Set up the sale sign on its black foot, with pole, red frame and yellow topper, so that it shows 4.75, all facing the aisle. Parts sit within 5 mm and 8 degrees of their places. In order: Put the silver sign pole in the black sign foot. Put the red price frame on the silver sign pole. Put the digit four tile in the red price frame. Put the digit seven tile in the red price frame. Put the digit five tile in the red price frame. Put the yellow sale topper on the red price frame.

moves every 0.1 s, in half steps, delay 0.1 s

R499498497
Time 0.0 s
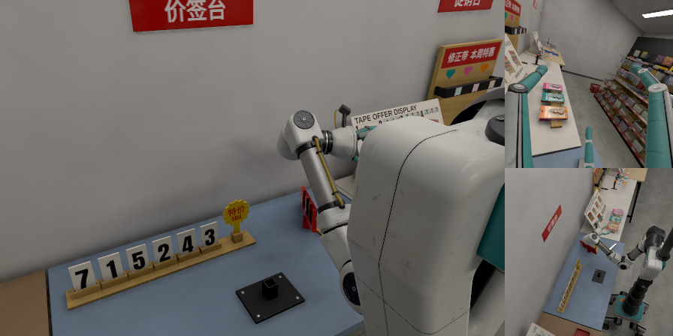C529 R597595453600507507506512401175t500404700i583548700m417548700e555624368

R500494496t500506500i495497500m505497500
R502488497t500512500i490494500m510494500
R502486497t500512500i490494500m510494500
Rt500511500i491495500m509495500
Rt500511500i490495500m510495500
Rt500511500i490495500m510495500
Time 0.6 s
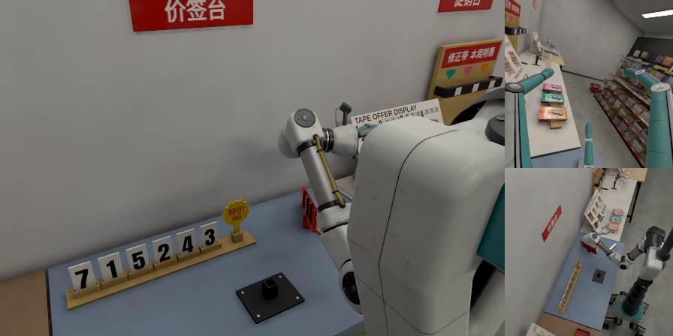C529 R597593453599507507506512401155t500416700i573542700m427542700e554624368

Rt500511500i491495500m509495500
Rt500511500i491494500m509494500
Rt500511500i491494500m509494500
Rt500511500i490494500m510494500
R500496496t500511500i490494500m510494500
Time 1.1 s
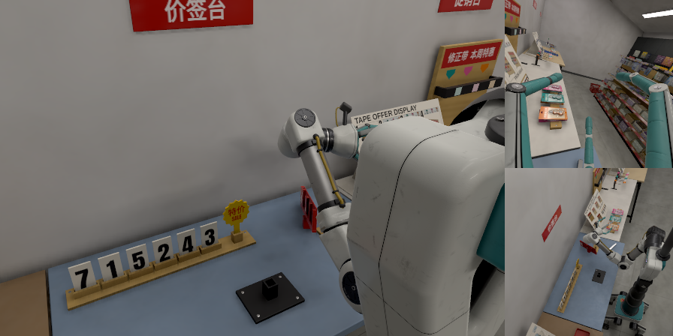C529 R597593453600507507506512401117t500436700i556532700m444532700e554624368

R500494493t500511500i490494500m510494500
Rt500511500i490494500m510494500
Rt500512500i490494500m510494500
Rt500512500i490494500m510494500
Rt500510500i490494500m510494500
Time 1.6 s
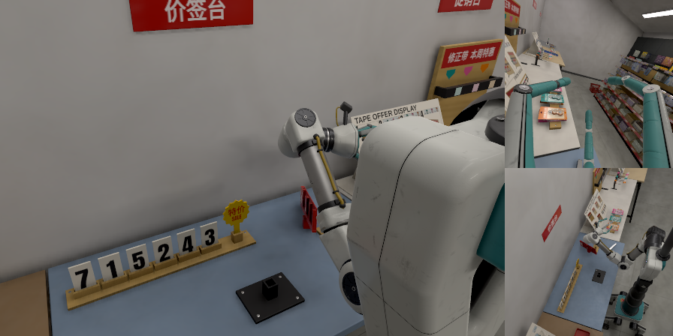C529 R597593453600507507506512401081t500454700i541523700m459523700e554624368

Rt500509498i488493498m512493498
Rt500502500i498499500m502499500
Rt500505499i495497499m505497499
R501494498501500498500t500499501i502501501m498501501
R505486499505502496500
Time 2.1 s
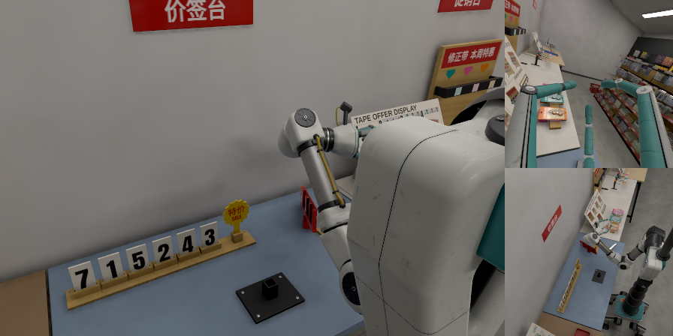C529 R597593453600507507506512401057t500465699i530517699m470517699e554624368

R513474498511504490500
R521460496516508484500t500499500i501501500m499501500
R528444496522510478500e538504530
R535426493529512471500e550506537
R537412489535512465500e562504544
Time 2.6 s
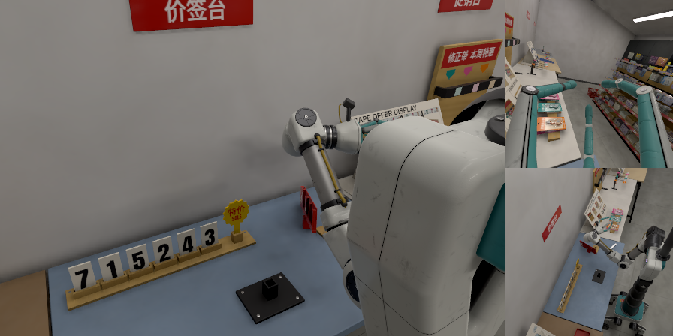C529 R600587453600499504504519402058t500465699i531518700m469518700e558624371

R537400485542514457500e569502548
R536386479548516452500e578498554
R530376474552516445500e586494559
R523366465558516439500e595490564
R511362455562516432500e605484566
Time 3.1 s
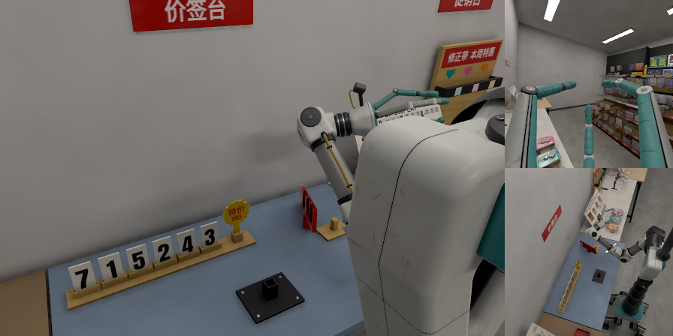C529 R608564449595471489504546412058t500465699i531518699m469518699e572625380

R497362447563514426500e612476565
R482366440565512420500e620466565
R468374432566512414500e625458563
R454386426566510409500e628448563
R439402423565510404500
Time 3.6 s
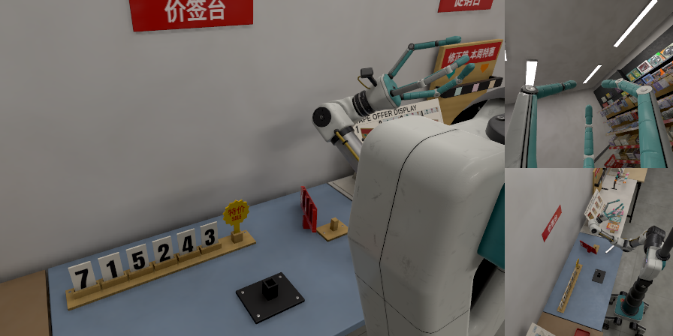C529 R605534437568439459530573439058t500465699i531518699m469518699e594620394

R427422423562508400500
R419442426561508394500
R416466431558508392500
R416490438553510389500
R420512447548512389500
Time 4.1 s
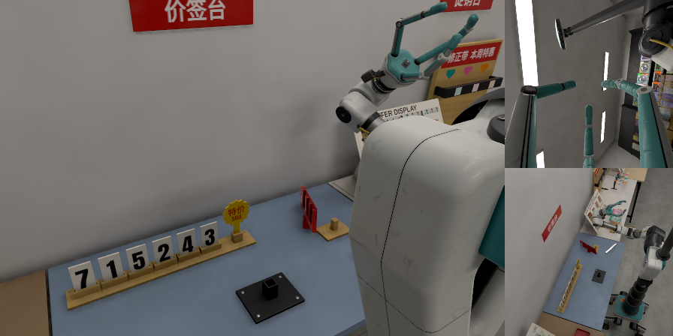C529 R587518420517434427576556468058t500465699i531518699m469518699e620606404

R427530458544514389500
R439546470540514391500
R450560482533516394500
R466570491530518399500
R479574499525520403500
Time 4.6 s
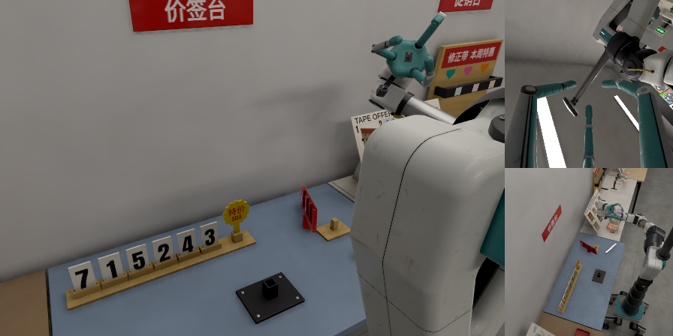C529 R570527411469467411595494469058t500465699i531518699m469518699e644584408

R493576508523522407500
R504574512521522415500
R516568516519522422500
R522562518516522430500
R528554519514520438500
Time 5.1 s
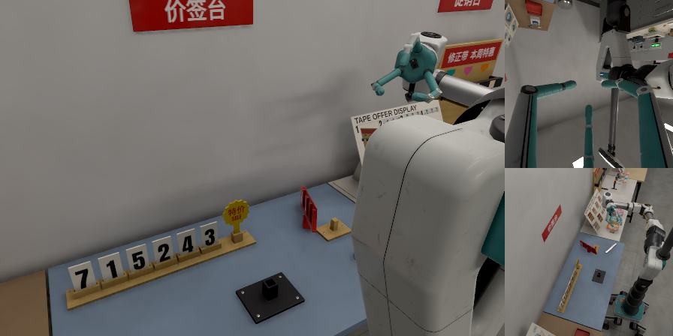C529 R567546413448509415568445452058t500465699i531518699m469518699e658563406

R529546517511518446500
R528536515508516456500
R523526512507514465500
R519518507505510475500
R511510502505506484500
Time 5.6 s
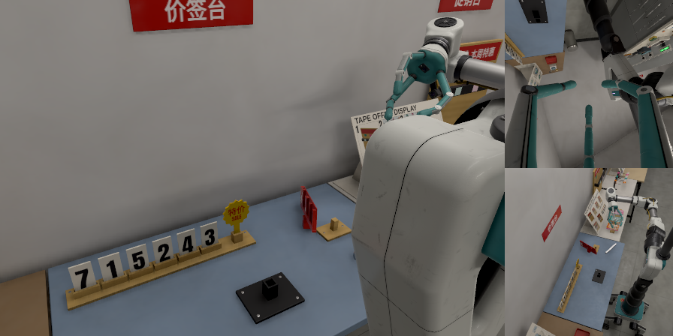C529 R573557418446535424537429441058t500465699i531518699m469518699e665550403

R504504500
hold
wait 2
R499498495
R496504495501500498500
R492518493501500494500
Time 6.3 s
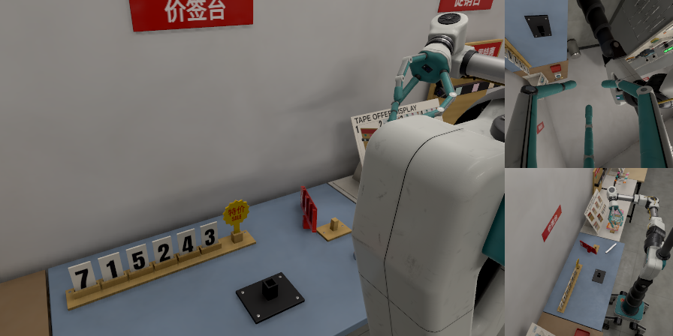C529 R574560419446540426531428438058t500465699i531518699m469518699e666548402

R486538492503500488500
R480564490505500480500e493508508
R475588487509500470500e492504509
R474608485513500463500e492502509
R476628481518500459500e487508513
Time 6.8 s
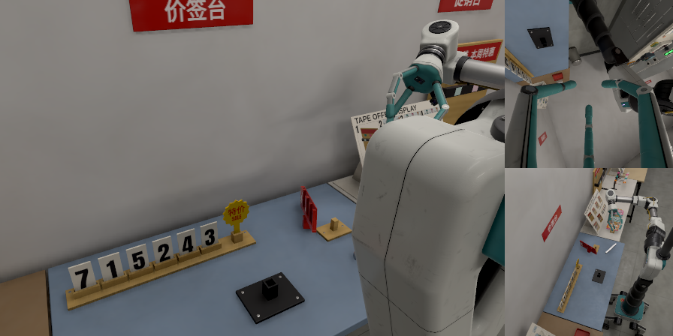C529 R572570418451547427523426437058t500465699i531518699m469518699e665550403

R479644480522500455500e487508513
R484654481529498452500e481508519
R491658483534496451500e480504521
R500660488539494451500e480502521
R509656493542492453500e479498523
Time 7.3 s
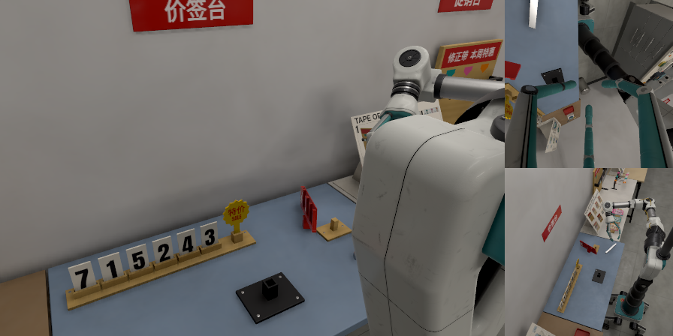C529 R569601415471571436501433426058t500465699i531518699m469518699e661552407

R516648500546488458500e479494523
R521636508549486462500e479492523
R523622516550484467500e479488523
R524604522549484473500e481488519
R524588526547482479500e484488516
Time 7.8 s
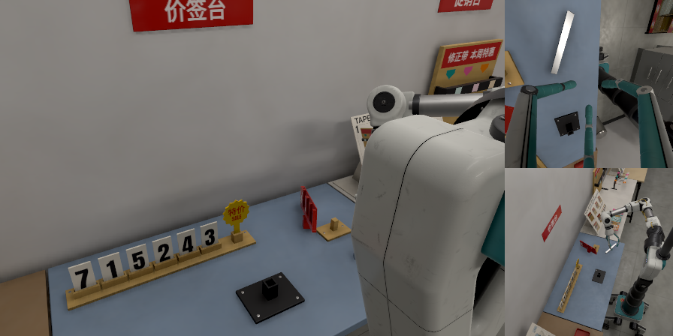C529 R574631417497591458492458410058t500465699i531518699m469518699e655552413

R523572528544482482500e486486515
R520558528539484486500e490484513
R515544525534486490500e489488510
R510530522527486493500e494492506
R507520516519488495500e495494504
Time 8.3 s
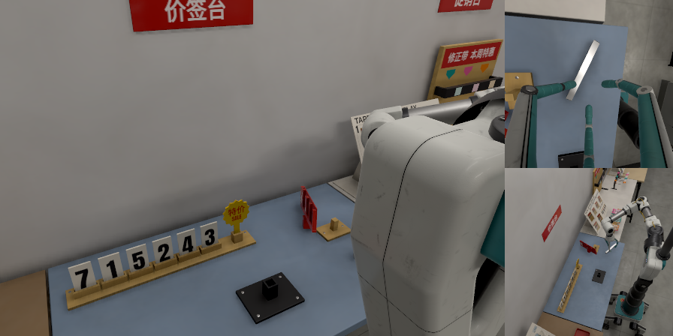C529 R580650426515598490500490400058t500465699i531518699m469518699e651549416

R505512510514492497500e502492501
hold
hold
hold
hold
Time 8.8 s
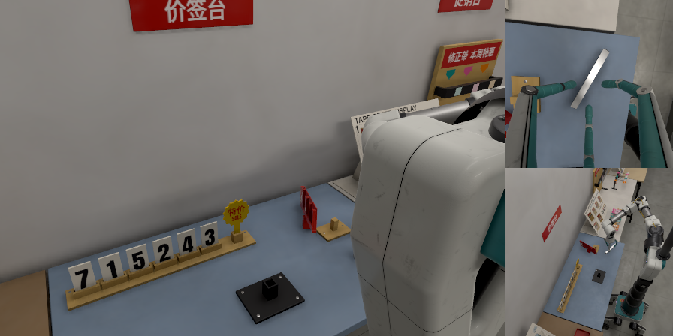C529 R582653430517598501506500400058t500465699i531518699m469518699e650548417

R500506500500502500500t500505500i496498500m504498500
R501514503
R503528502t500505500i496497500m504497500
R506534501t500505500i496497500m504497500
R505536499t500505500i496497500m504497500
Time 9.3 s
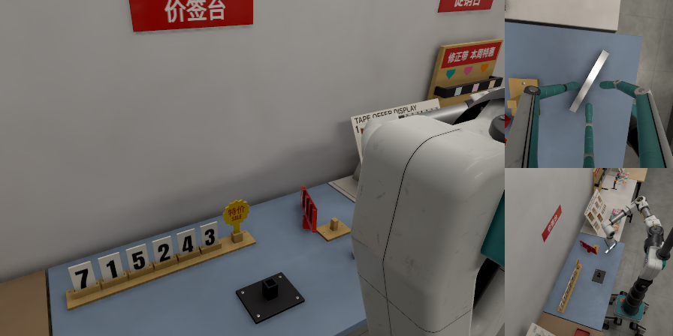C529 R582656430517598501505500400048t500470699i527515700m473515700e650549418

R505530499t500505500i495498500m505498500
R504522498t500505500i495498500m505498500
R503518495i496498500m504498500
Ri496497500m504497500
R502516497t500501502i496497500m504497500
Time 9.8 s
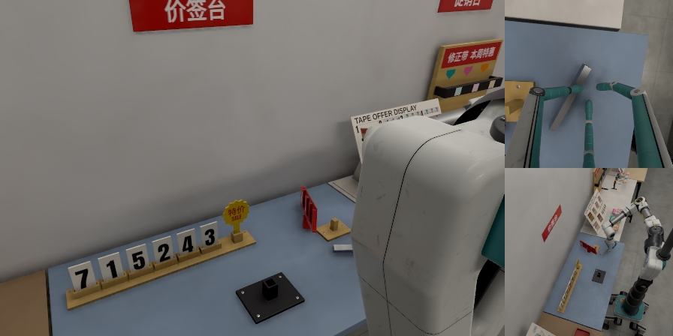C529 R583661430517598502505501400032t500479699i520512699m480512699e650550418

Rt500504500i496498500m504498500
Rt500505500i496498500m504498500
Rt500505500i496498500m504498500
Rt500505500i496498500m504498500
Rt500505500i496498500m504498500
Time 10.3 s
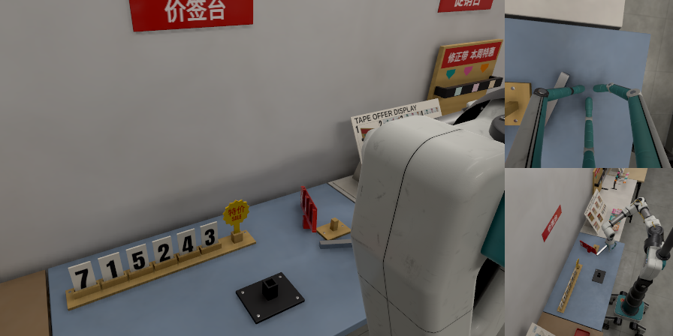C529 R583662430517598501505500400019t500485700i514508699m486508699e649551418

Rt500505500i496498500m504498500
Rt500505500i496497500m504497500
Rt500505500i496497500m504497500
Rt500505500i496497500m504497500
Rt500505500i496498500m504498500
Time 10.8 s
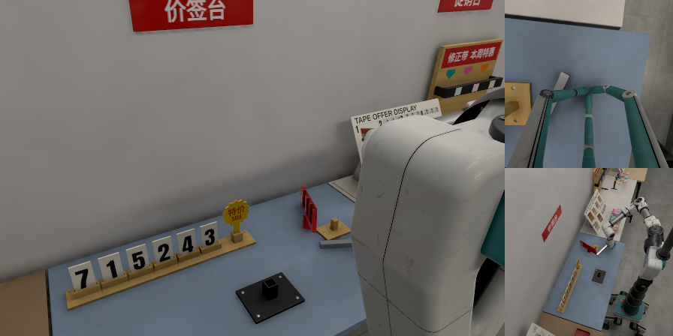C529 R583662430517598501505500400004t500493699i508504699m492504699e649551418

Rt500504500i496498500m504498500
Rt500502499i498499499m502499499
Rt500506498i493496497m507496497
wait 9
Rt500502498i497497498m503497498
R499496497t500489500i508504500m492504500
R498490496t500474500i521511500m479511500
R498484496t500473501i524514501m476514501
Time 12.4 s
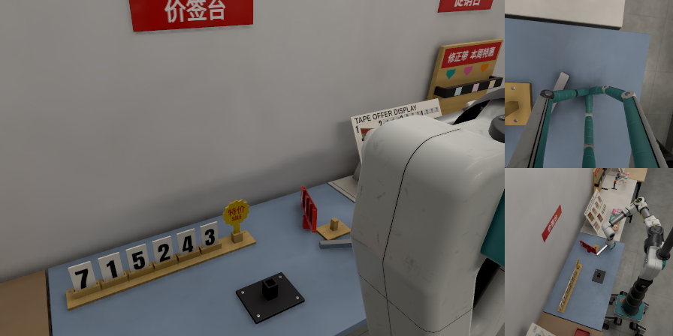C529 R583662430517598501505500400007t500490699i508505699m492505699e649551418

R496474495t500480500
R495464497503500499500i508505500m492505500
R493452496
R492444498
R490438497
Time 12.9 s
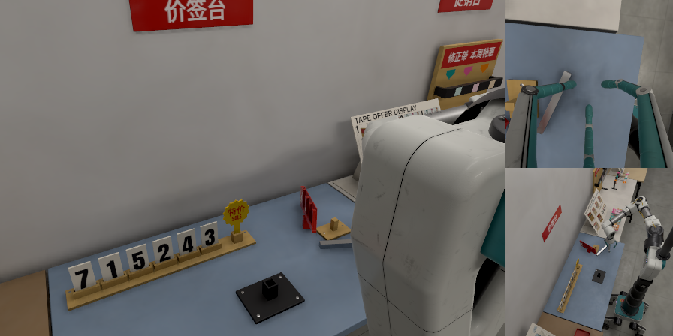C529 R582656430517598502505501400058t500464700i530518700m470518700e650549417

R487434499
R478444505499500502500
R463462515499498502500
R443490529498496503500e461500530
R427516540500494504500e443510540
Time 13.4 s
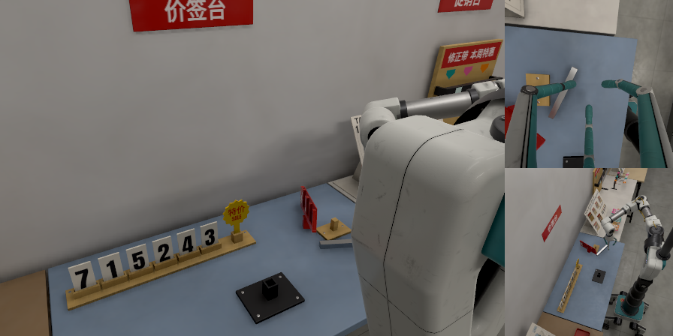C529 R578645432516599502505501400058t500464700i531518700m469518700e650547418

R420532543499494506500e435514543
R423538543501494505500e438520537
R441530532500496504500
R460522520
R478510510501498503500
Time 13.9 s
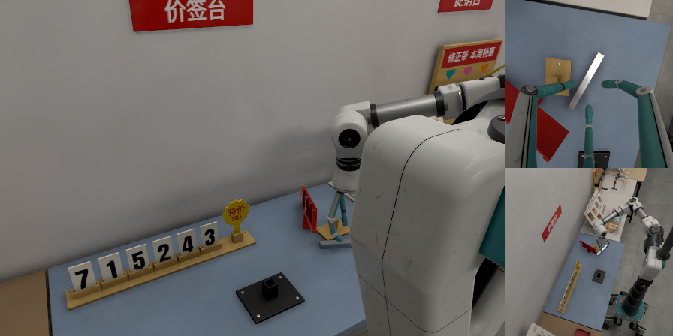C529 R563652441514599501509500400058t500464700i531518700m469518700e637550426

hold
hold
hold
hold
R502508497t500505500i495497500m505497500
R502520497500502500500
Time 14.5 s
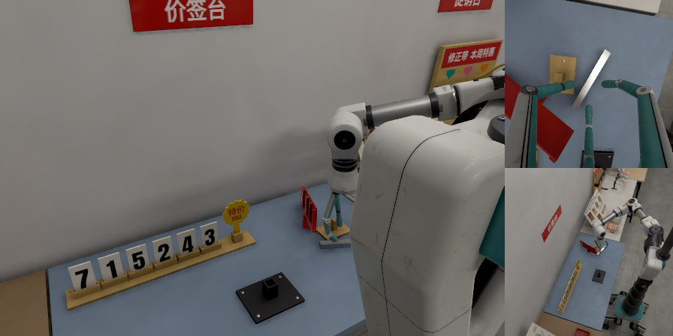C529 R561653442512599501510500400058t500464700i531518700m469518700e635551427

R504532498t500505500
R504538498t500505500i495497500m505497500
R504536498t500505500i495497500m505497500
R504532498t500505500i495497500m505497500
R501522498t500505500i495497500m505497500
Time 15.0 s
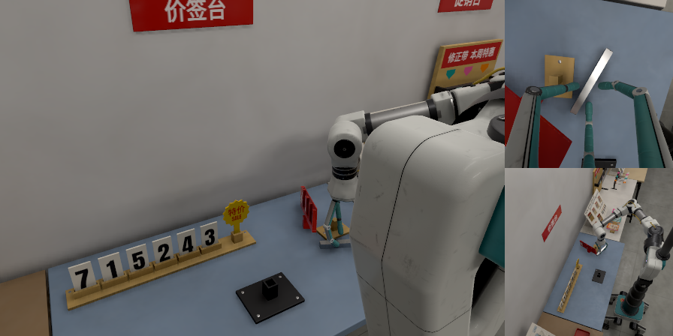C529 R562659442513599501509500400041t500473700i523513700m477513700e634553427

R499514497t500505500i495497500m505497500
Rt500505500i495497500m505497500
Rt500505500i495497500m505497500
Rt500505500i495497500m505497500
Rt500505500i495497500m505497500
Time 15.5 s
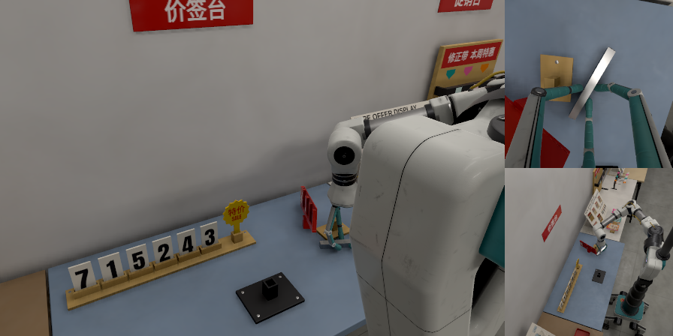C529 R562663442512599501509500400024t500481700i516509700m484509700e634555427

Rt500501500i499499500m505497500
Rm505496499
Rt500500499m506496499
R501498498t500505498i495497498m504497498
Rt500512496i487492495m510493495
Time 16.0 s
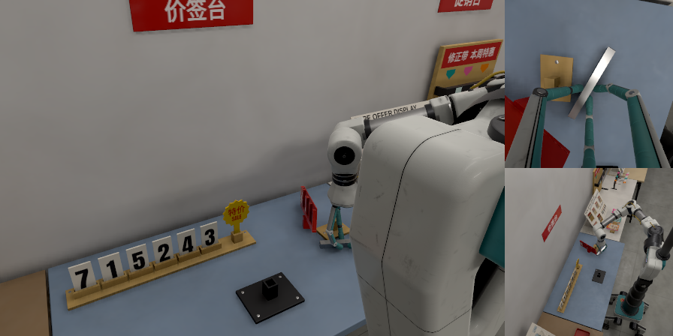C529 R562663442512599501509500400019t500481700i513508700m490507700e634555427

Rt500518494i481489492m516489492
Rt500520493i483487492m518486491
Ri489488494m513486493
Rt500518494i491487495
Rm511485494
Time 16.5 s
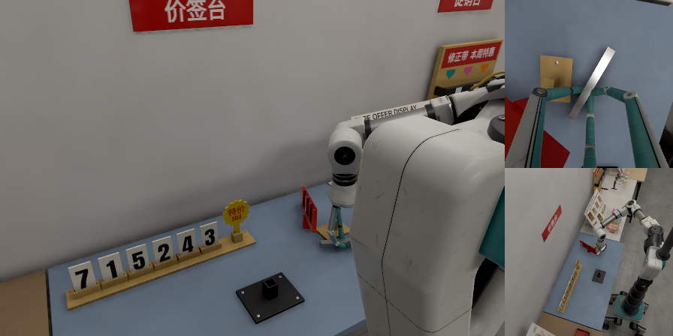C529 R563663442512599501509500400009t500483699i505507697m496506698e634555427

R500494496
R501488494i491486495m509484494
R504476489499500502500
R510460480500498504500
R513444475497498510500i492486495m508484494
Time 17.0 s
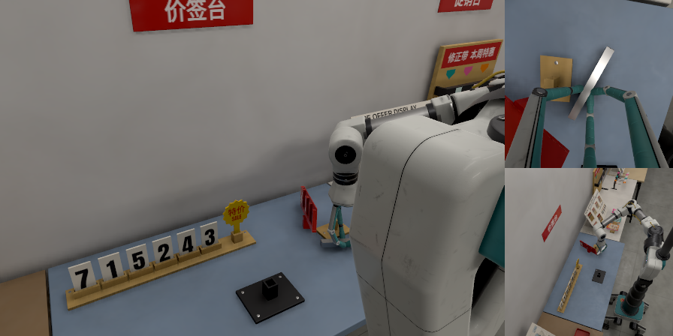C529 R563661441512599501509500400009t500482699i505506698m496506698e635554427

R512430472494496517500
R504422474491494527500i493486495m508484494
R491422476490492536500
R480426474488492539500i494485495m507484494
R471432471488492544500
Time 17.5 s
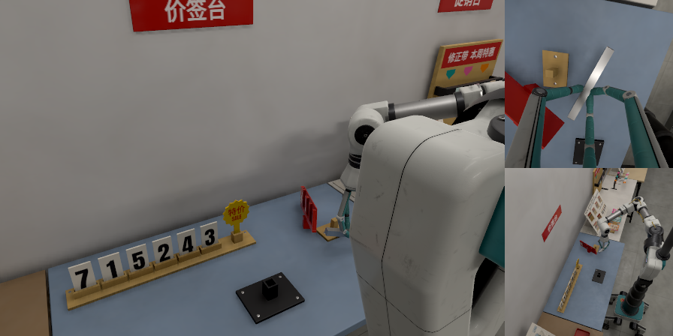C529 R563648436498600497512497401009t500482699i506505698m495505698e647549420

R464438467488492544500i495485496m506483495
R459444464488492544500
R454450461488490544500
R450458458485490545500
R447464456485490545500
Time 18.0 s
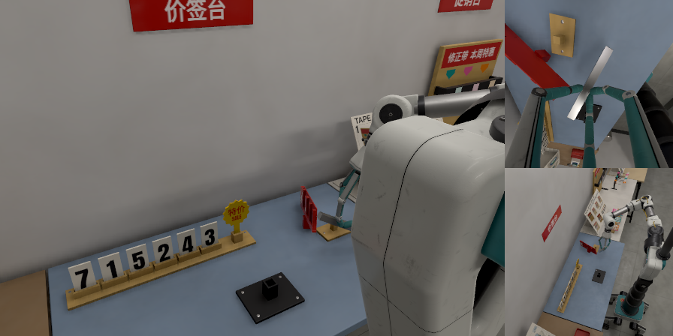C529 R554636429469594487520493402009t500481699i506504698m495504698e658546410

R447466456487492546500
R443470454487492546500
R444474453488492544500
R443478452488492544500
R440480452487492546500t500521493i496486495m505485495
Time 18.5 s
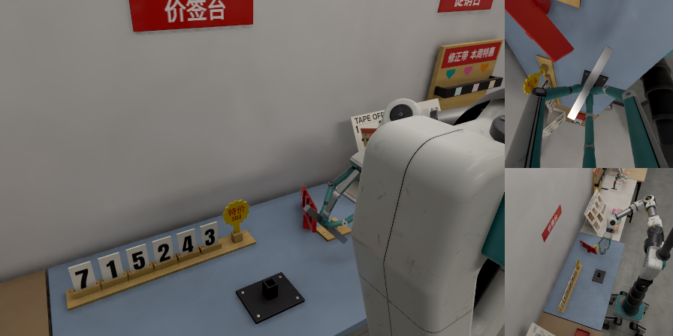C529 R541628419442578475529491405009t500481699i506504698m496504698e662547406

R440484452487492546500
R440490452487492546500
R438494451488492544500e486534508
R437498450488492544500e481540512
R437504450488492544500e474556512
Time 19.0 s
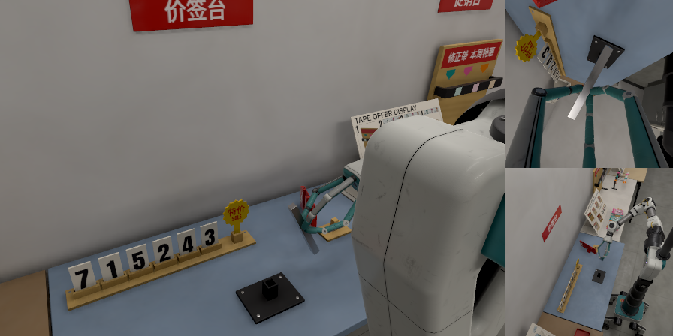C529 R528624409423553464538493408009t500481699i506504698m496504698e661552406

R436512452488492544500e470570510
R441518455488494544500
R448524459490494540500
R459526468492496533500
R472522476495498525500
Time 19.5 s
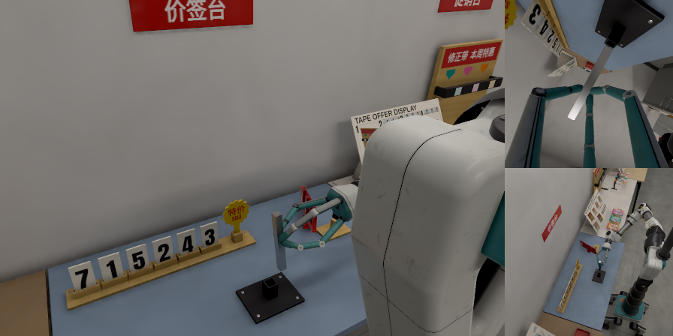C529 R515625399414524455545497411009t500481699i506504698m496504698e654566409

R483514485
R492506490
R498500496501500503500
hold
R499498497
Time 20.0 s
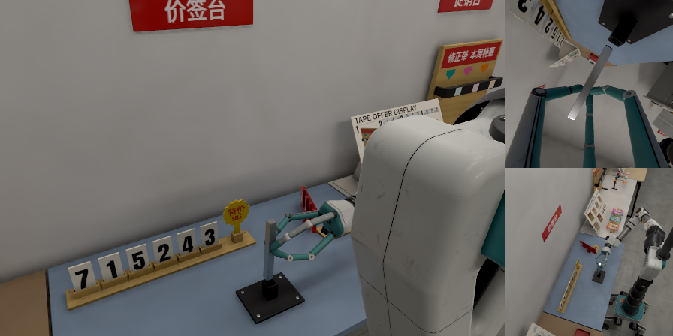C529 R511627396412513454546499411009t500481699i506504698m496504698e651574408

Rt500522492i496486496
hold
R500502496499500497500
R503504495497500493500
R506508494
R503508495
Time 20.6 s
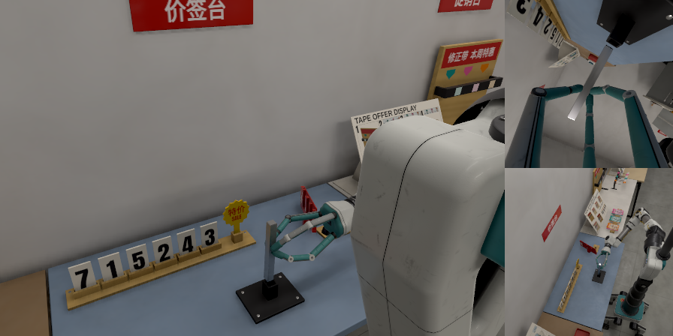C529 R511628396413514454547498412009t500481699i506504698m496504698e651574409

R502510497
R499512497
R499512497
R499514497
R499512497
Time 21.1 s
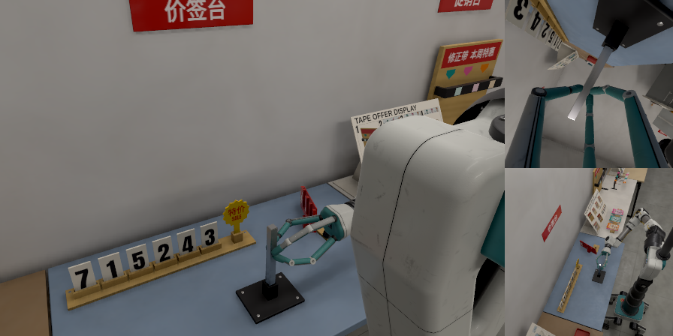C529 R512631396413515454547497412009t500481699i506504698m496504698e650575408

R499514497
R499512497
R499512497
R499512497
R499514497
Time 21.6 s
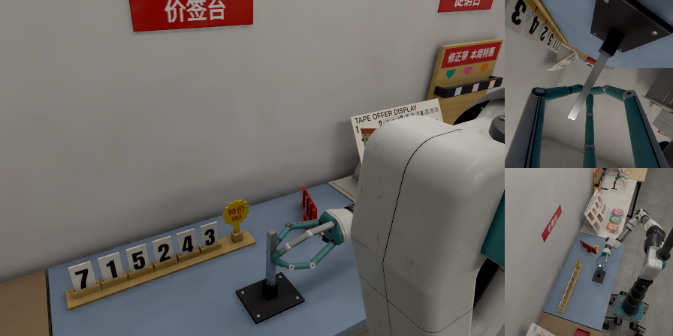C529 R512634396413514454547497412009t500481699i506504698m496504698e649577408

R499514497
R498512496
R498512496
R499512497
R499514497
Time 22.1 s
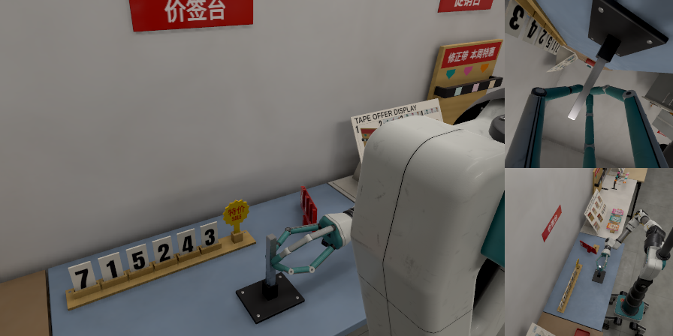C529 R512637396413514454547497412009t500481699i506504698m496504698e648578408

R499512497
R499512497
R499510497
R499508497
R499506497
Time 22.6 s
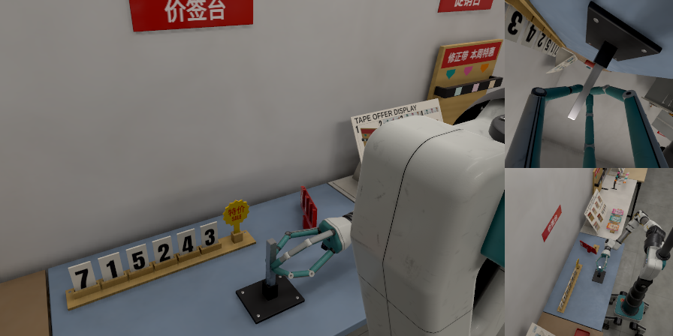C529 R512640396413515454547497412009t500481699i506504698m496504698e648580408

R499506497
R499506497
R499508497
R499510497
R499498497
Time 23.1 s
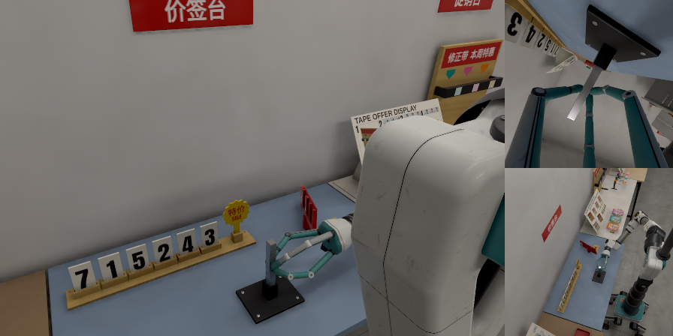C529 R512641396413514453547498412009t500481699i506504698m495504698e647581408

hold
hold
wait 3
Rt500516495i497492498m505491497
R501498498t500505498i499497499m501497499
R506496501t500499500i501500500m499500500
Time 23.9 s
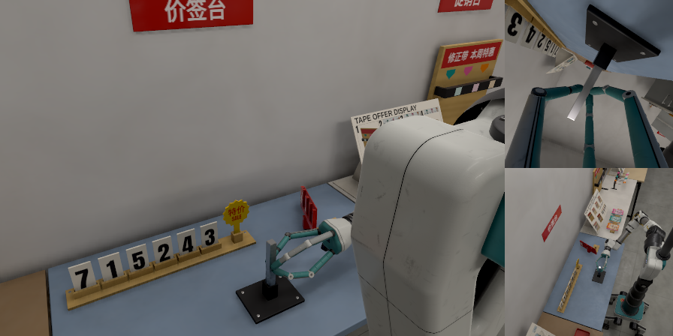C529 R512641396413514454547497412009t500481699i506504698m495505698e647581408

R512494503t500499500i501500500m498500500
R523492509t500499500i502501500m498501500
R531486514t500498500i503501500m497501500
R540478519t500494500i509504500m491504500
R543468521t500488500i515508501m483508501
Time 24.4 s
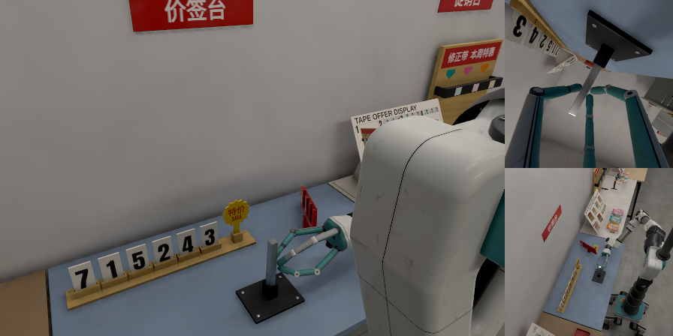C529 R516639398413515454546497411016t500477699i509506698m492506698e649579407

R541462520507498497500t500489500i516509501m483509501
R539458516510494495500t500494500m488506501
R531462511519490488500t500501500i506503500
R523468509525488485500t500503500i503501500
R515476509533484480500
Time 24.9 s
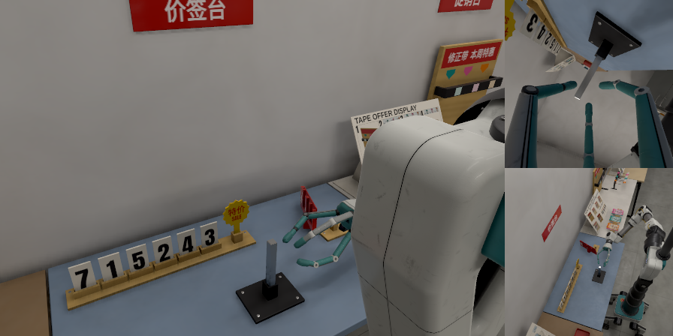C529 R524633402415522452549501413050t500467699i526515699m474515699e655569407

R511478509536482479500
R510478515538480479500
R508474519539480477500
R508470526539480477500
R508468533539482477500
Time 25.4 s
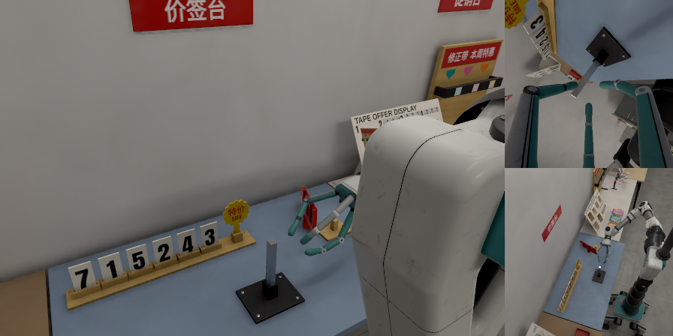C529 R527630405426546451561515422049t500469699i527515699m473515699e656560409

R507466539539482477500
R507464544539480477500
R506462548539480477500
R506462552540480475500
R508464556540482475500
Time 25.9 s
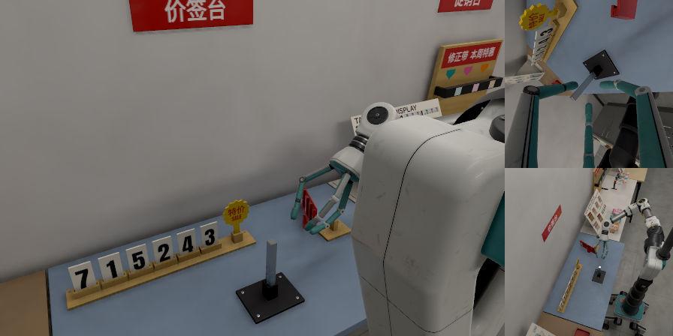C529 R530625414440568458573524435049t500469699i527515699m473515699e654553414

R507466558540482475500e471468529
R508468561539482477500
R507472562539482477500
R506476564540480475500
R506482564540480475500
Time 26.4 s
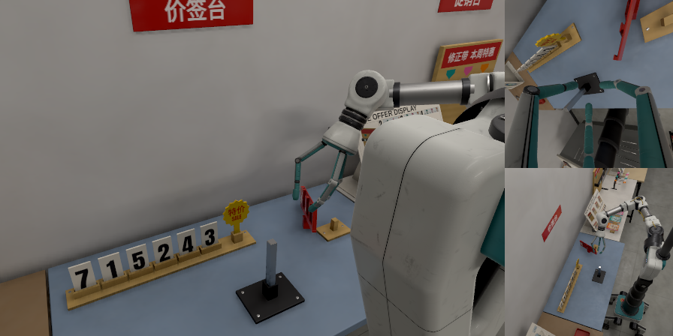C529 R533620429459588475585527455049t500469699i527515699m473515699e647547420

R506486564540482475500
R508494565539482477500
R510502564539482477500
R509512563539482477500
R510522562540482475500
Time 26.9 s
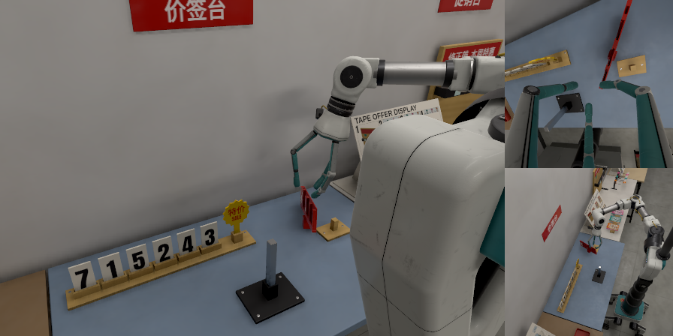C529 R536619445476597497594522474049t500469699i527515699m473515699e640544425

R509532559540482475500
R511542556542480476500
R511552551541480478500e474502512
R511560544538482479500e477506512
R510558538532486482500
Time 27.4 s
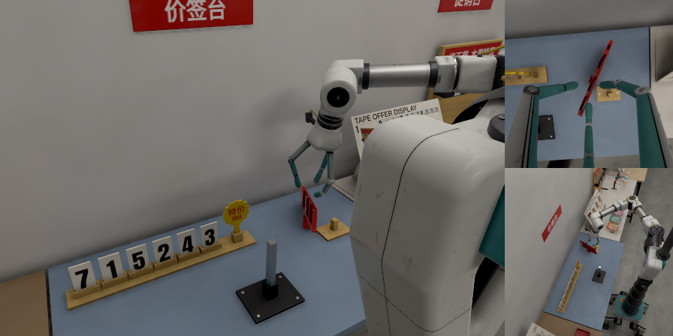C529 R539628459491597523599511493049t500469699i527515699m473515699e633543429

R507546527525490485500
R506530517518492490500
R503516507
hold
hold
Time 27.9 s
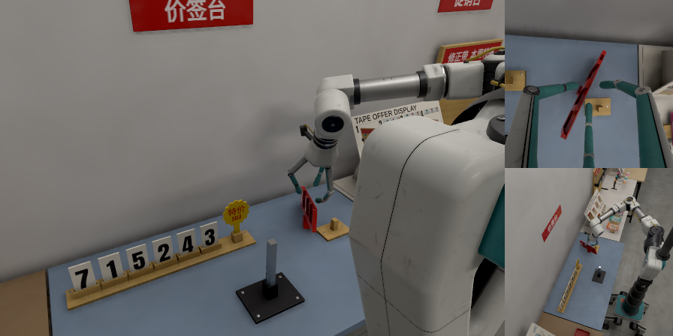C529 R541636465497593537600503500049t500469699i527515699m473515699e628545431

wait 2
R500506500500500496500t500505500i496498500m504498500
R501518503
R500530507500500496500t500505500m504498500
R498536511t500505500i497498500m504498500
R500534512t500505500i497498500m504498500
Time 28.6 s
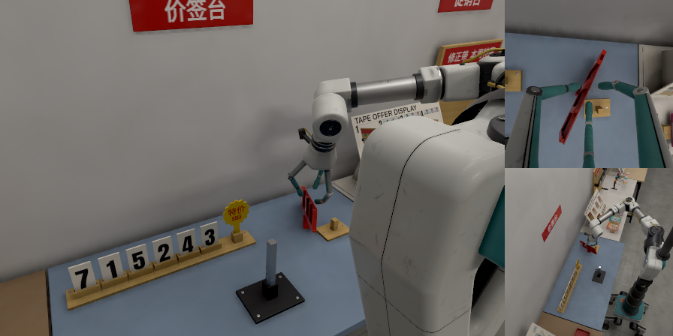C529 R541639466499593537600501500041t500474699i524513699m477513699e627546432

R501530510501500498500t500505500i497498500m504498500
R499520506t500505500i497499501m504498500
R499512502t500505500i497499501m504498500
R498506499t500505500i496498500m504498500
Rt500505500i495497500m504498500
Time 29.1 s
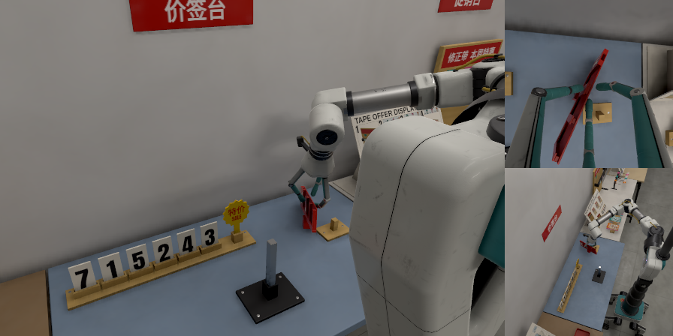C529 R541645469500593537600500500027t500482699i520511700m483510699e625548432

Rt500505500i495497500m504498500
Rt500505500i496498500m504497500
Rt500499500i495497500m504497500
Rt500499500i495497500m499499500
Ri495497500
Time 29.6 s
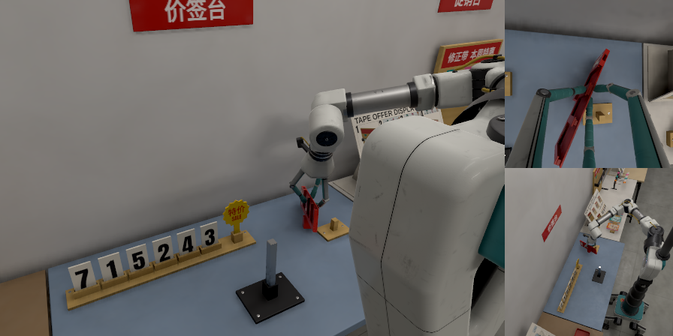C529 R541645469500593537600500500016t500486700i513508700m488508700e625549432

Ri495497500
Ri495496500
Ri495496499
Ri494495499
Rt500506498i494495497m505497498
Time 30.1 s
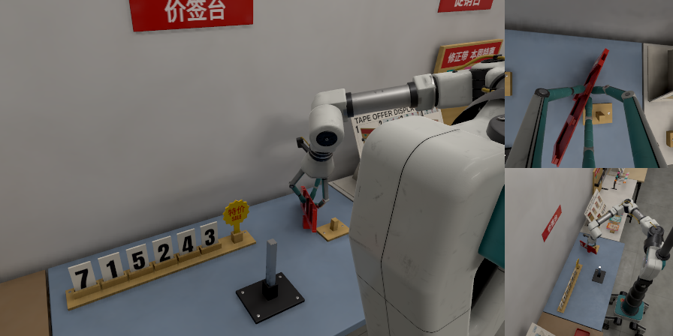C529 R541645469500593537600500500014t500484700i507505700m486507700e625549432

Rt500513496i487491494m514493495
Rt500520492i481486489m521488491
Rt500520492i482485489
R499496497t500520492i483483490m514489493
R499492497t500518493i484482490
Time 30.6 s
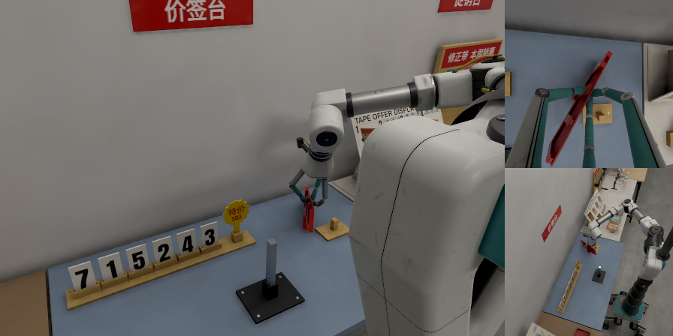C529 R541646469500593537600500500005t500487699i502506698m493505697e625549432

R499488497500498500500m514488493
R497480493500496500500i485481490
R495470485502490501500
R490462473502480504500
R488456462504470505500i486481491m513489494
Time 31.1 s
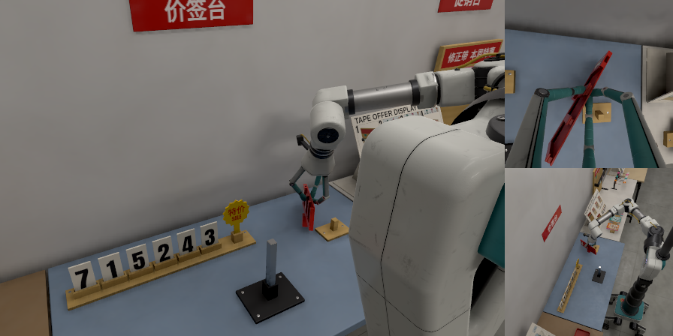C529 R541643468499593537600500504005t500486699i502505698m493504697e626548432

R486454454503462507500
R481456449503456507500i487480491m513488494
R481458446503454507500e540480480
R479458445504452505500
R479458445506452506500
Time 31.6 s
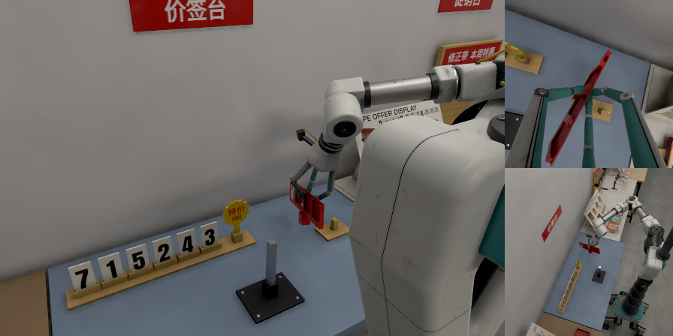C529 R537634459484591537595504532005t500485699i502504699m493503697e633545429

R479460445505452508500t500520493i488480491m512489494
R479460445505452508500
R479458445505454508500
R479460445503452507500i488479491m511489494
R479460445503452507500
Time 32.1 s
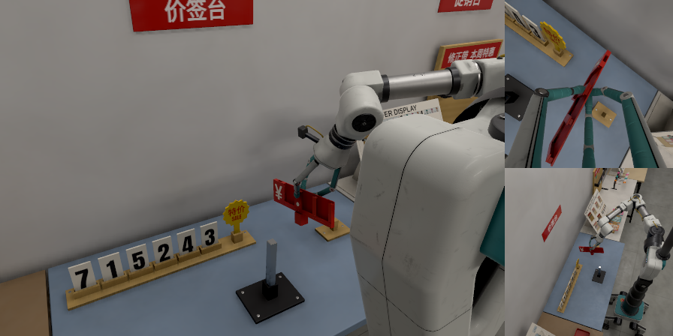C529 R531626448468589532578506562005t500485699i502504699m494503697e641542425

R478460447503452507500
R478460447505452508500t500521493i489479491m510490495
R476460446505452508500
R476460446505452508500
R476460446505454508500
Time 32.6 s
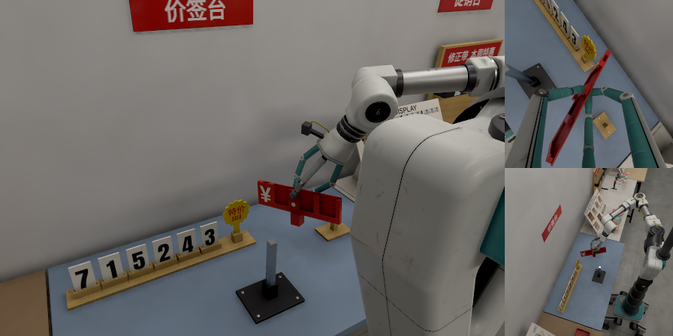C529 R526618436454586521552507585005t500485699i502503699m493503697e646540421

R476462446505454508500m509489495
R476462446505452508500
R475464448503452507500e511496493
R475464448503452507500e505496496
R474464447503452507500e500496500
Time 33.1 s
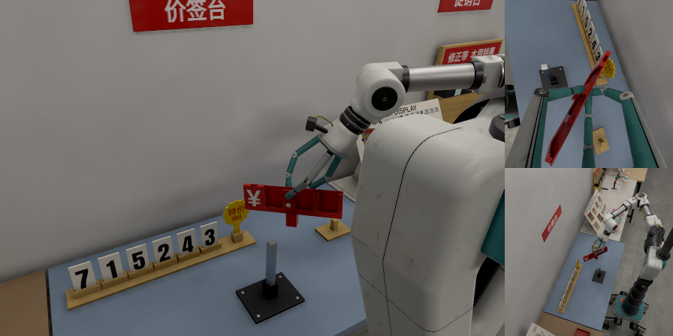C529 R521611426446584508523505597005t500485699i502503699m493503697e648540420

R475464445505452508500e500498500
R475464445505452508500
R473466444505452508500i490480492m508488495
R473468444503452507500
R470472445503452507500
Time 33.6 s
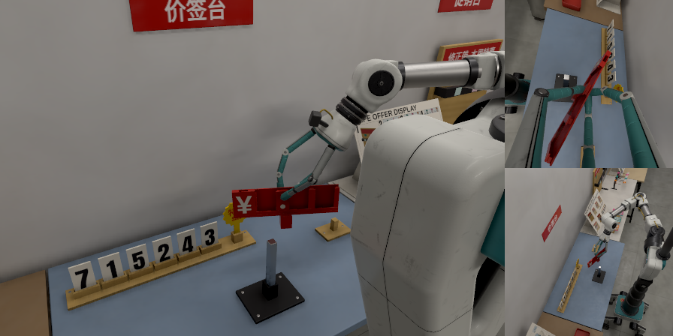C529 R516603413442581490485502599005t500485699i502503699m493503697e646539421

R470474445505452508500
R472480446505454508500
R474490450503458507500
R479496457501466505500
R484500469501476505500
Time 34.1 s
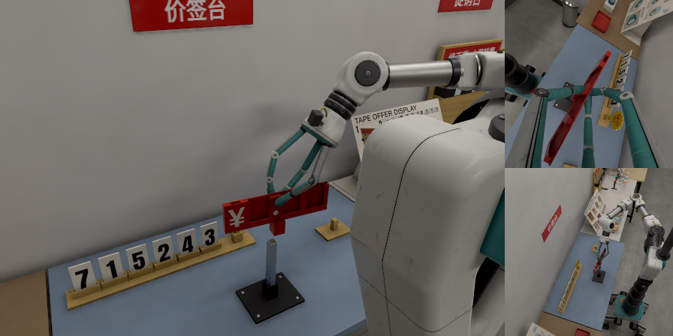C529 R510599401445579473454498589005t500484699i502503699m493502697e639540426

R489502479501484503500
Rt500522492i490481492m507487495
hold
hold
hold
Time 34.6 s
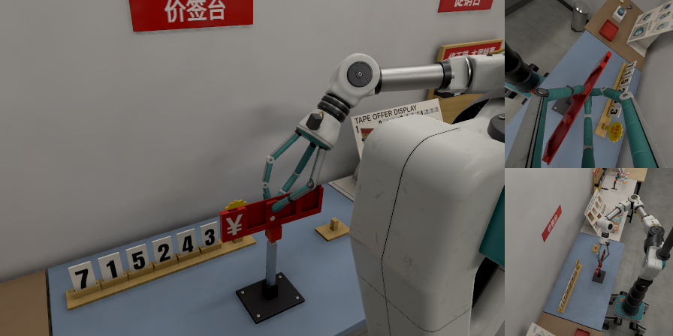C529 R509600398446578468446497584005t500484699i502503699m493502697e636542428

R500500496
R498504496502498501500
R497508498502496501500e501498498
R497512498502496501500
R497512498
R499512497
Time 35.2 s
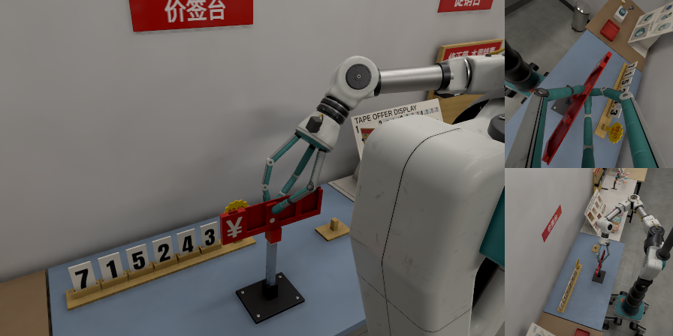C529 R508601398446578468445496583005t500484699i502503699m493502697e635542428

R499512497
R499512497
R499512497
R499512497
R499512497
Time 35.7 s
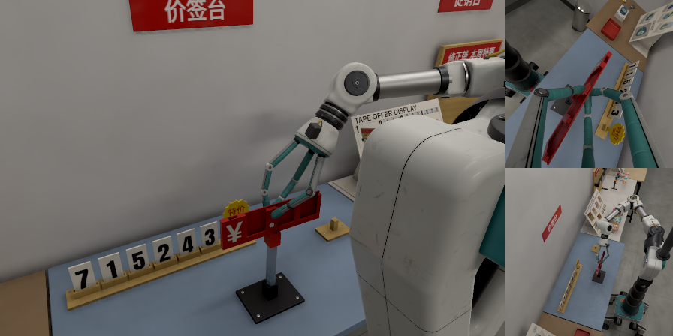C529 R508605398446578468444496583005t500484699i502503699m493502697e635543428

R499512497
R498512496
R498512496
R498512496
R500512496
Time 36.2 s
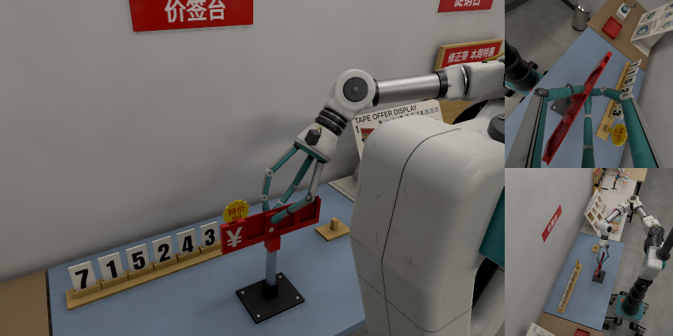C529 R508608398446578468444496583005t500484699i502503699m493502697e635544428

R500512496
R499512497
R499510497t500523491i491481493
R499508497
hold
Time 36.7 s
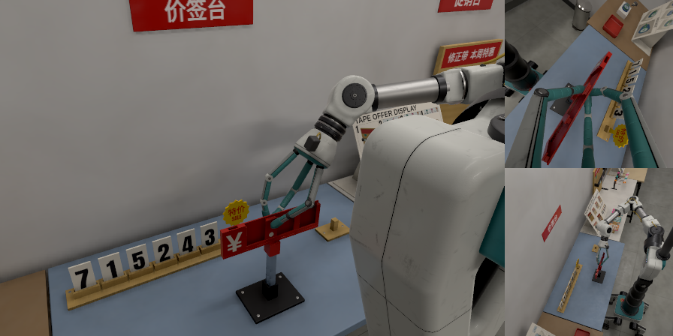C529 R508611398446578468444496583005t500484699i502503699m493502697e635546428

R499506497
R499498497
hold
hold
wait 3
Rt500516494i492490495m505492497
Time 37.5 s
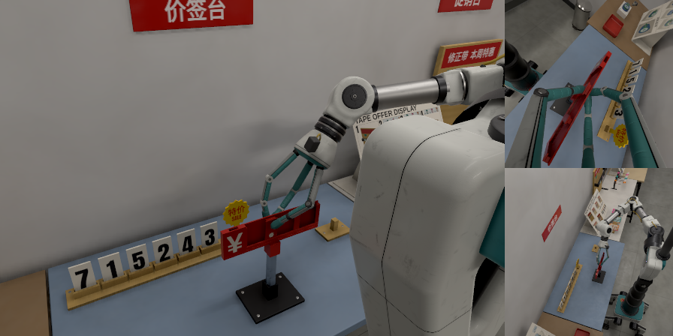C529 R508611398446578468445496583005t500484699i502503699m493502697e635546428

Rt500505499i498496499m501497500
R499496497t500499500i501500500m499500500
Rt500499500i501500500m499500500
Rt500498500i502501500m498501500
Rt500498500i503501500m498501500
Rt500494500i509504500m494504500
Rt500489500i518509500m489507501
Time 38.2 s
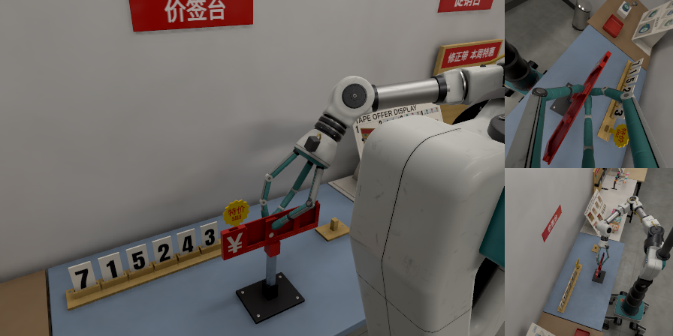C529 R508611399446578468444496583011t500481700i504505699m490504698e635546428

Rt500491500m489508501
Rt500497500i511505500
Rt500502500m496503501
hold
hold
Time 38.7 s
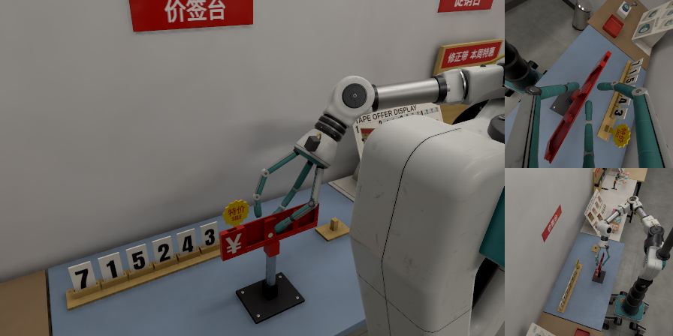C529 R508611399446578468445496583040t500472700i522513699m478512699e635546428

R502494497
R507486500
R513476505
R518466509
R522454511
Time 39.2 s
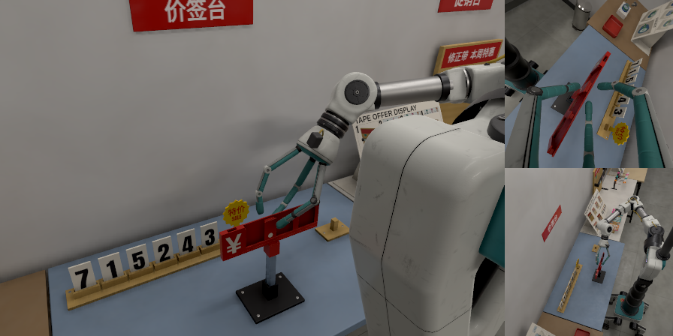C529 R510608399446578468445496583040t500473700i523513699m477513700e636545427

R522444511
R515440514
R503442518
R478460529
R451482538499502497500
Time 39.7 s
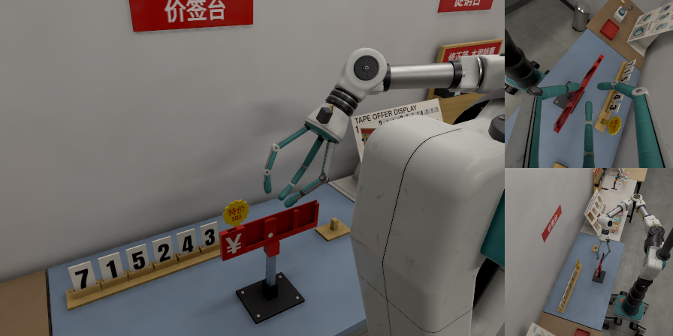C529 R513598403446578468445496583040t500473700i523513699m477513700e640542425

R422508549e428500538
R403530553499504497500
R392546556499504497500
R389554557499504497500
R391560558499506497500
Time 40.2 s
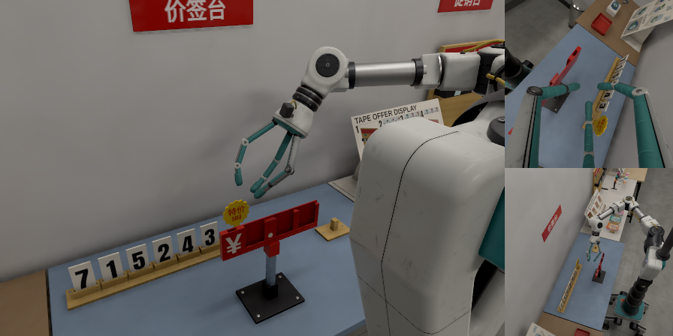C529 R496601414447579468446498584040t500473700i523513699m477513700e625542433

R393564557499506497500
R397572555499506497500e399534516
R404578552
R411588547501506498500
R422596540501506498500
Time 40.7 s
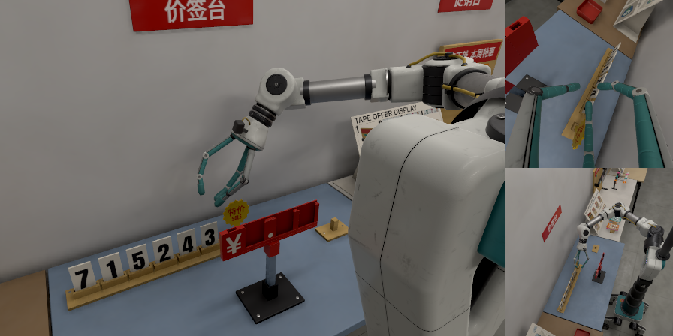C529 R474616426448579468448501585040t500473700i523513699m477513700e602549438

R437598532501506498500
R453590523501506498500
R470572515
R484548507
R493526500500502500500
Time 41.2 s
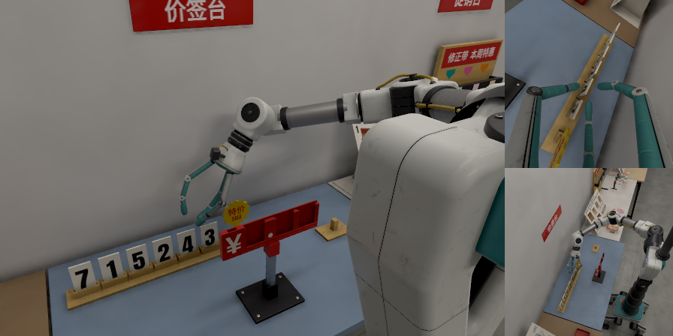C529 R463635432449580469451502587040t500473700i523513699m477513700e587560436

hold
hold
hold
R498500496t500501500m501500500
R496506495t500505500i496498500m504498500
R492516493502502501500t500505500
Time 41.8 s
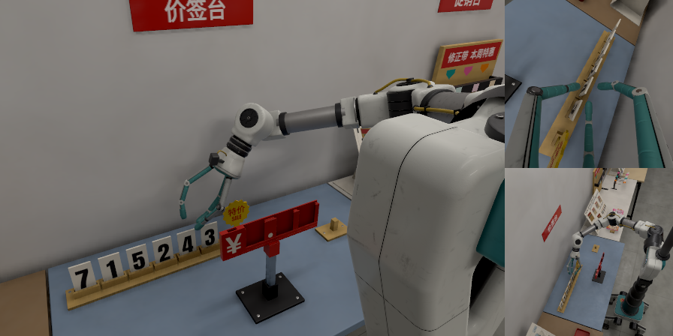C529 R463638433448580469451502587039t500474700i523513699m478513699e586562436

R487524490t500505500i496498500m504498500
R481530484t500505500i496498500m504498500
R479528485t500505500i497498500m504498500
R480526486t500505500i497497500m504497500
R487518490t500505500i497498500m504497500
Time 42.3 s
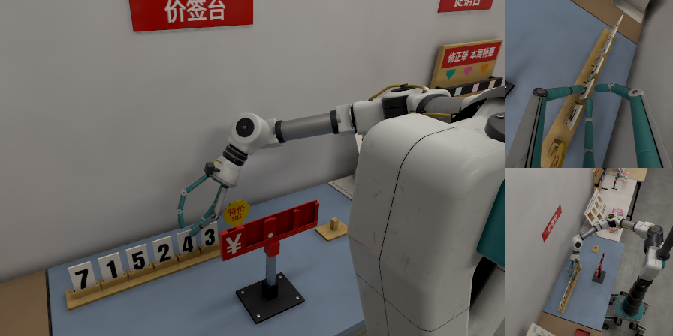C529 R460643431448580470452502588023t500483700i516510699m484509699e583565435

R491512492t500505500i497498500m504497500
Rt500505500i496498500m504498500
Rt500505500i496498500m504498500
Rt500505500i496498500m504498500
Rt500505500i496498500m504498500
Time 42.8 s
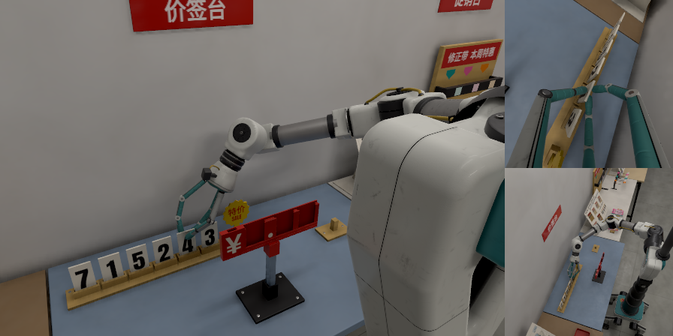C529 R458645430448580470452502588011t500490700i512507699m490506699e581567434

Rt500501500m500499500
Rt500500499i496497500
Ri496497500
Ri496497500
Rt500501500i496496500
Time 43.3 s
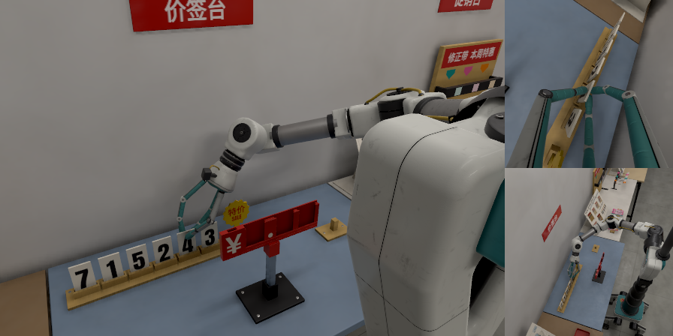C529 R458645430448580470452502588007t500490700i507505700m491505700e581567434

Rt500506498i495496497m507496497
Rt500511496i489493495m513493495
Rt500516494i485490492m517490493
Rm513491494
Ri486489492m512490494
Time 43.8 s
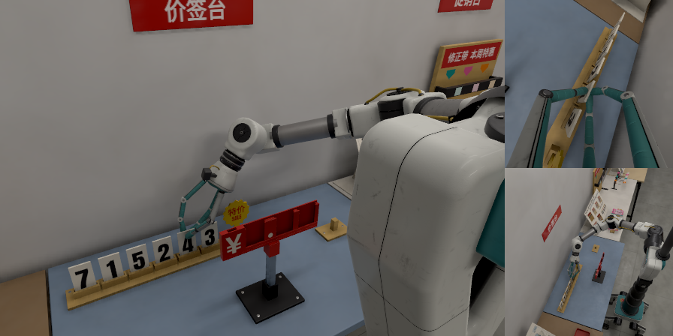C529 R458645430448580470452502588001t500492699i504504699m495504698e581567434

R499494497
R499490497t500513495i486488493
R499478497e501484505
R500466496
R502450492
R508436484i487488493m511489495
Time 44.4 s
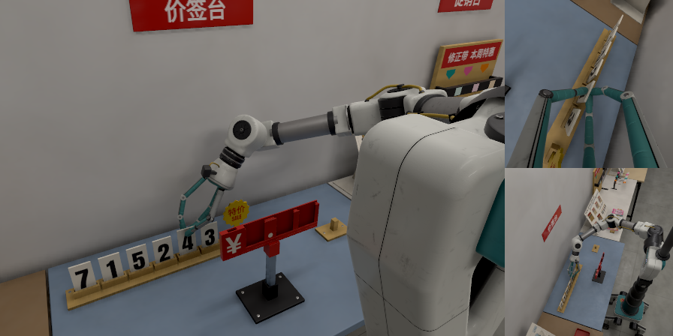C529 R458643430448580470452502588000t500492699i504504699m495504698e582564435

R517424471
R529414459
R543410451499500502500
R555406444i488487493
R566406441498500503500
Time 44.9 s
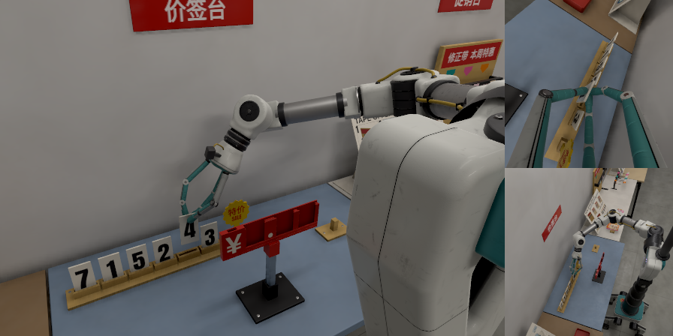C529 R462628425447580470453501588000t500492699i504503699m495503699e588555437

R571406440497498505500e586452500
R574406439497498505500
R574406439497498505500
R573408437497500505500i488487493m510489495
R574408435497500505500
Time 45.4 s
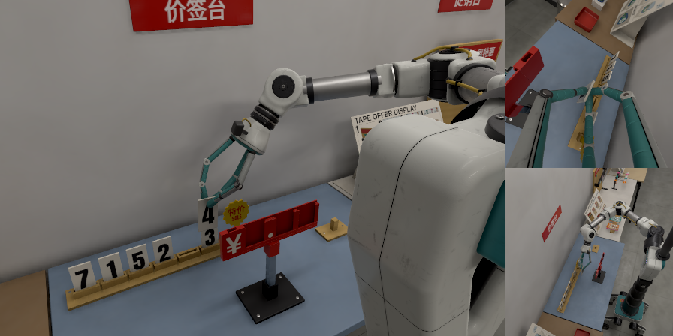C529 R477608413444577470452500588000t500491699i504503699m495503698e606545438

R576412436
R577416434498498503500
R576426436497498505500
R572442438t500515494i489487493m509489494e584480469
R560460447
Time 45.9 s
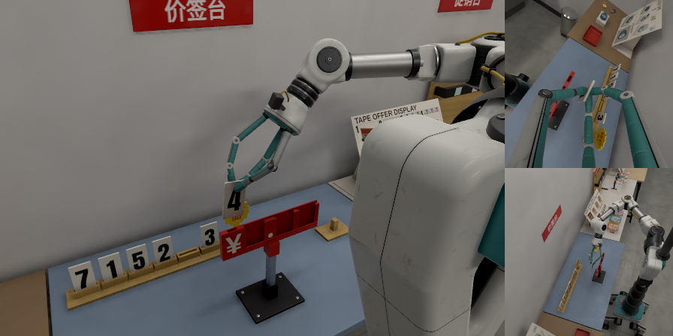C529 R493590401441575469453499588000t500491699i504503699m495503699e623538433

R543478460499498502500
R524490475m508490495
R510498487499500502500
hold
R500500496498500499500
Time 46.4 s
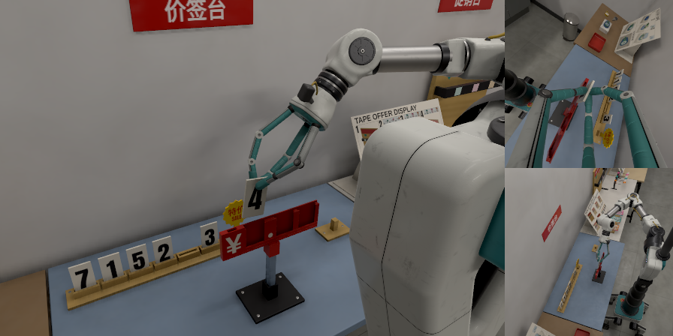C529 R501585393440573468452499588000t500491699i504502699m495502698e632536430

hold
Ri490487494m507490496
hold
R499502497500498500500
R498506499500496500500
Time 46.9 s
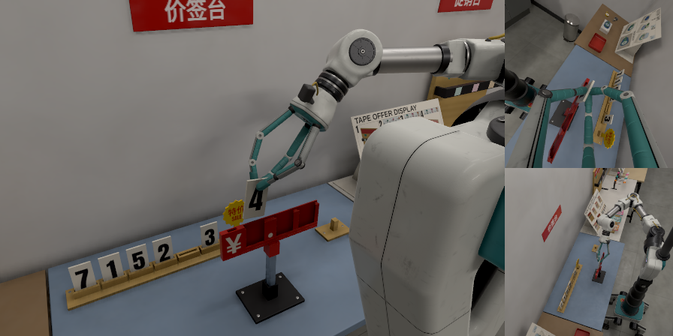C529 R502586393440573467452500588000t500491699i504502699m495502698e632537429

R497510501500494500500
R498512499
R498512499
R498510499i491486494m506489496
R497510501
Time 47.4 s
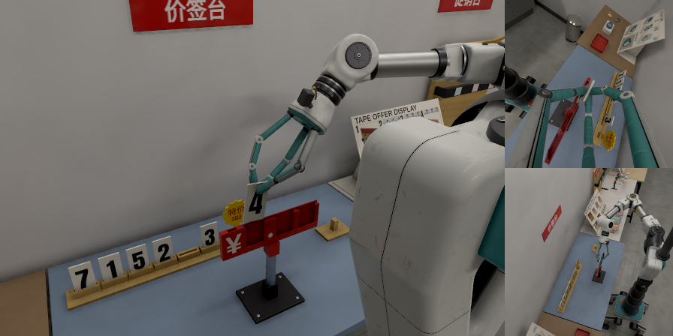C529 R502588394441573466450500586000t500491699i504502699m495502698e632538430

R497510501
R500508500
R504504500
R505504499502500497500
R500506496503500495500
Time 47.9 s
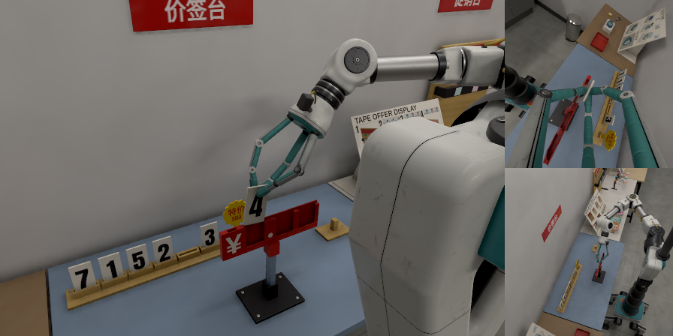C529 R502590394441573466450500587000t500490699i504502699m494502698e632539430

R494508494505500491500
R491508492506500490500
hold
hold
hold
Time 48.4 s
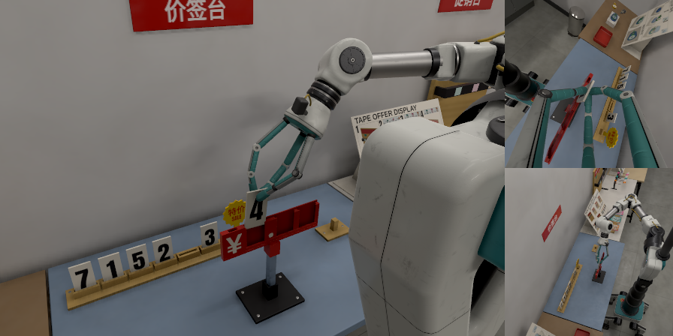C529 R502592394445577468450500587000t500490699i504502699m494502698e629538431

R499498497
hold
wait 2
R494510494503500495500
R490524489505500491500
R487538490506500490500
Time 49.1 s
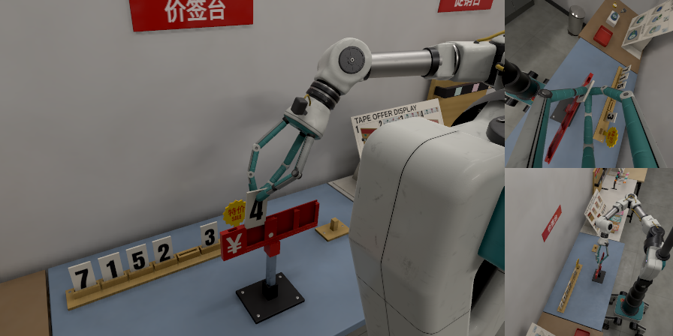C529 R502592394446578468450500587000t500490699i504502699m494502698e628537431

R491544492505500491500
R497544493
R499540495t501517494i491487494m505490497e503514499
R500532496e504508498
R499522497
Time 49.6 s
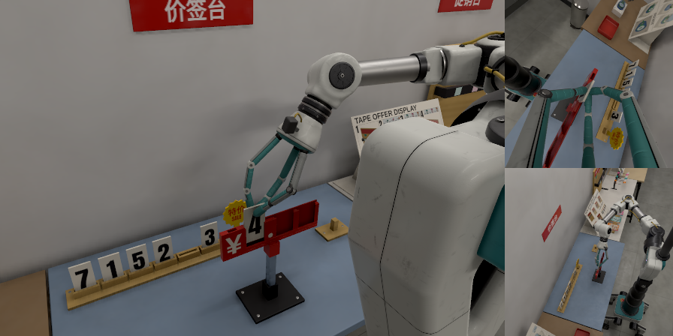C529 R500601393450581471450500587000t500490699i504502699m494502698e623539433

hold
hold
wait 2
Rt500508497i495494497m503495498
Rt500501500i499500500m500500501
R499498497t500499500i501500500m499500500
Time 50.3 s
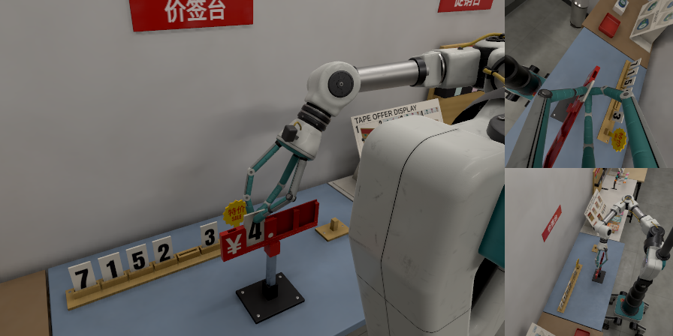C529 R500604393450581471450500587002t500489699i504503699m494503699e623539433

Rt500499500i502500500m498501500
Rt500498499i502500499m498500499
Rt500498500i503501500m497501500
Rt500491500i511506500m492505500
Rt500486500i515509501m487508501
Rt500488500i514508501m488508501
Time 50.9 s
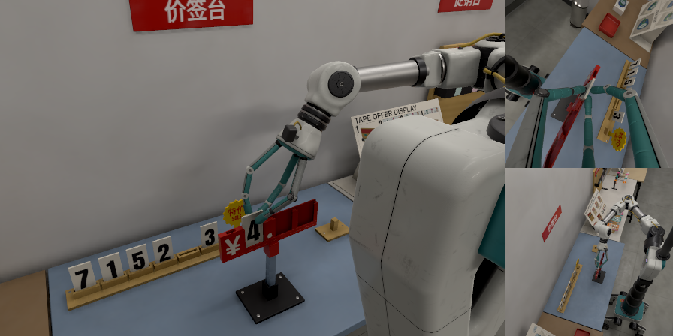C529 R500604393450581471450500587017t500482699i512507699m488506699e623539433

Rt500494500
hold
hold
R501494498m499501500
R503490499
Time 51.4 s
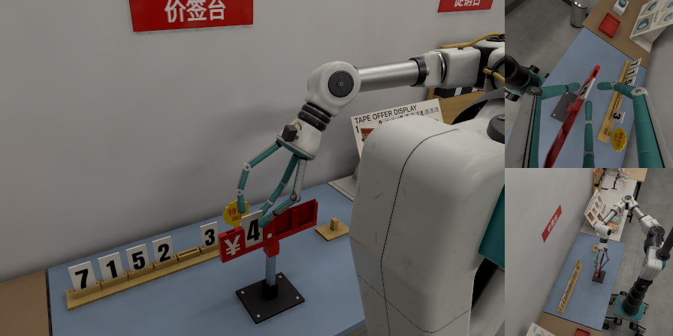C529 R500604393450581471450500587039t500473699i522513700m478512700e623539433

R509482501
R514472504
R519460507
R520448510
R517440510
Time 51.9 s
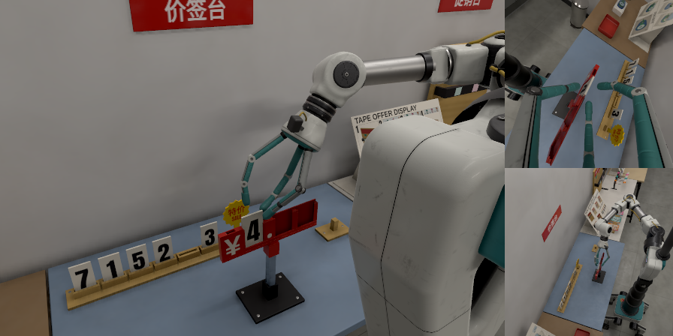C529 R503599395450581471450500587040t500473699i522513700m477513700e626538432

R511434509
R490440508
R464454509499502502500
R432480508e445488521
R403508507e413498529
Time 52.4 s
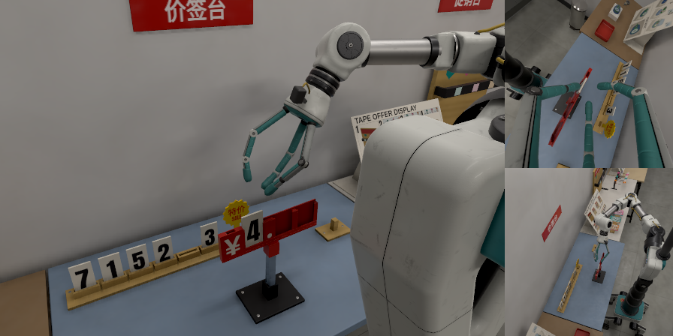C529 R502588398449581471450500587040t500473699i522513700m477513700e627534432

R385532505499500502500e397508532
R377548503498502503500e391522530
R376558505498502503500e389530522
R380564502498502503500e393536515
R380566505
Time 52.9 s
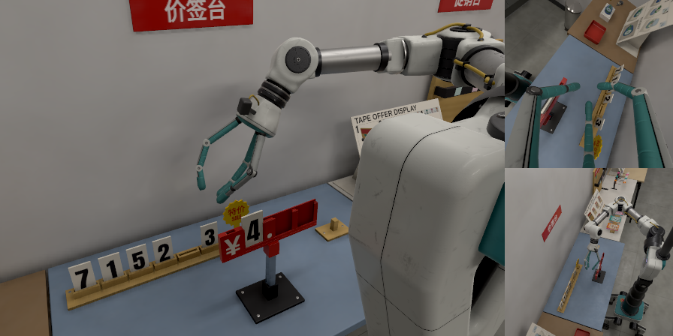C529 R478596399448580469451502587040t500473699i522513700m477513700e605535438

R380568505500502504500
R380568505
R381570503500504504500
R381570503498504503500
R381570503
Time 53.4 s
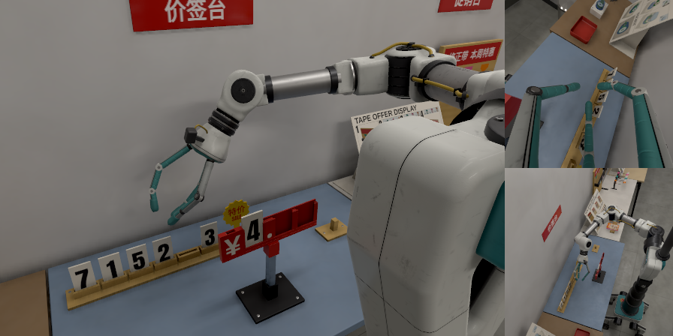C529 R453610401447579469451502587040t500473699i522513700m477513700e581544438

R383570504500502504500
R383570504500502504500e398554464
R383572504500502504500
R383572504500502504500
R389570503
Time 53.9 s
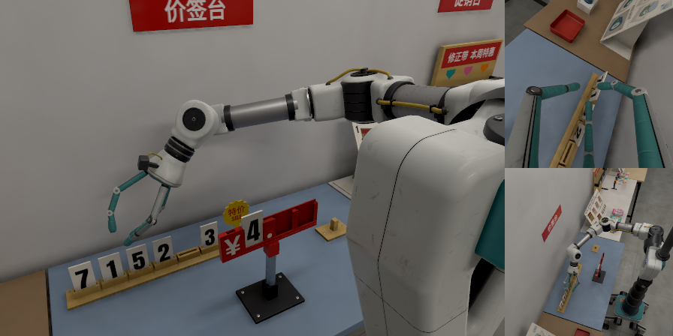C529 R428625402445577468452503588040t500473699i522513700m477513700e559556432

R399564505500504504500
R417552502
R441536502
R465520500
R484508500
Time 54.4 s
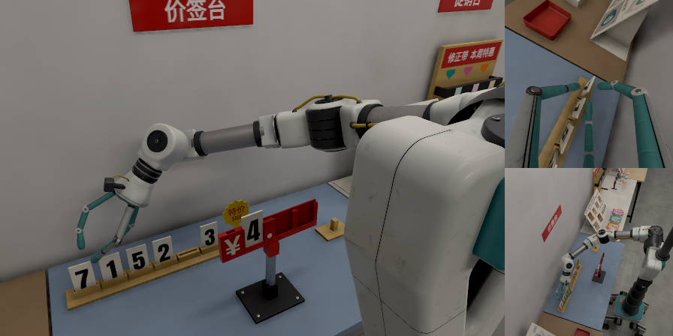C529 R410637403444576467453503588040t500473699i522513700m477513700e540567420

hold
hold
R499500497500500500500
hold
hold
R494506494500498500500t500502500i497499500m503498500
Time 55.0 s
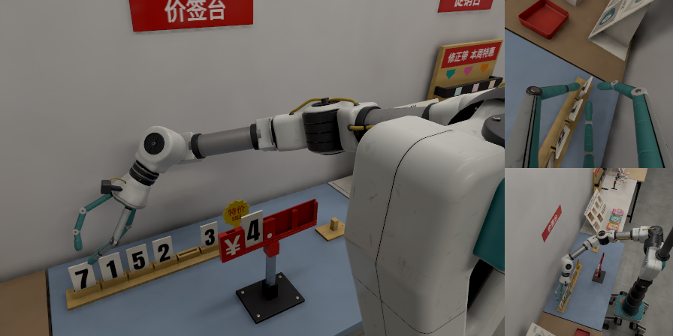C529 R409638403443576468453502588040t500473699i522513700m477513700e538568418

R492514490500496500500t500505500i495497500m505497500
R483524485
R477528484t500504500i495497500m505497500
R476528486t500504500i495497500m505497500
R480524486t500504500i495497500m505497500
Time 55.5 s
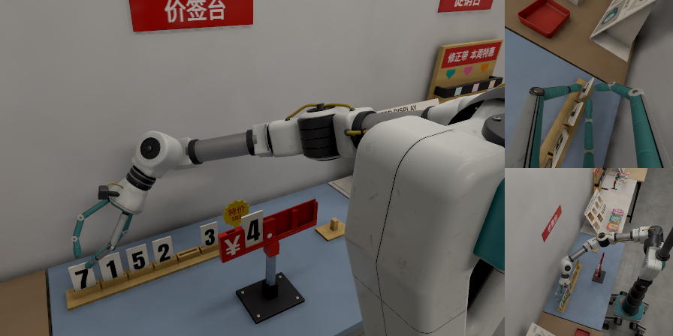C529 R407641402444576466452503587028t500478699i517510700m482510700e535570415

R486518489t500504500i495497500m505497500
R491510492t500504500i495497500m505497500
Rt500504500i495497500m505497500
R498502496t500504500i495497500m505497500
Rt500504500i495497500m505497500
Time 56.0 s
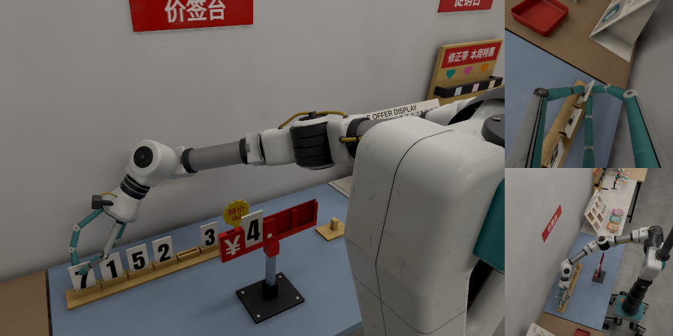C529 R404645400444576467452503587012t500485699i509505700m490505700e531573411

Rt500504500i495497500m505497500
Rt500504500i496498500m505497500
Rt500503499i496497498m505497498
Rt500507497i489494495m511494495
Rt500512495i483490491m517490491
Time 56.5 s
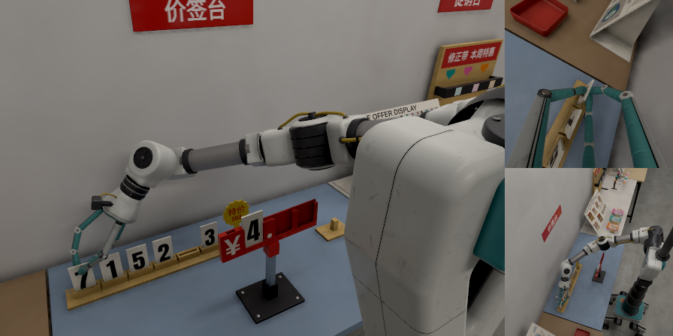C529 R404646400444576467452503588002t500489700i505503700m495503700e531573411

Rt500513495i483490491
Rt500513495i482490491m517490491
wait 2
R499492497
R499484497
R502470497
R503456495
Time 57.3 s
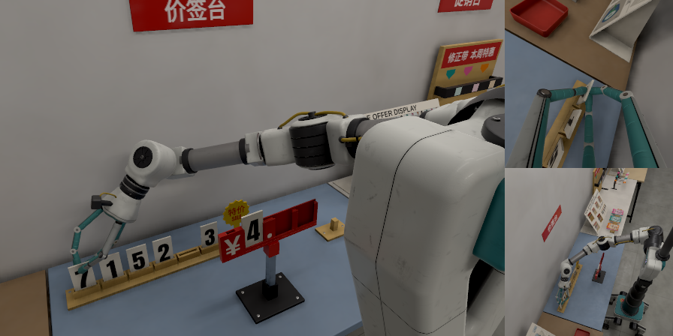C529 R403645400444576467452503588000t500490698i504502699m496502699e531572411

R507440488
R513428482
R524414475
R538406476
R555398482
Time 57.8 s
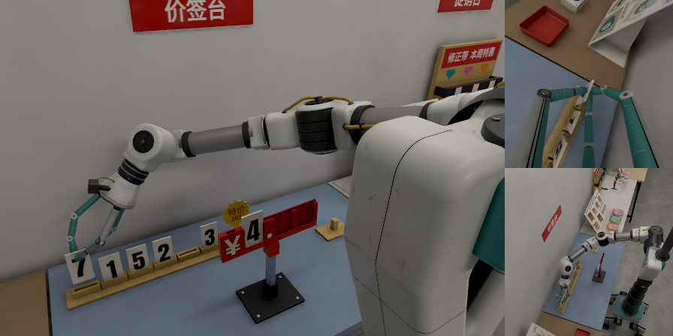C529 R405633398444576467452502588000t500490698i504502699m496502699e535565417

R570398488499500502500e572436559
R583400494e583436559
R593406497
R599410501499498502500
R602412501
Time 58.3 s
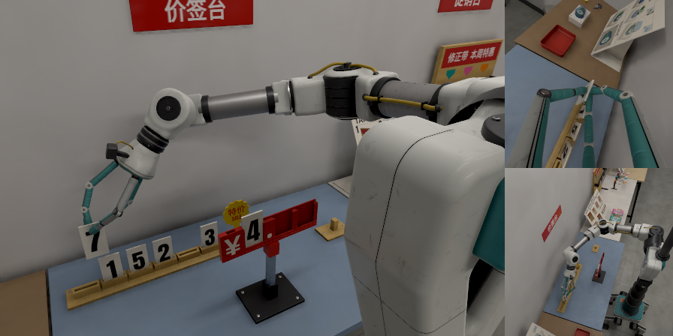C529 R420613396442575468453502588000t500490698i504502699m496502699e550551429

R604414502
R607418501497498501500
R608420502
R611424501497498501500e614464520
R611426501499498502500
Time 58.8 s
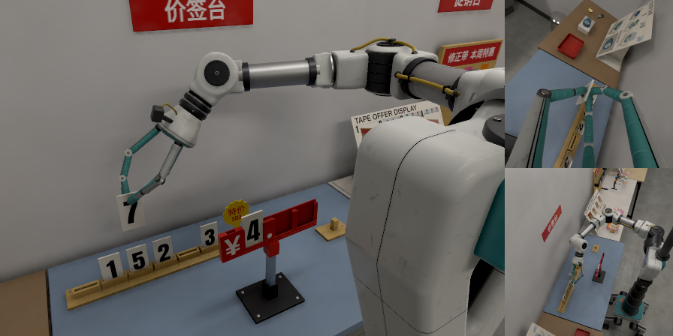C529 R442595398441574467452501588000t500490698i504502699m496502699e572542437

R612430500
R615432499
R617436500499498502500
R618440501
R622444503e628490481
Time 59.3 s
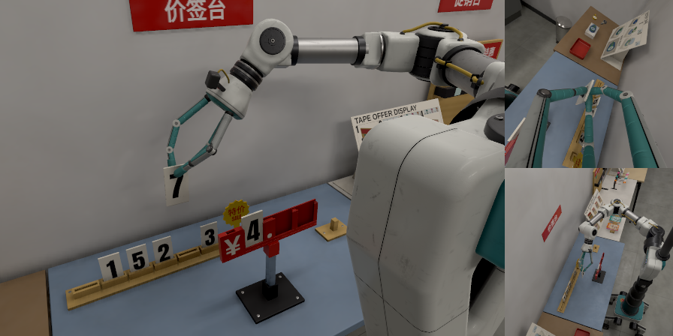C529 R466581399440573466452501588000t500490698i504502699m496502699e596535439

R623450501497500501500e630494473
R625458502e633500465
R626470501e635506457
R626490501499498502500e635514446
R617514500
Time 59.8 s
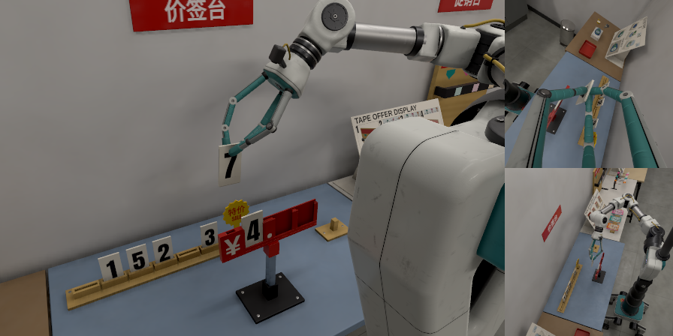C529 R492571400439572466452501588000t500490698i504502699m496502699e623534433

R605540500
R583560501
R561568499
R539560498500500500500
R523546497
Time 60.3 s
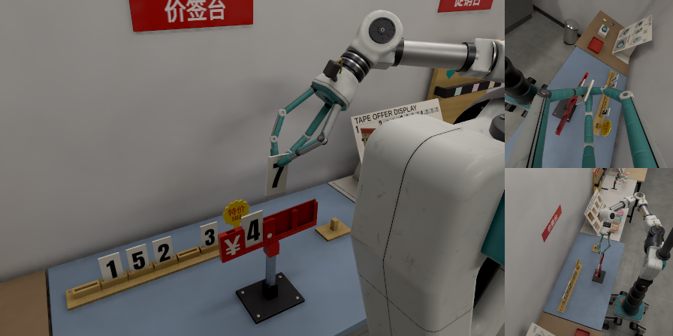C529 R513579401438571465452501587000t500490698i504502699m496502699e645539422

R509526496
hold
R499502497
hold
hold
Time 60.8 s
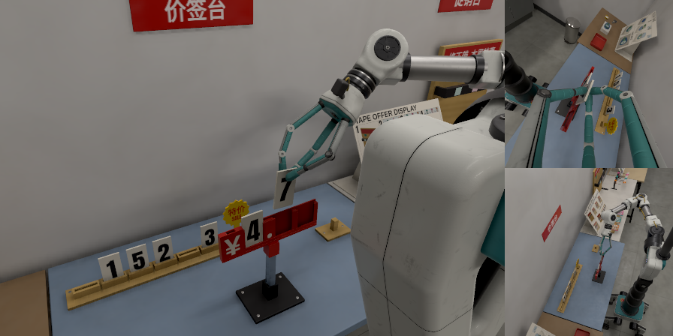C529 R516585401438570465452501588000t500490698i504502699m496502699e648541419

R499500497
R499504497500502500500
R498508499502504501500
R499512497
R499512497
R498512499
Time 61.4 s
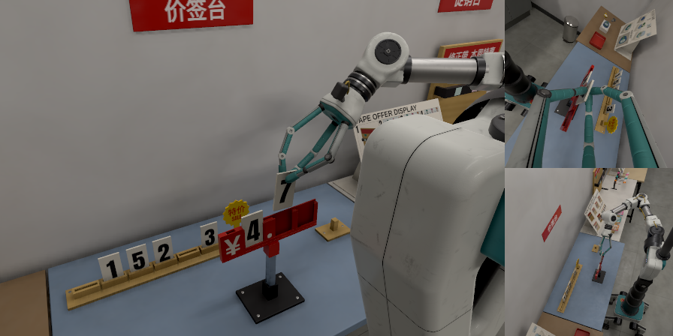C529 R516586401437570467453500588000t500490698i504502699m496502699e649542419

R497510501
R497510501
R498508499
R501508498
R504504500
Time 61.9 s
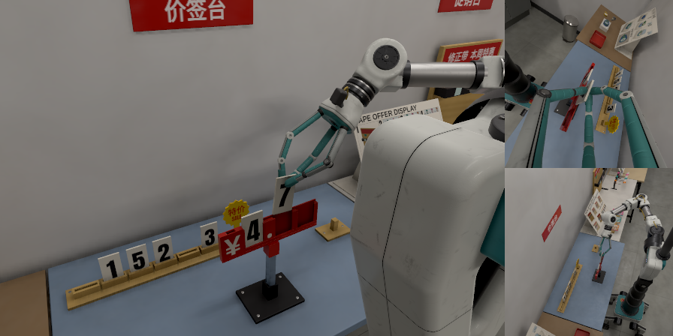C529 R516589402437570467453500588000t500490698i504502699m496502699e649542419

R504504500501500498500
R499506497503500495500
R494508494505500491500
R492508493505500491500
R492504493504500493500
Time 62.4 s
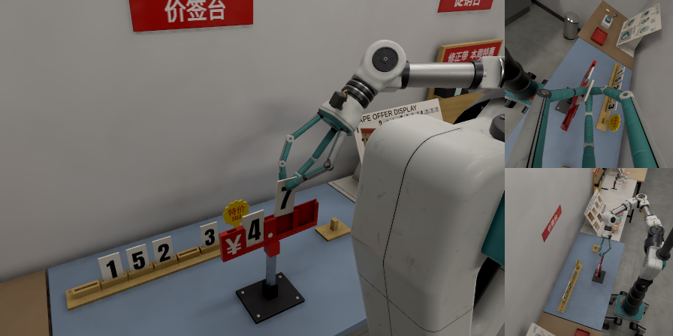C529 R516591402439573468453500588000t500490698i504502699m496502699e649543419

hold
hold
hold
R495510492503502495500
R492524490505502491500
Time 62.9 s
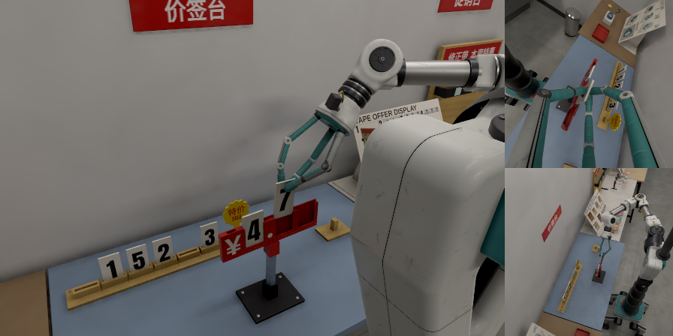C529 R516592402441574469453500588000t500490698i504502699m496502699e647542421

R492538490506502490500e482500510
R492544493505500491500e489504507
R496544495e499504502
R499542495
R499532497
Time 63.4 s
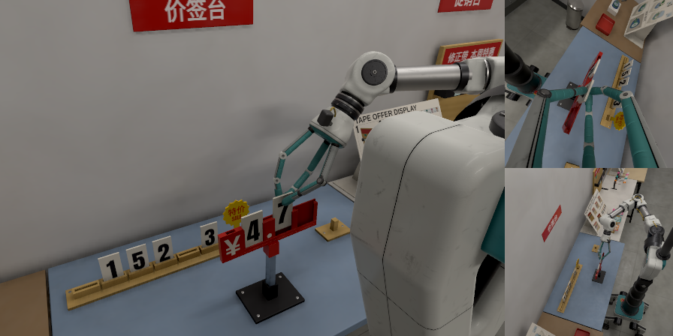C529 R515600401445578472454499589000t500490698i504502699m496502699e643542423

R501520498
hold
R499502497
hold
hold
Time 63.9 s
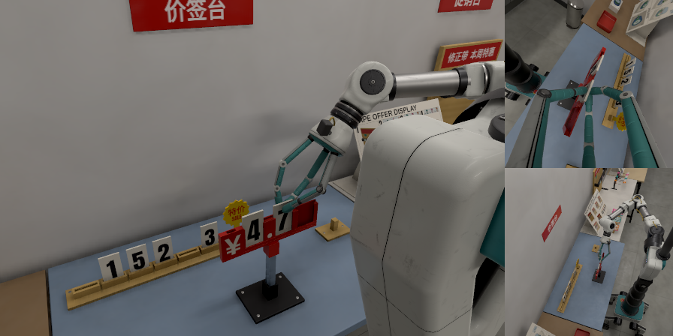C529 R515604401445578472454499589000t500490698i504502699m496502699e643544423

Rt500506498i491495496m509495496
Rt500499500i500500501m500500501
Ri501500500m499500500
R499496497t500499500i501501500m499501500
Rt500499500i501501499m498501499
Rt500498500i502501500
Rt500490500i510505500m490505500
Rt500485500i515508500m486508500
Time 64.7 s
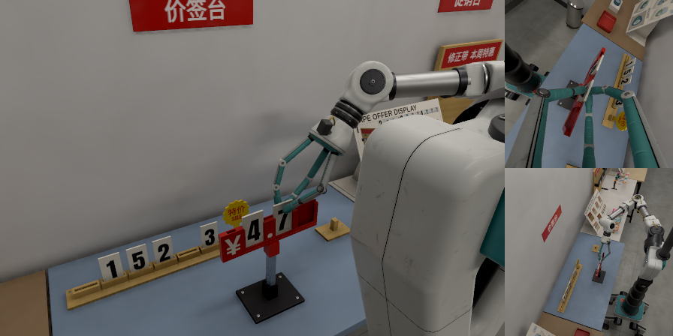C529 R515604401445579472454499589006t500487699i506504699m493504699e643544423

Rt500487501i514508500m484509501
Rt500494501m485508501
Rt500500501m486507501
Ri501501500m486506502
R500500496t500501500m487506503
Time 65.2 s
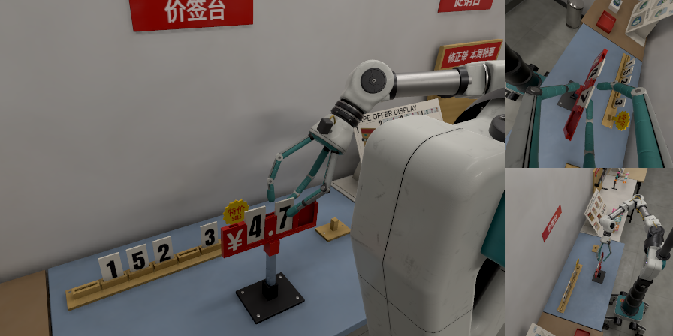C529 R515603402445578472454499589037t500473700i522513700m482512697e643543423

R504494498m495502502
R509484501m504498500
R514472504m507496500
R519462507m506497499
R523450509
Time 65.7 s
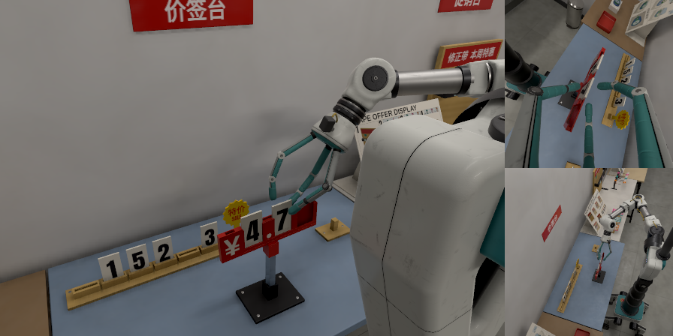C529 R516602402445578472454499589042t500474700i523513700m474515700e645543422

R522444511
R515440509
R496454511
R468476511
R437506511498500499500
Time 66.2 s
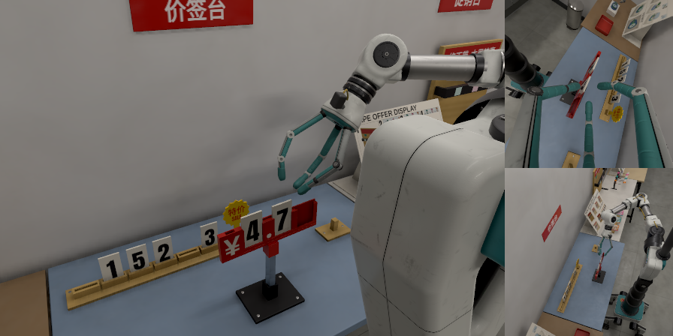C529 R520591405445578472454499589040t500474700i523513700m477513699e648540420

R410534514e419512549
R393554515498500499500e403518553
R384564514e395526551
R381568515499500502500e392532545
R381570515e391536537
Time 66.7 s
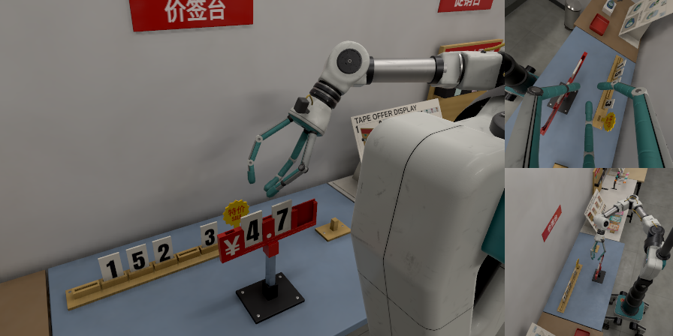C529 R503598408446579471453501588040t500474700i523513700m477513699e630542430

R381568515e393532531
R382568513500500500500
R382568513
R382568513
R381568515
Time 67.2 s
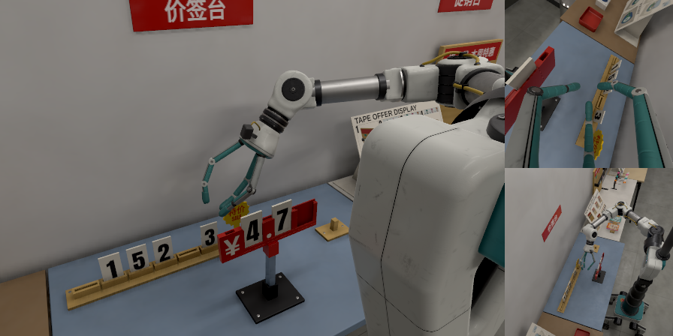C529 R478613412446578469453502588040t500474700i523513700m477513699e606550437

R381568515
R381568515499500502500
R381566515
R387564514
R397560513
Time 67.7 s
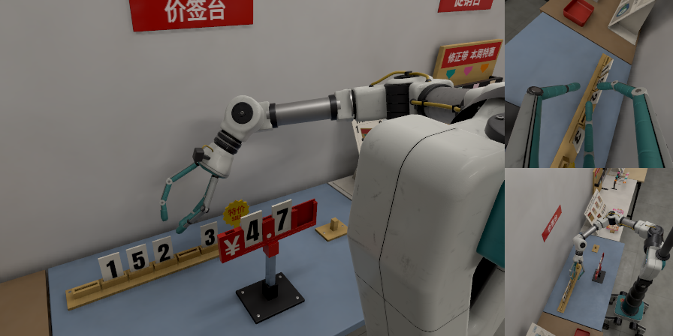C529 R453627416446578468452503588040t500474700i523513700m477513699e581560436

R417548511
R440534506
R463520503
hold
hold
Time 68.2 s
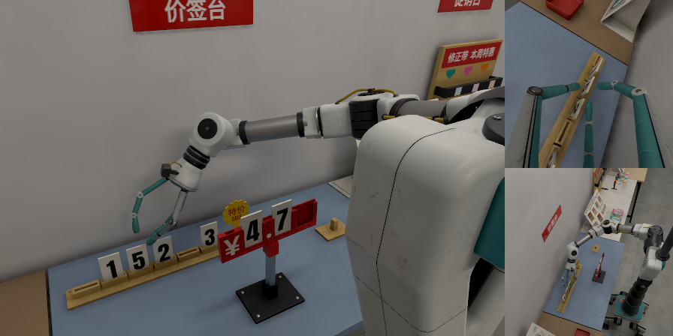C529 R437637418446578468452503588040t500474700i523513700m477513699e564567431

hold
hold
R496506495t500504500i497498500m502499500
R491516492t500506500i495497500m504498500
R484526488t500506500
R479530485t500506500i495497500m504498500
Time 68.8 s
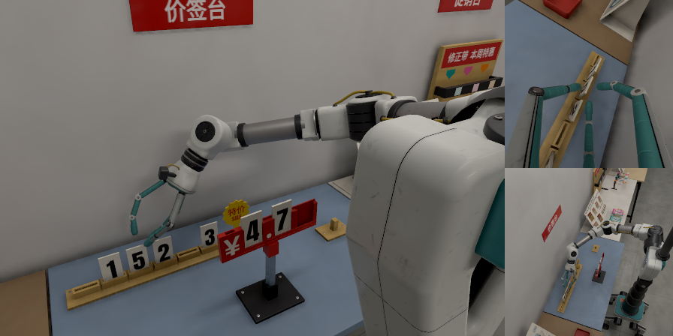C529 R435639418445578468452503588034t500477700i520512700m479512699e562568430

R479528485t500506500i495497500m504498500
R480526486t500506500i495497500m504497500
R486518489t500506500i495497500m504497500
R492512490t500506500i495497500m504497500
R496504495t500506500i495497500m504498500
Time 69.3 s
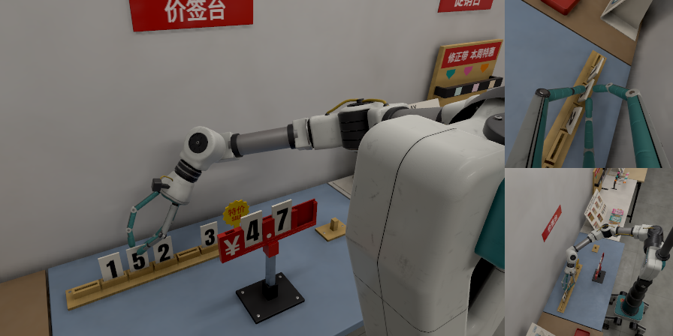C529 R431645415446578468452503588017t500487700i513507700m485509699e558571427

Rt500506500i495497500m504498500
Rt500501500i499500500m504498501
Rm504498500
Rm504497500
Rt500503499i498498499m502498499
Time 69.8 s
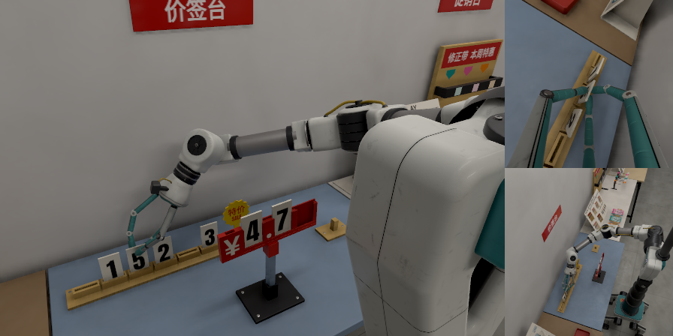C529 R431645415445578468453503588008t500491700i509506700m491506700e558572427

Rt500509497i492494497m507495497
Rt500514495i485491494m512492494
Rt500516493i483489492m516489492
R499498497t500515494i487489493m513489493
Rt500515494
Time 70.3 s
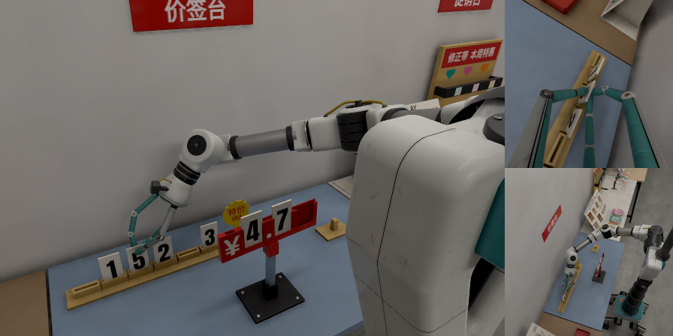C529 R431646415445578468453503588001t500493699i504505698m495505698e558572427

Rt500514495i489488494m513488494
hold
hold
R499492497
R499486497i489488494m512488494
R500470496
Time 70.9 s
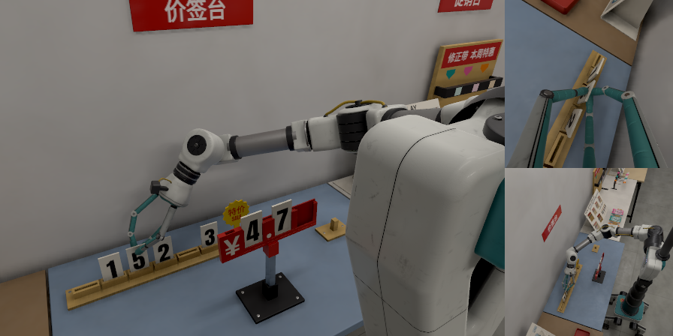C529 R431645415445578468453503588000t500493699i504504698m495504699e558572427

R501456494e506470513
R505438487
R512424479i490487494m511487494
R522408476
R532396475500498500500
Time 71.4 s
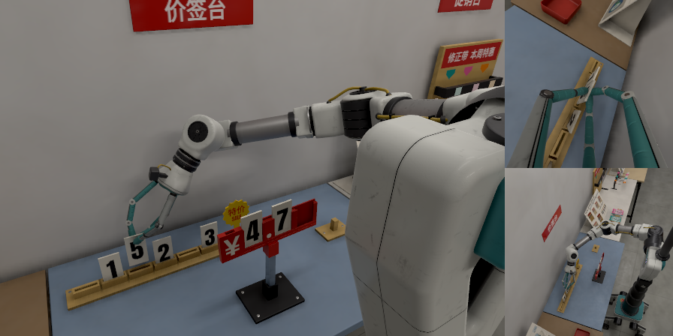C529 R432634413445578469453502588000t500492699i504504698m495504699e559565430

R546390478
R557386483499498502500
R570388488
R582394491i491487494m510488494
R593400493499500502500e595450520
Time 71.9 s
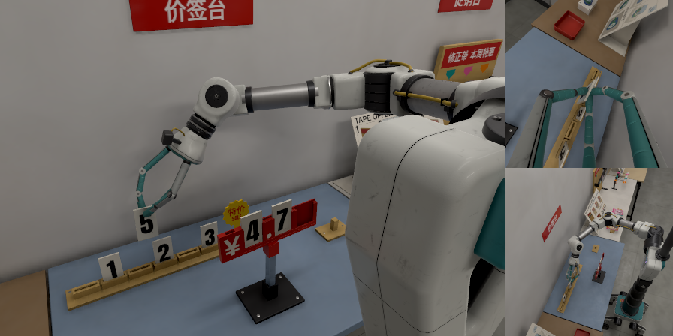C529 R443612410445577469452502588000t500492699i504504698m495504699e571553436

R600406492e603450515
R607412492499498502500
R612418492499498502500t500516494m509488495
R615426492499498502500
R617430491
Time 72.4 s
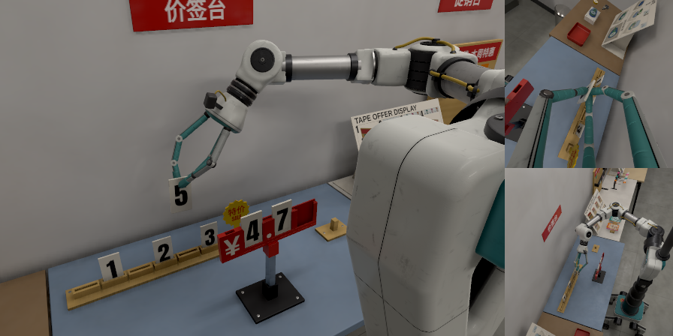C529 R465593410443576469452501588000t500492700i504504698m495503699e592543439

R619434492499498502500i492487495m508487495
R622438491
R625444491499498502500
R627450490e631486457
R629460491499500502500e635488446
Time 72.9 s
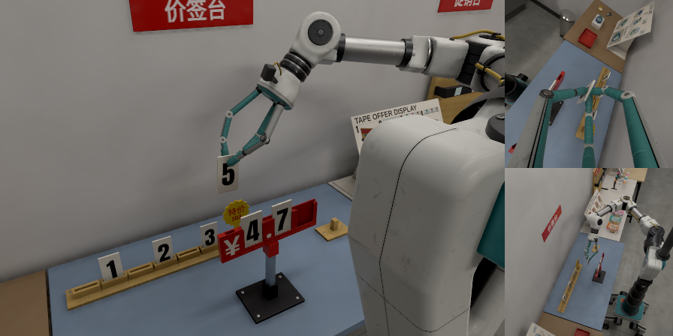C529 R490580409442575468452500588000t500492700i504503698m495503699e617539435

R629470491i493487495
R627486490499500502500
R623504490497498501500
R607524492
R587538494497498501500
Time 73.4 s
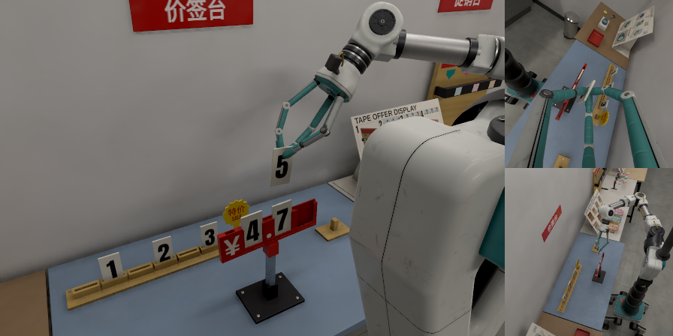C529 R517577408440574468452500588000t500492700i504503698m495503699e645538422

R560540494
R535534496
R515522495
hold
hold
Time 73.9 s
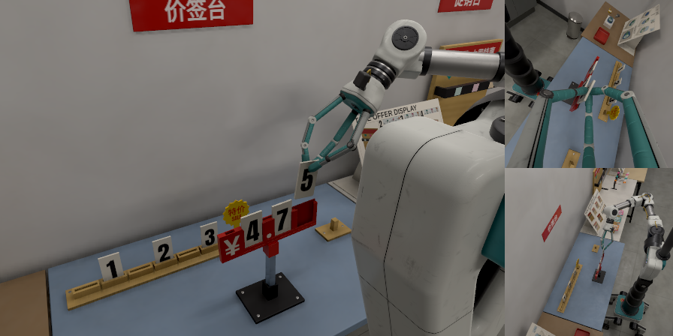C529 R528584407440573467452500588000t500492700i504503698m495503699e657540412

hold
hold
R498500499
R500504500501496498500
R499510502499492497500
R500512500
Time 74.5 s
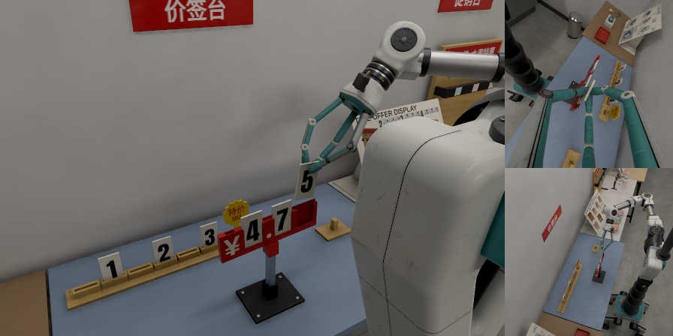C529 R528585408441573466451500587000t500492700i504503698m495503699e657541413

R498512499
R498512499
R497510501
R497508501
R498508499t500517493i494487495
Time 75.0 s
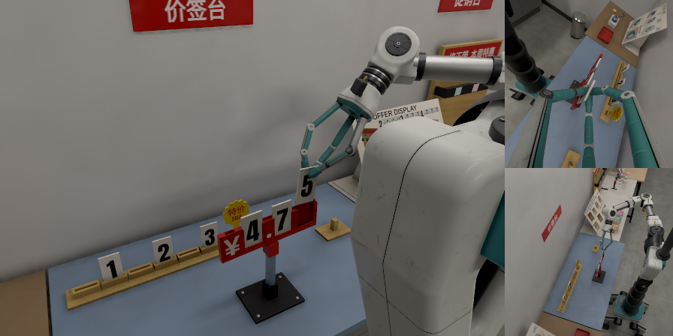C529 R528588408443574464449501586000t500492700i504503698m495503699e655541414

R503506499
R505504499
R504504498501500498500
R498506496503500495500
R492508493505500491500
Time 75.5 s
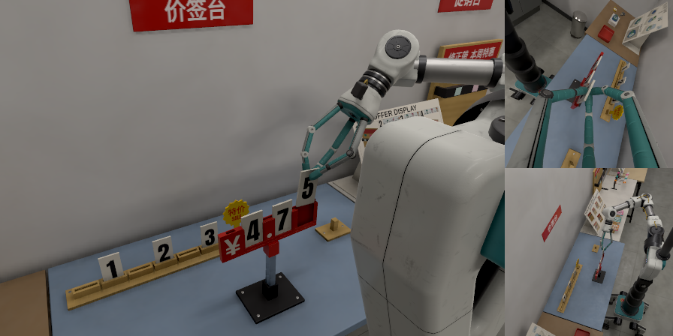C529 R529589409443574465449501586000t500492699i504503698m495503699e656542413

R491506492505500491500
R494504494504500493500
hold
hold
hold
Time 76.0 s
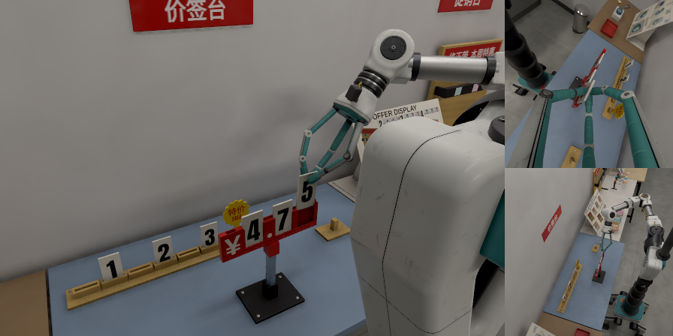C529 R528591408446577467449502586000t500492699i504503698m495503699e653542415

R494508494503500495500
R489520491505500491500
R489534491505500491500e487498511
R491542495504500493500
R496544495
R499542497
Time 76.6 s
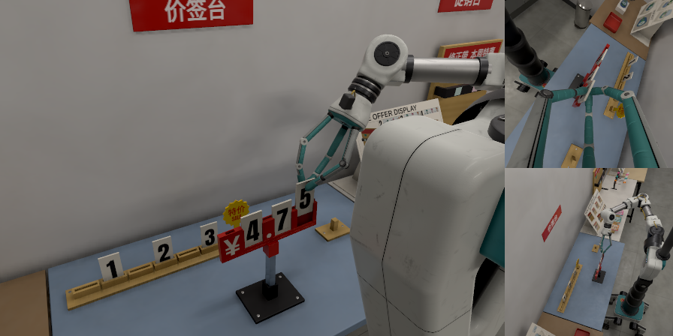C529 R527596408450580468449502586000t500492699i504503698m495503699e651542418

R500532496
R499520497
R499510497
hold
hold
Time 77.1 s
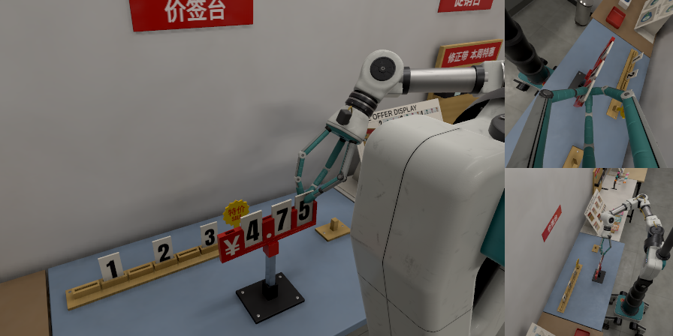C529 R527603408450581469449502586000t500492699i504503698m495503699e650543418

hold
Rt500514495i495491497m506491497
Rt500505498i499497499m502497499
R500496496t500499500i501500500m499500500
Rt500499500i501500500m499500500
Rt500499500i502501500m498501500
Rt500498500i502501500m498501500
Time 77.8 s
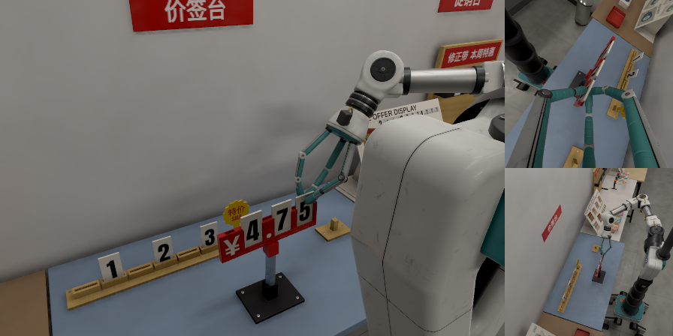C529 R527603408450581469449502586004t500489700i506504699m494504699e651543418

Rt500495500i506503500m494503500
Rt500489499i511506500m490506500
Rt500486500i515508501m486508501
Rt500490500
hold
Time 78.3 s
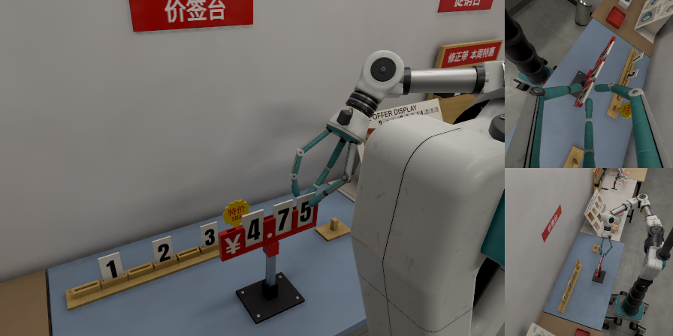C529 R527603408450581469449502586033t500476700i519511699m481511699e651543418

Rm498501500
hold
R501492498
R504486500
R510474506
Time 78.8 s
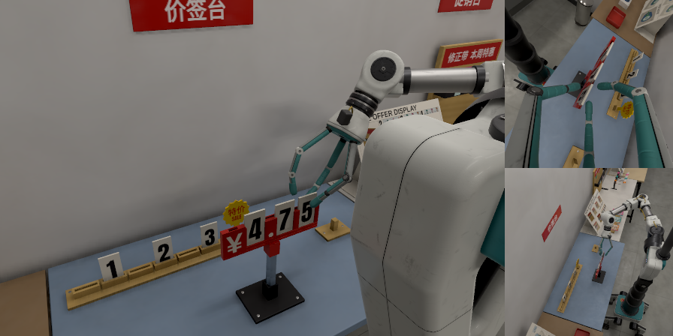C529 R527602408450581469449502586039t500474700i522513700m478513700e651543418

R516464508
R520452510
R522444511
R516440516
R505444522
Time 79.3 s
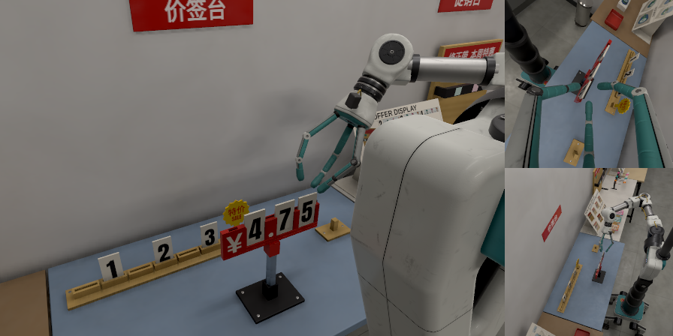C529 R531595410450581469449502586039t500474700i522513700m478513700e653541415

R484468535
R461494549
R439528563499502497500e443506545
R422550575
R415564580
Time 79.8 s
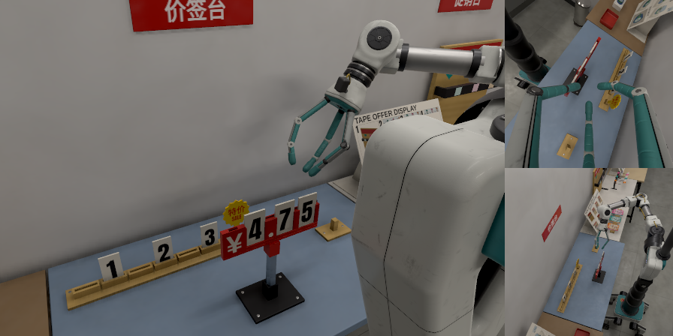C529 R525592420451581468449502586039t500474700i522513700m478513700e648541420

R413572579502502501500
R414576577
R414578577
R418582574503504499500
R422586572e416536527
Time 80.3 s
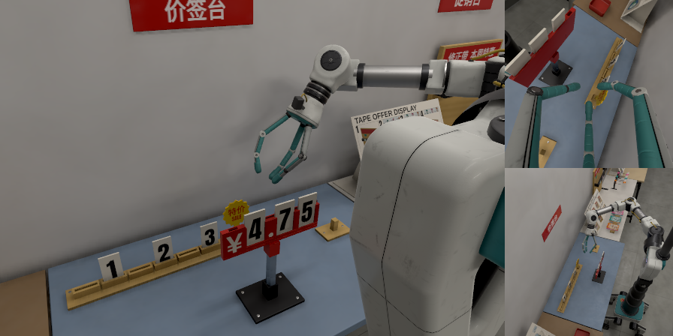C529 R507607437451581468450503586039t500474700i522513700m478513700e629547430

R431586561
R442580549
R462566533
R476546521
R488524509
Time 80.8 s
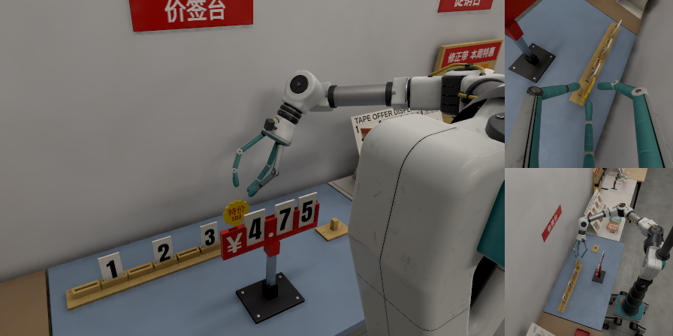C529 R495624449451581469451503587039t500474700i522513700m478513700e613554435

R495508501502502501500
hold
hold
hold
R495506492502502501500t500505500i496497500m505497500
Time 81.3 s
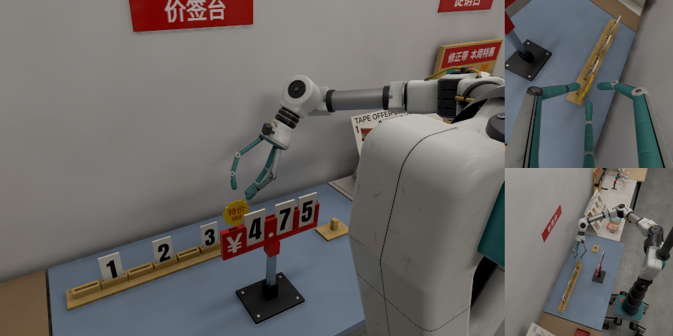C529 R494626450450581470451502587039t500474700i522513700m478513700e611556435

R490516489
R485526486t500505500i495497500
R480530483t500505500i495498500m505497500
R479530485t500505500i495498500m505497500
R482526487t500505500i495497500m505497500
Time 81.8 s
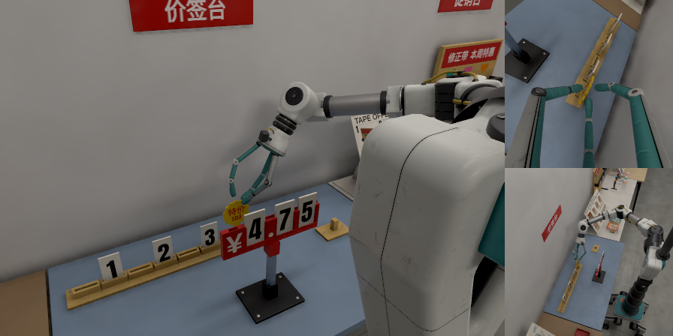C529 R492630449449581471452502588027t500480700i517510700m483510700e610558435

R487518490t500505500i496497500m505497500
R491510492t500505500i496497500m505497500
R494504494t500505500i495497500m505497500
Rt500505500i495497500m505497500
Rt500505500i495497500m505497500
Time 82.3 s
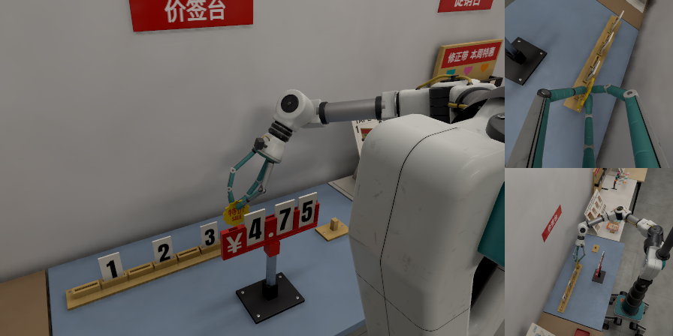C529 R489634447449581471452502588008t500489700i509505700m492505700e608560435

Rt500501500i495497500m501499500
Ri495497499
Rt500506498i496497498m505496498
Rt500512496i490494495m512492495
Rt500516494i484490492m518489492
R499498497t500515494i483489491m518489491
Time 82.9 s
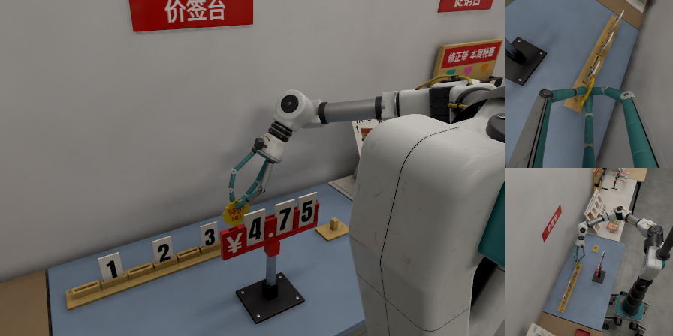C529 R489634447449581471452501588002t500491700i505504700m495504700e607560435

hold
Ri484489492
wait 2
R499492497
R499484497
R499468497
R499454497
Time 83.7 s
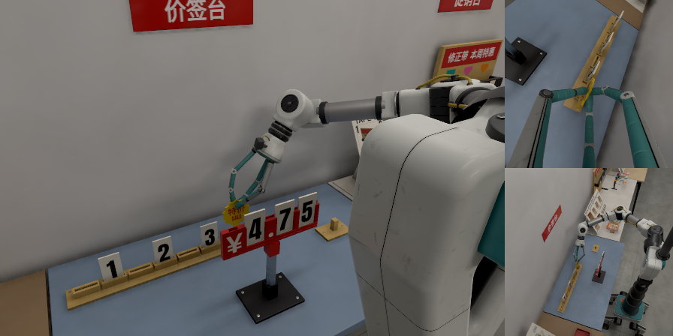C529 R489634447449581471452502588000t500492699i504504699m496504699e608560435

R499440497
R499428495e509464505
R499416486
R498402476
R500390461501500498500
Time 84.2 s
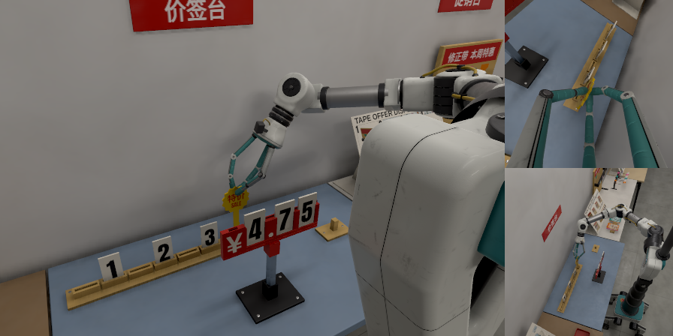C529 R489622447449581471452501588000t500492699i504504699m496504699e609554436

R500380449
R500376434
R501378424e519442500
R501380417500498500500
R501382412
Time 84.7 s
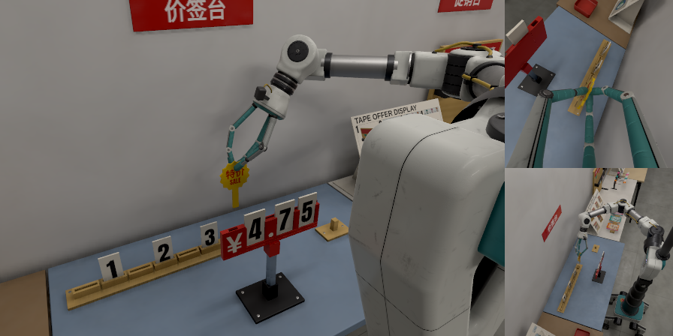C529 R489598437450582472452501588000t500492699i504504699m496504699e612543436

R502386408
R501390405500500500500
R501394401
R500400395e502448497
R501412386500498500500
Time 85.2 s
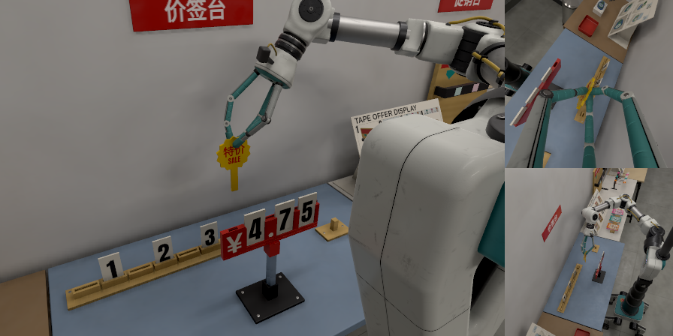C529 R490575418449582472452500588000t500492699i504504699m496504699e614532436

R501432382
R502466384
R503504394500500500500
R502540415
R500562437e503516502
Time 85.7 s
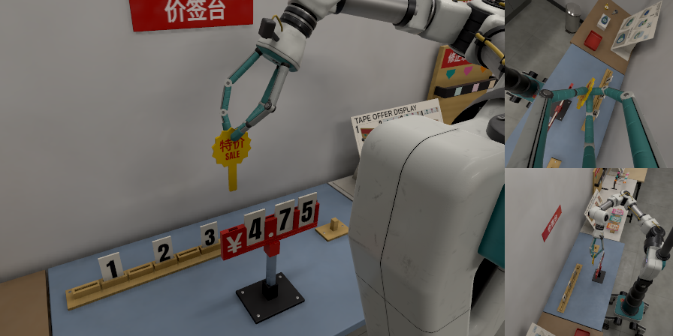C529 R490563396449582473452500588000t500492699i504504699m496504699e611523436

R500562461
R500550477
R500528488
hold
hold
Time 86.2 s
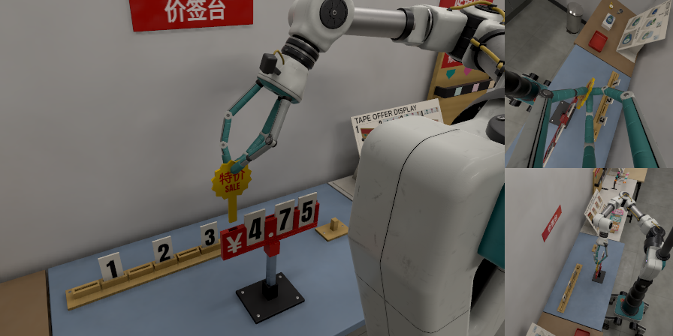C529 R491574387449582473452500588000t500492699i504504699m496504699e610526436

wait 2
R498500496
R498506496
R498510496501498498500
R498512496
R498512496
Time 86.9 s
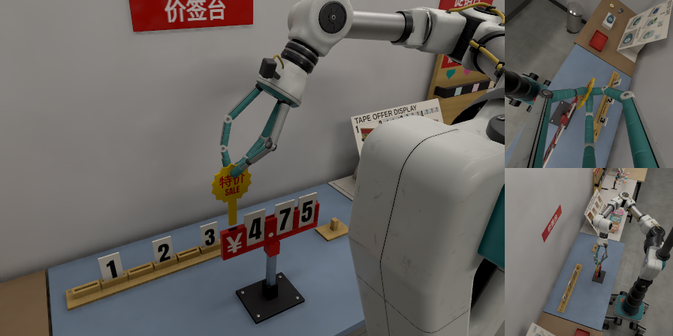C529 R490576387449582472452500588000t500492699i504504699m496504699e610527437

R498514496
R499514497
R499512497
R499512497
R498512496
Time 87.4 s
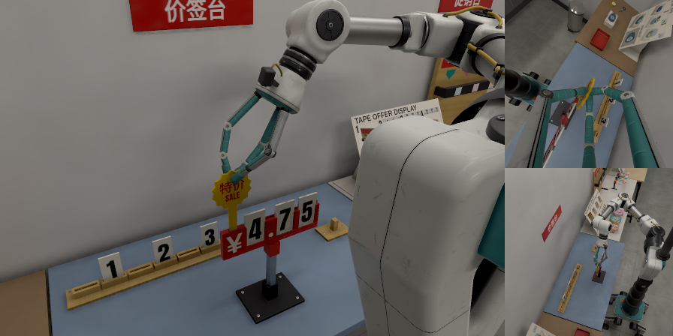C529 R490579387450582472451500587000t500492699i504504699m496504699e609528437

R498514496
R499514497
R499514497
R499514497
R500512496
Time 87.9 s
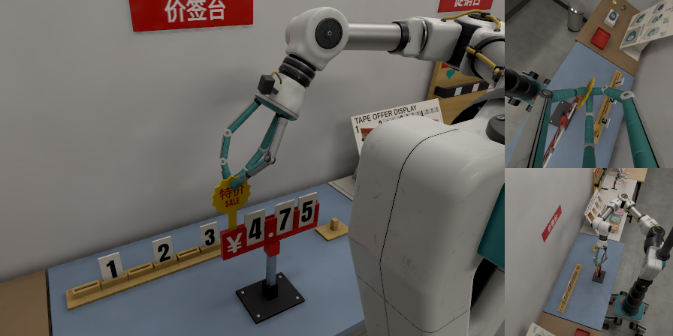C529 R490582388450582472451500587000t500492699i504504699m496504699e609530437

R500512496
R499510497
hold
R498502496
hold
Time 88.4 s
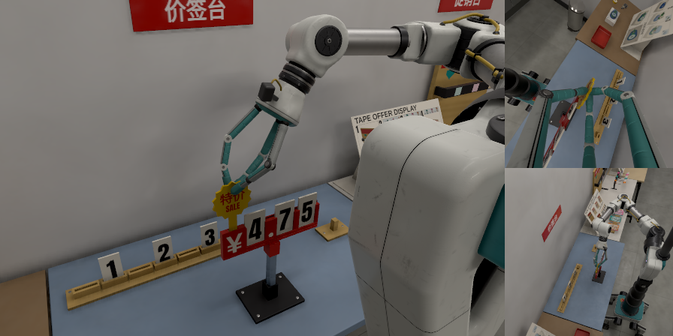C529 R490584388450582472451500587000t500492699i504504699m496504699e609531437

hold
hold
R511496502495500504500
R521496508492500509500
R527494514490500513500
R527494514492500514500
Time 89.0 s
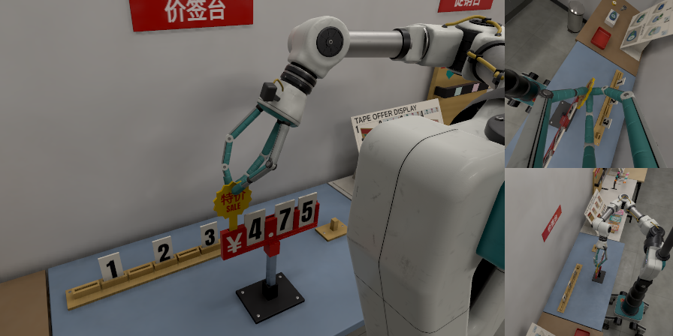C529 R491584388449581471451501587000t500492699i504504699m496504699e612533436

R520496510494500510500
R511498504496500507500
R498500496501500498500t500515495
R484502488505500491500
R475504483508500486500e450472514
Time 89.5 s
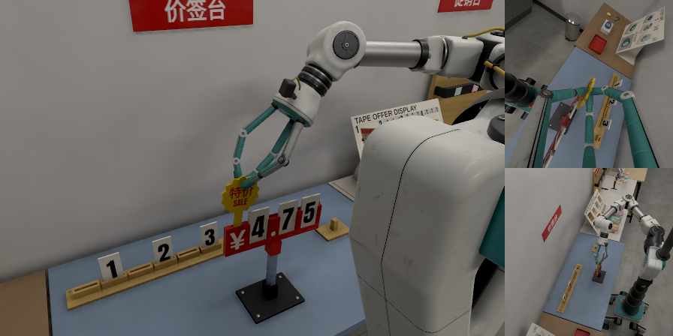C529 R495583390443576467451501587000t500492699i504504699m496504699e621537434

R473504484508500486500e448468513
R476502486507500488500
R484500488
R492500490
R496500495501500498500
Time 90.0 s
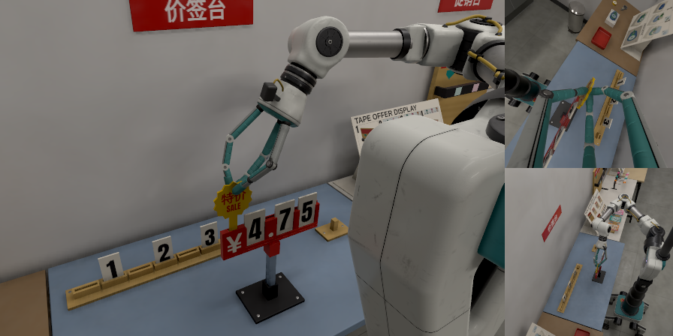C529 R491585388450582471451501587000t500492699i504504699m496504699e611532437

hold
R499498497
hold
hold
Rt500507497i492495496m509494496
Rt500501500i500500501m500500501
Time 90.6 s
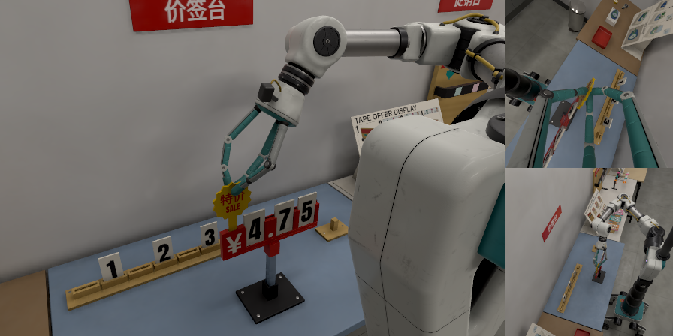C529 R491585388451582471451501587000t500492699i504504699m496504699e610531437

Rt500499500i501500500m499500500
Rt500499500i501501500m499501500
Rt500498499i502500499m498500499
Rt500498499i502501499m498501499
Rt500491500i508504500m491504500
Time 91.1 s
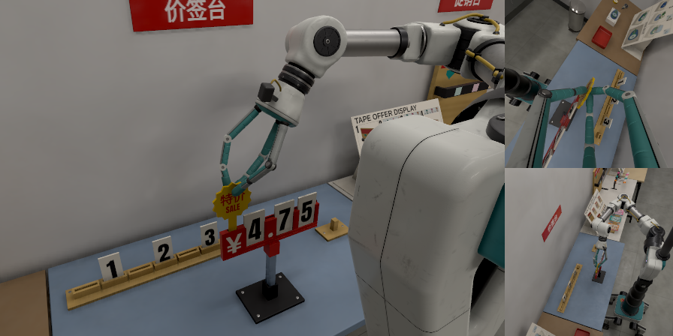C529 R491585388451582471451501587006t500489699i507505699m494505700e610531437

Rt500489500i511506500m488506500
Rt500492500
Rt500497500i506502500m495502500
hold
hold
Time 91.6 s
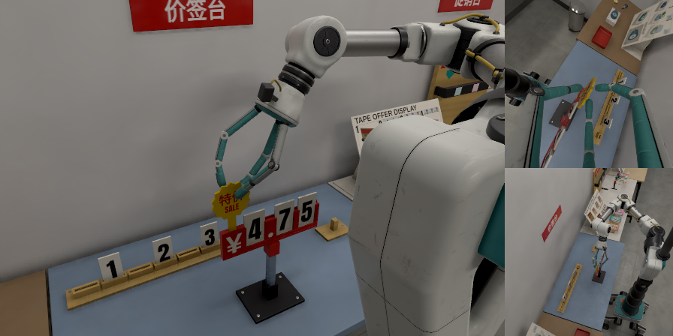C529 R491585388451582471451501587029t500478699i518511699m482511699e610531437

R501494498
R507484500
R517468506
R528450512
R538436518
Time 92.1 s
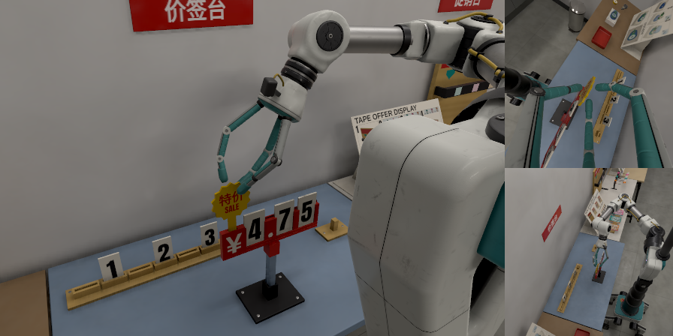C529 R492582389451582471451501587030t500478699i519511699m482511699e611531437

R545424522
R547418523
R547420523
R539430521e548482482
R528448515
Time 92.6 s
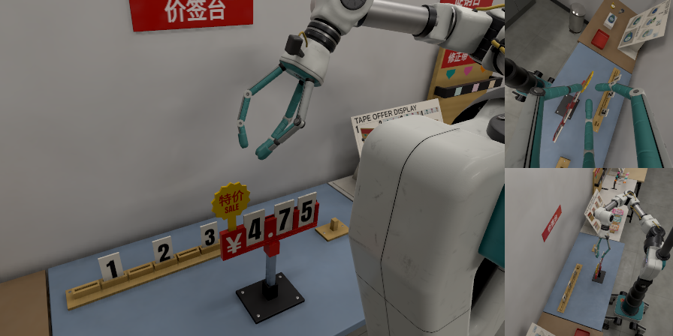C529 R502567394450582471451501587030t500478699i519511699m482511699e621527434

R516468508
hold
R501492498
R499496497
hold
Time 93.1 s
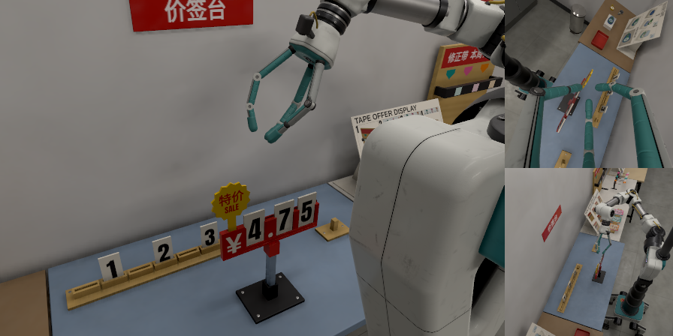C529 R505561396451582471451501587030t500478699i519511699m482511699e624525432

hold
hold
hold
hold
hold
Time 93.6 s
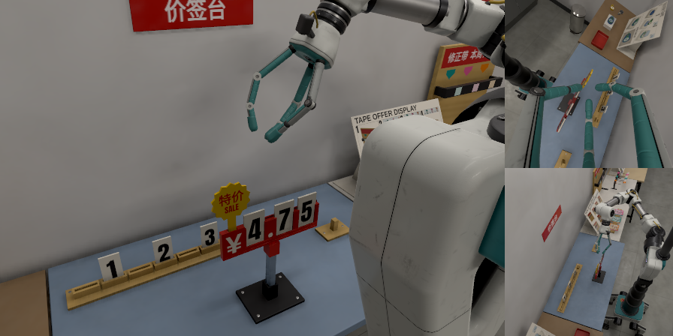C529 R505561396451582471451501587030t500478699i519511699m482511699e624525432

hold
hold
hold
hold
hold
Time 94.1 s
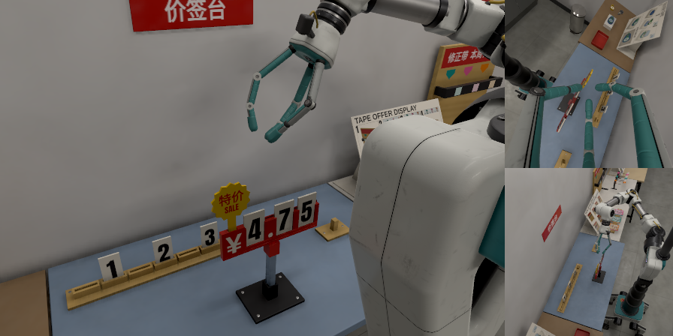C529 R505561396451582471451501587030t500478699i519511699m482511699e624525432

done
